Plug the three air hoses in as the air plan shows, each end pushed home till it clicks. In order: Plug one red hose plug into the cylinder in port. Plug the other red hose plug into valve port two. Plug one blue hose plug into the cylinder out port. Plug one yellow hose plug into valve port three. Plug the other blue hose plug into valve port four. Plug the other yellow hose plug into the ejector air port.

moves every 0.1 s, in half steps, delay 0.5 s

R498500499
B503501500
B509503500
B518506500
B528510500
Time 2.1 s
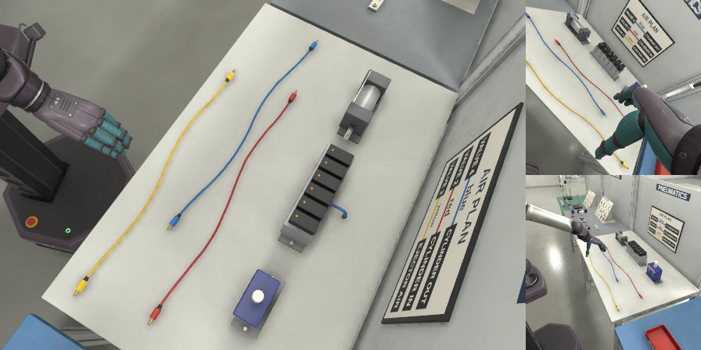C568 R427677339500600500598500479096t515488623i521606624m504606625r487607622l472604602e334586386

B538514500
B546516500
B552518501
B558520501
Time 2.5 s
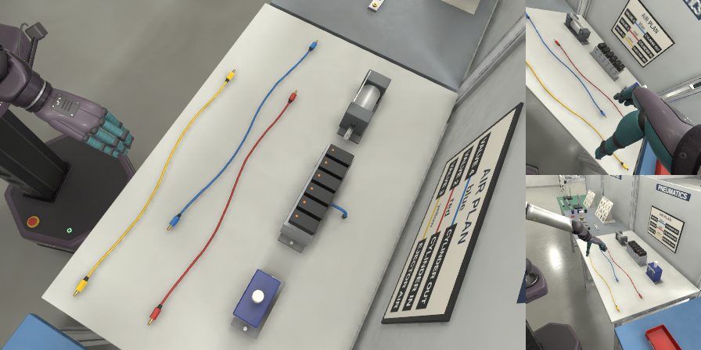C568 R430677339500600500598500479096t515488623i521606624m504606625r487607622l472604602e337586386

B562522501
B566523500
B568524500
B568524500
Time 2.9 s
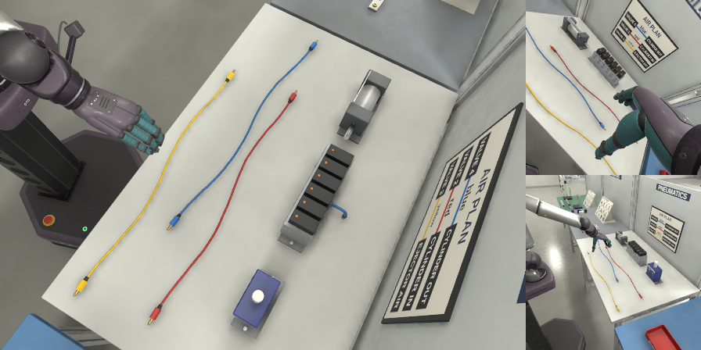C568 R450677342500600500598500479096t515488623i521606624m504606625r487607622l472604602e356586388

B567524501
B565523501
B561521500
B556519500
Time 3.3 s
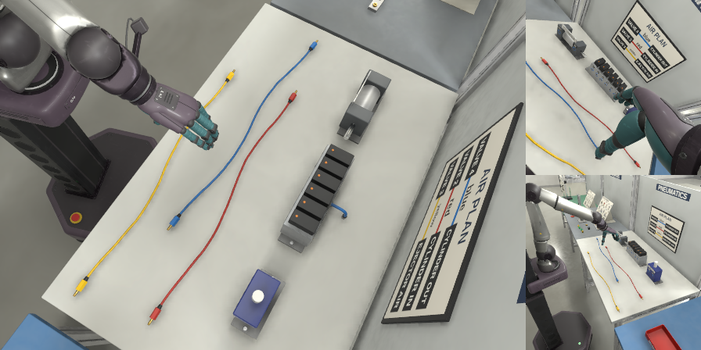C568 R478677345500600500598500479096t515488623i521606624m504606625r487607622l472604602e385586392

B550517500
B543515501
R496498499 B535512500
B526509500
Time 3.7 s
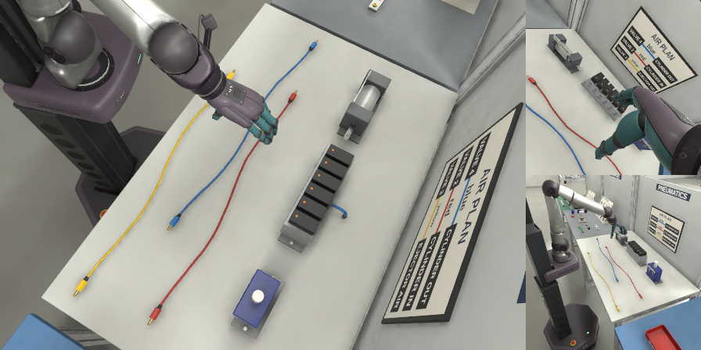C568 R507677349500600500598500479096t515488623i521606624m504606625r487607622l472604602e413586395

B516506500
hold
hold
hold
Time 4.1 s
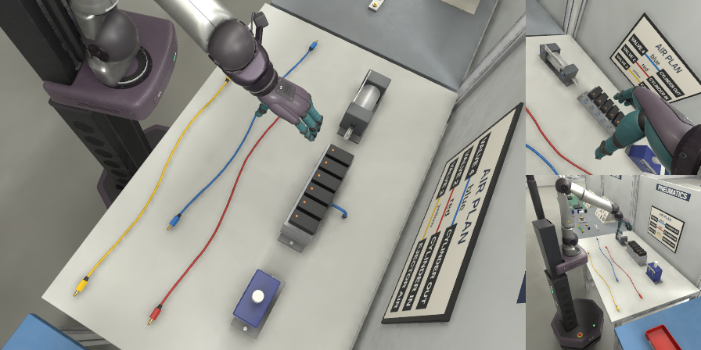C568 R527677352500600500598500479096t515488623i521606624m504606625r487607622l472604602e432586398

hold
hold
hold
hold
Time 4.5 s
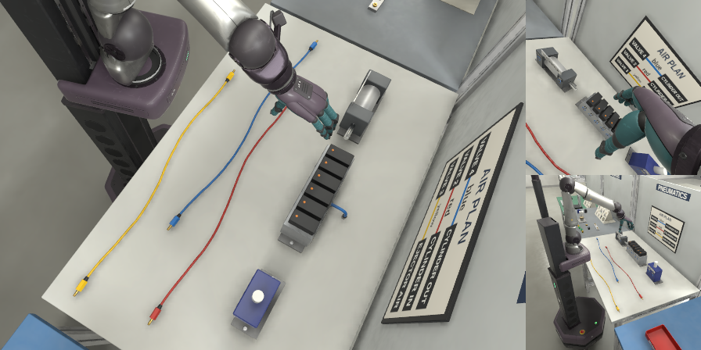C568 R530677352500600500598500479096t515488623i521606624m504606625r487607622l472604602e436586399

hold
Rm500499500
Ri498500500m500485500r500492501l500499501
Ri496500500m500453485r500462496l502480507
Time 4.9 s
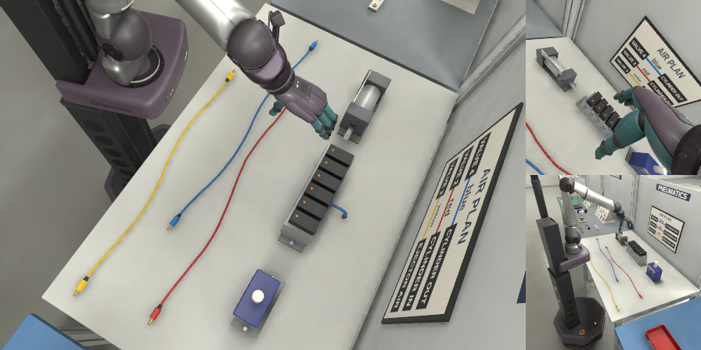C568 R531677352500600500598500479096t515488623i521606624m504606625r487607622l472604602e437586398

Ri495500500m501445465r502437471l505448498
Rm502459453r502447450l507438471
Ri498500500m502483465r502474452l505459452
Rm501495483r501496473l502487464
Rl500500483
Rr500500497
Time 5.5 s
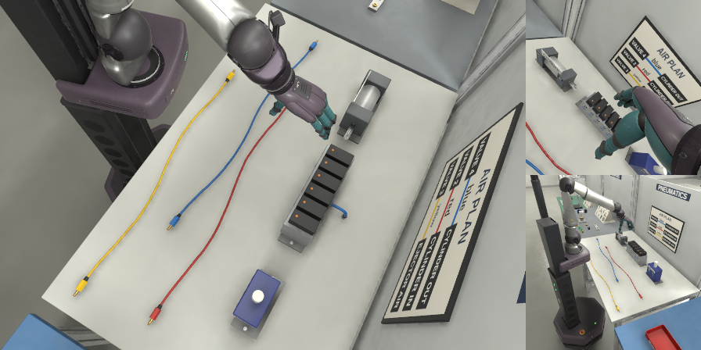C568 R531677352500600500598500479085t515488623i518605624m504572618r487580621l473592608e437586398

R498508508t500511501i500489501m500500499r500500499l501501497
R499524520502504499500
R500548539506506500500t500513501i500487500
R499568558509510498500t500510497i499487489l500500499
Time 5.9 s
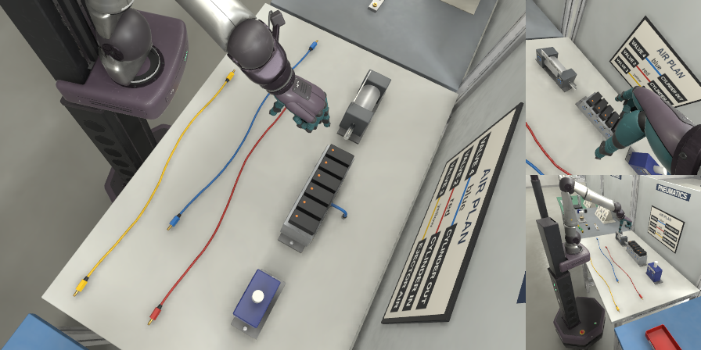C568 R531677352500600500598500479072t515488623i516605624m506544575r490540568l478538564e437586398

R499584572511512497500t500511490i500486484
R499594581511514497500t501513483i501489485
R499596581512514495500i502490492
R498590574511512497500t501511491i502490497
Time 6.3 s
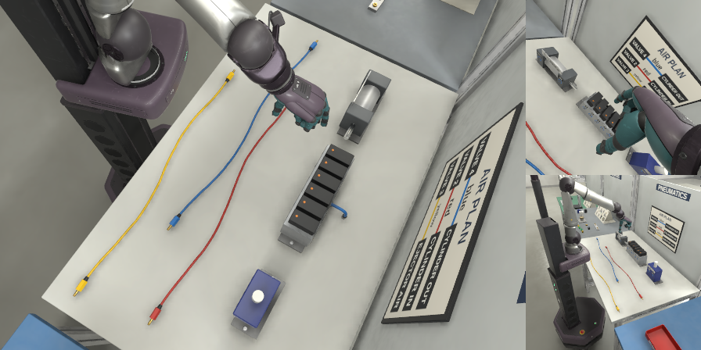C568 R531679354500600501598500478056t515498624i516595625m506544574r490540566l479539560e437586398

R498582568509512496500t501510497i501494499
R497568555507510498500t500506500i500499500
R494556544507508498500t500502499i501495499m500500499r500500499l500500499
R494544536507508498500t500497499i500498500m500500501r500500499l501500500e517514414
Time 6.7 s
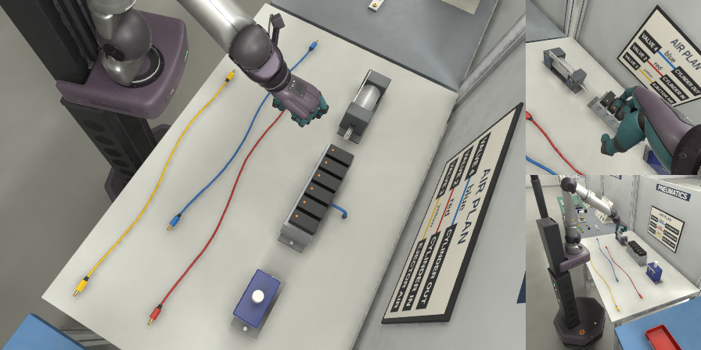C568 R531693366502600507596500471032t516514612i516577609m506544574r490540566l479539560e442587397

R495538532t500502499m500500501r500501500e518518412
R501538535505506497500t500506499i500495499m500500499r500500499l500500499
R501554550507508496500t500502500i500499500m500500499r500500501l500500501
R501574566510510494500t501505499i501494498m500500498r500500499l500500499
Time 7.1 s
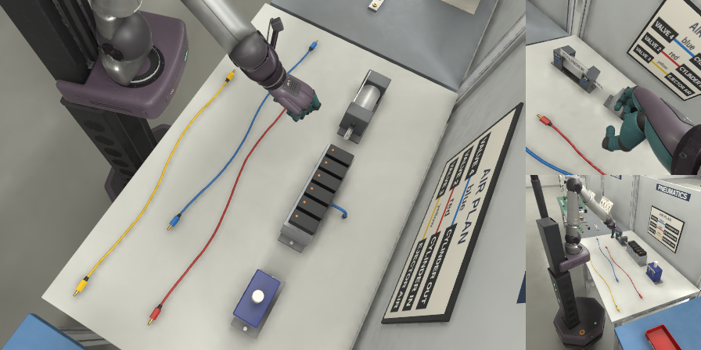C568 R531707378504599511594500465018t517523607i517570607m506544574r490540566l479539559e448588391

R499588579512512495500t500499501i499503501m500500501r500500501l500500501
R501592581512512493500
R500584575510512494500
R498572562508510494500
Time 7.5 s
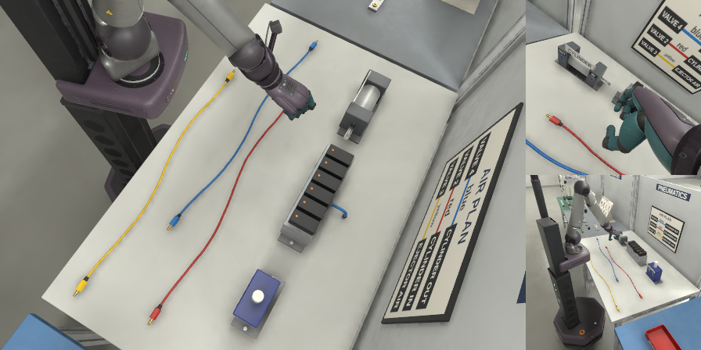C568 R531714383505599514592501461013t517526606i518565607m506544574r490540565l479539559e453592377

R497550543505508497500e574570472
R497532526
R498514514
R498506506
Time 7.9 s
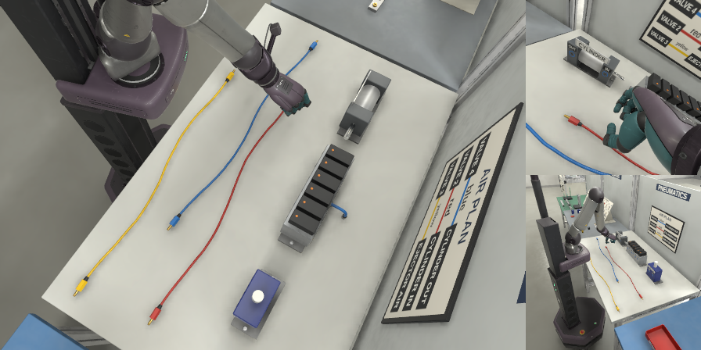C568 R532729396509597520589501455014t517526606i517567608m506543574r490540566l478539560e472606360

R498500501501500498500
hold
hold
hold
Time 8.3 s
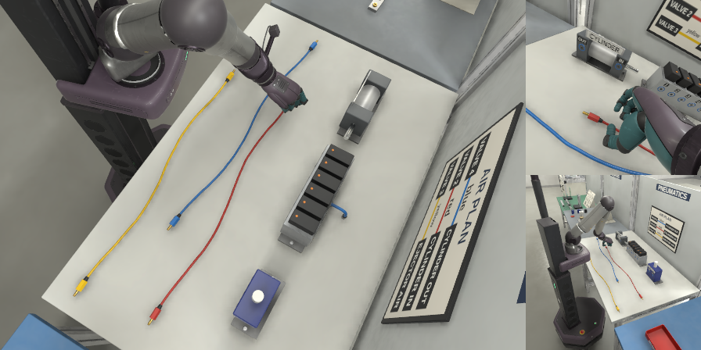C568 R532737403512597522587500451015t517526607i517568608m506543574r490540566l478539560e482616357

hold
hold
hold
R496498499
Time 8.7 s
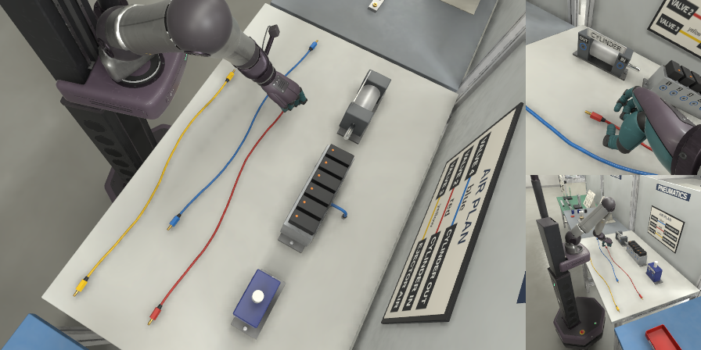C568 R532738404513597523587500451015t517526607i517568608m506543574r490540566l478539560e482616356

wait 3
R502510507
R508522515
R515538521
R517546523500502500500
R513546520
R508540515
R504532507
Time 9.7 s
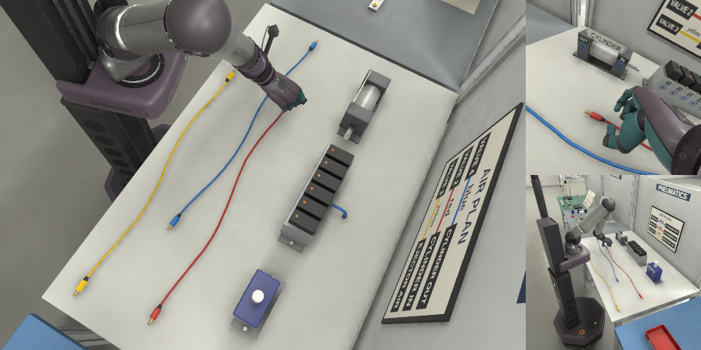C568 R532738404513597523587500451015t517526607i517568608m506543574r490540566l478539560e484618356

R499522502
R498512501
hold
R498504499
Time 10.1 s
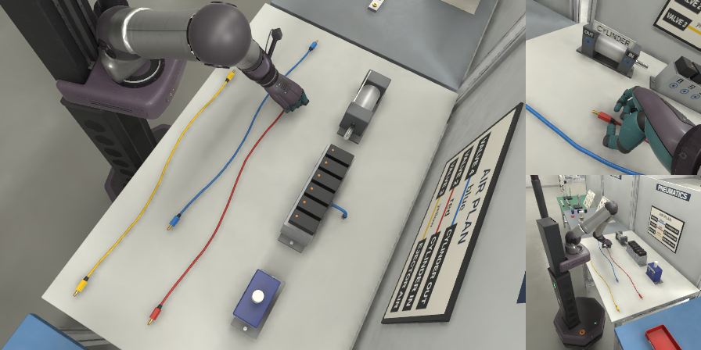C568 R535746408513597523587500451015t517526607i517568608m506543574r490540566l478539560e493626357

hold
hold
Rt500505500i500495500
hold
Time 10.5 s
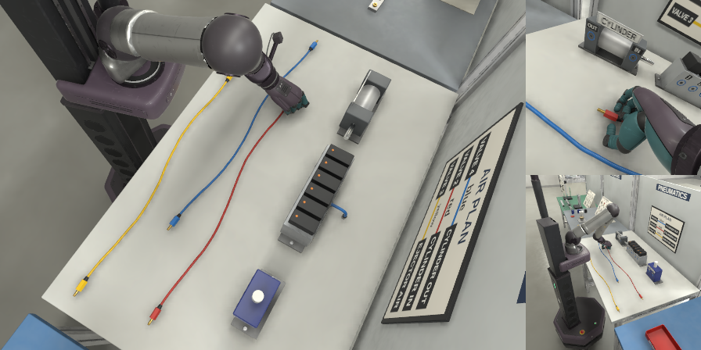C568 R535749409513597523587500451015t517526606i517568607m506543574r490540566l478539560e495629357

hold
Rt500502501i500495501
hold
Rt500502501i501495500
Rt500503500i501495500
Ri500499500
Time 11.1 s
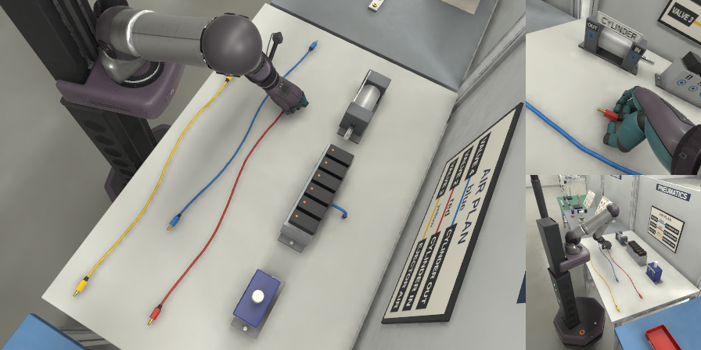C568 R535749409513597523587500451009t517530605i518563607m506543574r490540566l478539560e495629357

Rt500503499i500497498m500500499r500500499l500500499
Rt501507497i501493496m500500497r500500497l501500497
Rt501510495i502489494
Rt501509496m500500497r500500497l501501497
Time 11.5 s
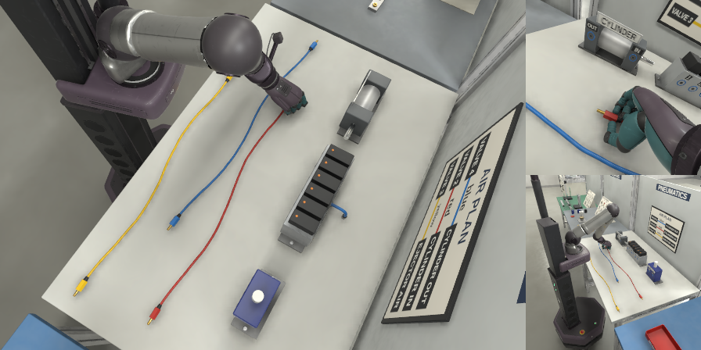C568 R535749409513597523587500451005t518531606i519559608m506543574r490540566l478539560e495629357

Rt500510496i502489495m500500497r500500497l501500497
Rm500500497r500500497l500500498
Rm500500497r500500497l500500498
hold
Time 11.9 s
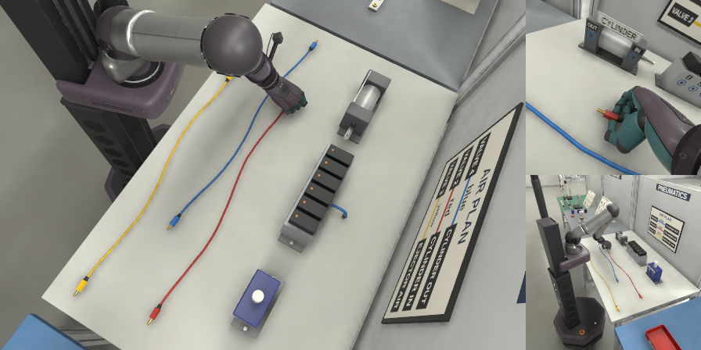C568 R536749409513597522587500451003t518533605i518559607m506544572r490540564l479539557e495629357

Rm500500497r500501497l500501498
hold
R496498499m500500497r500501498l500501498
R498482499500502500500
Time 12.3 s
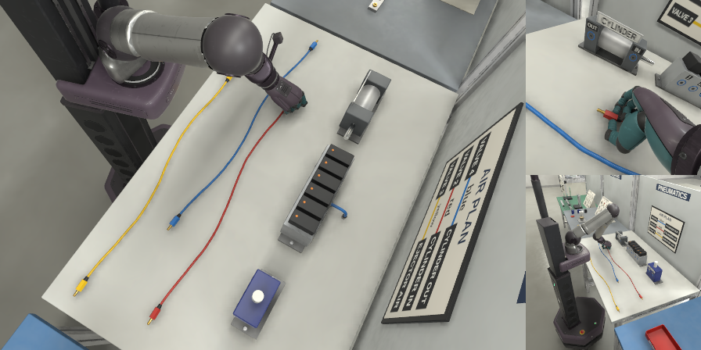C568 R536749409513597522587500451002t518534605i518559607m506544568r490540561l479540555e495629357

R499462498500508500500m500501498r500501499e479464509
R503454497500518500500t501508496i502490495l500501499e479458517
R507458496502530501500t501504498i501493497m500501499r499501499e487466524
R512470495501540502500t501503499i501494498m500501499r499501499e502480530
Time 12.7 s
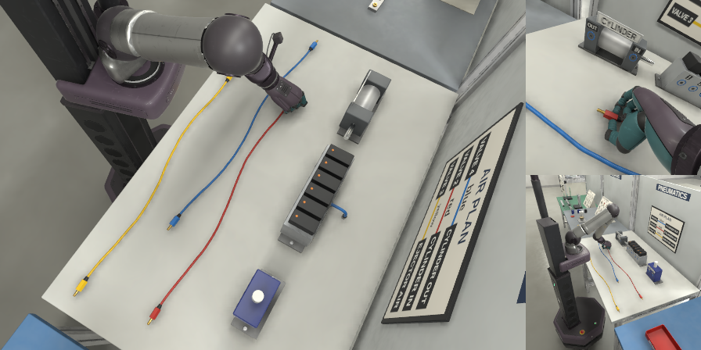C568 R536749409513597522587500451002t518534605i518559607m506544565r490541558l478541552e495629357

R516478494499544502500
R514484495499546502500t500503498i501494497r500501499
R516486494500546500500
R514488495500546500500
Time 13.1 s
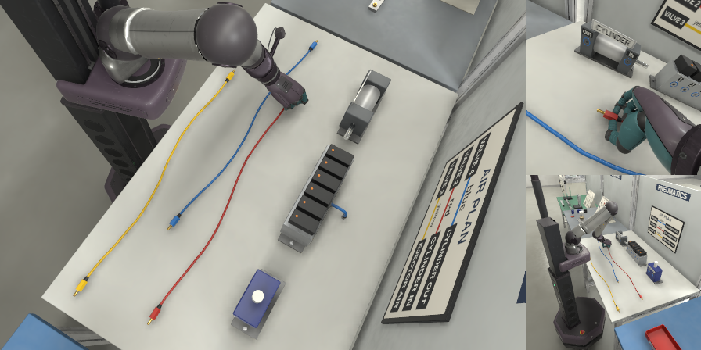C568 R536743408515597522582500443003t518534606i518559608m506545563r490542557l478542551e492624359

R514490494500546500500
R514492494502546501500
R514494495502546501500e521518516
R514496495502546501500
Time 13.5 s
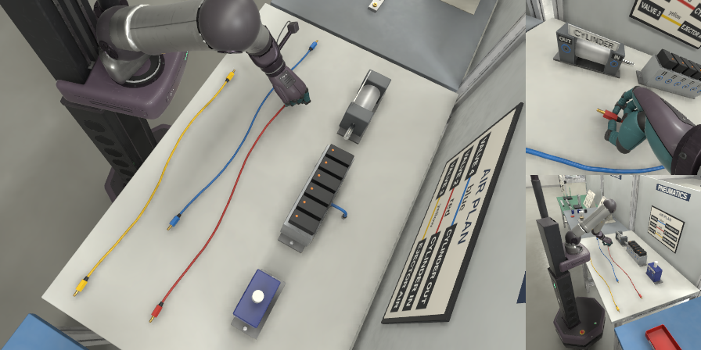C568 R539740407519597517565501424004t518533606i518559608m506545562r490543556l478542551e494622364

R514496495500546500500
R514494494500546500500
R514494495500546500500
R514494494502548501500
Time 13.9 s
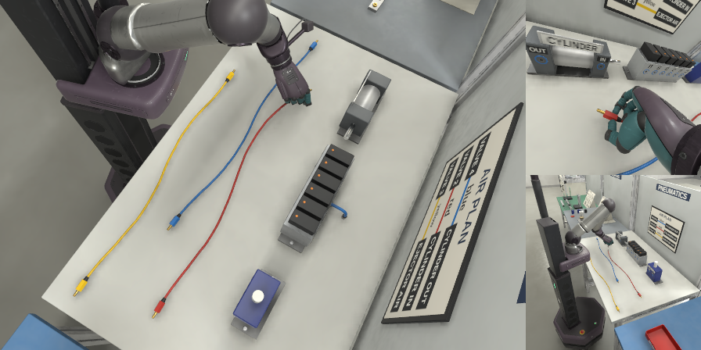C568 R542739406523597512542502409004t518533606i518559608m506545562r490543556l478542551e497624368

R516494494502548501500
R516494494502546501500
R514494494500546500500
R514494494500546500500
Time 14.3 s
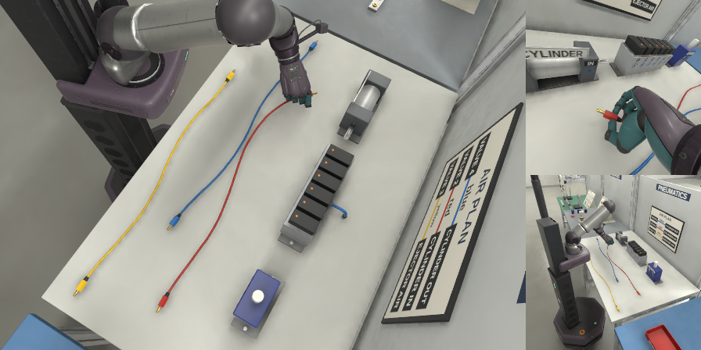C568 R545738405525597506516502401004t518533606i518559608m506545562r490543556l478542551e501627371

R514492494500546500500
R516492494500546500500
R517492492500544500500e515526504
R524498488500536500500
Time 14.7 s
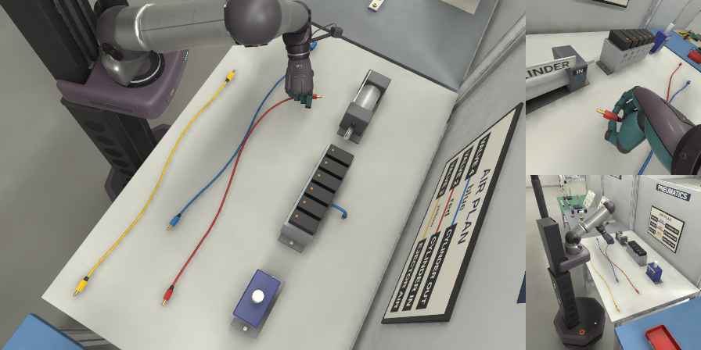C568 R548737404526597500489503401004t518533606i518559608m506545562r490543556l478542551e504630373

R527504485502528501500
R527508485
R520508487501508498500
hold
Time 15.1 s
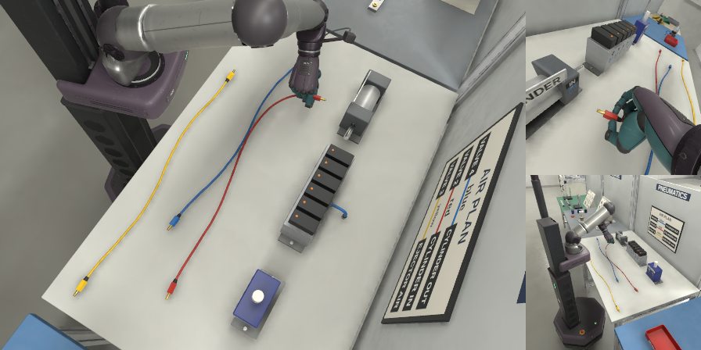C568 R551736402525597493462503407004t518533606i518559608m506545562r490543556l478542551e506633375

hold
R499500498500500500500
hold
hold
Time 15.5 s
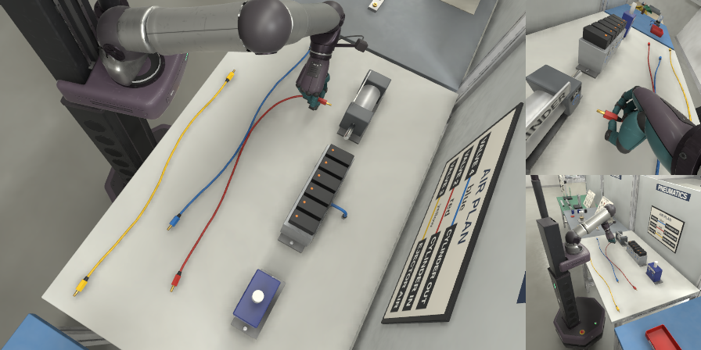C568 R555737400524597490451503413004t518533606i518559608m506545562r490543556l478542551e508637375

hold
hold
hold
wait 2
Rt500503499i501493496
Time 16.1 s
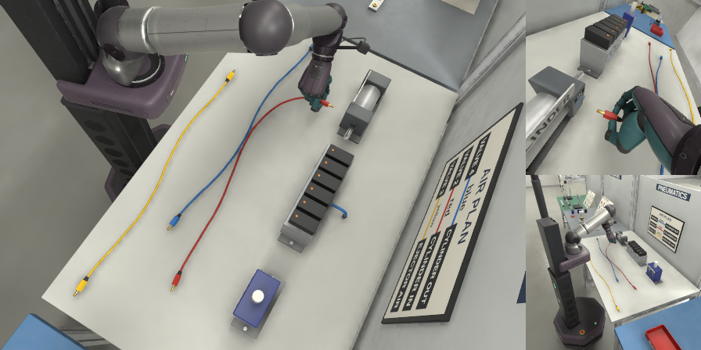C568 R556738400524597490451503413004t518533606i518559608m506545562r490543556l478542551e508638375

R504498495
R518496486
R531496479
R535496476
R532498480
R528498483
R523498485
R516498488
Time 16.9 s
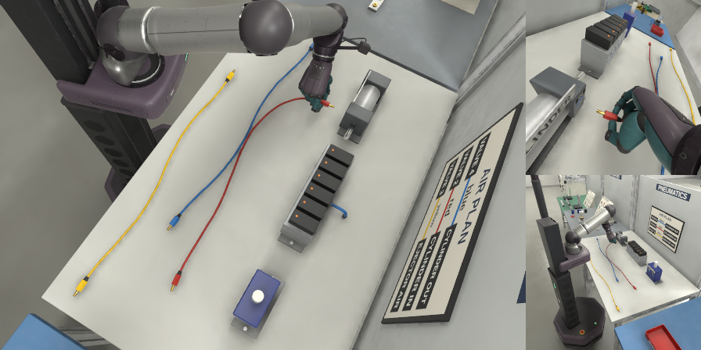C568 R558737399524597490451503413004t517533606i518559608m506545562r490543556l478542551e509638375

R511498491
hold
Rt501504498
Rt502505498i502492496
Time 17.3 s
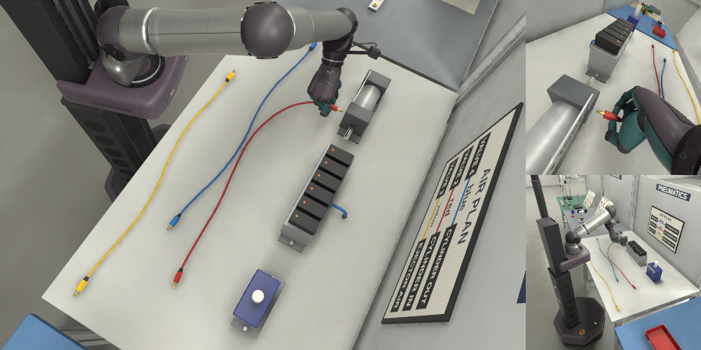C568 R563737395524597490451503413004t517533606i518559608m506545562r490543556l478542551e509640375

Rt502506497i502491495
R501498498t502508496i502490494
Rt502511495i502488493m500500501
R504498501502504499500t503517490i504482488r500500501
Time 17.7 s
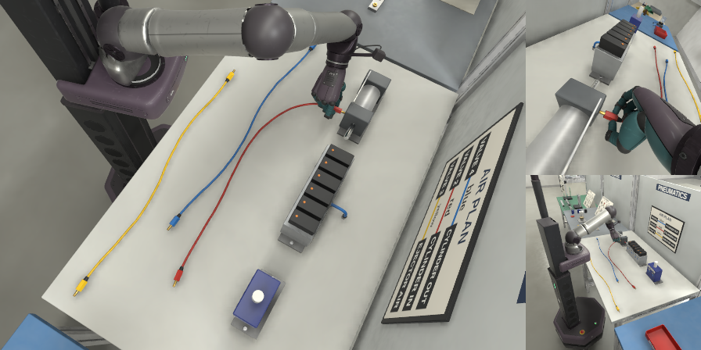C568 R565737394524597490451503413004t517533606i519559608m506545562r490543556l478542551e509640375

R505496504507510498500t504520488i505479486
R510496501514518494500t504521488
R512496495519522491500r500501499
R515496492522522489500i505479486m500500499
R518496488523518490500
R518496488523512490500
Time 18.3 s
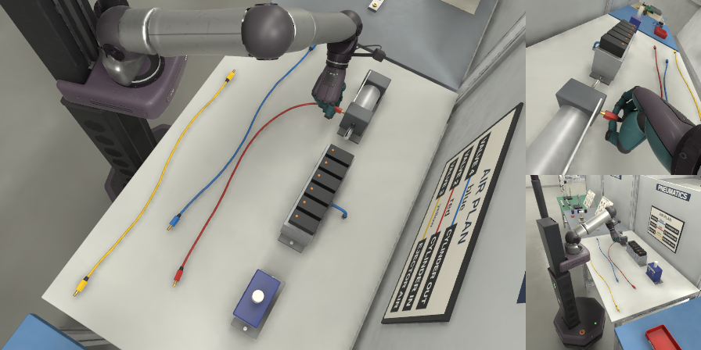C568 R565737394524597490450504413003t517534606i518558607m506545563r490543556l478542551e510640375

R521496485522508489500
R523496483520502489500
R523496485520498489500
R521496485518496488500
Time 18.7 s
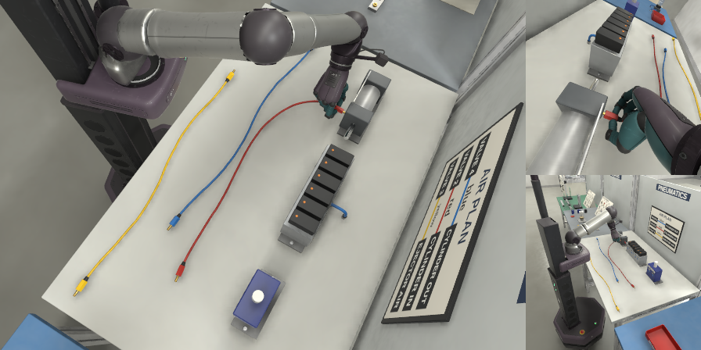C568 R567737395528596497441515421002t516534605i518558607m506545563r490543556l478542551e508641371

R515494490516494488500
R517494490
hold
hold
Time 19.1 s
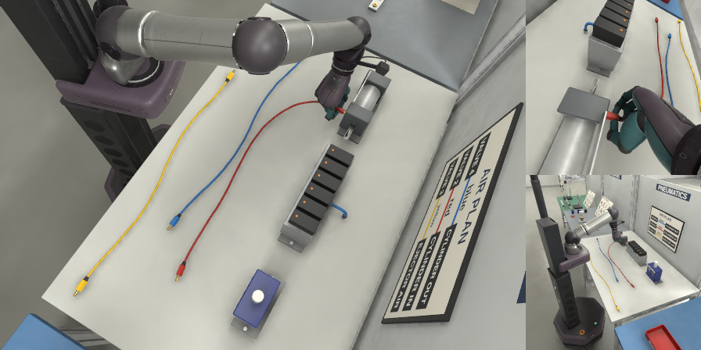C568 R569737394533594507439527426002t515535605i518558608m506545562r490543556l478542551e505640365

hold
R506498493501496496500
R497500495501492496500
R490500497499490496500
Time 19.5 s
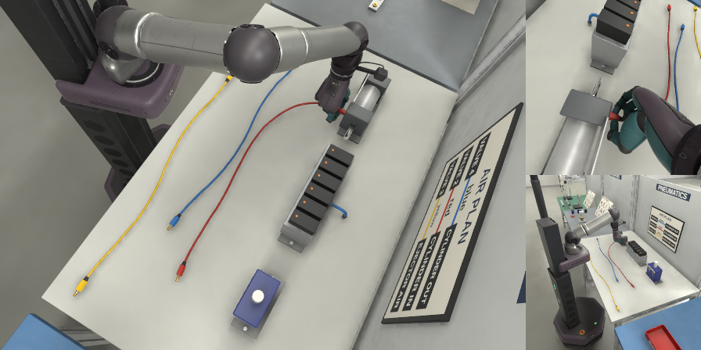C568 R569737394538591515442536427002t514535605i518559608m506545562r490543556l478542551e503639361

R488500499499490498500
R490500499499492498500t505520488
R492500498
hold
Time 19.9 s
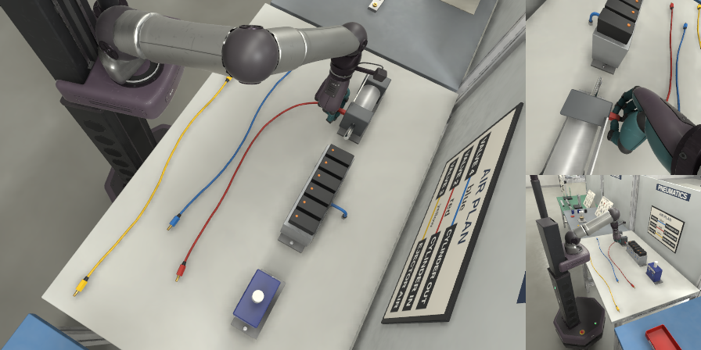C568 R569737394539591516444537426002t515535605i518558608m506545562r490543556l478542551e502639360

hold
R496498499
hold
hold
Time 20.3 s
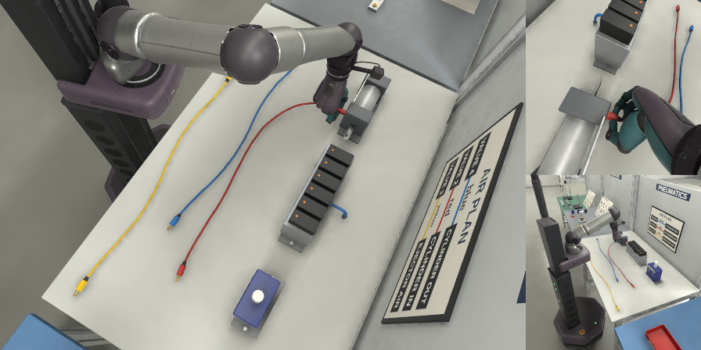C568 R568737394540590517448537423002t517534605i518558608m506545562r490543556l478542551e501637359

hold
Rt502513493i503486492
R494500500t500502499i500497499
R492500500t500498500i500501500
Rt500496501i500503500
Rt500492499i499508499m500499502r500499501l500499501
Rt500491501i499510499m500499505r500499502
Rt500494500i499506499m500499506r500498506l501498505
Rt501499500i500502500m500500506r500499504l501499503
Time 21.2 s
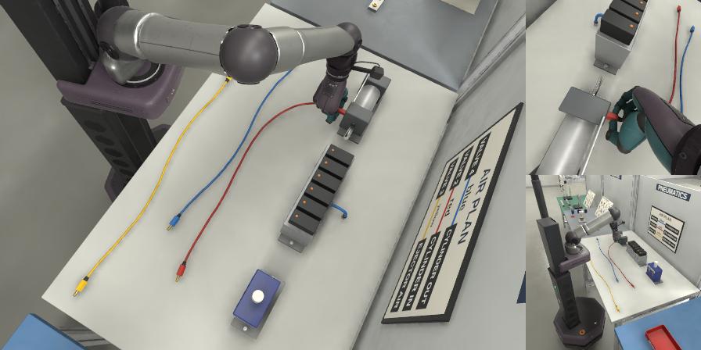C568 R568737394540590518449537423003t516534606i518559608m506545562r490543556l478542551e501637359

Rt500502500m500500506r500499507l501499506
Rt500502500m500499505r500499505
Rl500499504
R499498498m500500502
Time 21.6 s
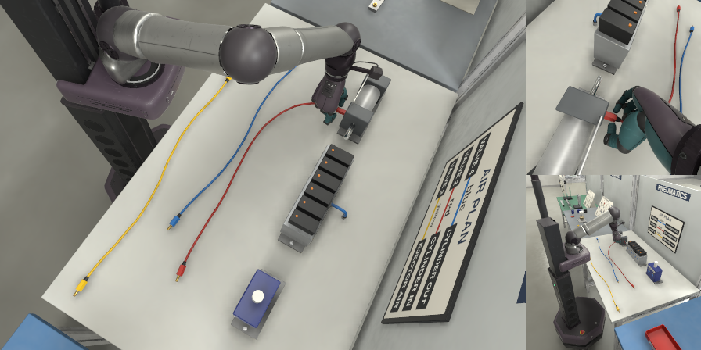C568 R568737394539590518449537423016t517525606i517568607m506544566r490542557l478541552e501637359

R494492498r500500501
R482474497
R464460488500504500500
R443454466498512501500
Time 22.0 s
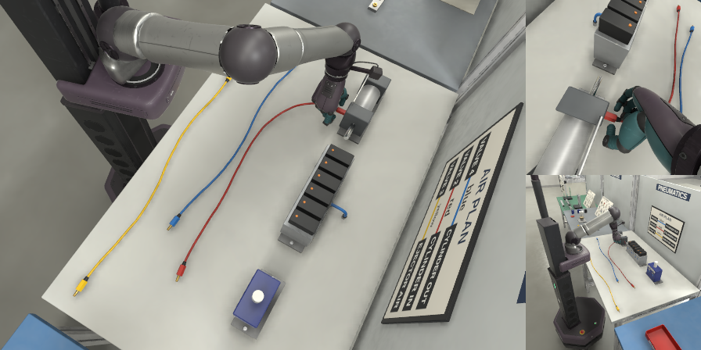C568 R568737394539590518449537423015t517526606i517568608m506543573r490540565l479539558e501637359

R425464440495522505500
R414476419492530506500
R409486407492534506500
R407492400492536506500
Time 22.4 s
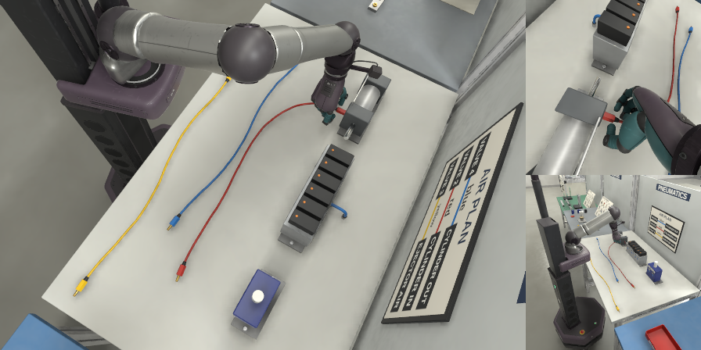C568 R566734394540590517448537423015t517526606i517568608m506544574r490540566l478539559e499634359

R407496400492538508500
R407496400494538509500
R407498400494538509500
R407498400494536509500e439480467
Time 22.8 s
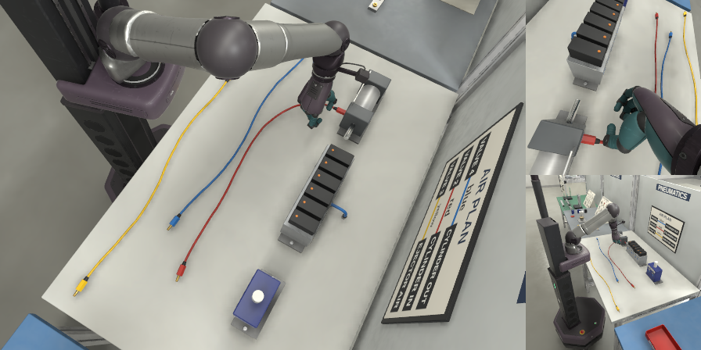C568 R552729382539592508437533430015t517526606i517568608m506544574r490540566l478539559e490626353

R407498400493536511500e441484467
R407498400493536511500
R407498400495538511500
R407500400495538509500
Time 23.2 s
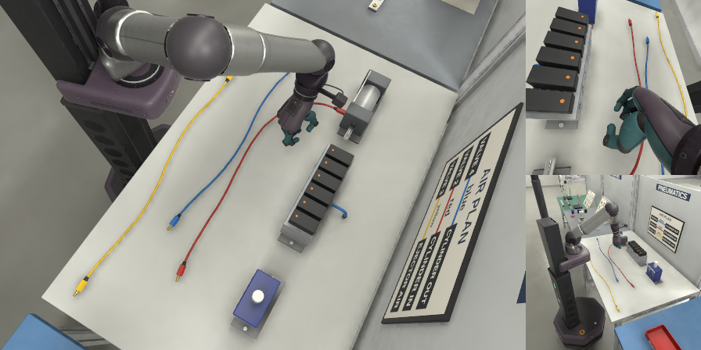C568 R537729364536593496422528445015t517526606i517568608m506544574r490540566l478539559e479621348

R407500400495538509500
R407500400495536511500
R407502400497536512500
R409504401497536512500
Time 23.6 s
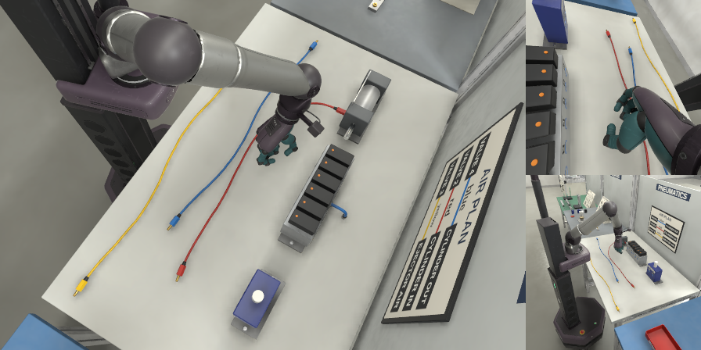C568 R521729347529595486410521462015t517526606i517568608m506544574r490540566l478539559e469618343

R409508401497536510500e452510472
R409510401497536510500
R409514401499536510500
R406518402499536512500
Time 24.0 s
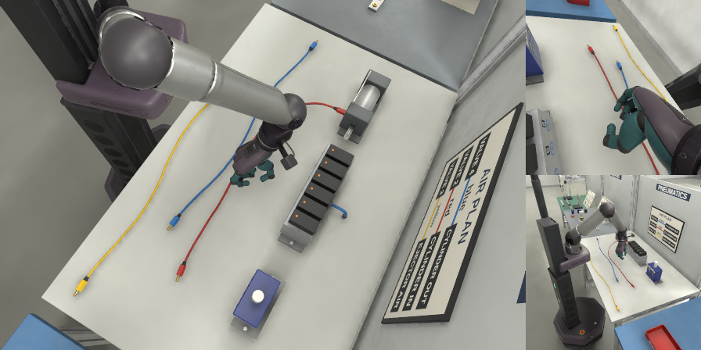C568 R505729330519596479403515482015t517526606i517568608m506544574r490540566l478539559e459616340

R408522403499536510500
R412524406499536510500
R418524411499534510500
R429520425500528508500
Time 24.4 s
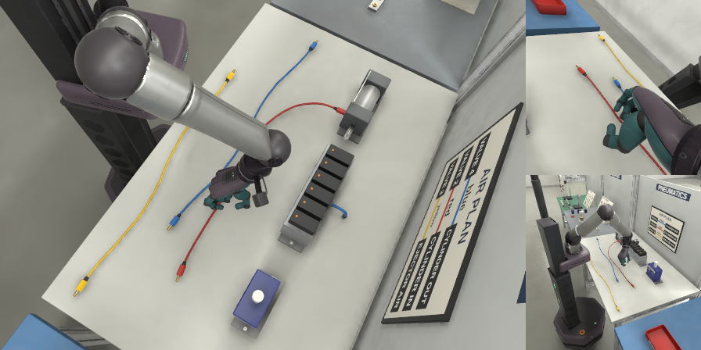C568 R489731313508596475400509502015t517526606i517568608m506544574r490540566l478539559e451618335

R445516444500520506500
R462510463501514504500
R479506480
hold
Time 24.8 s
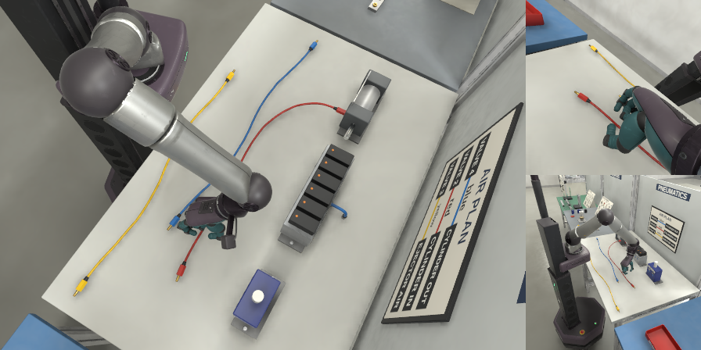C568 R474735297497597475403503523015t517526606i517568608m506544574r490540566l478539559e446623330

hold
hold
hold
hold
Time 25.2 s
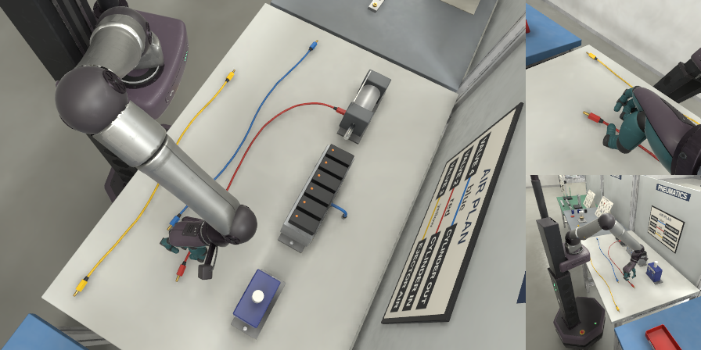C568 R466738289492597476406500533015t517526606i517568608m506544574r490540566l478539559e444627327

hold
hold
R499498504
R501498504
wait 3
R497510495
R495522486498502499500
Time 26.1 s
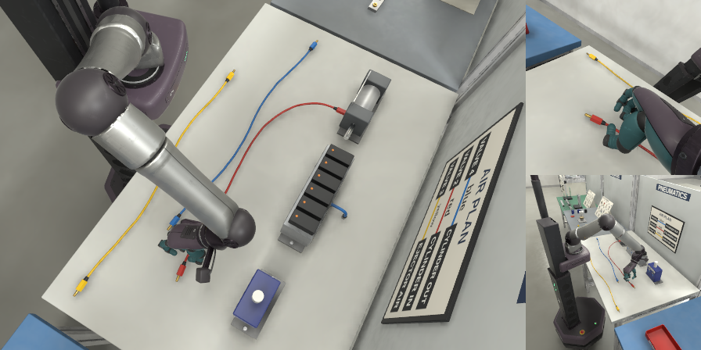C568 R466738288491597476406500533015t517526606i517568608m506544574r490540566l478539559e444627327

R494538478
R492544475
R493544479
R495540488
R497530495
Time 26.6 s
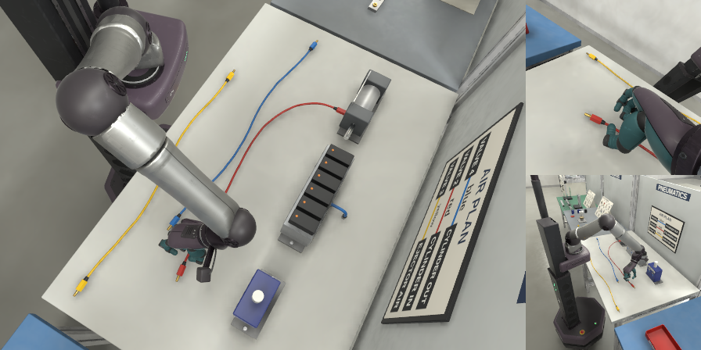C568 R466738288491597476406500533015t517526606i517568608m506544574r490540566l478539559e444628326

R498522499e499522489
hold
hold
hold
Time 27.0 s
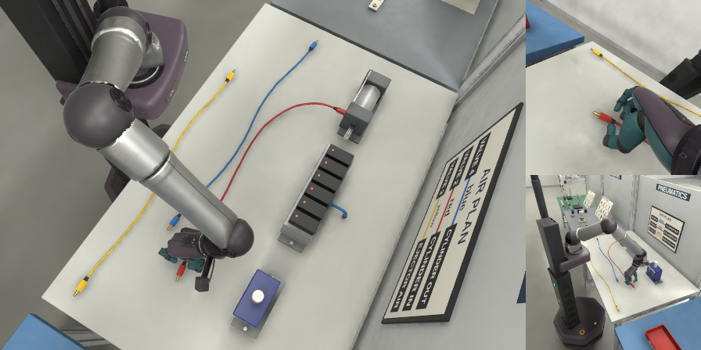C568 R465746284491597476406500534015t517526606i517568608m506544574r490540566l478539559e445634323

Rt500504500i500495500
hold
hold
Rt500503501i500495501
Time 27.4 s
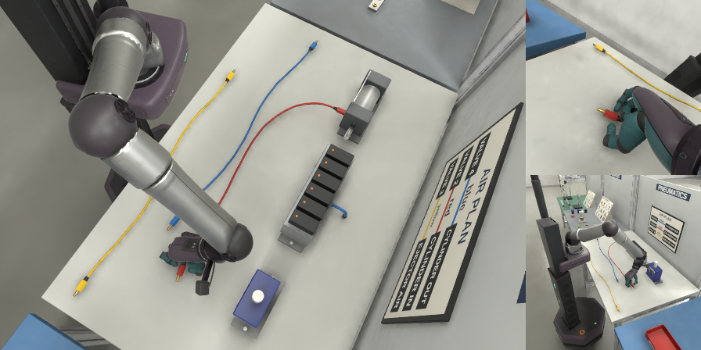C568 R465749283491597475406500534015t517526606i517568607m506544574r490540566l478539559e445637322

hold
Ri500495500
Rt500502500i500495500
Rt500503500i500499500
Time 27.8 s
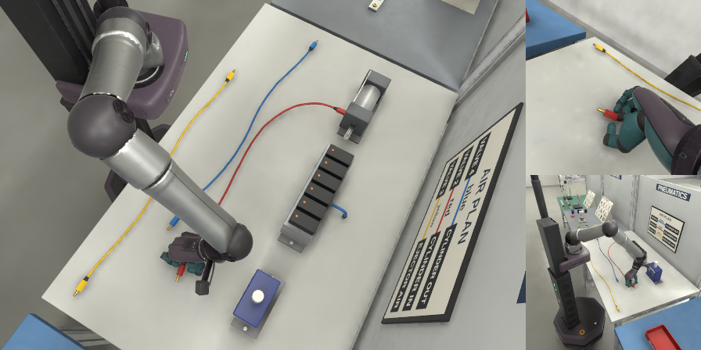C568 R465749283491597475406500534010t517529606i518564607m506544574r490540566l478539559e445637322

Rt501502498i501497498m500500499r500500499
Rt501507497i502493496m500500497r500500497l501501498
Rt501510495i502489494
Rm500500497r500500497l501501497
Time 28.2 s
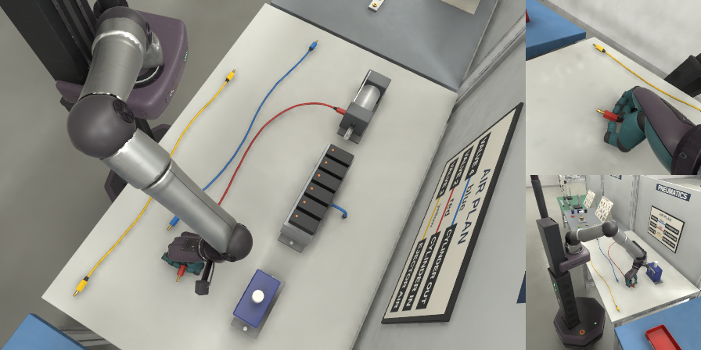C568 R465749283491597475406500534006t517531606i518560608m506544574r490540566l478539559e445637322

Rt501510496i502489495m500500497r500500497
Ri502489495m500500497r500500497l500500498
Rm500500497r500500497l500500498
hold
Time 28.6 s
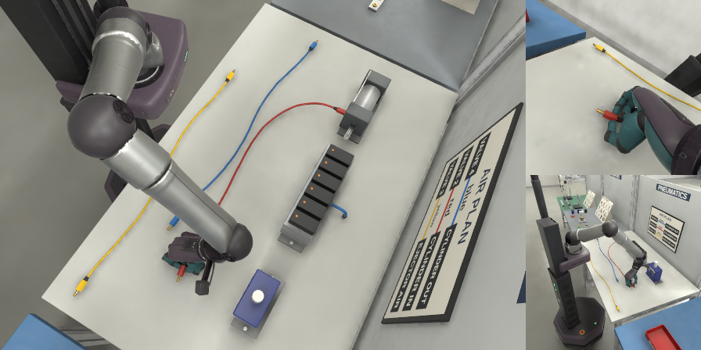C568 R465749283491597475406500534003t518533605i519558607m506544572r490540564l479539558e445637322

Rm500500497r500500497l500501498
hold
R501490504m500500497r500501498l500501498
R504470507500498500500
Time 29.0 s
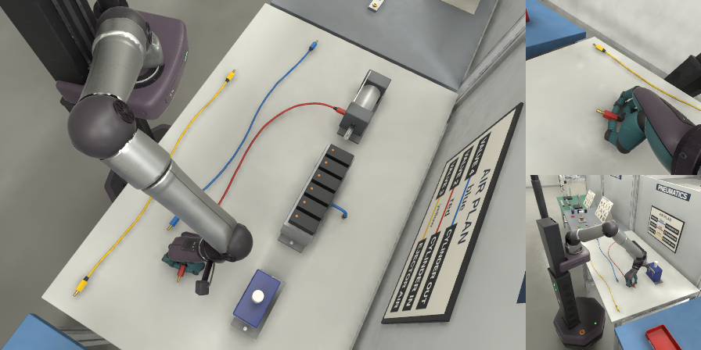C568 R465749283491597475406500534002t518533606i519558607m506544569r490540561l479540556e445637322

R515450521500490500500t500508496i502490495m500501498r499501499l500501498
R532438544500478500500t500504497i501493497m500501498r499501499
R549440565500466500500t500503498i501495498
R561446581500460500500r500501499
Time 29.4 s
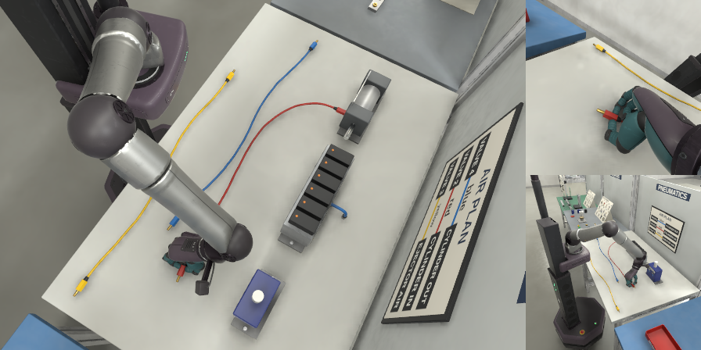C568 R465749283491597475406500534002t518533606i518558607m507544565r490540558l479541553e445637322

R566454586500456500500t500504498i501493497r500501499
R568464587501454498500t500503498i501494497
R568472587501454498500t500504497i501493496
R568480587501454498500t500503498i501494497
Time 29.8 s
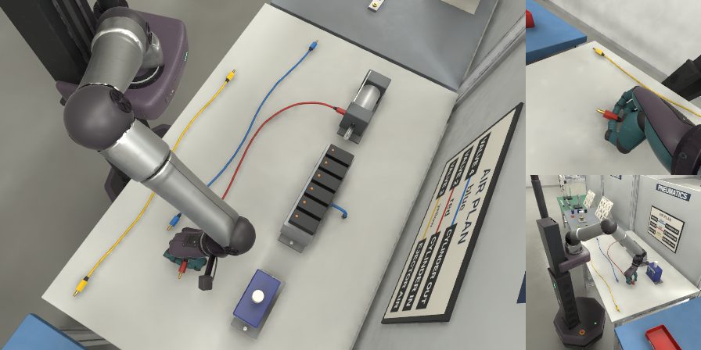C568 R468742287493597475404500527003t518533606i518559608m507545563r490542557l478542551e446629326

R567486589501454498500t500504498i501493497
R567492589501454498500t500503498i501494497e537488523
R568494587501454498500e538494521
R568496587500454500500r500501500
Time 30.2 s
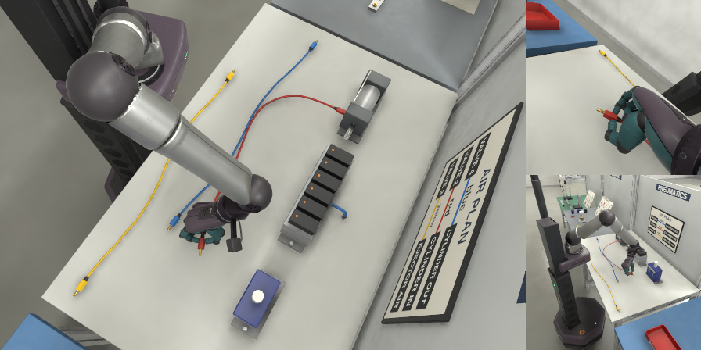C568 R480734301500597474400501501003t518533606i518559608m507545562r490543556l478542551e450620333

R568498587501454498500
R568500587501454498500
R568502587502454499500
R568504587502454499500
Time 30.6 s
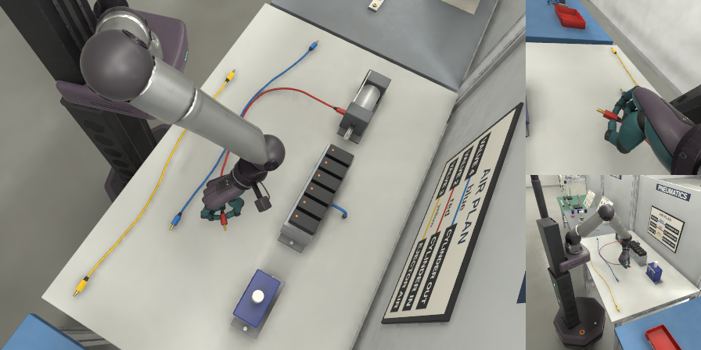C568 R492732316508597475403502475003t518533606i518559608m507545562r490543556l478542551e457617337

R568506587502454499500
R568508587501454498500e554516521
R568510585501454498500e555520519
R567512582501454498500e556524522
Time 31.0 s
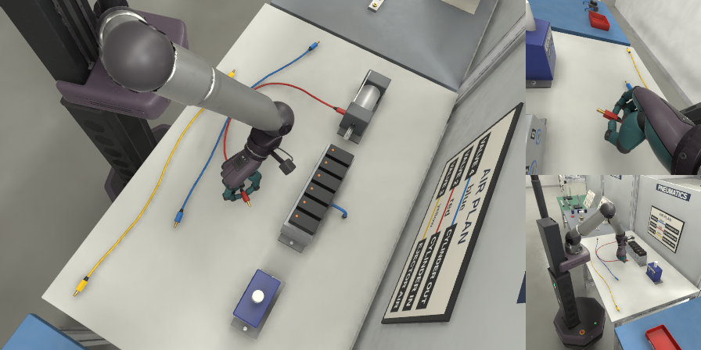C568 R504732330515596478414502450003t518533606i518559608m507545562r490543556l478542551e465617342

R564516569500460500500e552524520
R561518550501468498500e545526516
R551516526501478498500
R537512508
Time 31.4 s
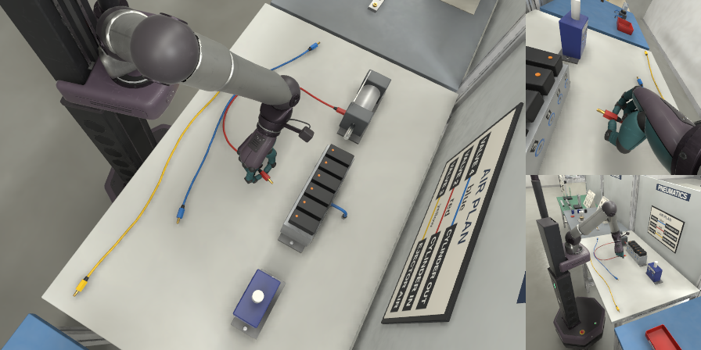C568 R516733345520597484430503428003t518533606i518559608m507545562r490543556l478542551e474619345

R519508499
R507504498
R501500498
R498498499500500500500
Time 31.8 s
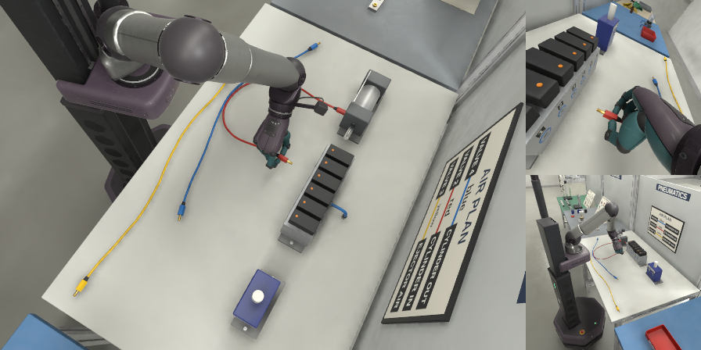C568 R528736356524597489448503415003t518533606i518559608m507545562r490543556l478542551e482623348

hold
hold
hold
hold
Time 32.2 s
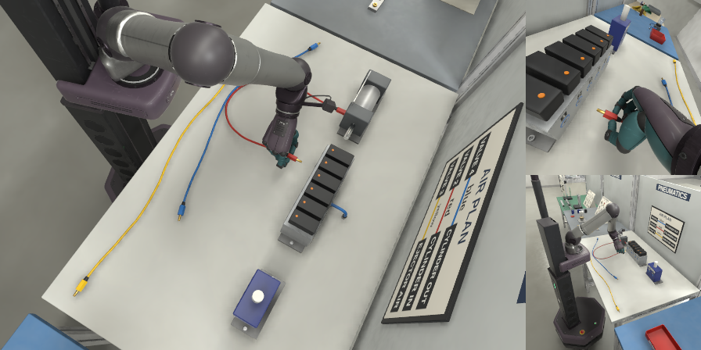C568 R532738356525596490451504413003t518533606i518559608m507545562r490543556l478542551e483625348

R499500498
hold
hold
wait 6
R510496494
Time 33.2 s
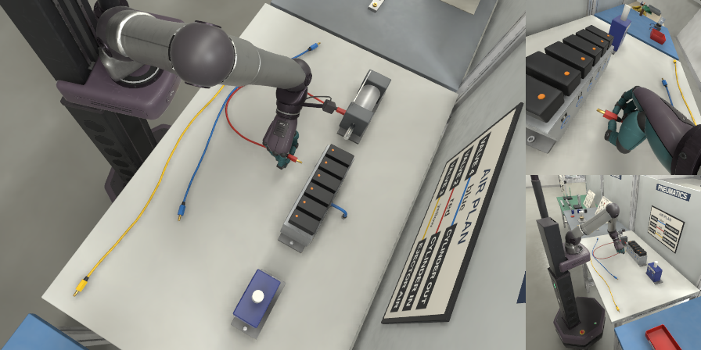C568 R532738356524596490451503413003t518533606i518559608m507545562r490543556l478542551e483625348

R524496488
R534496480
R534498480
R530498481
R525498486
R520498489
R514498494
R507498496
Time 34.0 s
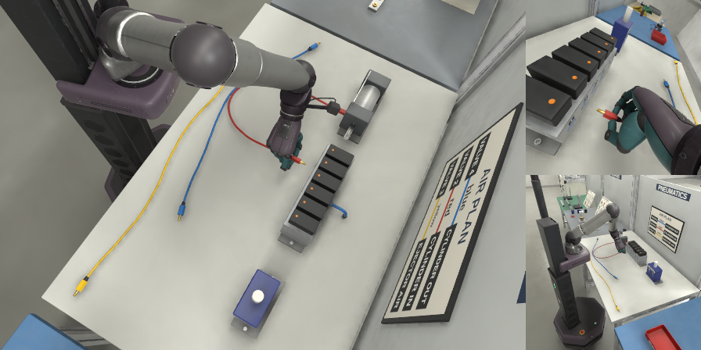C568 R536737353524596490451503413003t518533606i518559608m507545562r490543556l478542551e484626348

hold
Rt500503499i502492496
Rt500504498i502491495
Rt500506497
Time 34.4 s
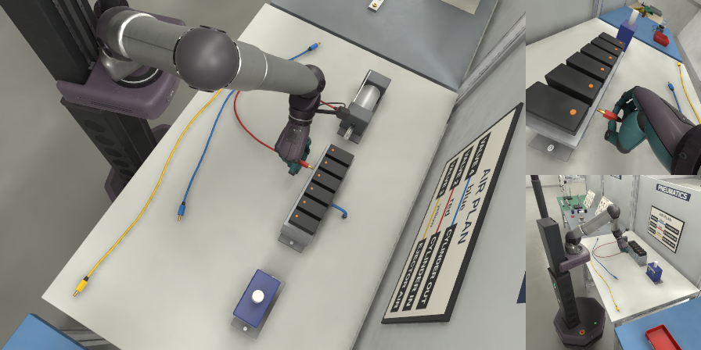C568 R540737351524597490451503413003t518533606i518559608m507545562r490543556l478542551e485627348

Rt501507496i502490494
R502498501502502501500t502513493i503485490m500500501
R503498503504508499500t503520488i504479485
R508498502509514496500
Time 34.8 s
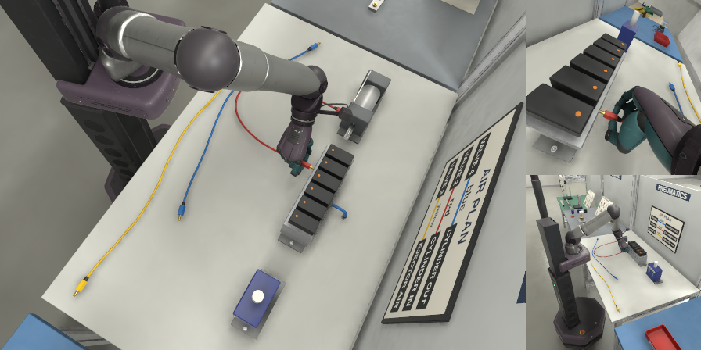C568 R541737351524596490451503413003t517533606i519559608m507545562r490543556l478542551e485627348

R511498499515520492500t503521488i505479486
R514498495521520491500
R517498490523520490500m500500499
R520498489523514490500
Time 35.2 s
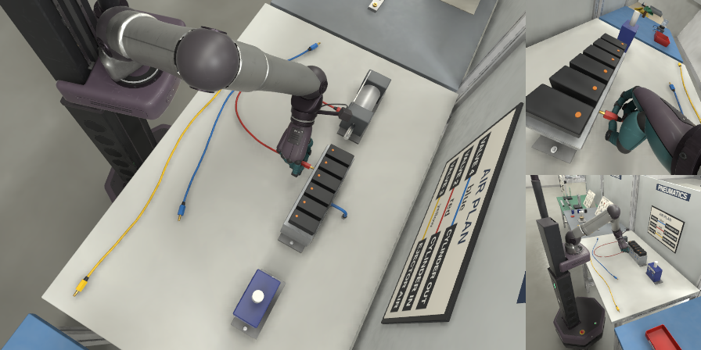C568 R541737351524597490450504413003t517534606i519558607m507545563r490543556l478542551e485627348

R520496489522510489500
R522496489522504489500
R522496489520498489500
R522496489518496488500e469510469
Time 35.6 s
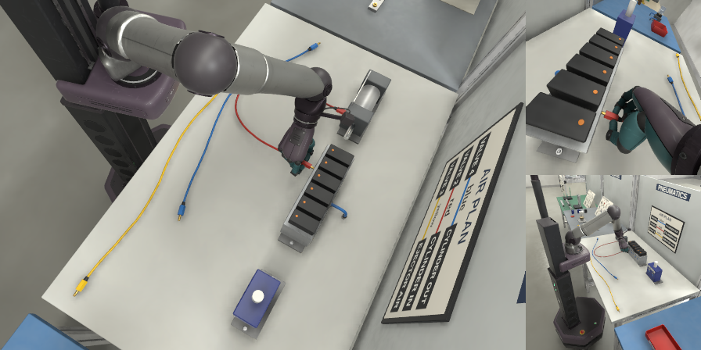C568 R542737351527596496442513420002t516534605i518558607m507545563r490543556l478542551e483628345

R517496492516494488500
R517496492511494489500
hold
hold
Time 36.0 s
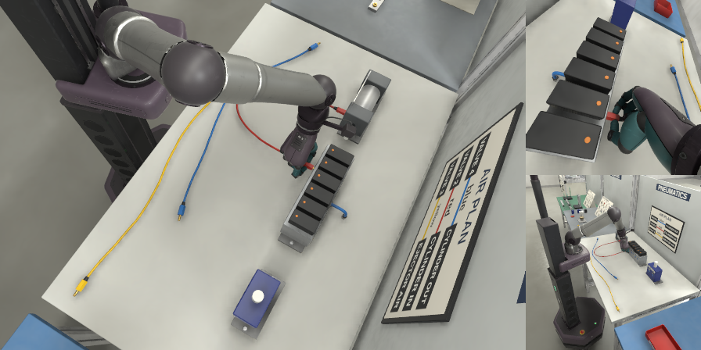C568 R544737350532594506438526426001t514535605i518558607m507545562r490543556l478542551e478629340

hold
R505498497501494498500
R496498499499492498500
R491500502499488496500
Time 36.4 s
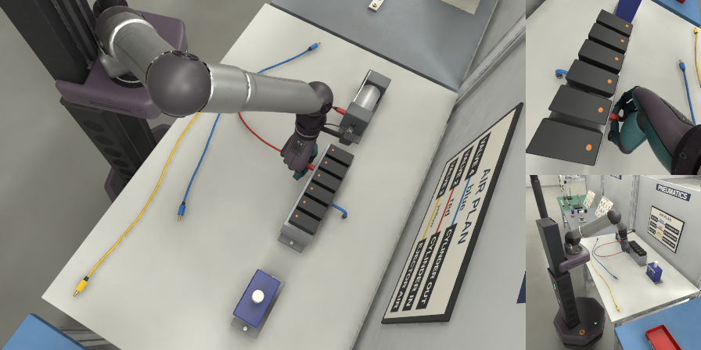C568 R545737350538591515442536427001t513535605i518558607m507545562r490543556l478542551e474630336

R489500501499488496500
R491500502
Rt504519488i504481488
R493498502t503516490i503484491r500500499
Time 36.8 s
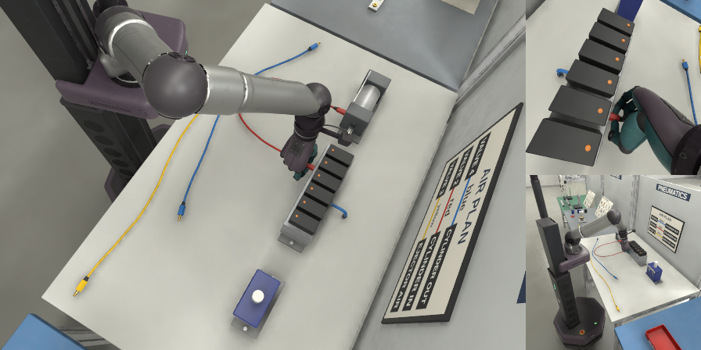C568 R545737350538591516443537426001t513535606i518558607m507545562r490543556l478542551e473629336

Rt504518489i504482490
Rt504520487i504480487
Rt503521486i504479486
R498498501
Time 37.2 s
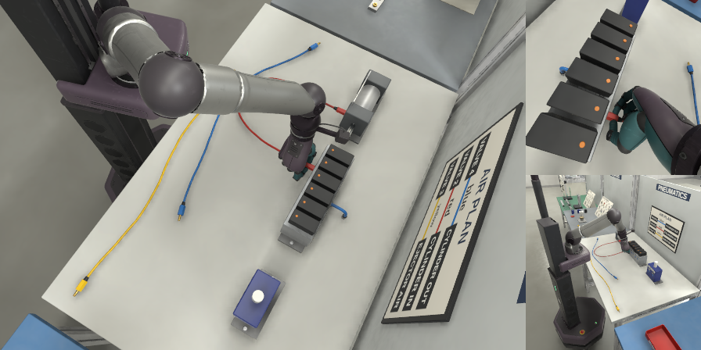C568 R544737350540590517448537423002t516534606i519558607m507545562r490543556l478542551e471628336

hold
hold
hold
Rt502513493i502486493
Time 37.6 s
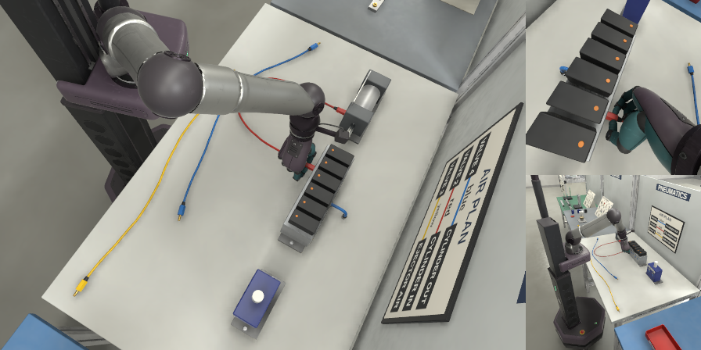C568 R544737350539590518449537423002t516534606i519558607m507545562r490543555l478542551e471628336

R496500501t500502499i500497499
R496500501t500498500i499501500
R496500501t499496500i498503499
Rt500493499i499508499m500499502r500499501l500499501
Rt500491500i498510499m500499506r500499502
Rt501495500i499507500m500499508r500499505l501498505
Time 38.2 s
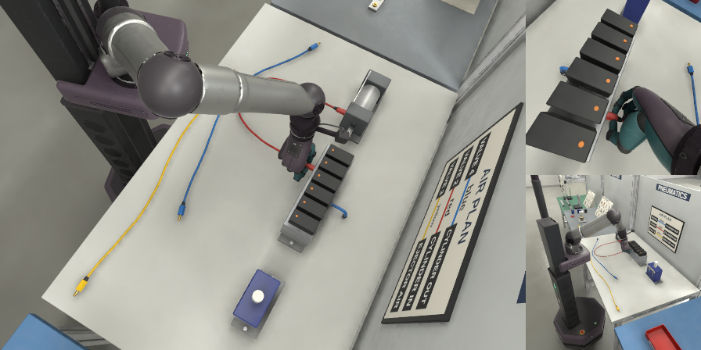C568 R544737350539590518448537423003t516534607i520558608m507545562r490543555l478542551e471628336

Rt501499500i499502500m500499507r500499504l500499504
Rm500500506r500499506l501499506
Rr500499505
Rr500499505l501499503
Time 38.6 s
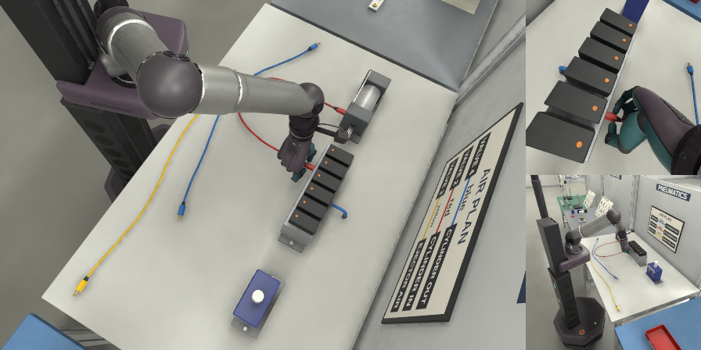C568 R543737350539590518449537423014t516526606i518566607m507544565r490542557l478541551e471628336

Rr500500502
R496492501r500500501l500500501
R486474505
R478460519498494501500
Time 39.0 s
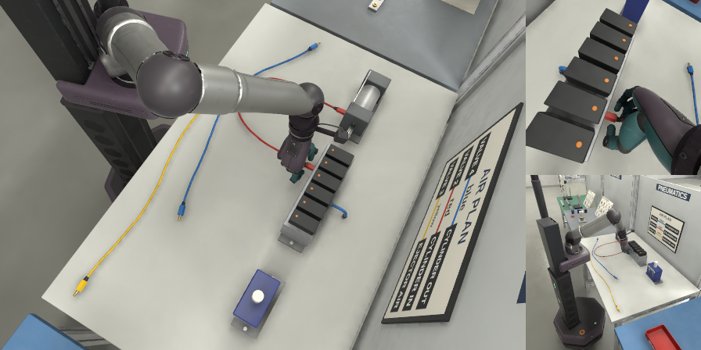C568 R543737350539590518449537423016t517525606i517568607m507543573r490541563l479539558e471628336

R478454550495484503500
R488462584493472504500
R499476612488464505500
R505488626486458505500
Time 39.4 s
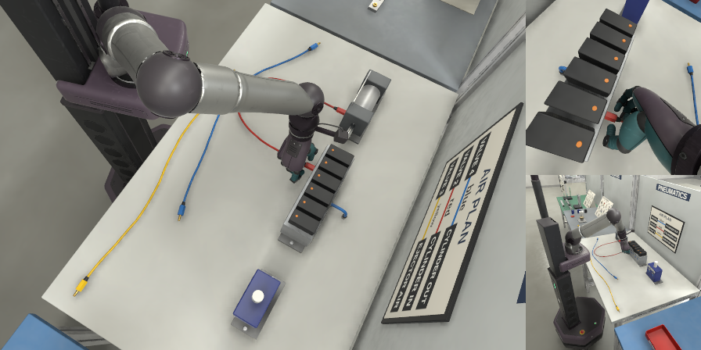C568 R543736351539590518449538423015t517525606i517568607m507544574r490540566l479539559e470627336

R508494631486456505500e563498550
R508496631487456503500e564504553
R508498631487456503500e566508555
R508498631487456501500e568508564
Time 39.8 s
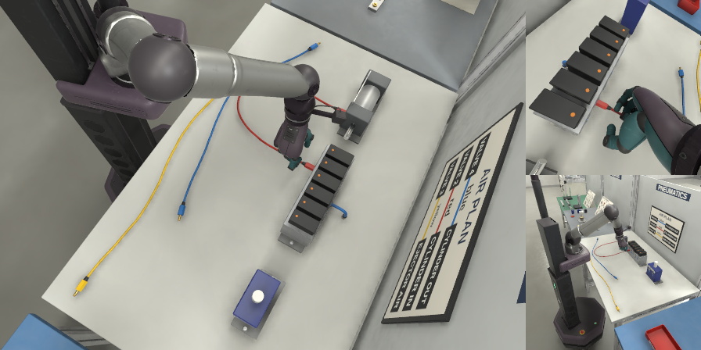C568 R541730362535592519458533415015t517525606i517568607m507544574r490540566l479539559e471621341

R507498633487456501500e568510568
R508500631488456499500
R508502631486456498500
R508504629486454496500
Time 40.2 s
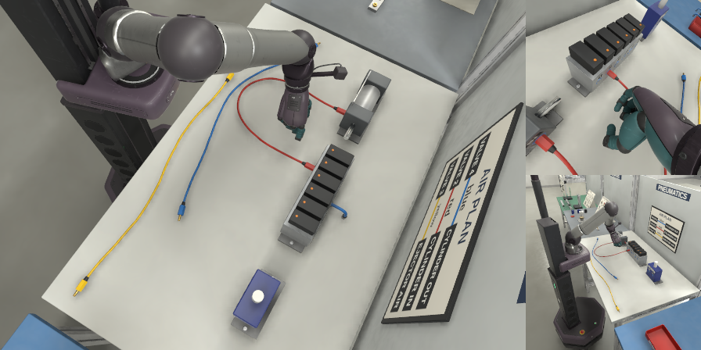C568 R542729384528594519481525405015t517525606i517568607m507544574r490540566l479539559e482621350

R508508631486456496500
R508512631489456495500
R508516629489456495500e552534589
R509520627489456495500e549538588
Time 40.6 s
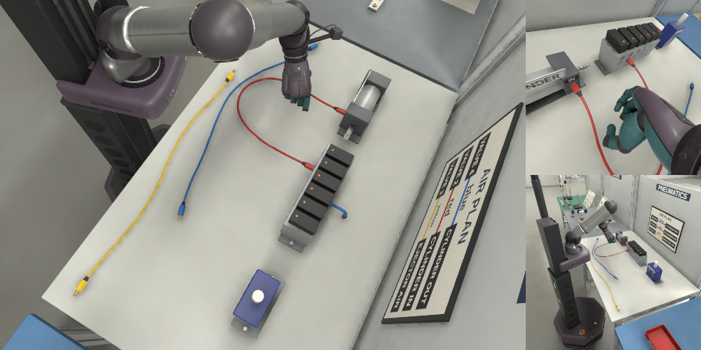C568 R544729406523596519506518402015t517525606i517568607m507544574r490540566l479539559e493623362

R508524622489458493500e544542591
R506526614489460493500e537540587
R505524597492466492500
R503520573493474494500
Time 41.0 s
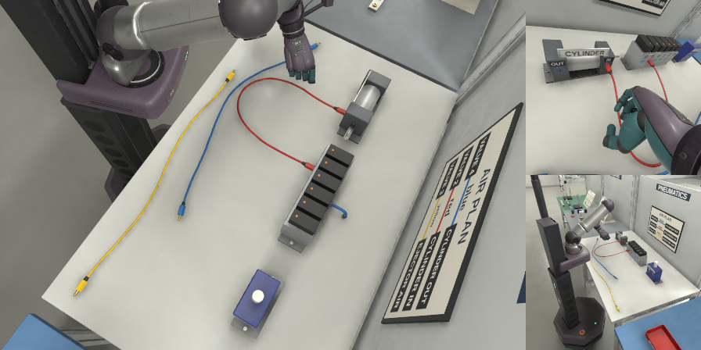C568 R546731428520596517532510406015t517525606i517568607m507544574r490540566l479539559e503627378

R501514548497484495500
R501508527499490498500
hold
hold
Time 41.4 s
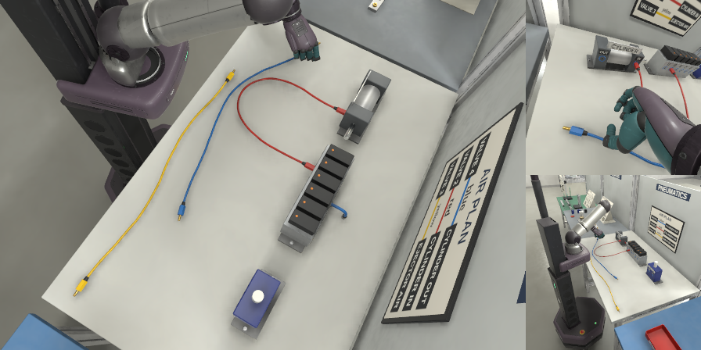C568 R548736448520597515553502415015t517525606i517568607m507544574r490540566l479539559e510633392

hold
hold
hold
R505510504
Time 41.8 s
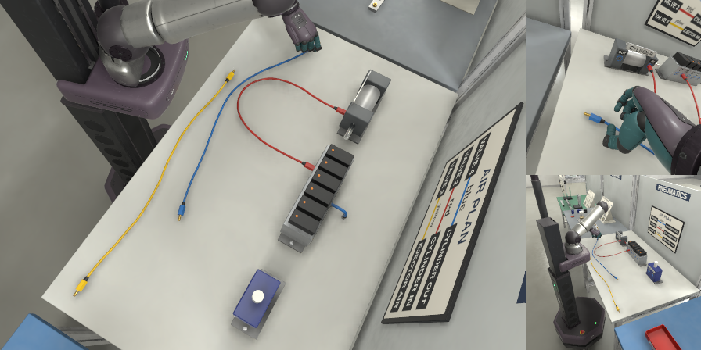C568 R548738454520597515560500420015t517525606i517568607m507544574r490540566l479539559e511636397

R512522509
R519536513501498498500
R523542515
R518542511
R512538508
R505530504
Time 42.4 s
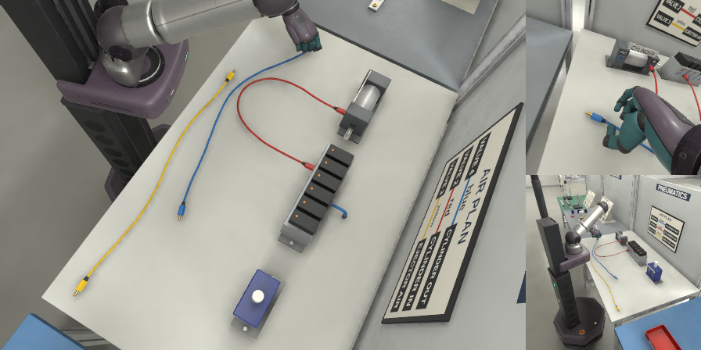C568 R549739455520597515560500420015t517525606i517568607m507544574r490540566l479539559e512637398

R500522500
hold
hold
hold
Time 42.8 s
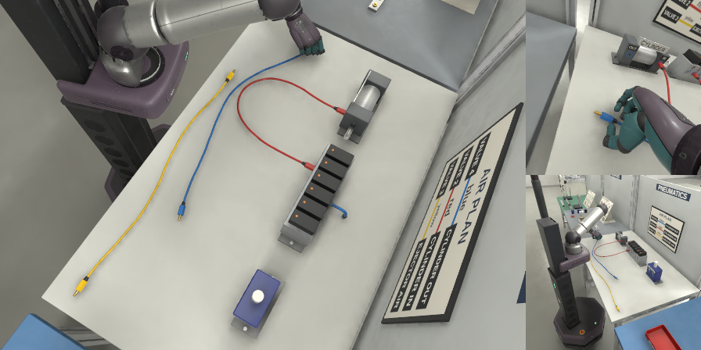C568 R553747458521597515560500420015t517525606i517568607m507544574r490540566l479539559e514643402

Rt501504501i501495501
hold
R499502498500500500500
Rt500503500i500495500
Ri500495500
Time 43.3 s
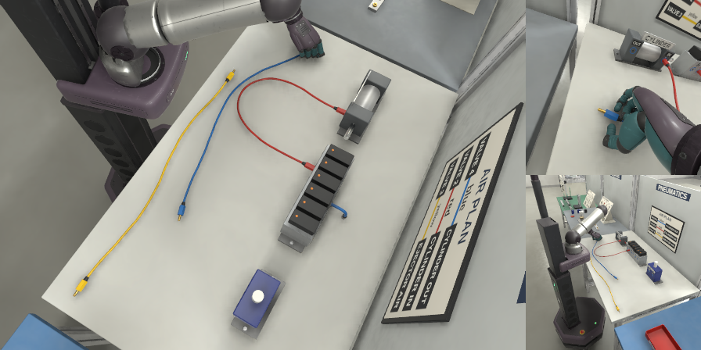C568 R553749458521597516561500420015t517526606i517568607m507544574r490540566l479539559e515645402

Rt499502500i500495500
Rt500503500i501495500
Rt500501500i500499499
Rt501505498i501495497m500500498r500500498l500500498
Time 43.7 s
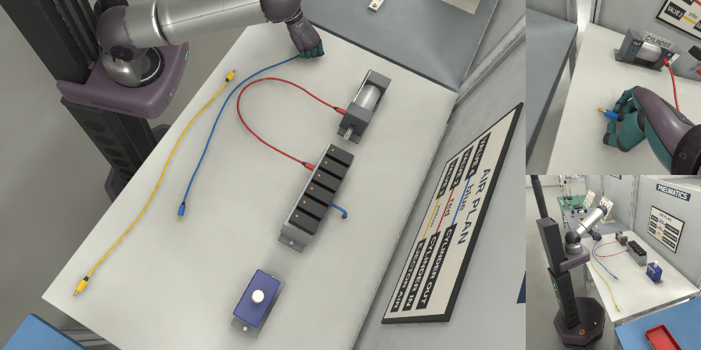C568 R553749458521597516561500420008t518529606i518563608m507544574r490540566l479539559e515645402

Rt501509496i502492495m500500497r500500497
Rt501510496i502490495m500500497l501500497
Rt501510496i502489495m500500497r500500497
Rt500510496m500500497r500500497l501501498
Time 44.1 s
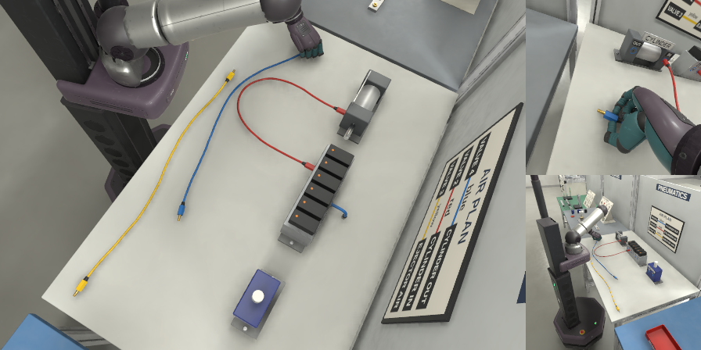C568 R553749458521597516561500420005t518531606i518559608m507544574r490540566l479539559e515645402

Rm500500497l500500498
Rm500500497r500500497l500500498
hold
Rm500500497r500501497l500501498
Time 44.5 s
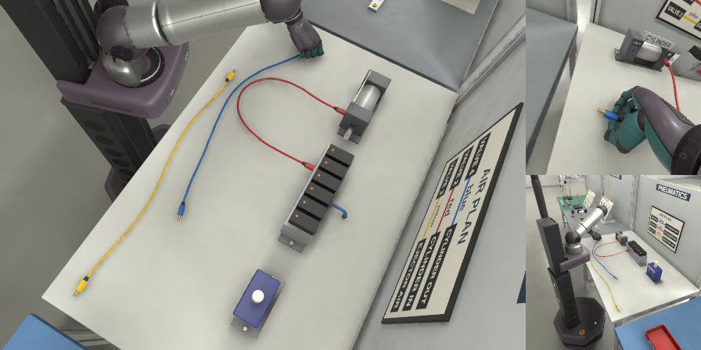C568 R553749458521597516561500420002t518533605i519558607m507544570r490540562l479539557e515645402

hold
hold
Rm500501498r499501499l500501498
hold
hold
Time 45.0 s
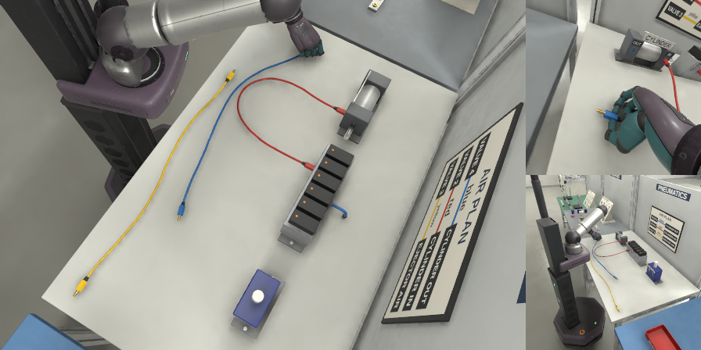C568 R553749458521597516561500420002t518534606i520558607m507544566r491540559l479540554e515645402

R499480498500502500500t501509495r500501499
R500458494500506500500
R506434485500516500500t501508496i500490495r500501499
R509428474502528501500t501504499i500493497l500501500
R515434467502540501500t501502499i501494497e492478483
R516446463502546501500i501494497
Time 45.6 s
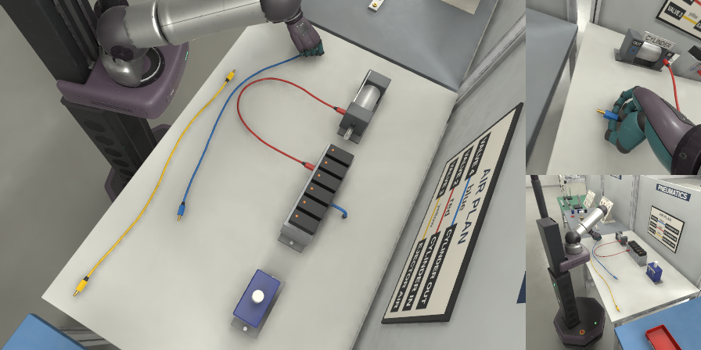C568 R553749458521597516561500420003t518534606i520558607m507545563r490542557l478541551e515645402

R518460464502546501500t500503498
R519472462502546501500
R519480462502548501500
R519488462500548500500
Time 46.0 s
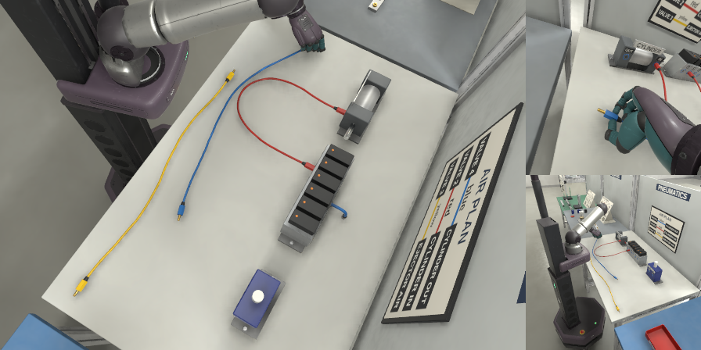C568 R555739455522596514552500414003t518533606i518559608m507545563r490543556l478542551e513638400

R519494462500548500500
R519498462500546500500
R519500460502548501500
R519502460502548501500
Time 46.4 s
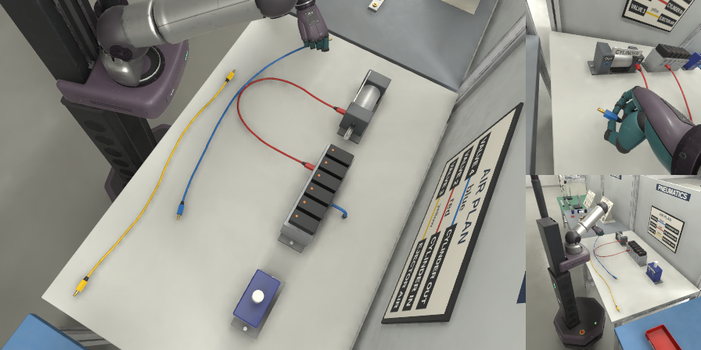C568 R558733449525596509527502404003t519533606i518559608m507545563r490543556l478542551e513638398

R519504460502548501500
R519506462500546500500
R518510464500546500500
R520514464502544499500
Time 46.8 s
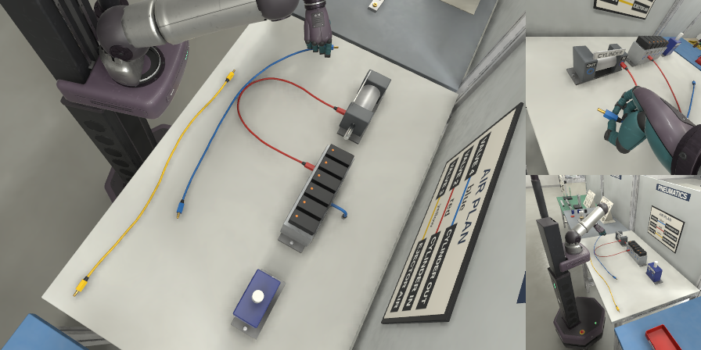C568 R562732442526596502500502400003t518533606i518559608m507545563r490543556l478542551e514641399

R525518463502536499500
R530520465502528499500
R526516472500516500500
R519510482
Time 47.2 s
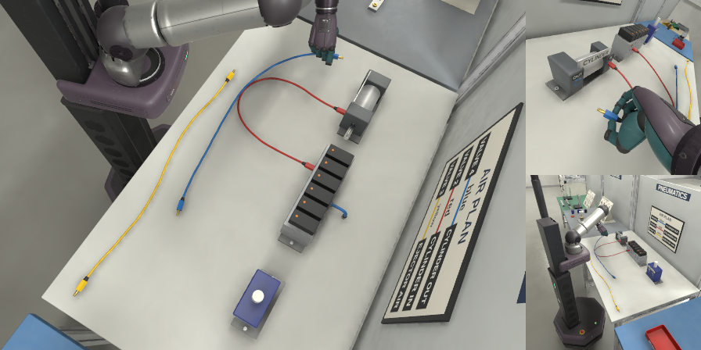C568 R565733435526597495472503404003t518533606i518559608m507545563r490543556l478542551e515645399

R511504491
hold
hold
hold
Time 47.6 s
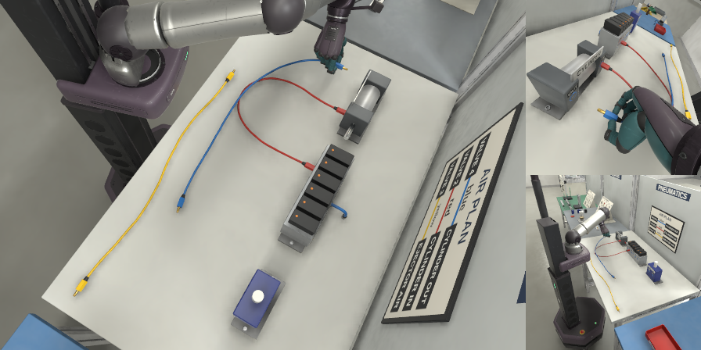C568 R570736429525597491453504412003t518533606i518559608m507545563r490543556l478542551e517650398

hold
hold
hold
hold
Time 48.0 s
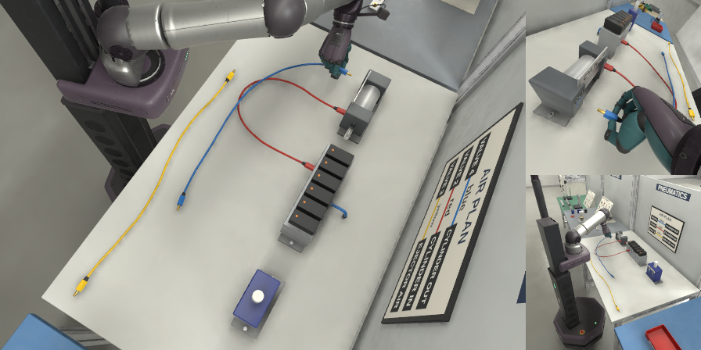C568 R572737428524597490451503413003t518533606i518559608m507545563r490543556l478542551e517651399

hold
R512498493
R528496487500502500500
R538496481
R537498479
R530498481
R525498484
R518498488
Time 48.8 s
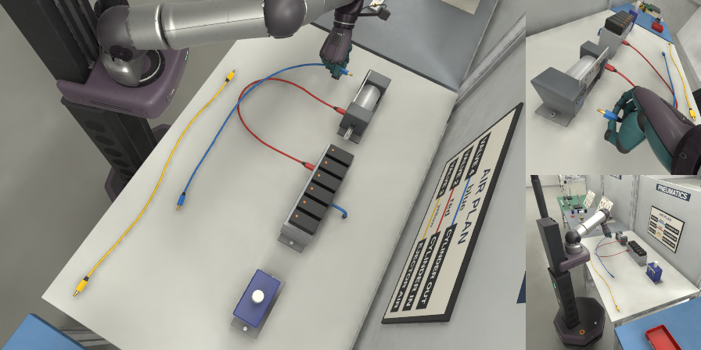C568 R574737427524597490451503413003t518533606i518559608m507545563r490543556l478542551e517652399

R513498491
R508498494
Rt500503498i502493496
Rt500505498i502491496
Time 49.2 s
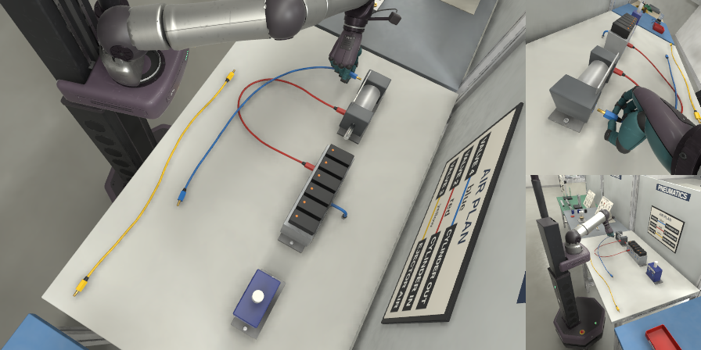C568 R580737424524597490450503413003t518533606i518559608m507545563r490543556l478542551e518655400

Ri502490495
Rt501507497i502489494
Rt501508496i502488493
R501498498502502499500t502515492i503483489l501499501
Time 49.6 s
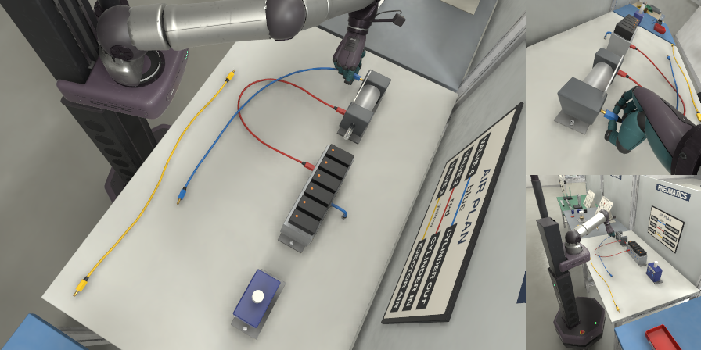C568 R581737423524597490451503413003t518533606i518559608m507545563r490543556l478542551e518655401

R501498496505508497500t503520489i504479485
R505498495510514494500t503520488i504479485
R508498492517520492500t503521488i505478485
R513498489521522491500l500500499
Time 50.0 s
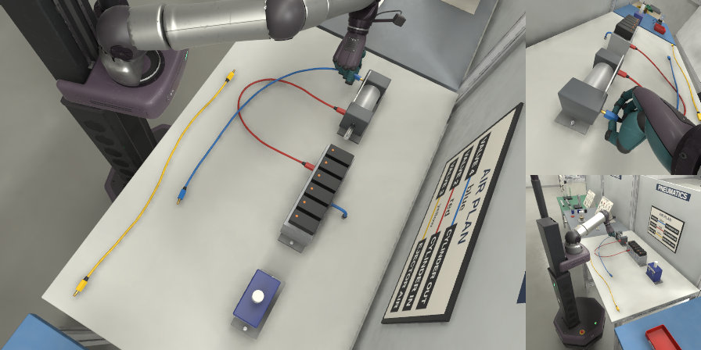C568 R581737423524597490451503413003t518533606i520559608m507545563r490543556l478542551e518656401

R516496486523520490500
R518496486523516490500
R519496484522510489500
R521496483522504489500
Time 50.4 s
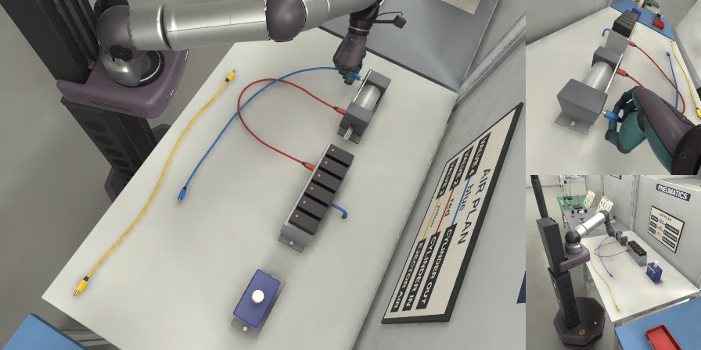C568 R582737423526596493445508417002t517534605i518558607m507545563r490543556l478541551e518656399

R523496483520500489500
R521496483518496488500
R518496486516496488500
R516496488513496491500
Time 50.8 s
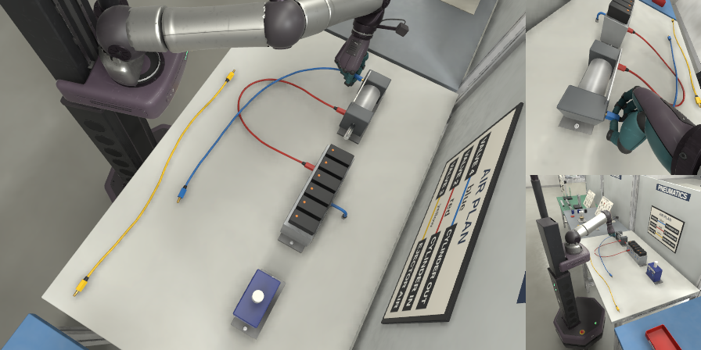C568 R584737423531595502438522424001t515535605i518558608m507545563r490543556l478541551e518655393

R516496488508498494500
hold
hold
hold
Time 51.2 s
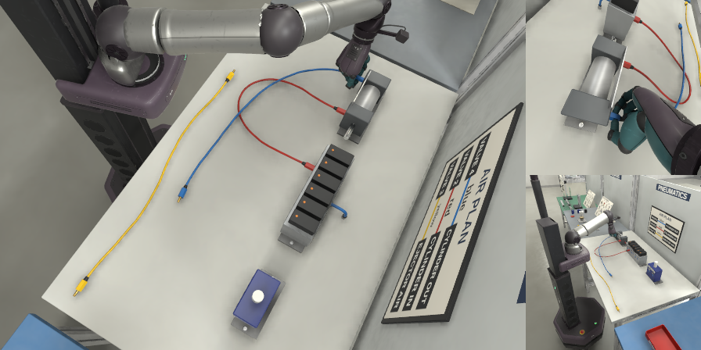C568 R585737422536592513441533427001t514536604i518559608m507545563r490543556l478541551e516653386

R508496494501496498500
R498496499499492496500
R493496502499490496500
R491498502499488496500
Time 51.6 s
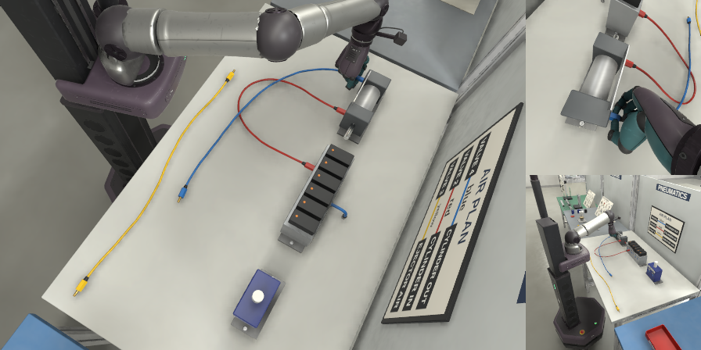C568 R585737422538591516442537427001t514536604i518559608m507545563r490543556l478541551e516652384

R491498502
hold
Rt503519489i504480486l500501500
Rt502515492i503483490m500501499r500501499
Rt502513493i503485491
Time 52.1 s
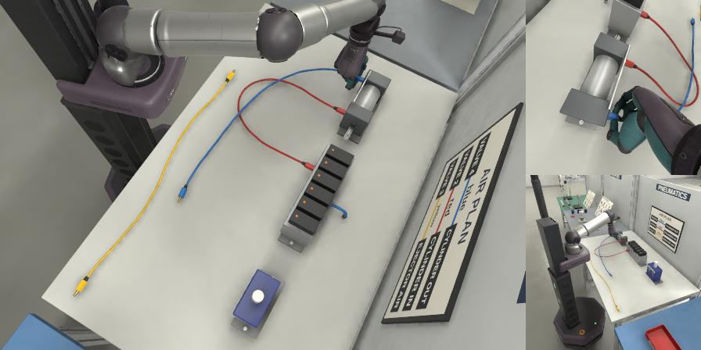C568 R585737422540590517446537424001t516535605i518558608m507545563r490543556l478541551e515650382

Rt502515491i503482489
Rt501508496i501490495
R496498501t500501500i501500500m500499501
Rt500498500i501502500r500499500
Rt500496501i501503500
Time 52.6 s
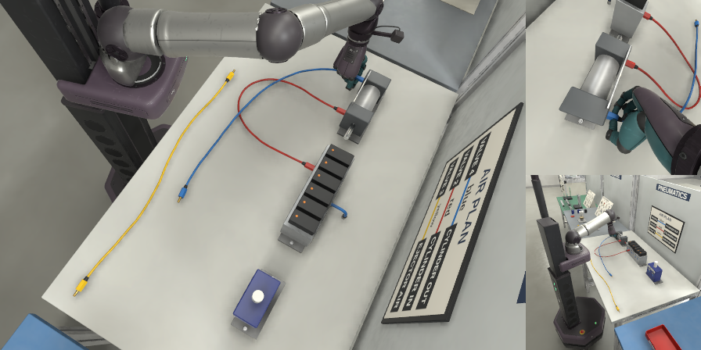C568 R584737423540590518448538423002t517535605i519558608m507546562r490544555l478542550e515650382

Rt499492500i499509499m500499503r500498502l500499502
Rt500490500i499509498m500500506r500499503
Rt500496500i498506499m500498507r500498507l500499504
Rt501500500i499501499m500499507l501498506
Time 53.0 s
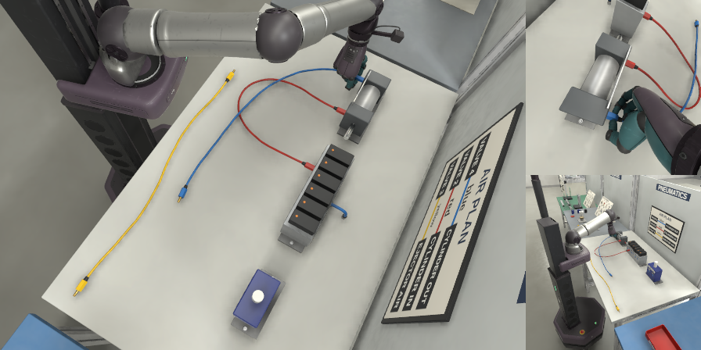C568 R584737423540590518448538423004t517534606i519561609m507545563r490543555l478542550e515650382

Rm500500505r500499503l501499504
Ri500499500r500500502
Rm500500502r500500502l500500502
R499498498
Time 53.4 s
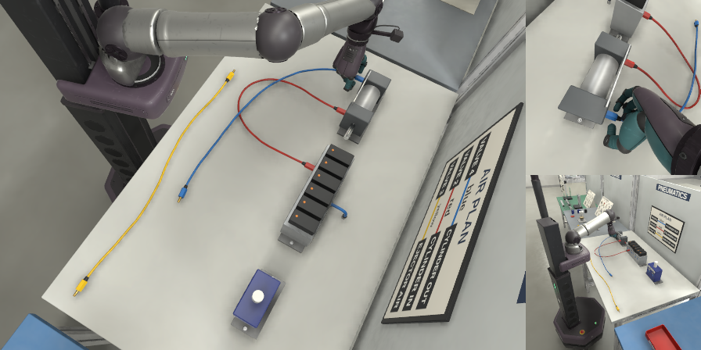C568 R584737423539590518448538423017t516524606i518569607m507544568r490541559l478541553e515650382

R492488498r500500502
R484472500r500500502
R472454503495494503500
R467444508488488505500l501499501
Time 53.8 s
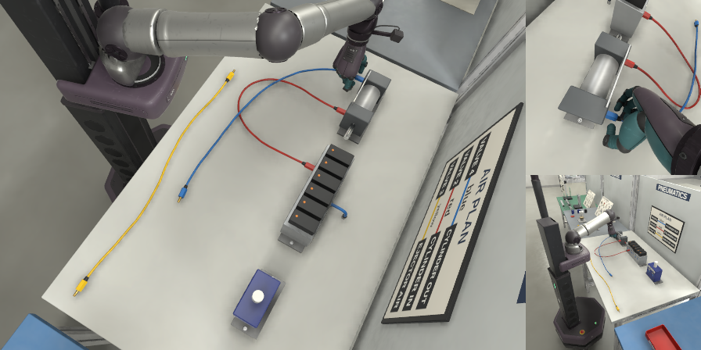C568 R584737423539590518448538423015t517526606i517569607m507544573r490540563l478540557e515650382

R468446510483480510500
R472454513478474513500
R475462514474472514500
R477468515472470513500
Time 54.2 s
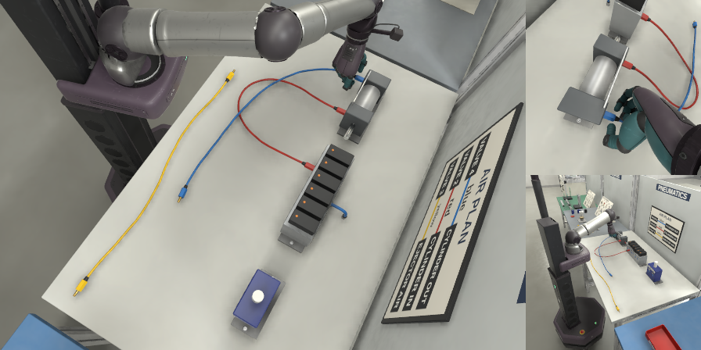C568 R582734423539590517449537423014t517526606i517568607m507543574r490540566l478540559e514647381

R479468515472472511500
R482472512475474508500
R483476510479478507500
R485482508484484504500
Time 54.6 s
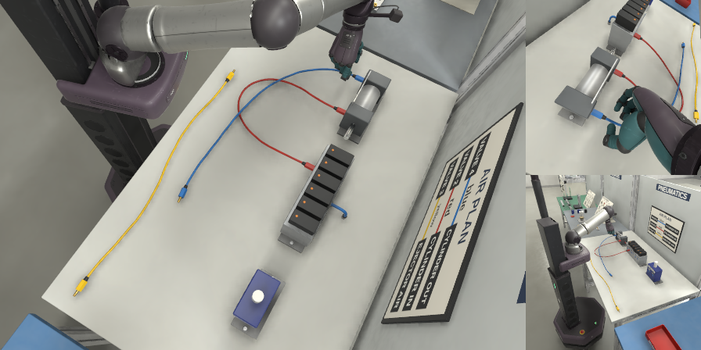C568 R577726425531594512458525413014t517526606i517568607m507543574r490540566l479539560e513642385

R490486506489490503500
hold
hold
hold
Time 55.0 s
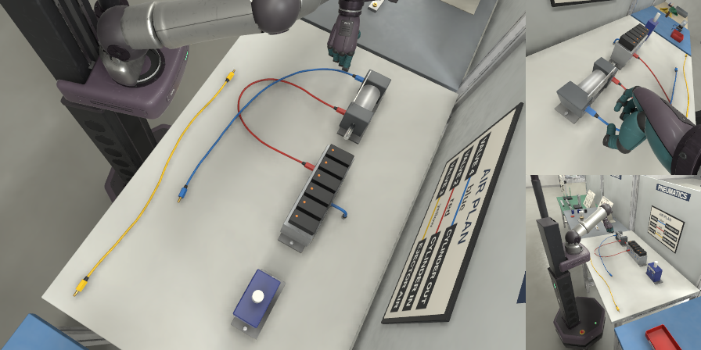C568 R574721427525597502471509405014t517526606i517568607m507543574r490540566l479539560e513639391

hold
B495494500
B486485500
B474474500
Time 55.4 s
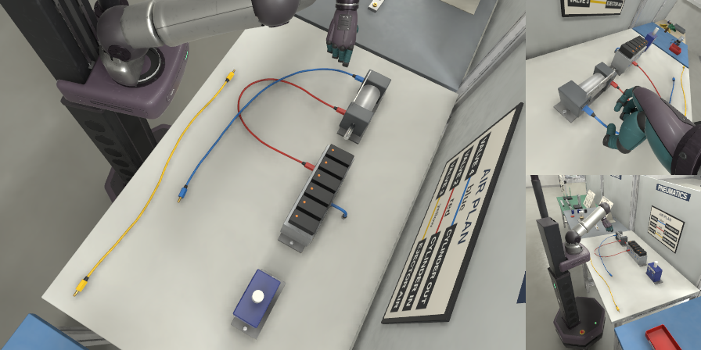C568 R573720428523597498476504403014t517526606i517568607m507543574r490540566l479539560e512638393

R491494494501498498500 B465466500
B459460500
B456457500
B456457500
B460460500
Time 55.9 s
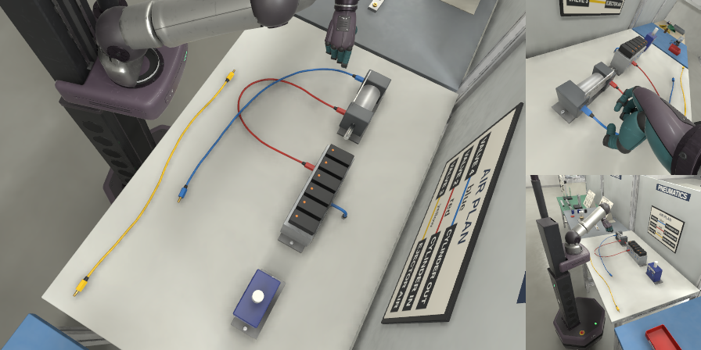C568 R569720425523597498475503403014t517526606i517568607m507543574r490540566l479539560e506638389

B466466500
B474474501
B485485501
hold
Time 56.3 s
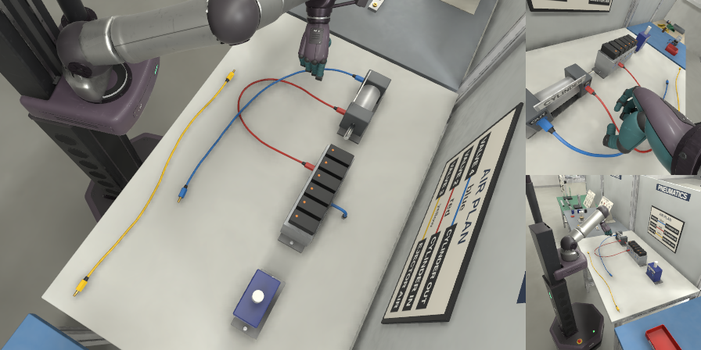C568 R548720412524597498476504403014t517526606i517568607m507543574r490540566l479539560e485638376

hold
hold
hold
hold
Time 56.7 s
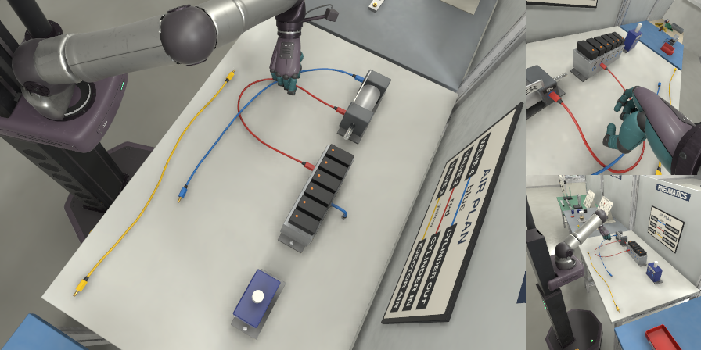C568 R533720402524597498476504403014t517526606i517568607m507543574r490540566l479539560e472638367

R497496497
hold
hold
hold
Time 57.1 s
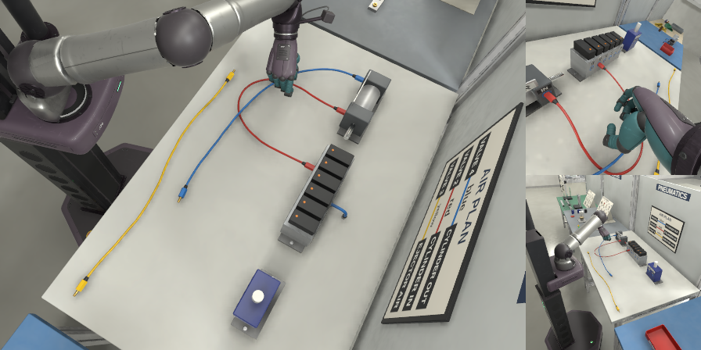C568 R533720402523597498477504403014t517526606i517568607m507543574r490540566l479539560e472638368

R487502503500492500500
R476506506500482500500
R459510512500472500500
R448514515498462499500
R441516517499456498500
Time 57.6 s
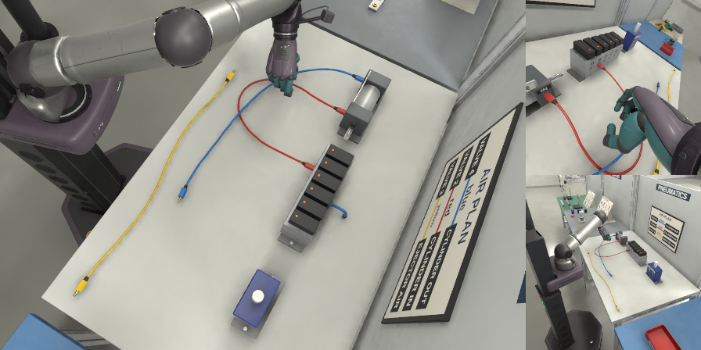C568 R533720402523597498477504403014t517526606i517568607m507543574r490540566l479539560e472638367

R437518518499452498500
R435516520501452498500
R432514521500452500500
R434512521500452500500
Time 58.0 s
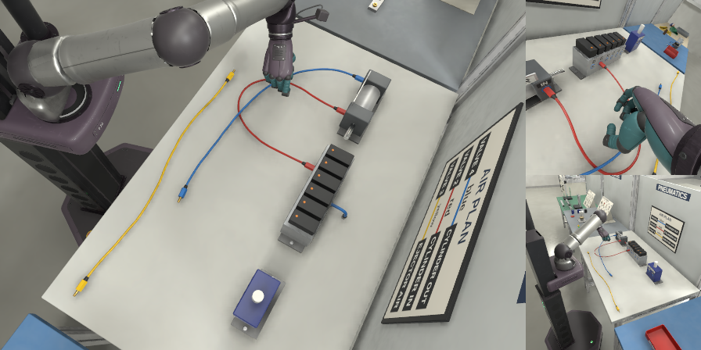C568 R529721404524597500487504401014t517526606i517568607m507543574r490540566l479539560e470635365

R434514521498450499500
R435514520498450499500
R435514520499450498500e487484486
R434514521501452498500e490488485
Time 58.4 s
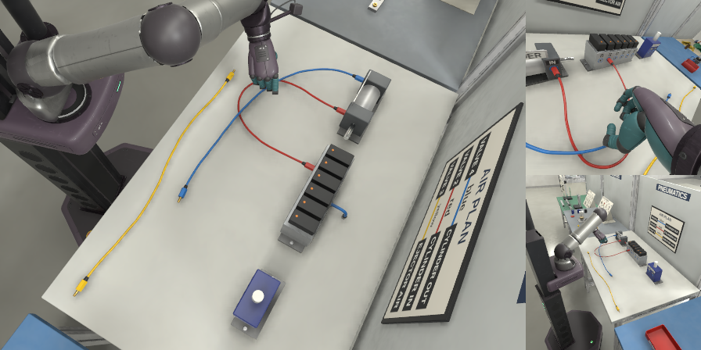C568 R519724407524597506514503401014t517526606i517568607m507543574r490540566l479539560e467630362

R434518521501452498500
R436522522500452500500
R437526520500450500500
R437530520501452498500
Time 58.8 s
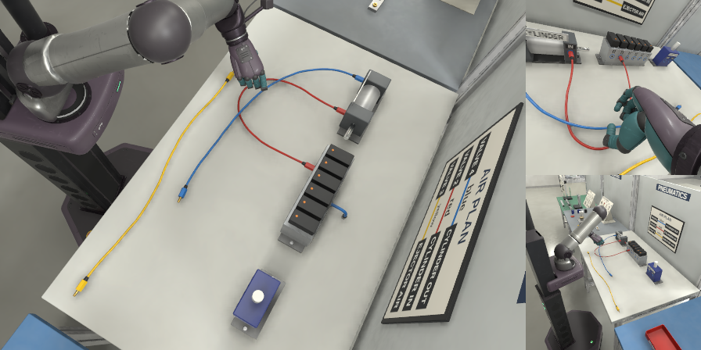C568 R508727412522597512542502409014t517526606i517568607m507543574r490540566l479539560e464626360

R439530519501454498500
R446528516501460498500
R457524513500468500500
R469518508500478500500
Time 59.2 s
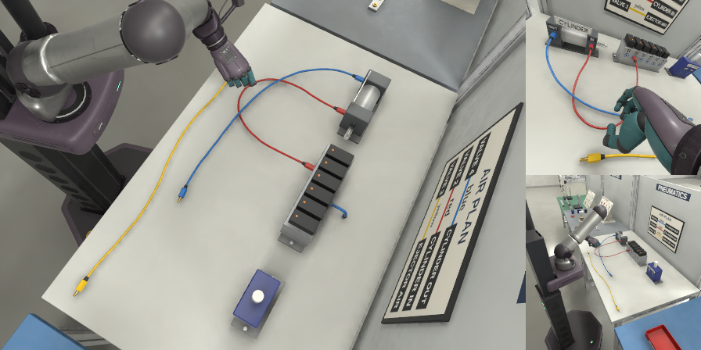C568 R497730416518597517566501425014t517526606i517568607m507543574r490540566l479539560e463624358

R479512507500486500500
hold
hold
hold
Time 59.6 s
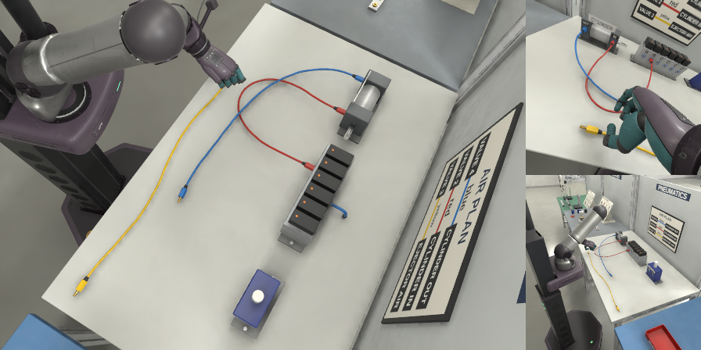C568 R488735419514597521583500444014t517526606i517568607m507543574r490540566l479539560e464625359

hold
hold
R503510505
R507522512e520530510
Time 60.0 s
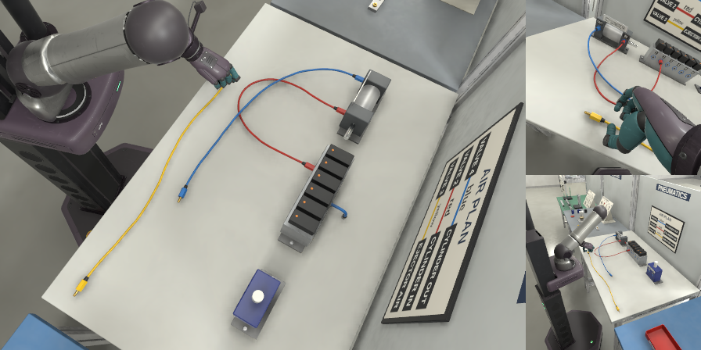C568 R484738421512597522588500452014t517526606i517568607m507543574r490540566l479539560e464626359

R513536520
R515544523
R513544520
R509542513501500498500
R502530507
R499522502
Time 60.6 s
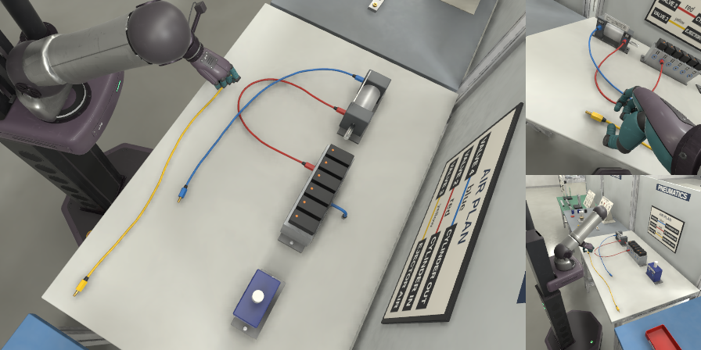C568 R485740422512597522587500451014t517526606i517568607m507543574r490540566l479539560e467630361

R498510499
hold
hold
Rt500504501i500495501
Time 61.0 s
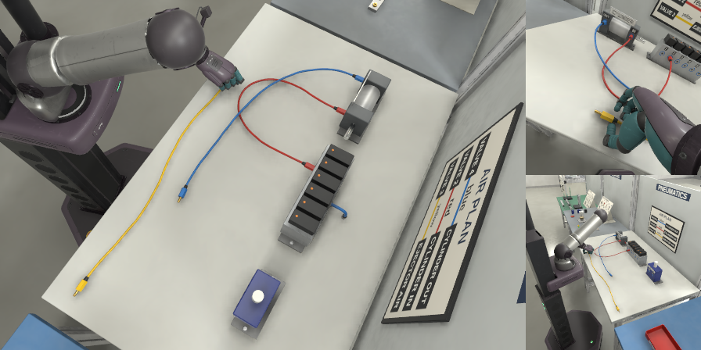C568 R488747425512597522587500452014t517526606i517568607m507543574r490540566l479539560e471637365

hold
hold
Rt500502500i501495500
Rt500502500i501495500
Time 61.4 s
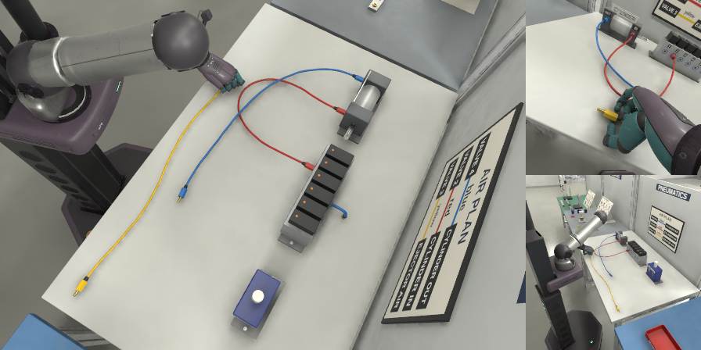C568 R488749425513597523588500452014t517526606i517568607m507543574r490540566l479539560e472638365

Rt500502500i501495500
Rt500503500i500495500
Rt500501500i500499499
Rt501505498i501495497m500500498r500500498l500501498
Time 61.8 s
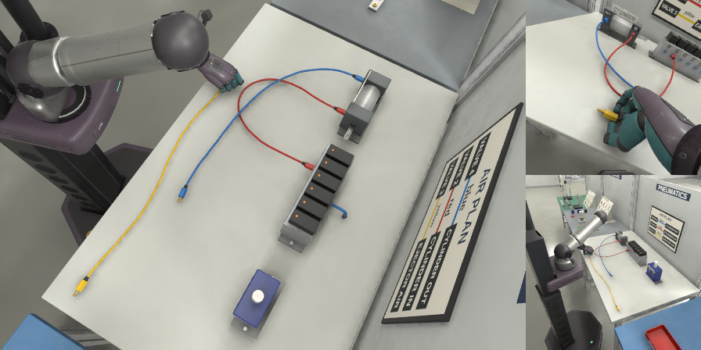C568 R488749425513597523588500452008t517530606i518563608m507543574r490540566l479539560e471638365

Rt501509496i502491495m500500497r500500497l501500497
Rt501510496i502490495m500500497l501500497
Rt501510496i502489495m500500497r500500497l501500497
Ri502489495m500500497r500500497
Rm500500497r500500497l500500498
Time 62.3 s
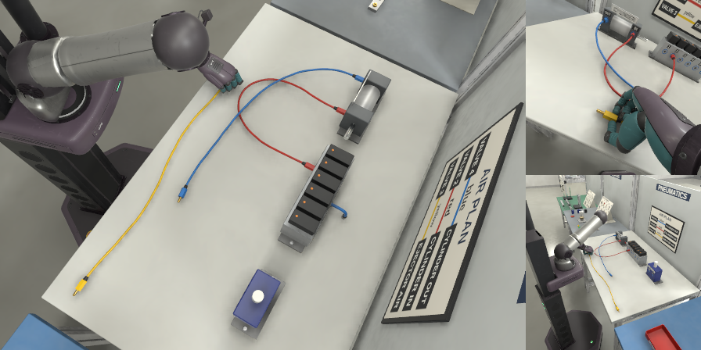C568 R488749425513597523587500452004t518532606i518559608m507543574r490540566l479539560e472638365

Rm500500497r500500497l500500498
hold
Rm500500497r500501497l500501498
R499490496
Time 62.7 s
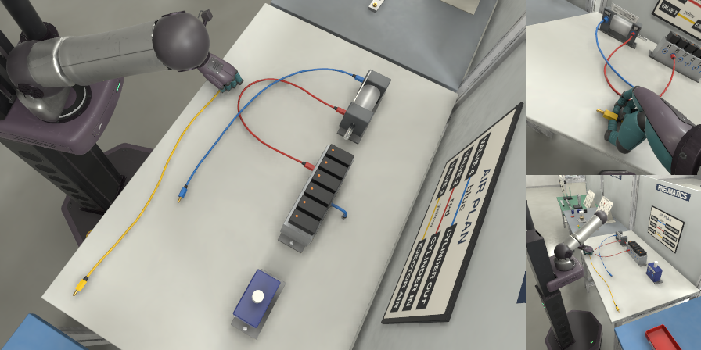C568 R488749425513597523587500452002t518533605i520558607m507543570r490540562l479539556e472638365

R500468492502502501500
R508448479503512503500t501508496i499490494m500501498r499501499l500501499
R515438459505524505500t500504498i498493497r499501499e466450451
R525442440506536510500t501503498i499494497l500501499
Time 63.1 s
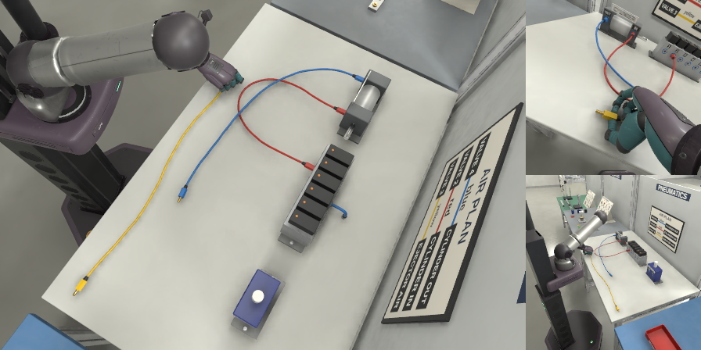C568 R488749425513597523587500452002t518534606i521558608m507543567r491540559l479540553e472638365

R530450427508542510500m500501499r500501499
R533456424509546511500t500503498
R534464422511546511500r500502499
R534472422511546511500
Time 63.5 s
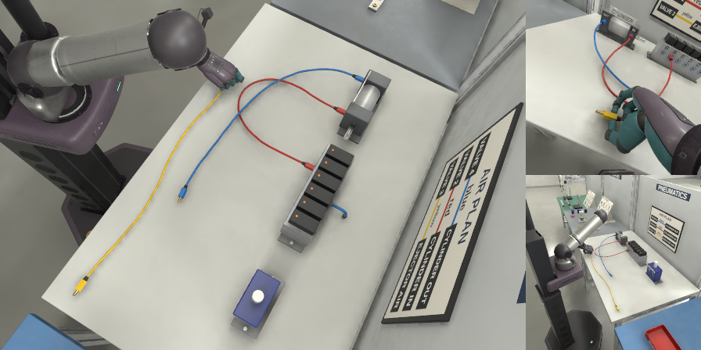C568 R489744424513596523586501448002t518534606i519559608m507544564r490541557l479541552e468632361

R534478420512546509500
R534484420512548508500e473496445
R534490420512548508500e477502446
R534494422513548506500e481508449
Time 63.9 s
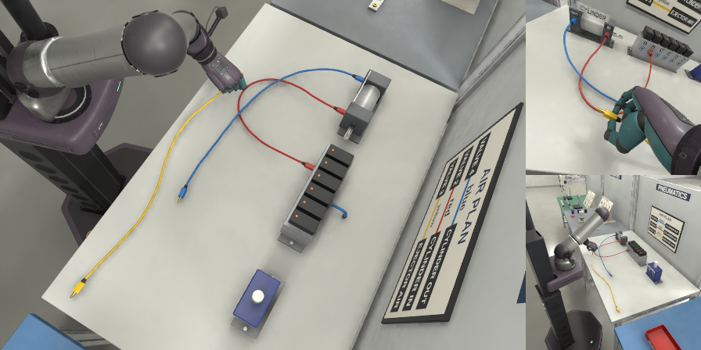C568 R494736412513596524570508430003t519533606i518559608m507545563r490542556l478542551e461625351

R536496423513546506500
R534498422514546504500
R534498420514546504500
R534500420514548502500
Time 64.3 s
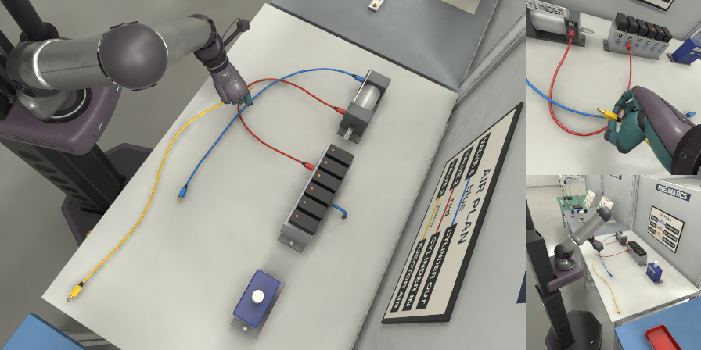C568 R500732399515595528548517414003t519533606i518559608m507545563r490543556l478542551e456624341

R536500421514548502500
R536502423515546500500
R536504423515546500500
R534506422515546498500
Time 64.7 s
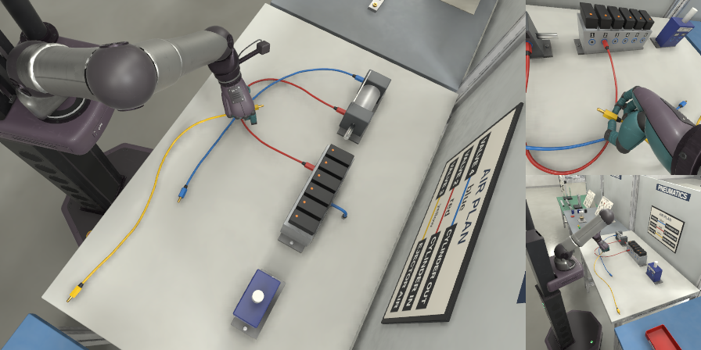C568 R506732386520593530523526406003t519533606i518559608m507545563r490543556l478542551e452625333

R534508422515548498500
R534510422514548495500
R535512425514546495500
R536514429512540495500
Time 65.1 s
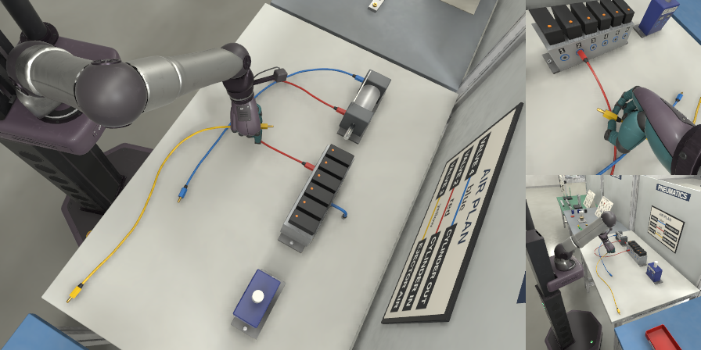C568 R513732373528591532496534406003t519533606i518559608m507545563r490543556l478542551e450627327

R540516438509532496500
R535516454505520497500
R529514471502510499500
R516508486501504498500
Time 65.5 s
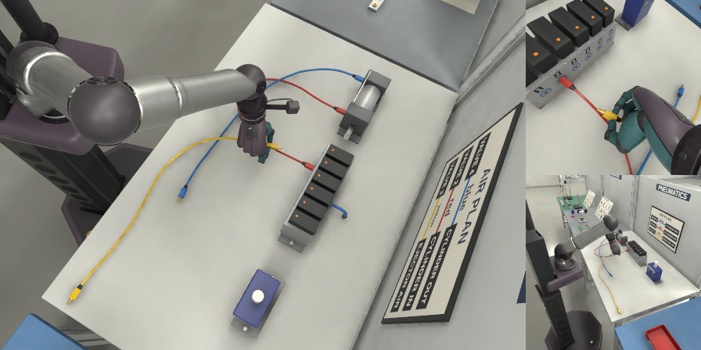C568 R519734360538588530471542414003t518533606i518559608m507545563r490543556l478542551e448630322

hold
R501500498
hold
hold
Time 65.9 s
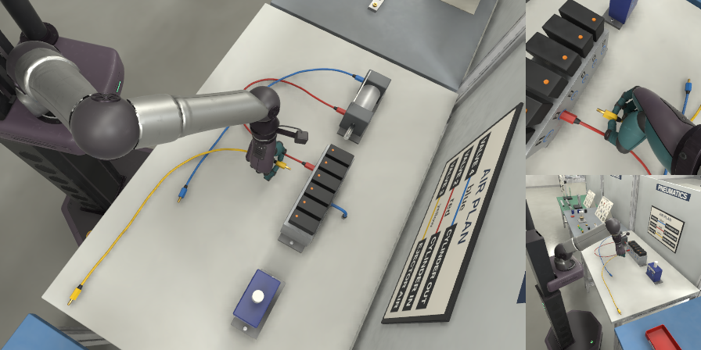C568 R526736349544585527458547422003t518533606i518559608m507545563r490543556l478542551e448635319

hold
R512498495e507514498
R524498488499500502500
R534498482
R536498481
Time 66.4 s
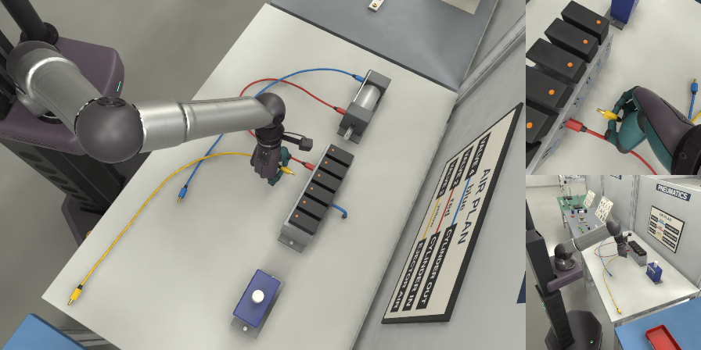C568 R528737348545585527457547423003t518533606i518559608m507545563r490543556l478542551e449636319

R529498483
R525498486t499503499i501493496
R520498489
R515500492
hold
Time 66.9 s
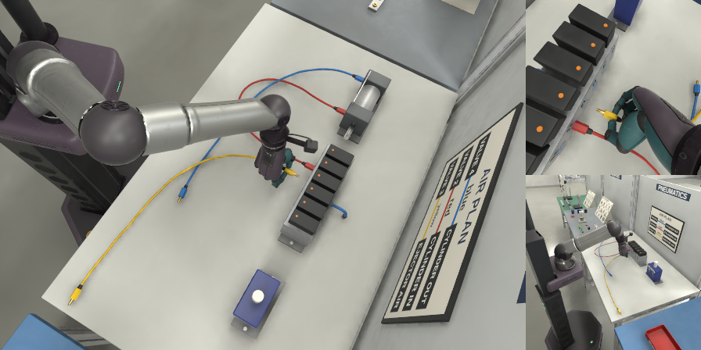C568 R532737346544585527457547423003t518533606i518559608m507545563r490543556l478542551e451639319

hold
Rt501505498i502492496
Rt501506497i502491495
Rt501507496i502490494
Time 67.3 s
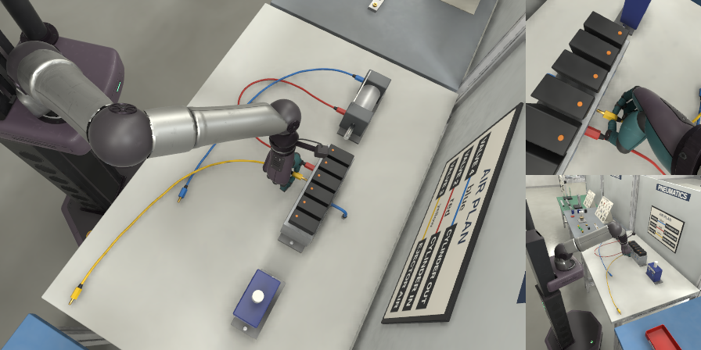C568 R536737344544586527457547423004t517533606i518559608m507545563r490543556l478542551e452641319

Rt501508496i502489494
R502496501502502501500t502514493i503484490m500500501r500499501
R502492501506508502500t503520488i504479485
R506492500512514501500
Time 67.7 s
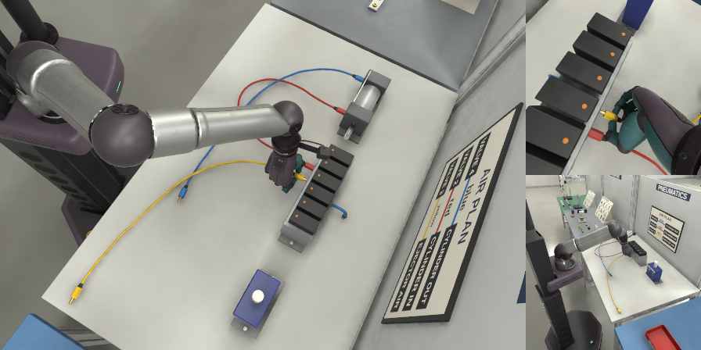C568 R537738343544586527457547423004t517533606i519559608m507545563r490543556l478542551e452641320

R511492497516518500500t503521488i504478485m500500499r500501500
R515494492521518499500
R518494488521516499500r500501499
R518496488521512498500
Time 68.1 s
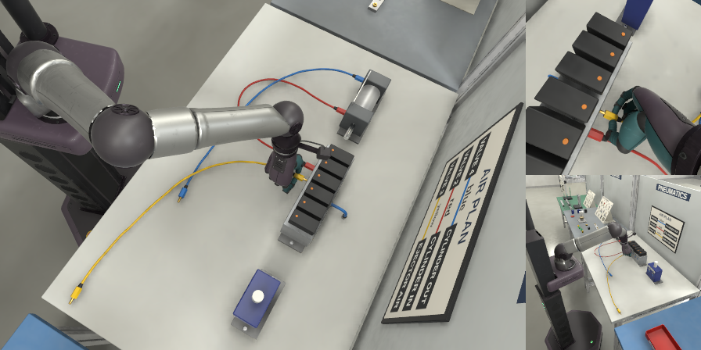C568 R537737343544585527455547424002t517534606i519558608m507545563r490543556l478542551e453641319

R520496489520508495500
R522494487519502493500
R523494485515498490500
R523492485512496487500
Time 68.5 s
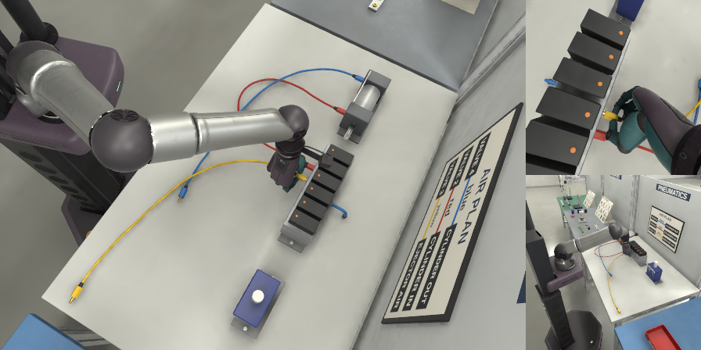C568 R538737343547583531448555434002t516535605i519558608m507545563r490543556l478542551e452644317

R517494490510496486500
R517494490507496489500
R517494490506498493500
hold
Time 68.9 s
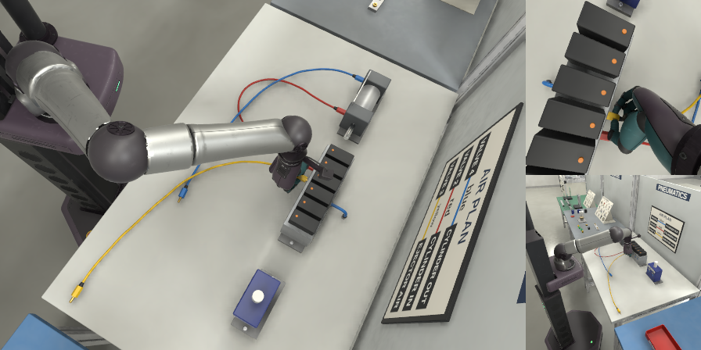C568 R540737342550578539448562442001t514535605i519559608m507545562r490543556l478542551e450647314

hold
hold
R507498496497496495500
R500500500496492493500
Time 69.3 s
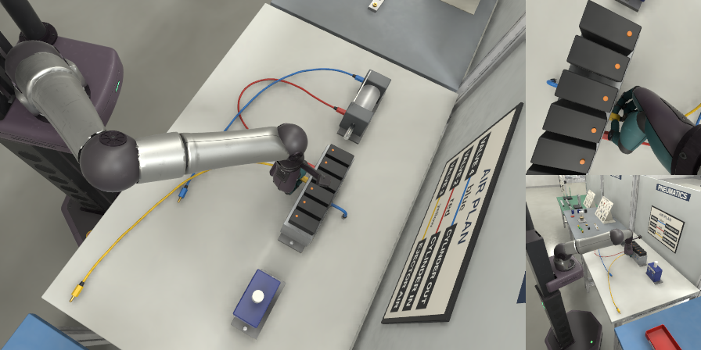C568 R541736342553573543452568444001t513536605i519559608m507545562r490543556l478542551e447648311

R493502502496490491500
R491502504498490491500
hold
R493500502499496498500
hold
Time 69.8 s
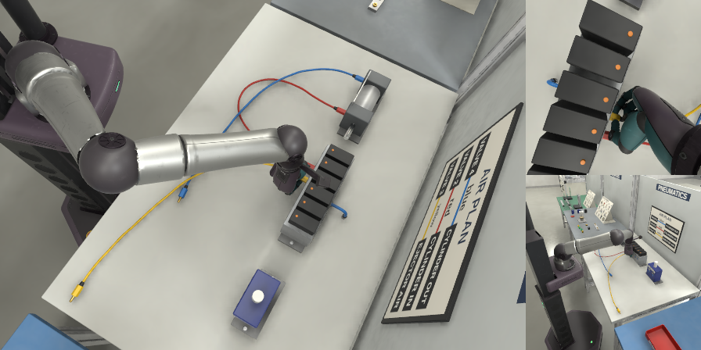C568 R541736342554572543453568444001t513536605i519559608m507545562r490543556l478542551e447648310

hold
hold
Rt502511495i502488494
R496500501t499500500i500499500
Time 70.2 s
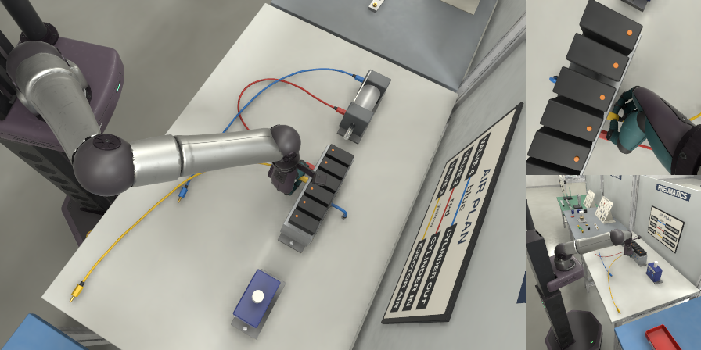C568 R540737343555571545458570441001t515535605i519558608m507545562r490543556l478542551e445647309

Rt500498500i500502500
Rt499496501i498503499
Rt499491501i499509499m500499503r500499502l500499501
Rt500490501i498510499m500499507r500500504l501497503
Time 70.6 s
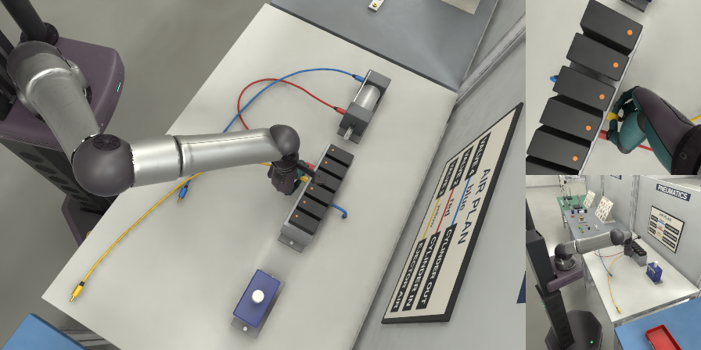C568 R540737343555571545459569441002t516535605i520558608m507545562r490543556l478542551e445647309

Rt501495500i498506500m500498507r500499504l500498505
Rt501500500i498501500m500499507r500497504
R500498500t501502500m499500505r500497504l500500502
Rr500499504l501500502
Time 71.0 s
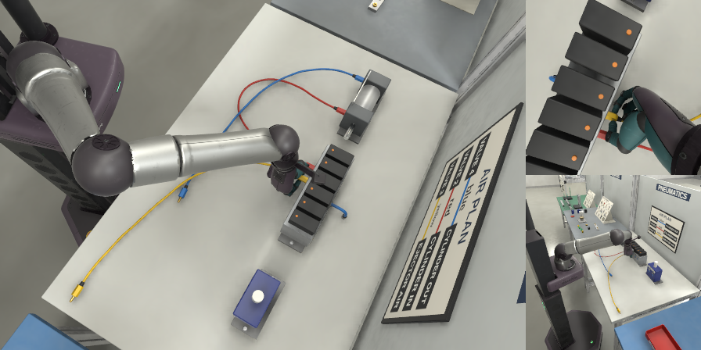C568 R539737343554571545459569441009t515530607i519563608m507545563r490543556l478541551e445647309

Rr500501503
Rm500500501r500500502l500500502
R492490500r500500502l500500502
R478474496
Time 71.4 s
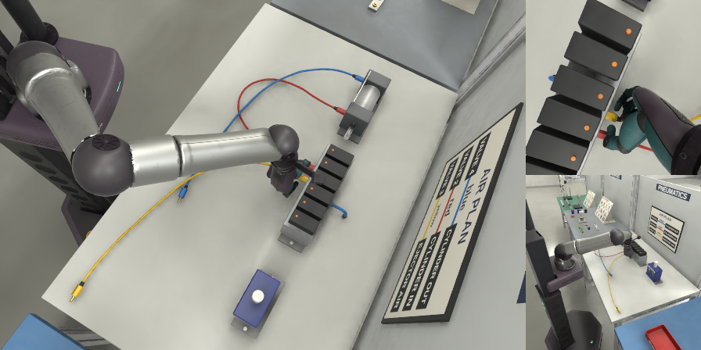C568 R539737343554571545459569441016t516525607i517569608m506543572r490540562l478539556e445647309

R460460493498508501500
R444456493493518504500l500500501
R435464497487528509500
R432476498485534510500
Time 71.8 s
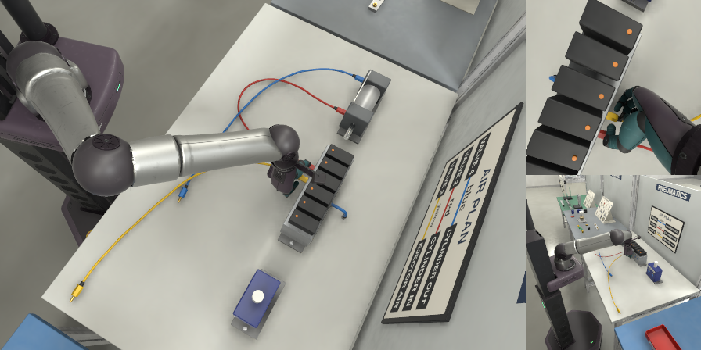C568 R539737343554571545459569441015t517526607i517569608m506543574r490540565l478539558e445647309

R432486498484538512500
R434490499486540515500
R434492499486542515500
R434494499487542517500
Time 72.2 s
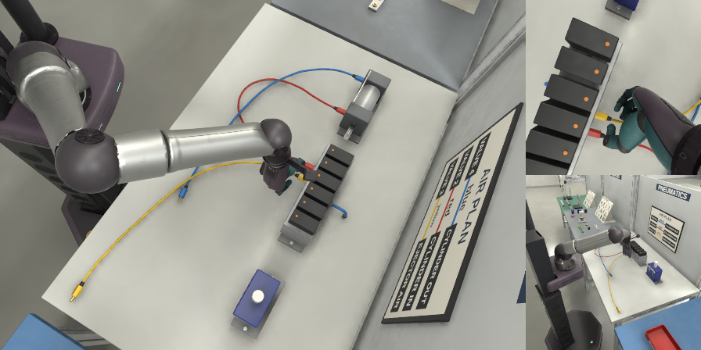C568 R532730341556573538453566442015t517526607i517569608m506543574r490540566l478539560e440638309

R434496501487542517500
R435496501489540518500
R436498499488540520500
R436498499490540520500
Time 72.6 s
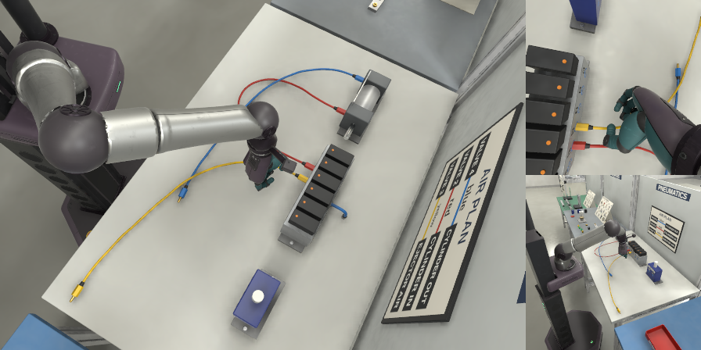C568 R521729340557580518435557450015t517526607i517569608m506543574r490540566l478539560e439630314

R436498499490542520500
R434498499493542519500
R434498499495540519500
R434502499494540521500
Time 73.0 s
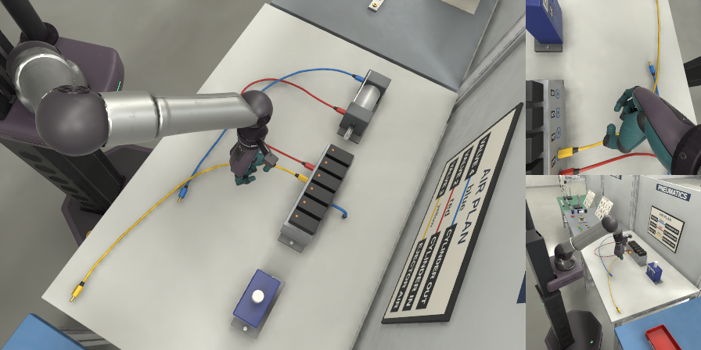C568 R510728340551586499419547464015t517526607i517569608m506543574r490540566l478539560e439625318

R434504499496540522500
R436506499496542522500e504510493
R434508499498542522500
R435512497500542523500
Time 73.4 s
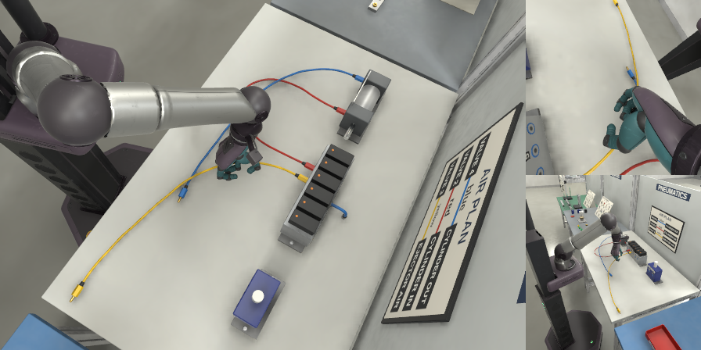C568 R498729339539591484408536483015t517526607i517569608m506543574r490540566l478539560e440623321

R434514499502540521500
R434518499502540521500
R434520499502540521500
R436524497505540520500
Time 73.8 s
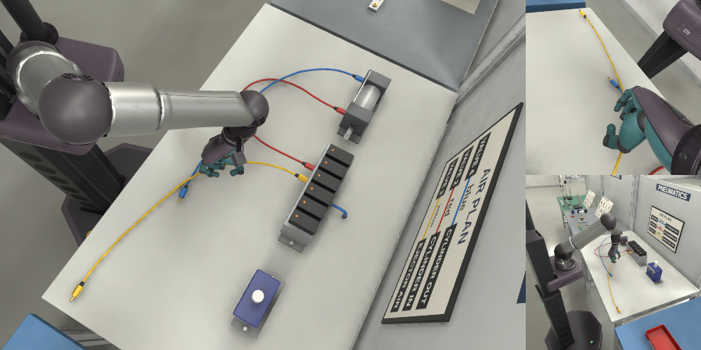C568 R487730339522594475403524505015t517526607i517569608m506543574r490540566l478539560e440624320

R443524497505536518500
R449522497506532514500
R461518498503524511500
R475510499502514507500
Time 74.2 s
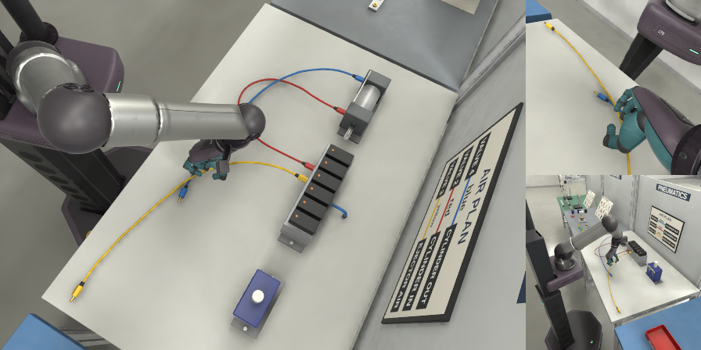C568 R475733338503596473405511528015t517526607i517569608m506543574r490540566l478539560e440626317

R485506500501508504500
hold
hold
hold
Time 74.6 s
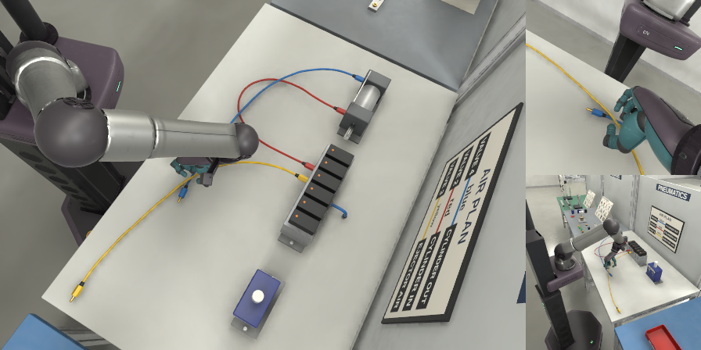C568 R466737338490597477411502546015t517526607i517569608m506543574r490540566l478539560e438629313

hold
hold
R492506492500496500500
R487512480500492500500
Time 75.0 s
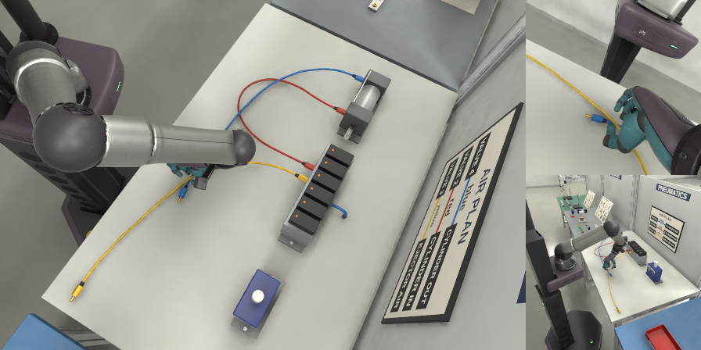C568 R464737338487597477413500549015t517526607i517569608m506543574r490540566l478539560e437630313

R480522466500488500500
R476526458500486500500
R475530456500486500500
R474530458500486500500
R480532468501490498500
R487532478501492498500
R493528488
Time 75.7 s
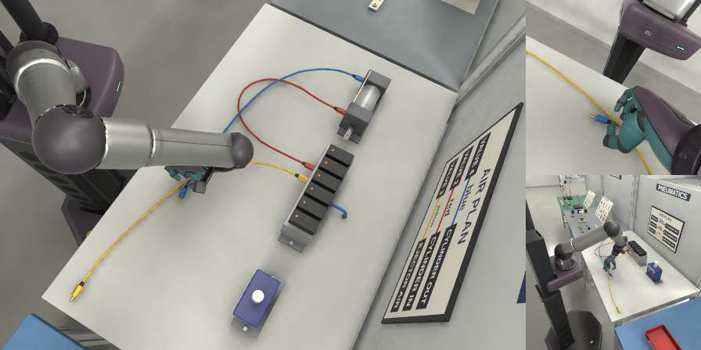C568 R463740334488597477411500545015t517526607i517569608m506543574r490540566l478539560e436631311

R497520495
R499510502
R502504509
R504502516
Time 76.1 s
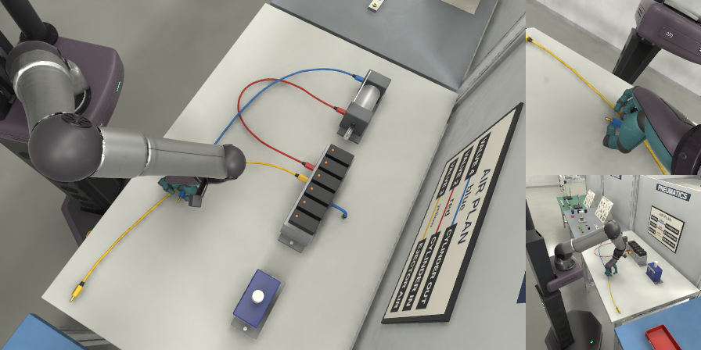C568 R459745328490597476408500539015t517526607i517569608m506543574r490540566l478539560e435634309

R506502522
R509502527i500499500
R511502530m500501501e514512504
R511502530
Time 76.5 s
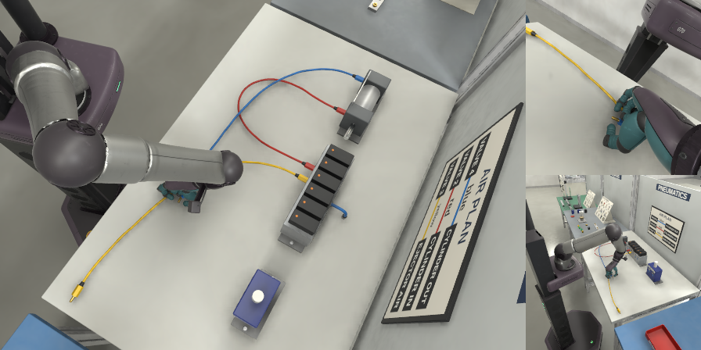C568 R459748327490597476407500537015t517526607i517568608m506543574r490540566l478539560e436635309

R509502527
R505504518m500500502
R503504511m500500501
hold
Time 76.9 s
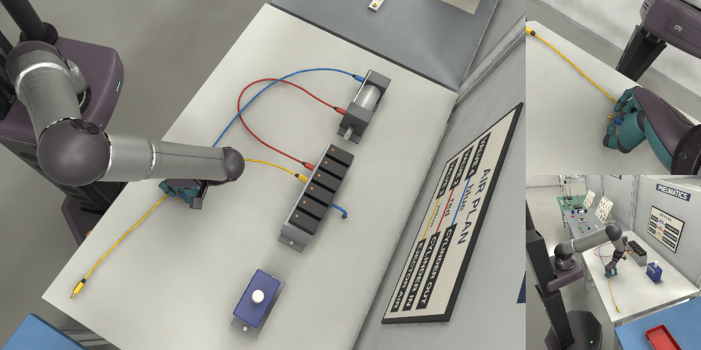C568 R460749330490597476407500537015t517526607i517568608m506543574r490540566l478539560e438636310

R499504504i499501500m500500499
hold
hold
Ri499501501
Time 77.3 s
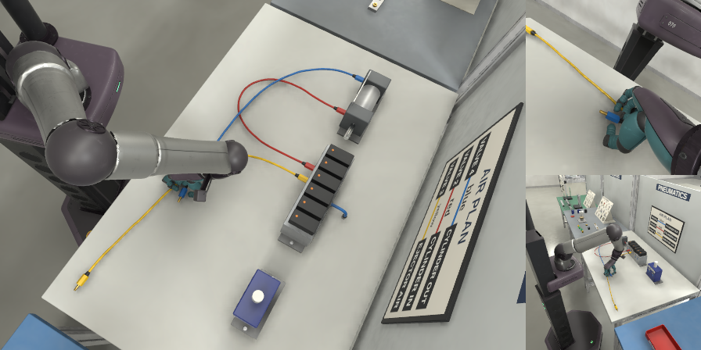C568 R461749333490597476407500537015t517526607i518567607m506544575r490540566l478539560e440637310

Rt500505500i500496501
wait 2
Ri499500500
Rt500501500i500501500
Rt500498500i500499500
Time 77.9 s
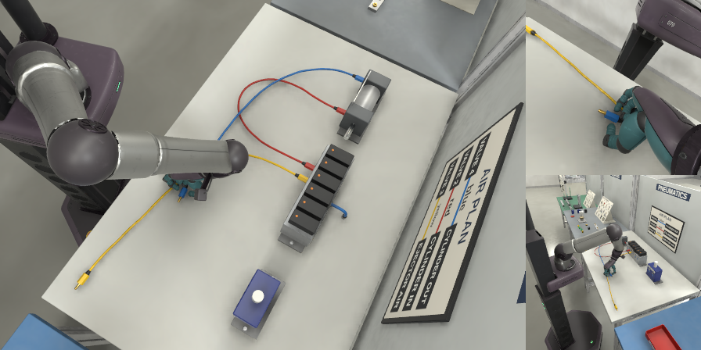C568 R461749334490597476407500537014t517526607i517567607m506544574r490540566l478539560e440637310

Rt500500499i500496499m500500499r500500499l501500499
Rt501504497i501492497m500500497r500500497l501500497
Rt501509495i502488495
Rt501509496i502489496m500500497r500500497l501500497
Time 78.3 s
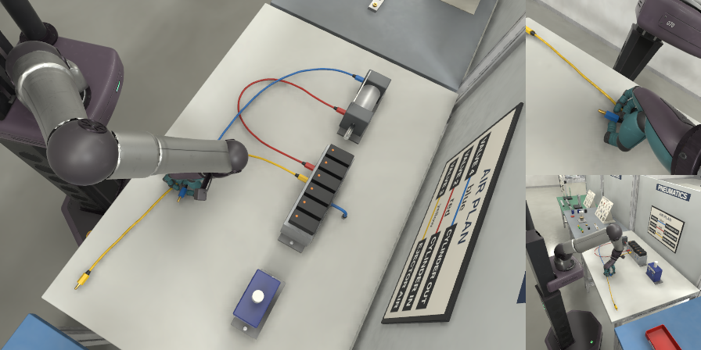C568 R461749334490597477407499537009t517531606i517567608m506544574r490540566l478539560e440637310

Rt500497502i500502502m500500503r500500502l500500502
Rt500502501i500498501m500500501r500500501l500500501
Rt501507498i501494498m500500498r499501498l500501499
Rt501510496i501491497r500500497
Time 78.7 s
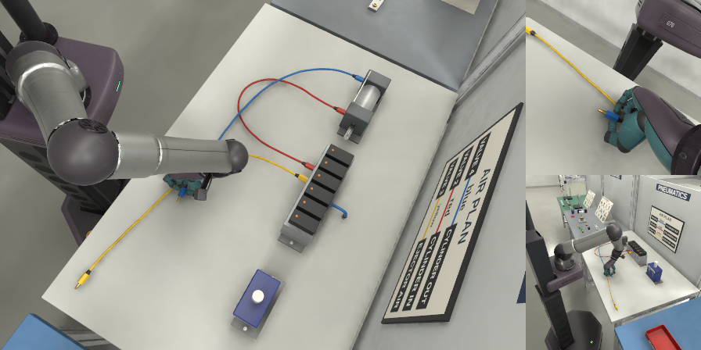C568 R461749334490597477407499537003t518534604i518561605m506544571r490540564l479539557e440637310

Rt501509496i501490497m500500497r500500497l501500498
R500504500t501509496m500500497r500500497l500500498
Rm500500497l500500498
Ri502490496m500500497r500500497l500500498
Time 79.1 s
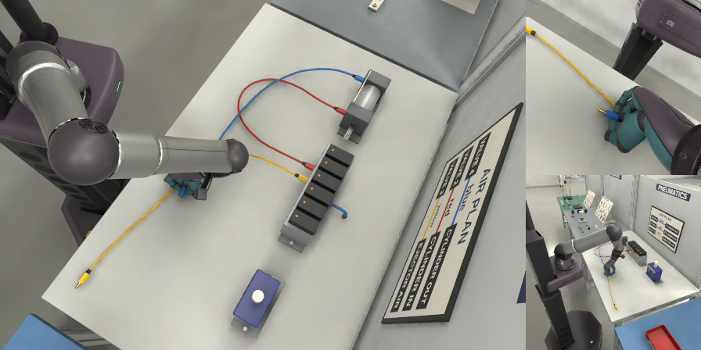C568 R461749334490597476407500537002t518535605i519561606m506544571r490541563l479539557e440637310

Rt501509496m500500497r500501497l500501498
hold
hold
Rm500501498r499501499l500501499
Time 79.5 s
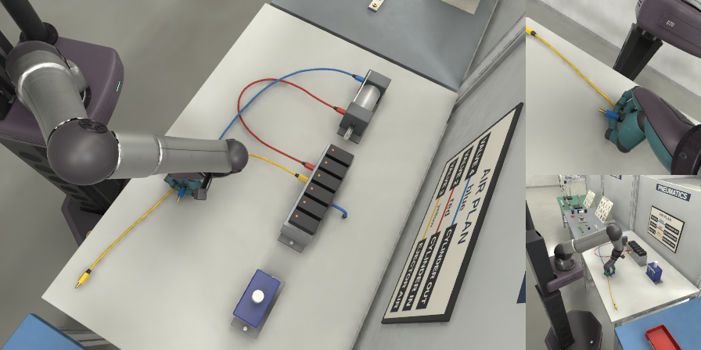C568 R461749334490597476407500537001t518536605i518561606m506544567r490541560l479540554e440637310

hold
hold
hold
hold
R502484499498498499500
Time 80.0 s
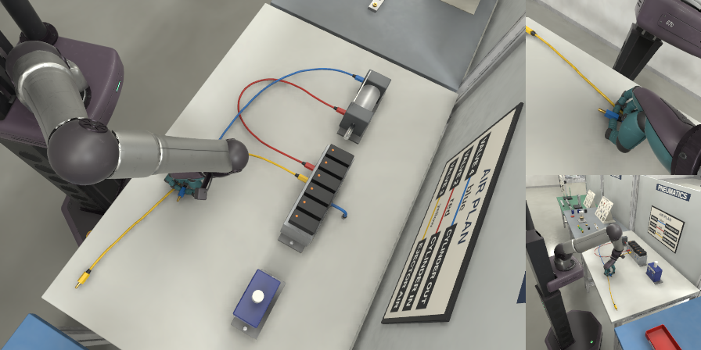C568 R461749334490597476407500537002t518536605i519561606m506545563r490542556l478542552e440637310

R506464500499494498500
R520446503498484493500
R533440507496472491500
R545444508497464487500
R552450508497460487500
R554460508497458487500
R556468509498456485500
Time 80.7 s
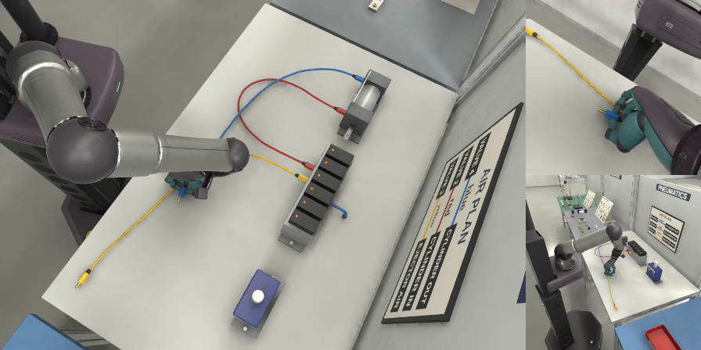C568 R462746334491597476407500536002t518536605i519560607m506545563r490542556l478542551e439634312

R556476509500456485500
R556482509500456484500
R556488509502458486500
R554492506502458486500
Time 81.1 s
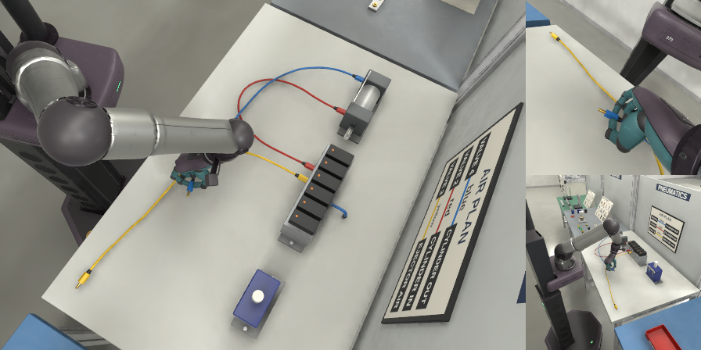C568 R470737335503596474402507516002t518536605i519560607m506545563r490542556l478542551e439627317

R556494507502456484500
R554496506504456485500
R554496508504456485500
R554498506506458487500
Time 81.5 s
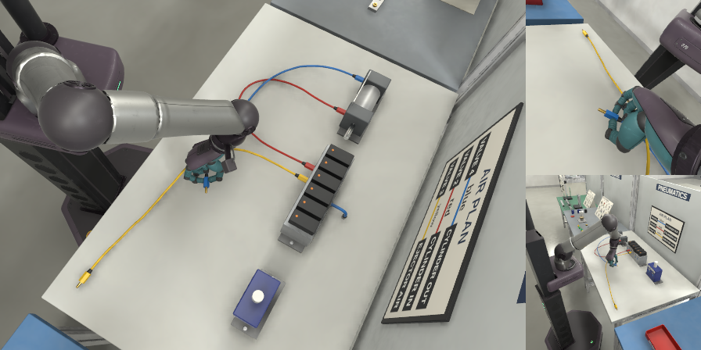C568 R481733336518595476402516491002t518536605i519560607m506545563r490542556l478542551e441625320

R556500507506458485500e499510489
R556502507508458488500
R554504506510456486500
R554504506509456488500
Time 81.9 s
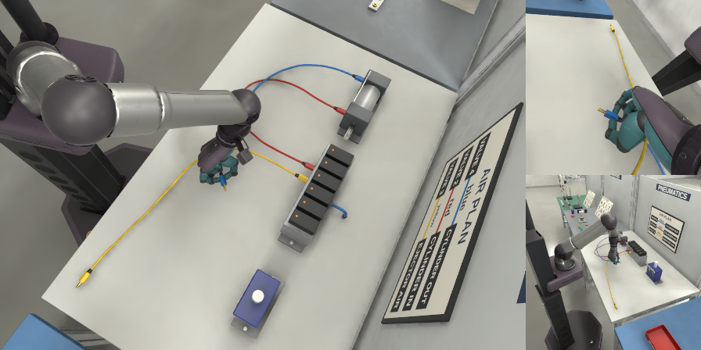C568 R491732338531594484409524467002t518536605i519560607m506545563r490542556l478542551e441624321

R554506506509456488500
R554508506509456488500
R555510505511458489500
R553514504511460491500
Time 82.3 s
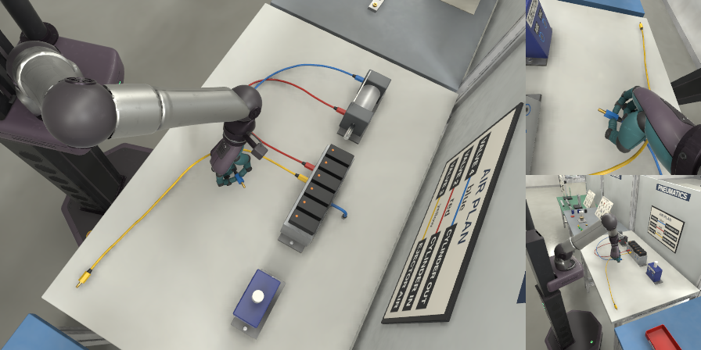C568 R501732339540591496422532447002t518536605i519560607m506545563r490542556l478542551e441626319

R554516498510468492500
R552518493507476496500
R540514490505486497500
R525510490
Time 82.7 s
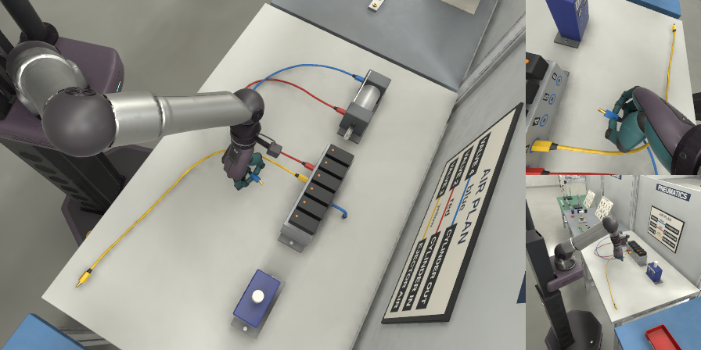C568 R511733341545588513440541431002t518536605i519560607m506545563r490542556l478542551e441629316

R512504495
hold
R500500500
hold
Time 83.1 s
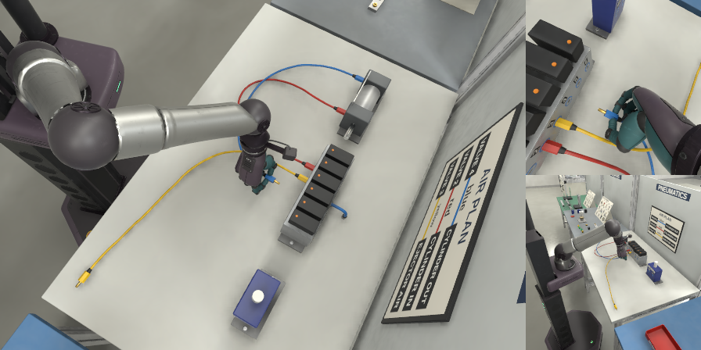C568 R520736341545586526455546424002t518536605i519560607m506545563r490542556l478542551e442634314

hold
hold
R514496494
R529496485498498499500
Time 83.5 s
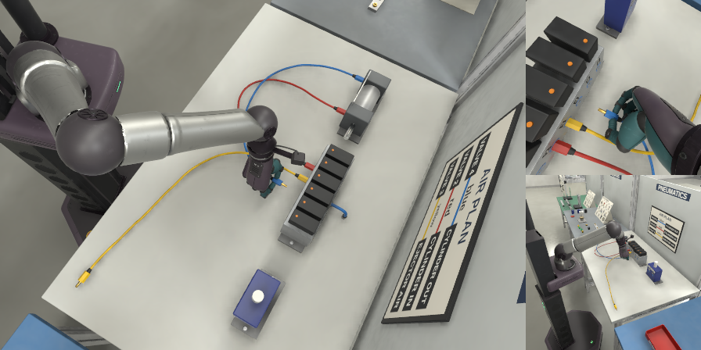C568 R523737340545585527456547423002t518536605i519560607m506545563r490542556l478542551e443635314

R539496479
R539496479
R532496482501500498500
R525498486
R518498488
R515498492
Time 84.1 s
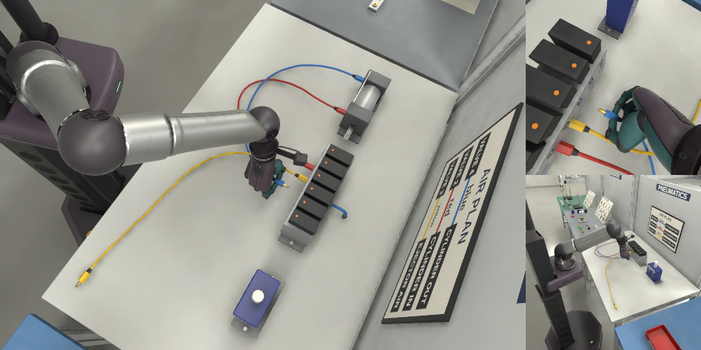C568 R526737339545585527457547423002t518536605i519560607m506545563r490542556l478542551e445637314

hold
hold
hold
R502498499502506501500t502512493i502487493r500501500
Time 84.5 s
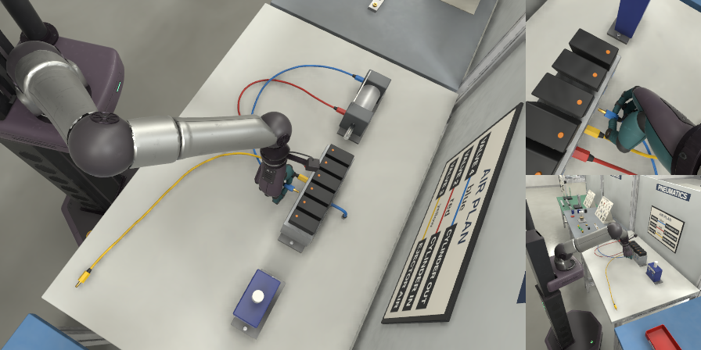C568 R531737335545585527457547423002t518536605i519560607m506545563r490542556l478542551e446639314

R502498499508510502500t503519488i504481488m500500501
R507498496514516502500t503520488i504480488
R510498492520518501500i504480487
R515498490523518500500t503521487r500500499
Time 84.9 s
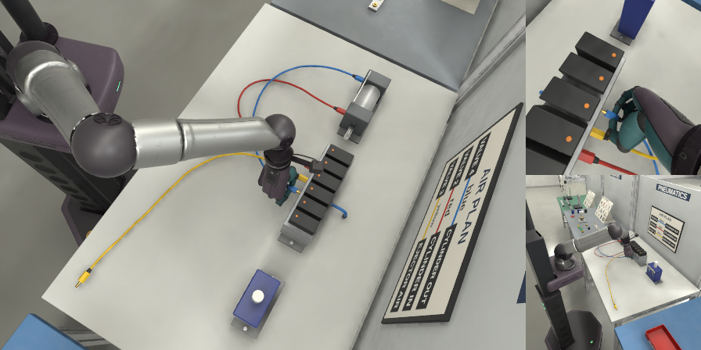C568 R532737335545585527457547423002t518536605i519560607m506545563r490542556l478542551e447640314

R518496486521514499500m500500499
R518498486521510498500
R520496487519506493500
R523496485517502490500
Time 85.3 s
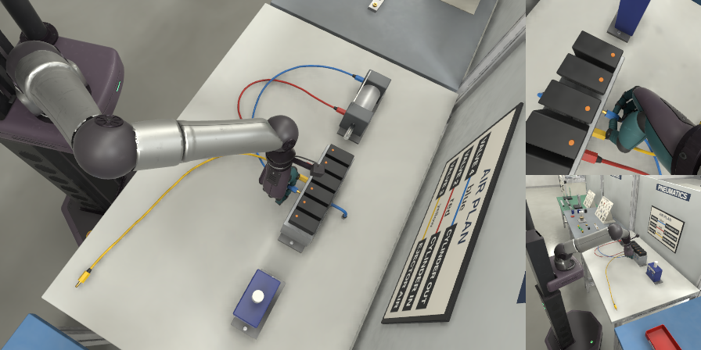C568 R533737335546584529451551429001t517536605i518560607m506545563r490543557l478542551e447641314

R523496485513498489500
R520496487511496489500
R520496487509496488500
R520496489506496491500
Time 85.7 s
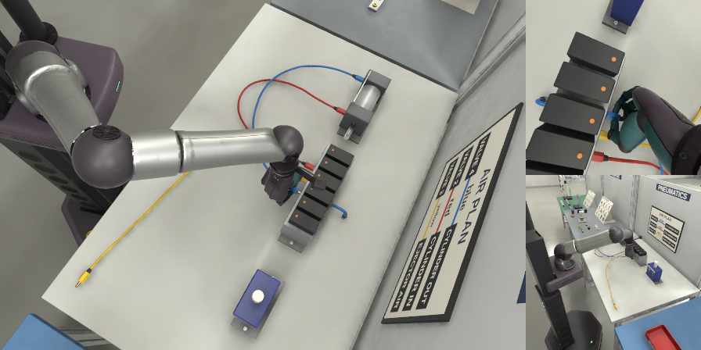C568 R535736334549580536447560440001t514537605i519561607m506545563r490543556l478542551e445645310

hold
hold
hold
R505498497499496496500
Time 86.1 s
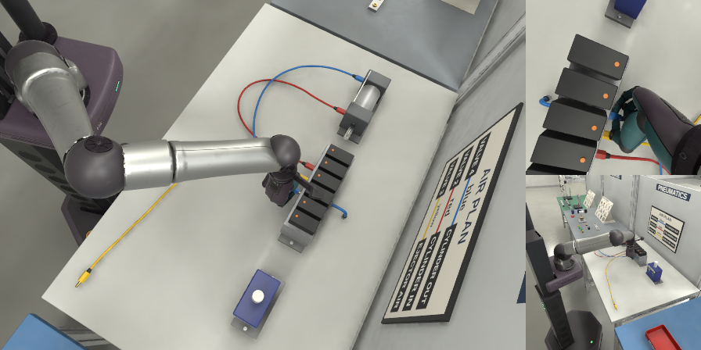C568 R536736334553574542451567444000t512538604i519561607m506545562r490543556l478542551e442647307

R499500502498494493500
R493500502498492491500
R491500504498492491500
hold
R493500502499496498500
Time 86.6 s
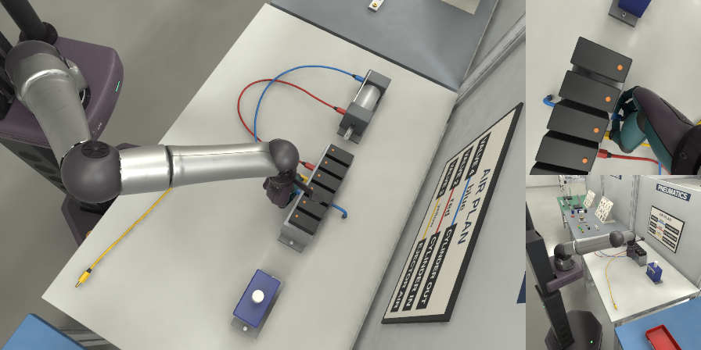C568 R536736333553573543453568444000t512537604i519561607m506545562r490543556l478542551e441648306

hold
hold
Rt503515491i502484491
Rt501505497i500494497
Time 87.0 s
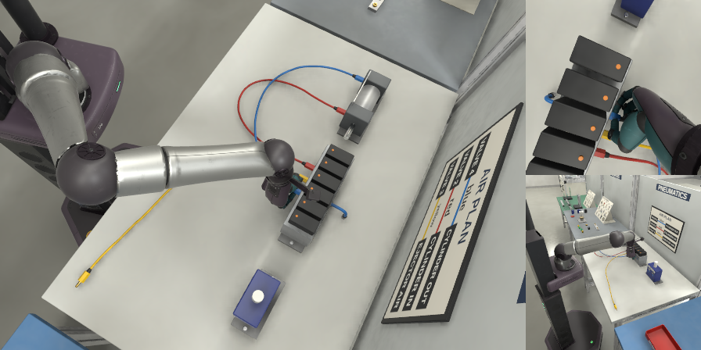C568 R536736334555571544458570442001t515537605i519560607m506545562r490543556l478542551e439647305

Rt500499500i500501500
Rt500497501i500503500
R497500503t500496501i500505500
Rt501492501i499507500m500499505r500500503l500499501
Rt501490501i498505500m500499506r500499504l501498505
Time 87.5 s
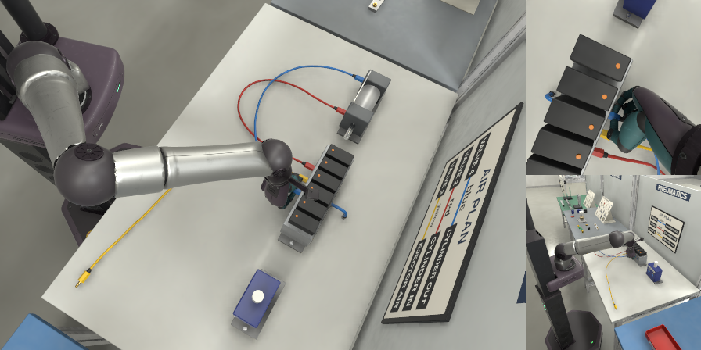C568 R536736334555571545459569441001t515536605i519560607m506545562r490543556l478542551e439646305

Rt501495500m500501507r500498507l500499504
Rt501499500m500500506r500499504l500499503
Rm500500505r500501503l500500502
Rm500499504r500500502
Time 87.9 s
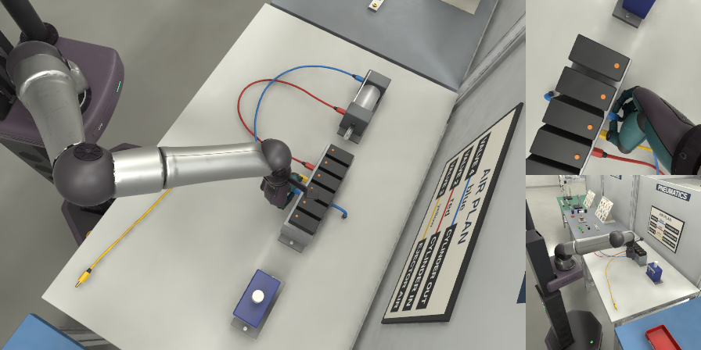C568 R535736334555571545459569441007t515532606i519564607m506545563r490543556l478542551e439647305

Rr500500502l501500502
R496496499
R485482496r500500502l500500502
R467466491498502499500
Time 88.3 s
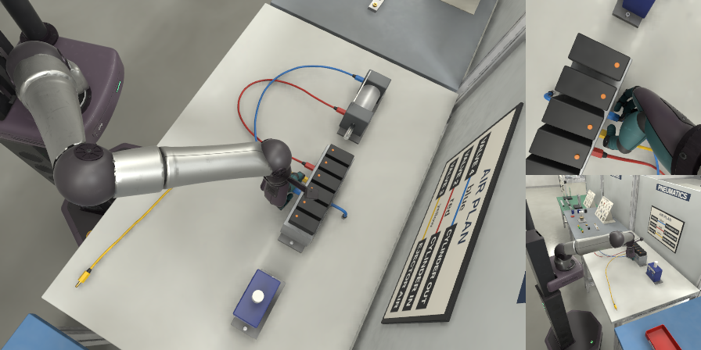C568 R535736334555571545459569441015t517526606i517568607m506544571r490541562l478540556e439647305

R441458482495512503500r500499501l500500501
R416462473492522506500
R400474464487532509500
R391484458486538513500
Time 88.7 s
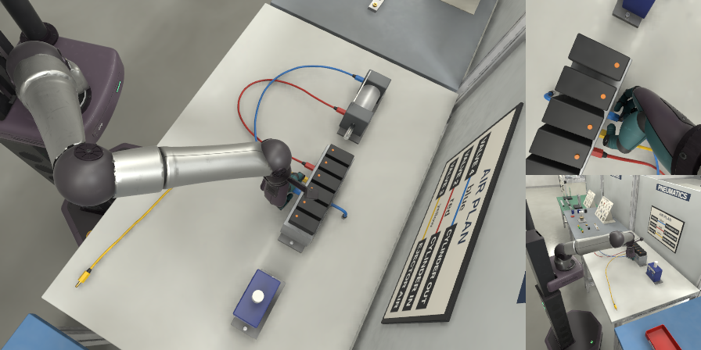C568 R535736334555571545459569441015t517526606i517568607m506543574r490541565l478540558e438646305

R387492457484540514500e448442509
R388494455486542515500e451446512
R385496456485542517500e455450515
R385496456487544517500
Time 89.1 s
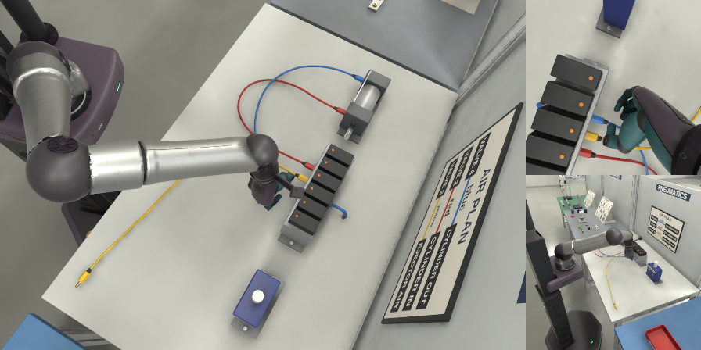C568 R523730329557574536451566443015t517526606i517568607m506543574r490540566l478540559e430636304

R385498456489544518500
R388498455489542518500
R388498455490542520500
R387498457490542520500
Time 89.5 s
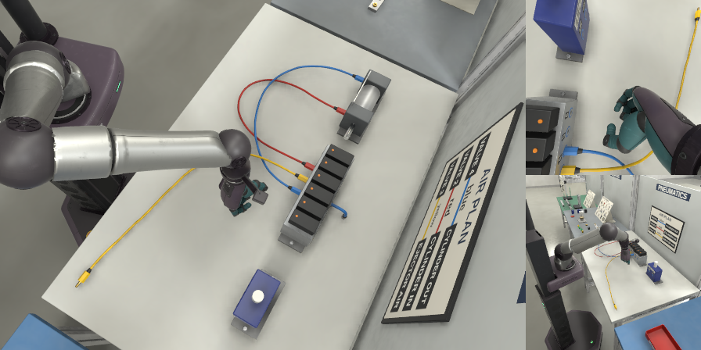C568 R504729321557581516434557451015t517526606i517568607m506543574r490540566l478540559e421626306

R385498456492544521500
R386498454492544521500
R386500454494542521500
R388502455496542522500e463490498
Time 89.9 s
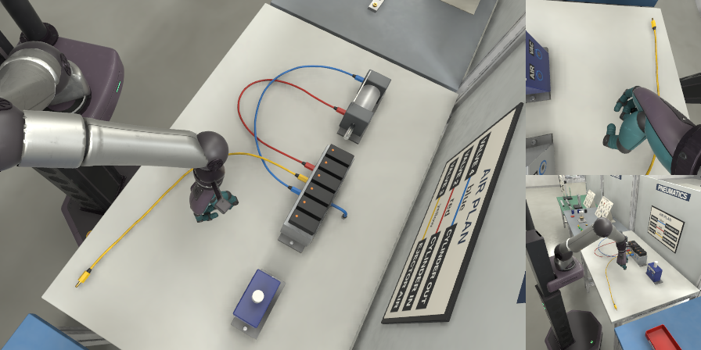C568 R485729313550586497418546467015t517526606i517568607m506543574r490540566l478540559e414619309

R387506457498542522500
R386508454498542522500
R386510454501544521500
R386512453501544521500
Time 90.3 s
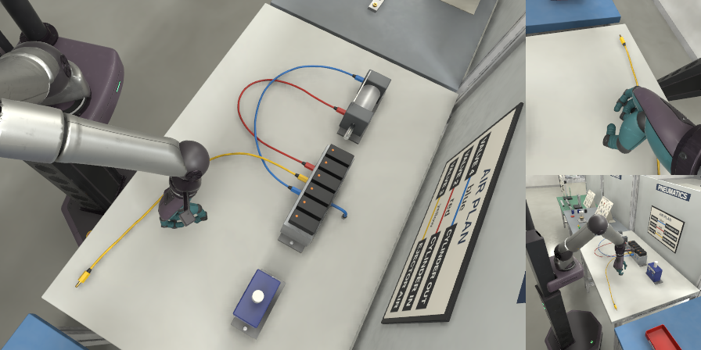C568 R466729305537591482407535487015t517526606i517568607m506543574r490540566l478540559e408615311

R386516454502544521500
R386520454502542521500
R388524455504542522500
R394524457505540520500e466530472
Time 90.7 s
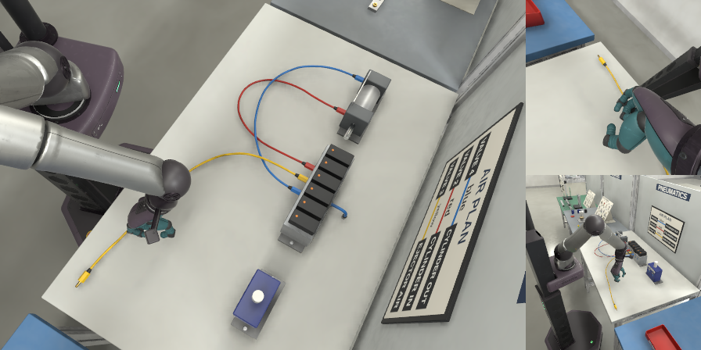C568 R446730297519595474403523511015t517526606i517568607m506543574r490540566l478540559e402614311

R409524463506534516500
R425520471505528514500
R447514481504518509500
R468508489502512507500
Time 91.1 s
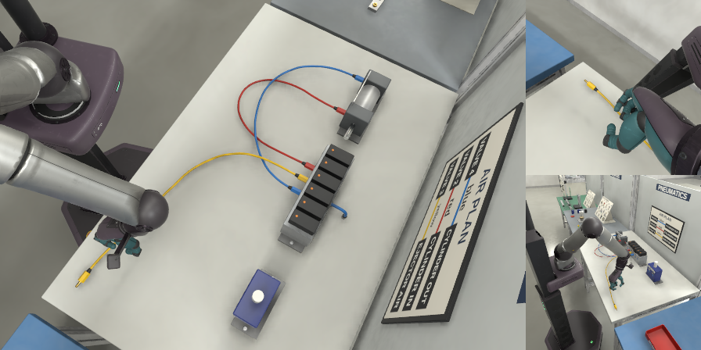C568 R426734289501596473407511535015t517526606i517568607m506543574r490540566l478540559e396616308

R483504495
hold
hold
hold
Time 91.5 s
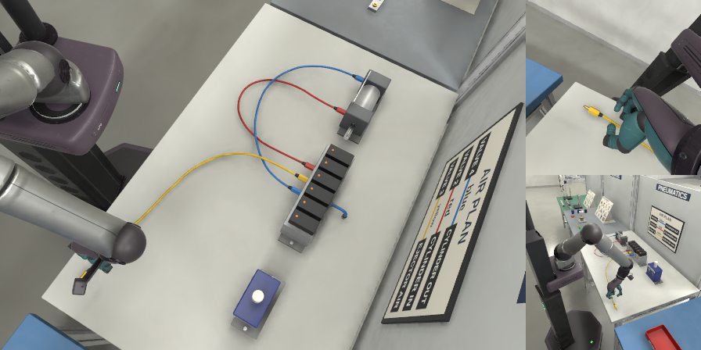C568 R412737284488597477414502551015t517526606i517568607m506543574r490540566l478540559e392621304

hold
hold
hold
R501498504
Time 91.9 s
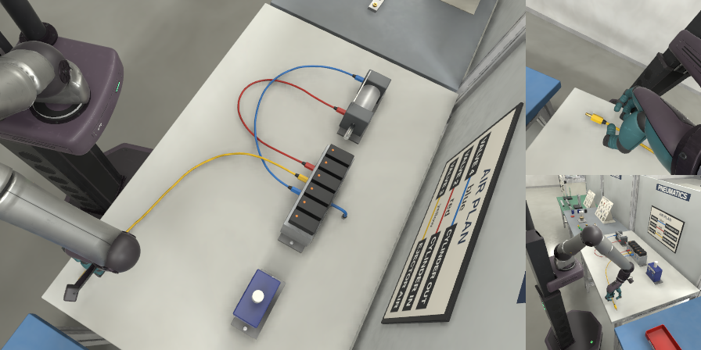C568 R410738283486597478416500553015t517526606i517568607m506543574r490540566l478540559e391621304

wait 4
R495510495
R491522489
R486536482
R485544479
R488544484
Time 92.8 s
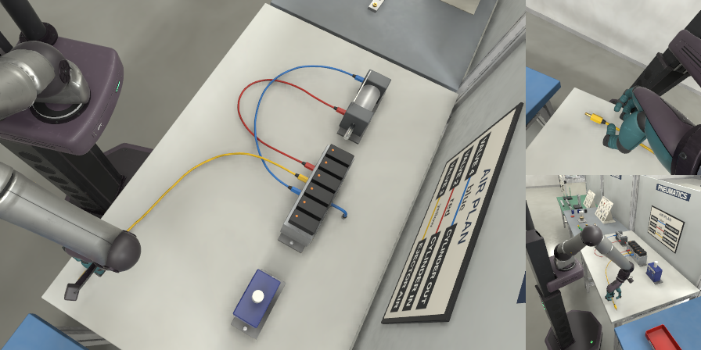C568 R410738283486597478415500553015t517526606i517568607m506543574r490540566l478540559e391621304

R492540490
R495530495
R498522499
hold
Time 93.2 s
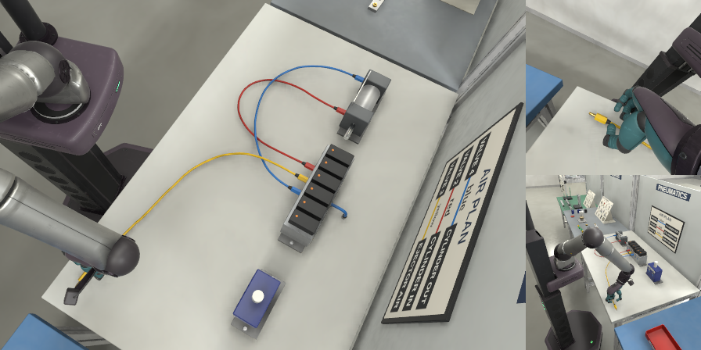C568 R408743281486597478416500554015t517526606i517568607m506543574r490540566l478540559e391625301

R499504502
hold
Rt500499501
Ri500500501
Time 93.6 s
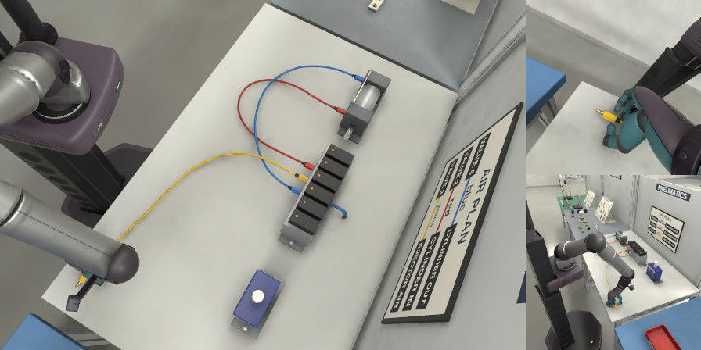C568 R407749279486597478416500554014t517526606i517568607m506543574r490540566l478540559e392629298

hold
Rt500504501i500496501
Ri500495501
hold
Rt500503500i501495500
Ri501495500
Rt500498500i501495500
Rt499496500i500495500
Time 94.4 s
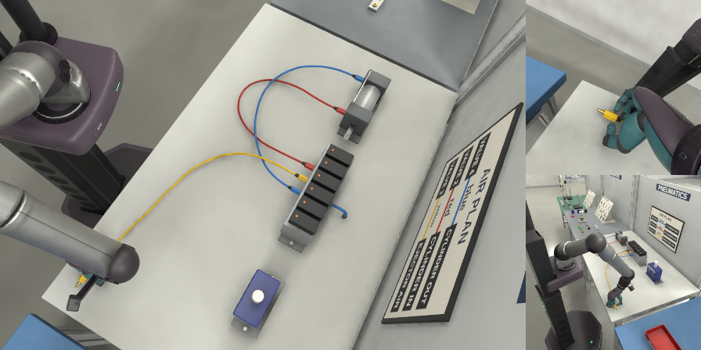C568 R407749279486597478415500553012t517527606i517566608m506543574r490540566l478540559e392629298

Rt500501500i500499499
Rt500507498i500496497m500500498r500500498l501500498
Rt501512496i501493496m500500497r500500497
Rt501511496i502492496m500500497r500500497l501500497
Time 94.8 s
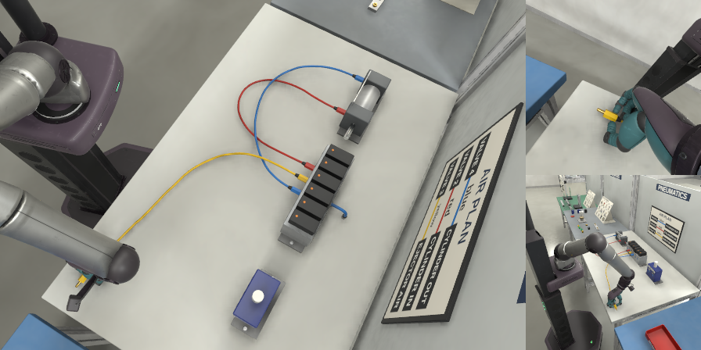C568 R407749279486597478415500553006t518531606i518560608m506543574r490540566l478540559e392629298

Rt501510497i502490496m500500497r500500497
Rt501510496m500500497r500500497l500500498
Rm500500497r500500497l500500498
Rm500500497r500500497l500501498
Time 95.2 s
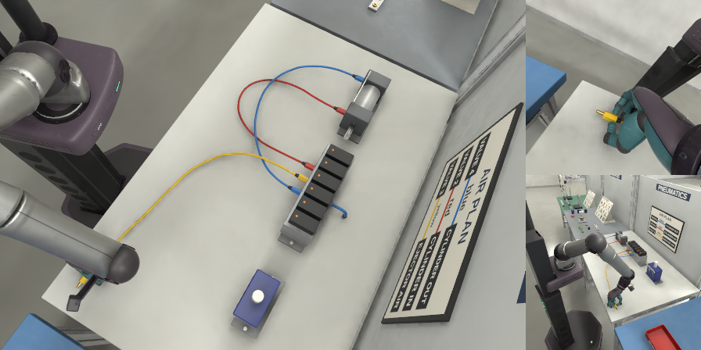C568 R407749279486597478415500553004t518532605i518558607m506543573r490540565l479540558e392630298

hold
Rm500500497r500501497l500501498
hold
Ri501489495m500500497l500501498
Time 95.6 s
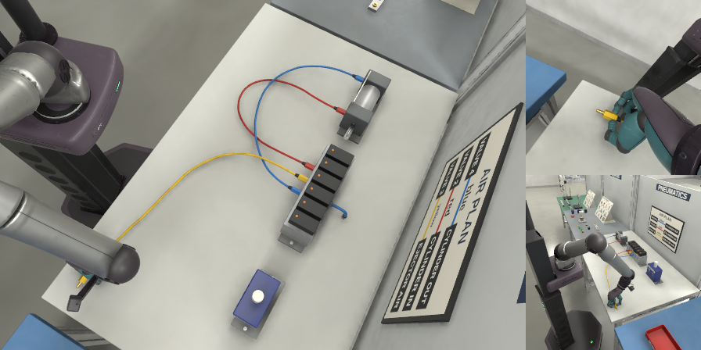C568 R407749279486597478415500553002t518533605i519558607m506543569r490540561l479540555e392630298

hold
Rm500501498r500501499
hold
hold
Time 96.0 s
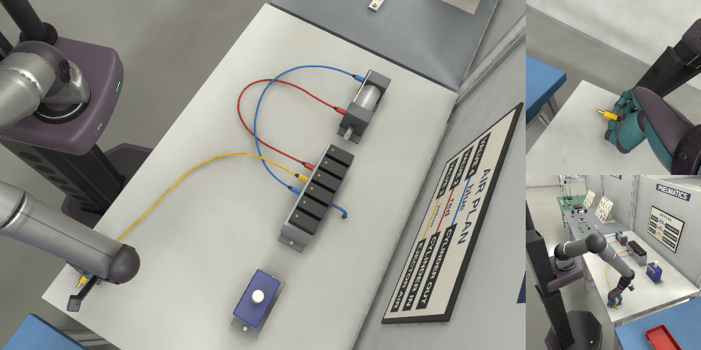C568 R407749279486597478415500553002t518534606i519558607m506544565r490541558l478541553e392630298

R503480503500498500500m500501500r499502499
R510460503500492500500
R530442504498480499500t501508496i502490495
R550440507498470499500t500504498i501494497l500500499
R568444508498460499500t500503498i501495497e524466525
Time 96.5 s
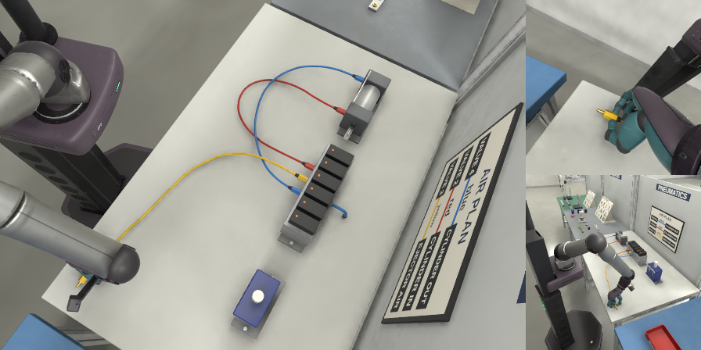C568 R407749279486597478415500553003t518534606i518558607m506544563r490542556l478542551e392630298

R576452508500454500500
R578460509501452498500
R581468507501452498500
R580476509501452498500
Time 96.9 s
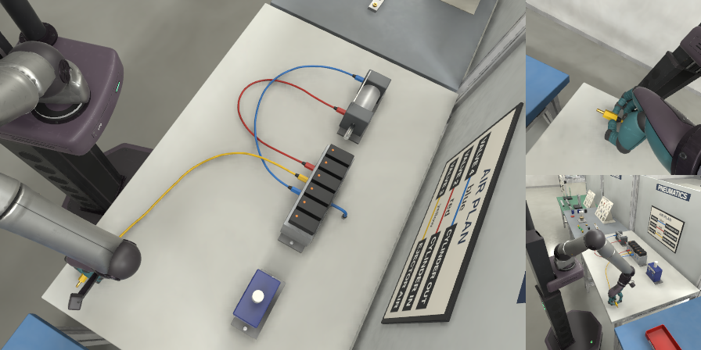C568 R411742279489597477411500546003t518533606i518559608m506545563r490543556l478542551e394624302

R579482507498452499500
R578488509498452499500
R579492507498452499500
R579496507501450498500
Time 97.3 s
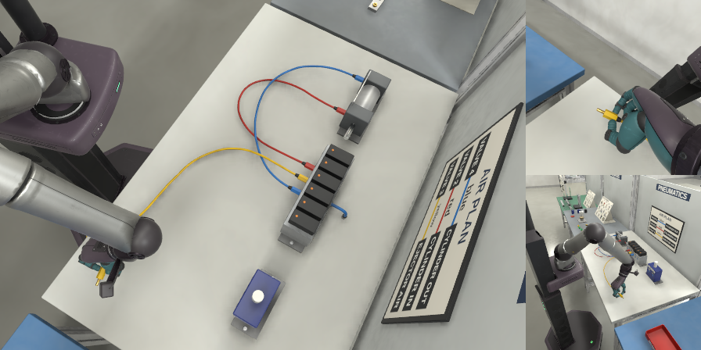C568 R425735280496597475402501520004t518533606i518559608m506545563r490543556l478542550e399620305

R579496507501450498500
R579498507501452498500e529508500
R581498507501452498500e529510500
R579500507501452498500e527510499
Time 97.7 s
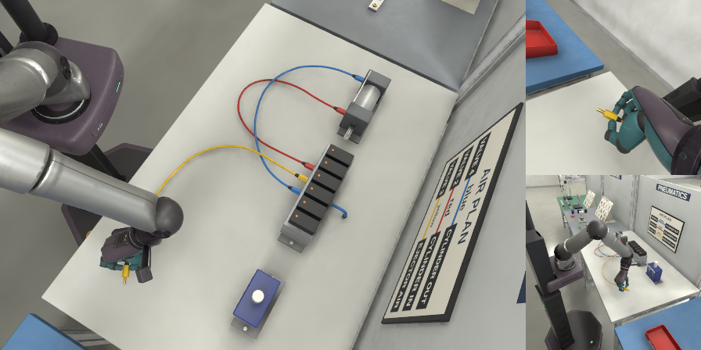C568 R439732281503596474400501492004t518533606i518559608m506545563r490543556l478542550e405619307

R579502507499450498500e527510501
R579502507499450498500
R579504507501452498500
R579506507500452500500
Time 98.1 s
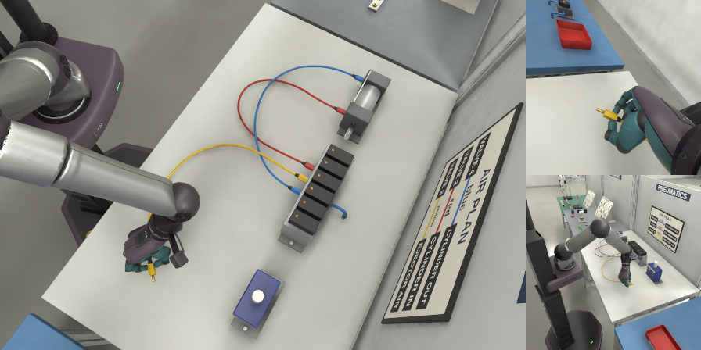C568 R453732282511597477407502464004t518533606i518559608m506545563r490543556l478542550e411620307

R579508507500452500500
R577510506501452498500
R576512504501454498500
R571514499501462498500t500504498i502493497
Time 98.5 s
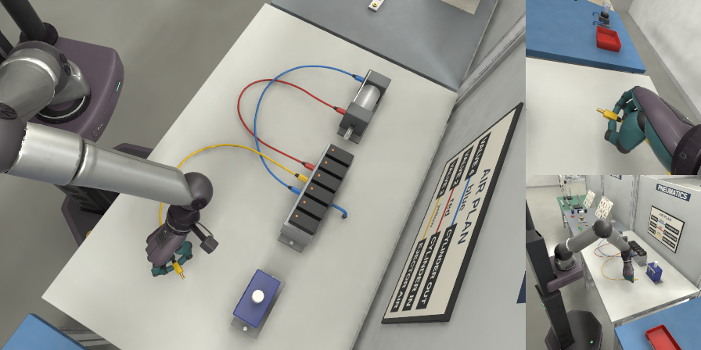C568 R467733282518597481421503439004t518533606i518559608m506545563r490543556l478542550e415622307

R564516493501472498500t500505497i502492496
R546514490t500507497i502491496
R529510491t500503498i500494498
R514504495498498499500
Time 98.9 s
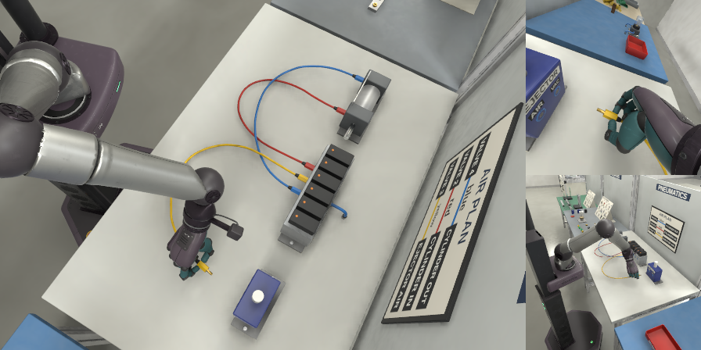C568 R480734283522597487440503420004t518533606i518559608m506545563r490543556l478542550e420624307

hold
Ri501494497
hold
hold
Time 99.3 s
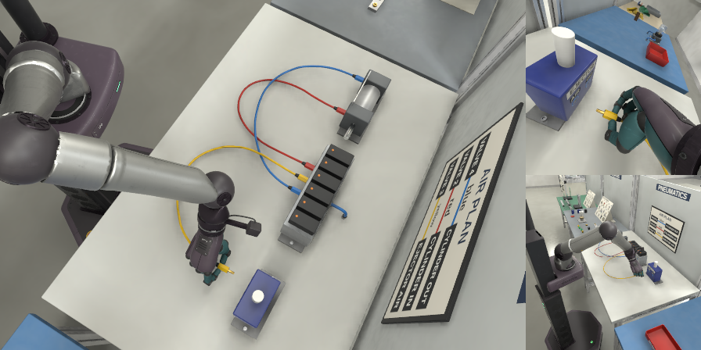C568 R490737282524597490451504413003t518533606i519559608m506545563r490543556l478542550e424628306

hold
hold
hold
R510500492
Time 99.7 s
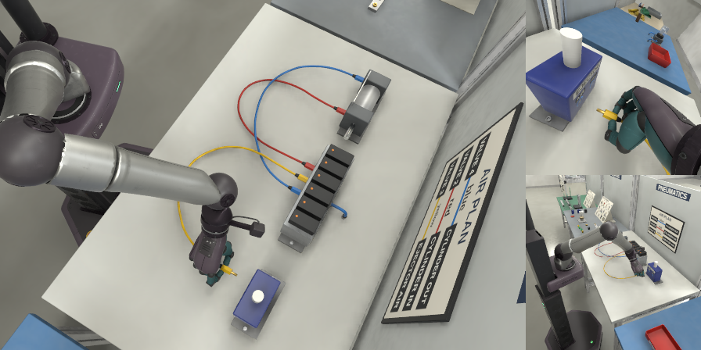C568 R490737282524596490451503413004t518533606i518559608m506545563r490543556l478542550e424628306

R523502483e506518491
R533502478
R534502480
R529500483
R525498486
R520498489
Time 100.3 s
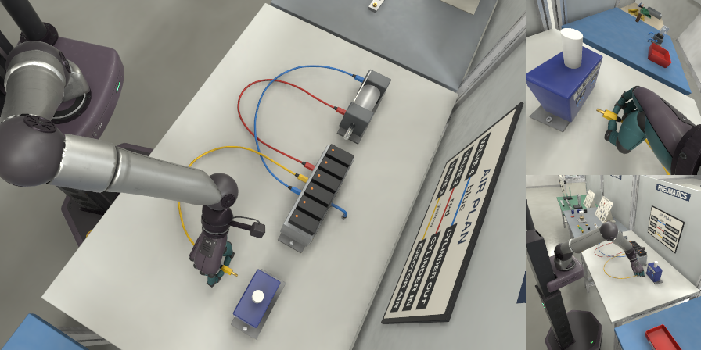C568 R492738281524596490451503413004t518533606i518559608m506545563r490543556l478542550e425629306

R514498494
R509498496
hold
Rt501504498i501493496
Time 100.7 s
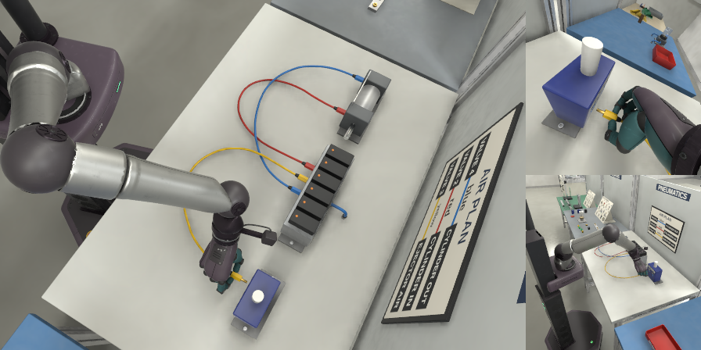C568 R497738277524597490451503413004t518533606i518559608m506545563r490543556l478542550e428633305

Rt501505497i501492495
Rt502506497i502491495
Rt502508496i502490495
R502496501502502499500t502514493i503485491r500500501l501500501
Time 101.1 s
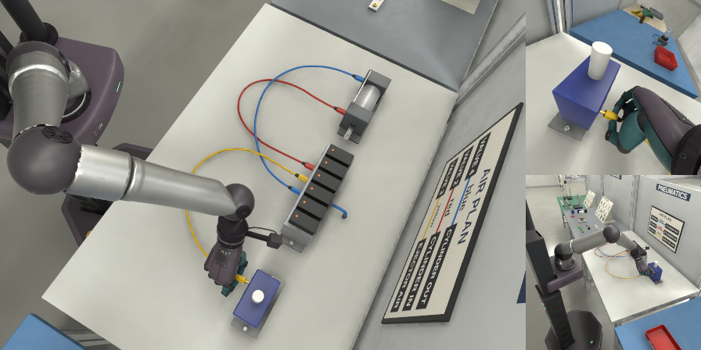C568 R499738276524597490451503413004t517533606i518559608m506545563r490543556l478542550e429634305

R505492504505508497500t503520488i504480486
R509490505510514494500i504480486
R514492502517520492500t504521488i504479486
R517494498521520491500r500500499
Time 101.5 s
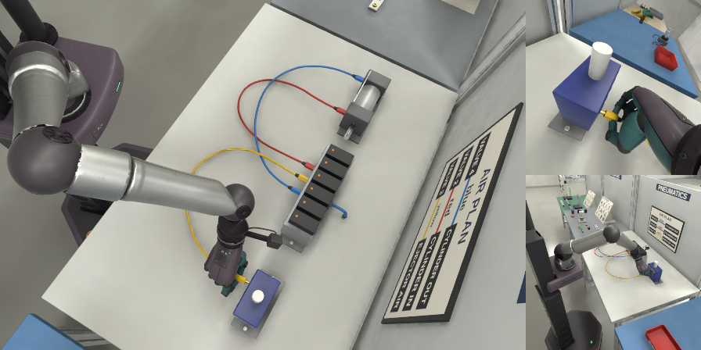C568 R499738276524597490451503413003t517534606i519559608m506545563r490543556l478542550e429634305

R519494493523518490500
R519496493523514490500
R521494491522510489500
R523494490520504489500
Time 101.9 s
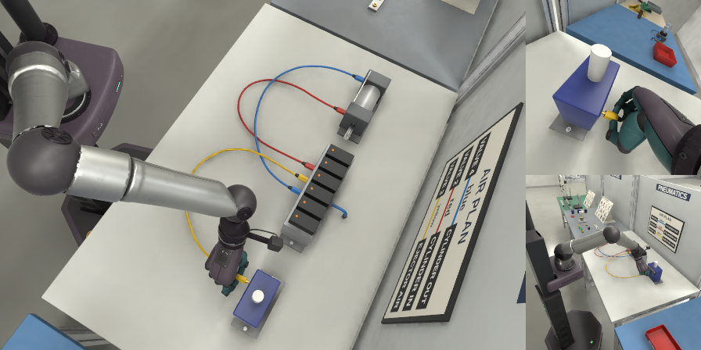C568 R500738277526596493445508417002t516535605i519558607m506545563r490543557l478542551e428634305

R523494490520498489500
R521496491518494488500
R519494493516492488500
R519494493511494489500
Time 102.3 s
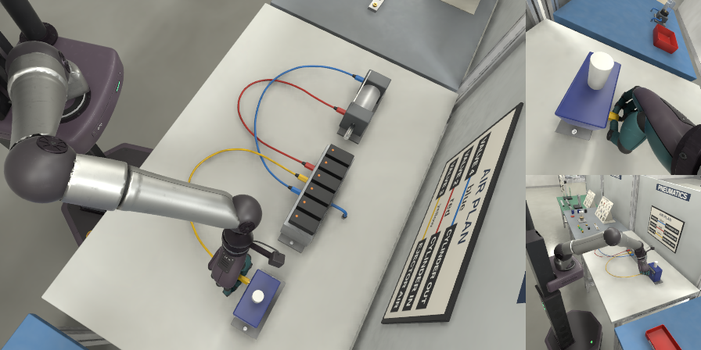C568 R502737276531595503438522424002t514535605i518558607m506545563r490543556l478542551e426637302

R518494495
hold
hold
R507500498499494498500
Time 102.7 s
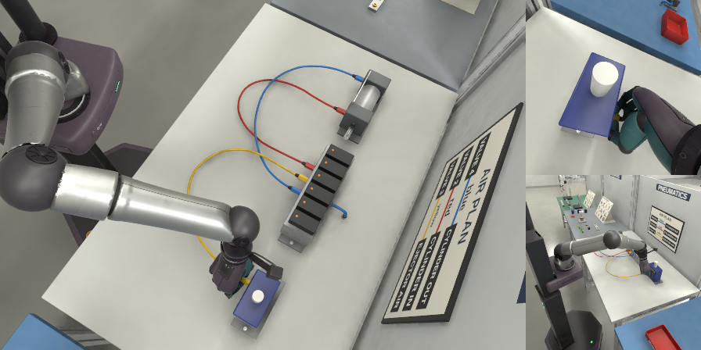C568 R503737276536592513441533427001t513535605i518558607m506545563r490543556l478542551e422639299

R498504499499490498500
R493504502499488496500
R491504502499488496500
R491504502
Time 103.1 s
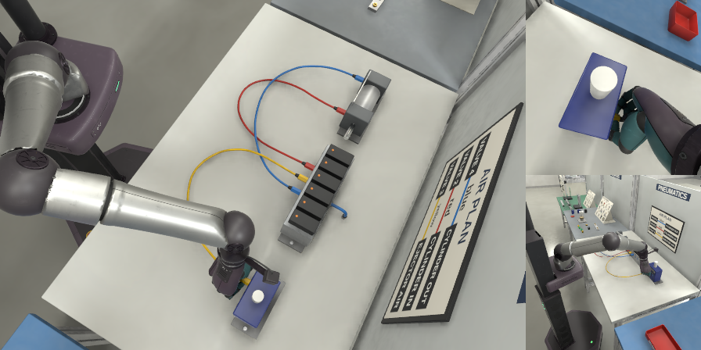C568 R504737276538591516442537427001t512535605i518558607m506545563r490543556l478542551e421640298

hold
R495502503
hold
hold
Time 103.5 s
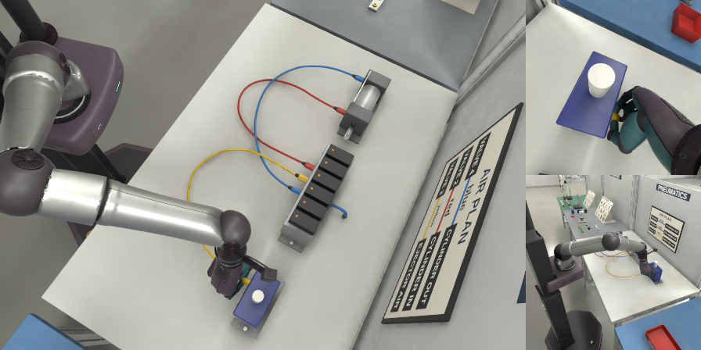C568 R503737276540590517447537424002t515535605i519558607m506545563r490543556l478542551e418639298

R498498501
hold
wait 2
R498498501t504521487i504479487
hold
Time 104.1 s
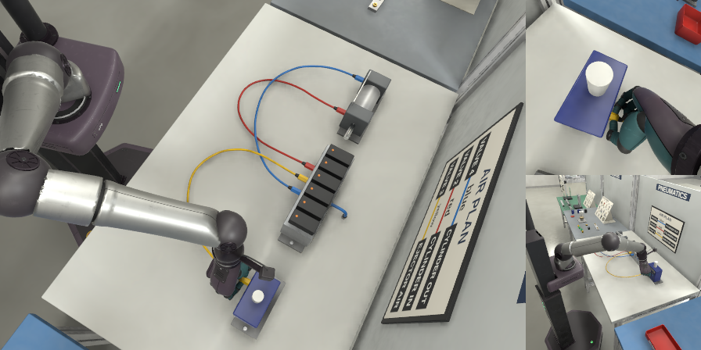C568 R503738276540590518449538423002t515534606i519558607m506545563r490543556l478542551e417638298

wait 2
Rt503515491i503485491
R498502501t501505498i501495498
R495502503t500499500i500501500
Rt500497500i500503500
Rt500495500i499505500m500500501r500500501
Rt499483499i497519499m500499505r500500503l500500503
R498500499t499480500m500498507r500498506l500499504
Rt500487502i498512500m500498508r500499503l500499503
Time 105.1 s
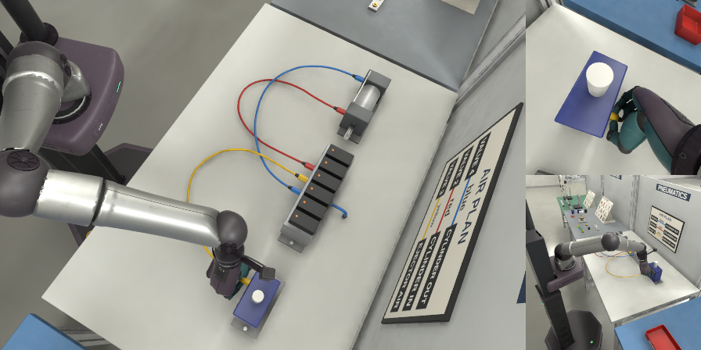C568 R503737276540590518449538423003t515534606i519559608m506545563r490543556l478542551e417638298

Rt501496500i500503500m500500506r500498505l501498505
Rt501501499r500498504l501498503
Rt501502499m500500502l501499503
Rm500500501r500500502l500500502
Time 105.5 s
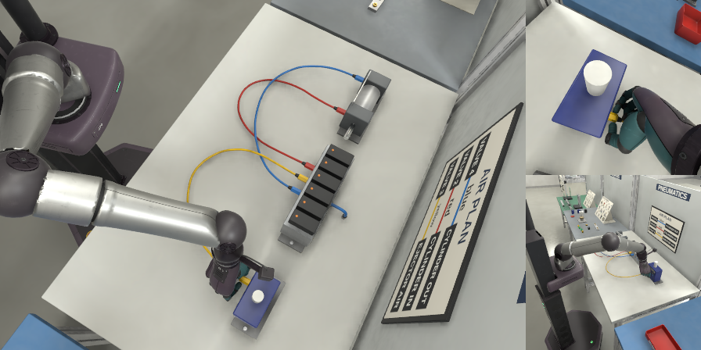C568 R502738276540590518449538423020t515523606i517571608m506544566r490543558l478542553e417639298

R499498502
Rr500500501
R498494501
R486478505
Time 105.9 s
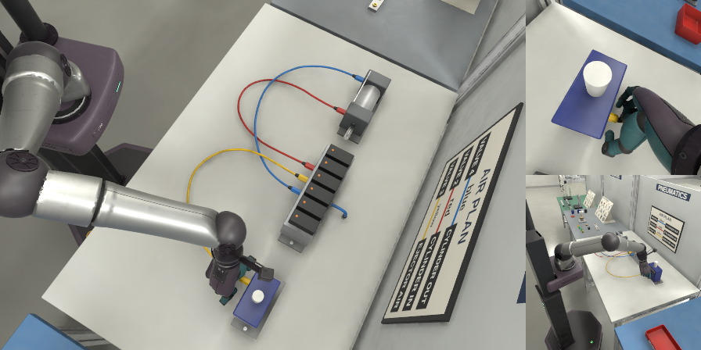C568 R502738276540590518449538423030t516516607i516578607m506544573r490540565l479539558e417639298

R473456507
R457434515496500501500
R446418525493500502500
R436408537490500506500
R432406544488500505500
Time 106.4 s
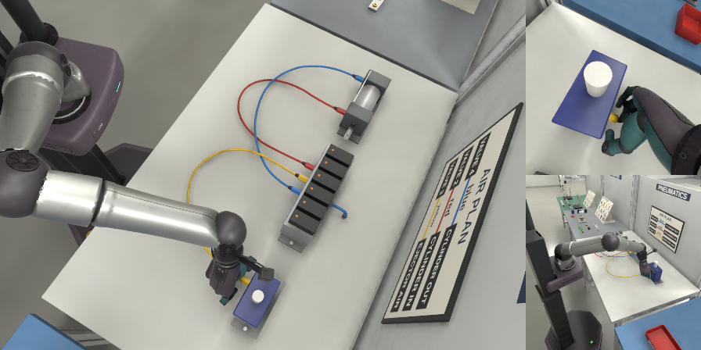C568 R502737276540590518449538423029t516516607i516578607m506544574r490540566l478539560e417638298

R432412544488500505500
R439424541488500505500
R452440532491500504500
R467456524
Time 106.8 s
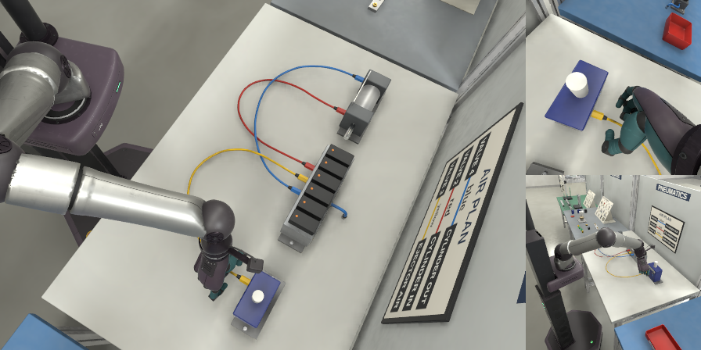C568 R494725279539591515448535422029t516516607i516578607m506544574r490540566l478539560e409627302

R480474513498500501500
R490488506499500502500
R495496503
hold
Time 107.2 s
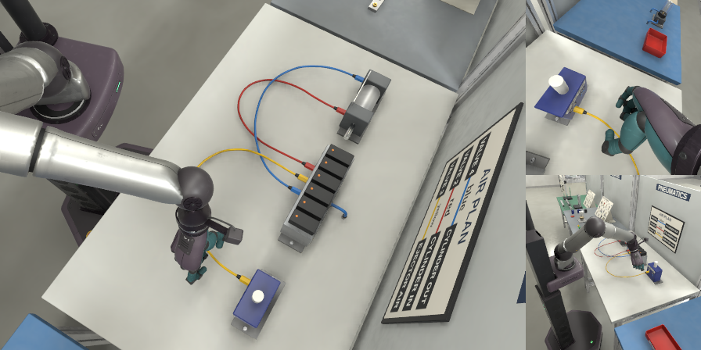C568 R484712286536593508447528419029t516516607i516578607m506544574r490540566l478539560e401614311

hold
hold
hold
hold
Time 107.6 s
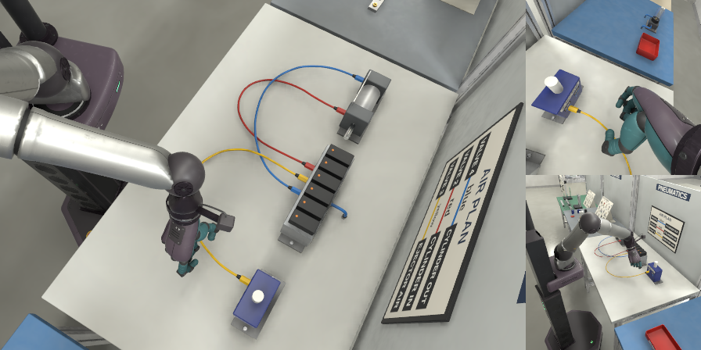C568 R481708287536593507447526419029t516516607i516578607m506544574r490540566l478539560e399611313

hold
hold
hold
R498498501
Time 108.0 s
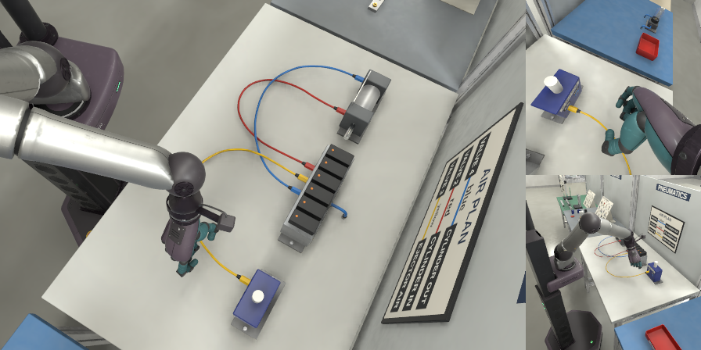C568 R481708287535593507447526419029t516516607i516578607m506544574r490540566l478539560e399611313

hold
hold
hold
hold
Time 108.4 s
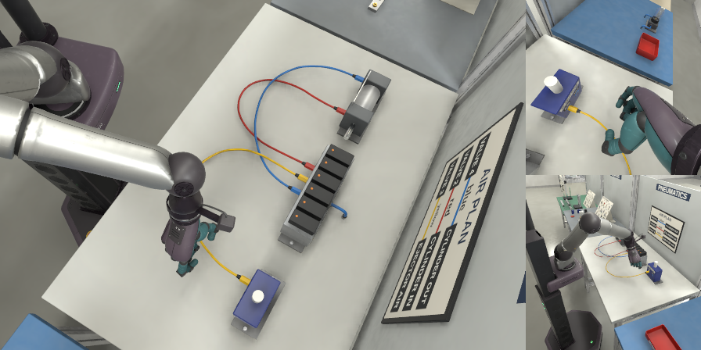C568 R481708287535593507447526419029t516516607i516578607m506544574r490540566l478539560e399611313

done
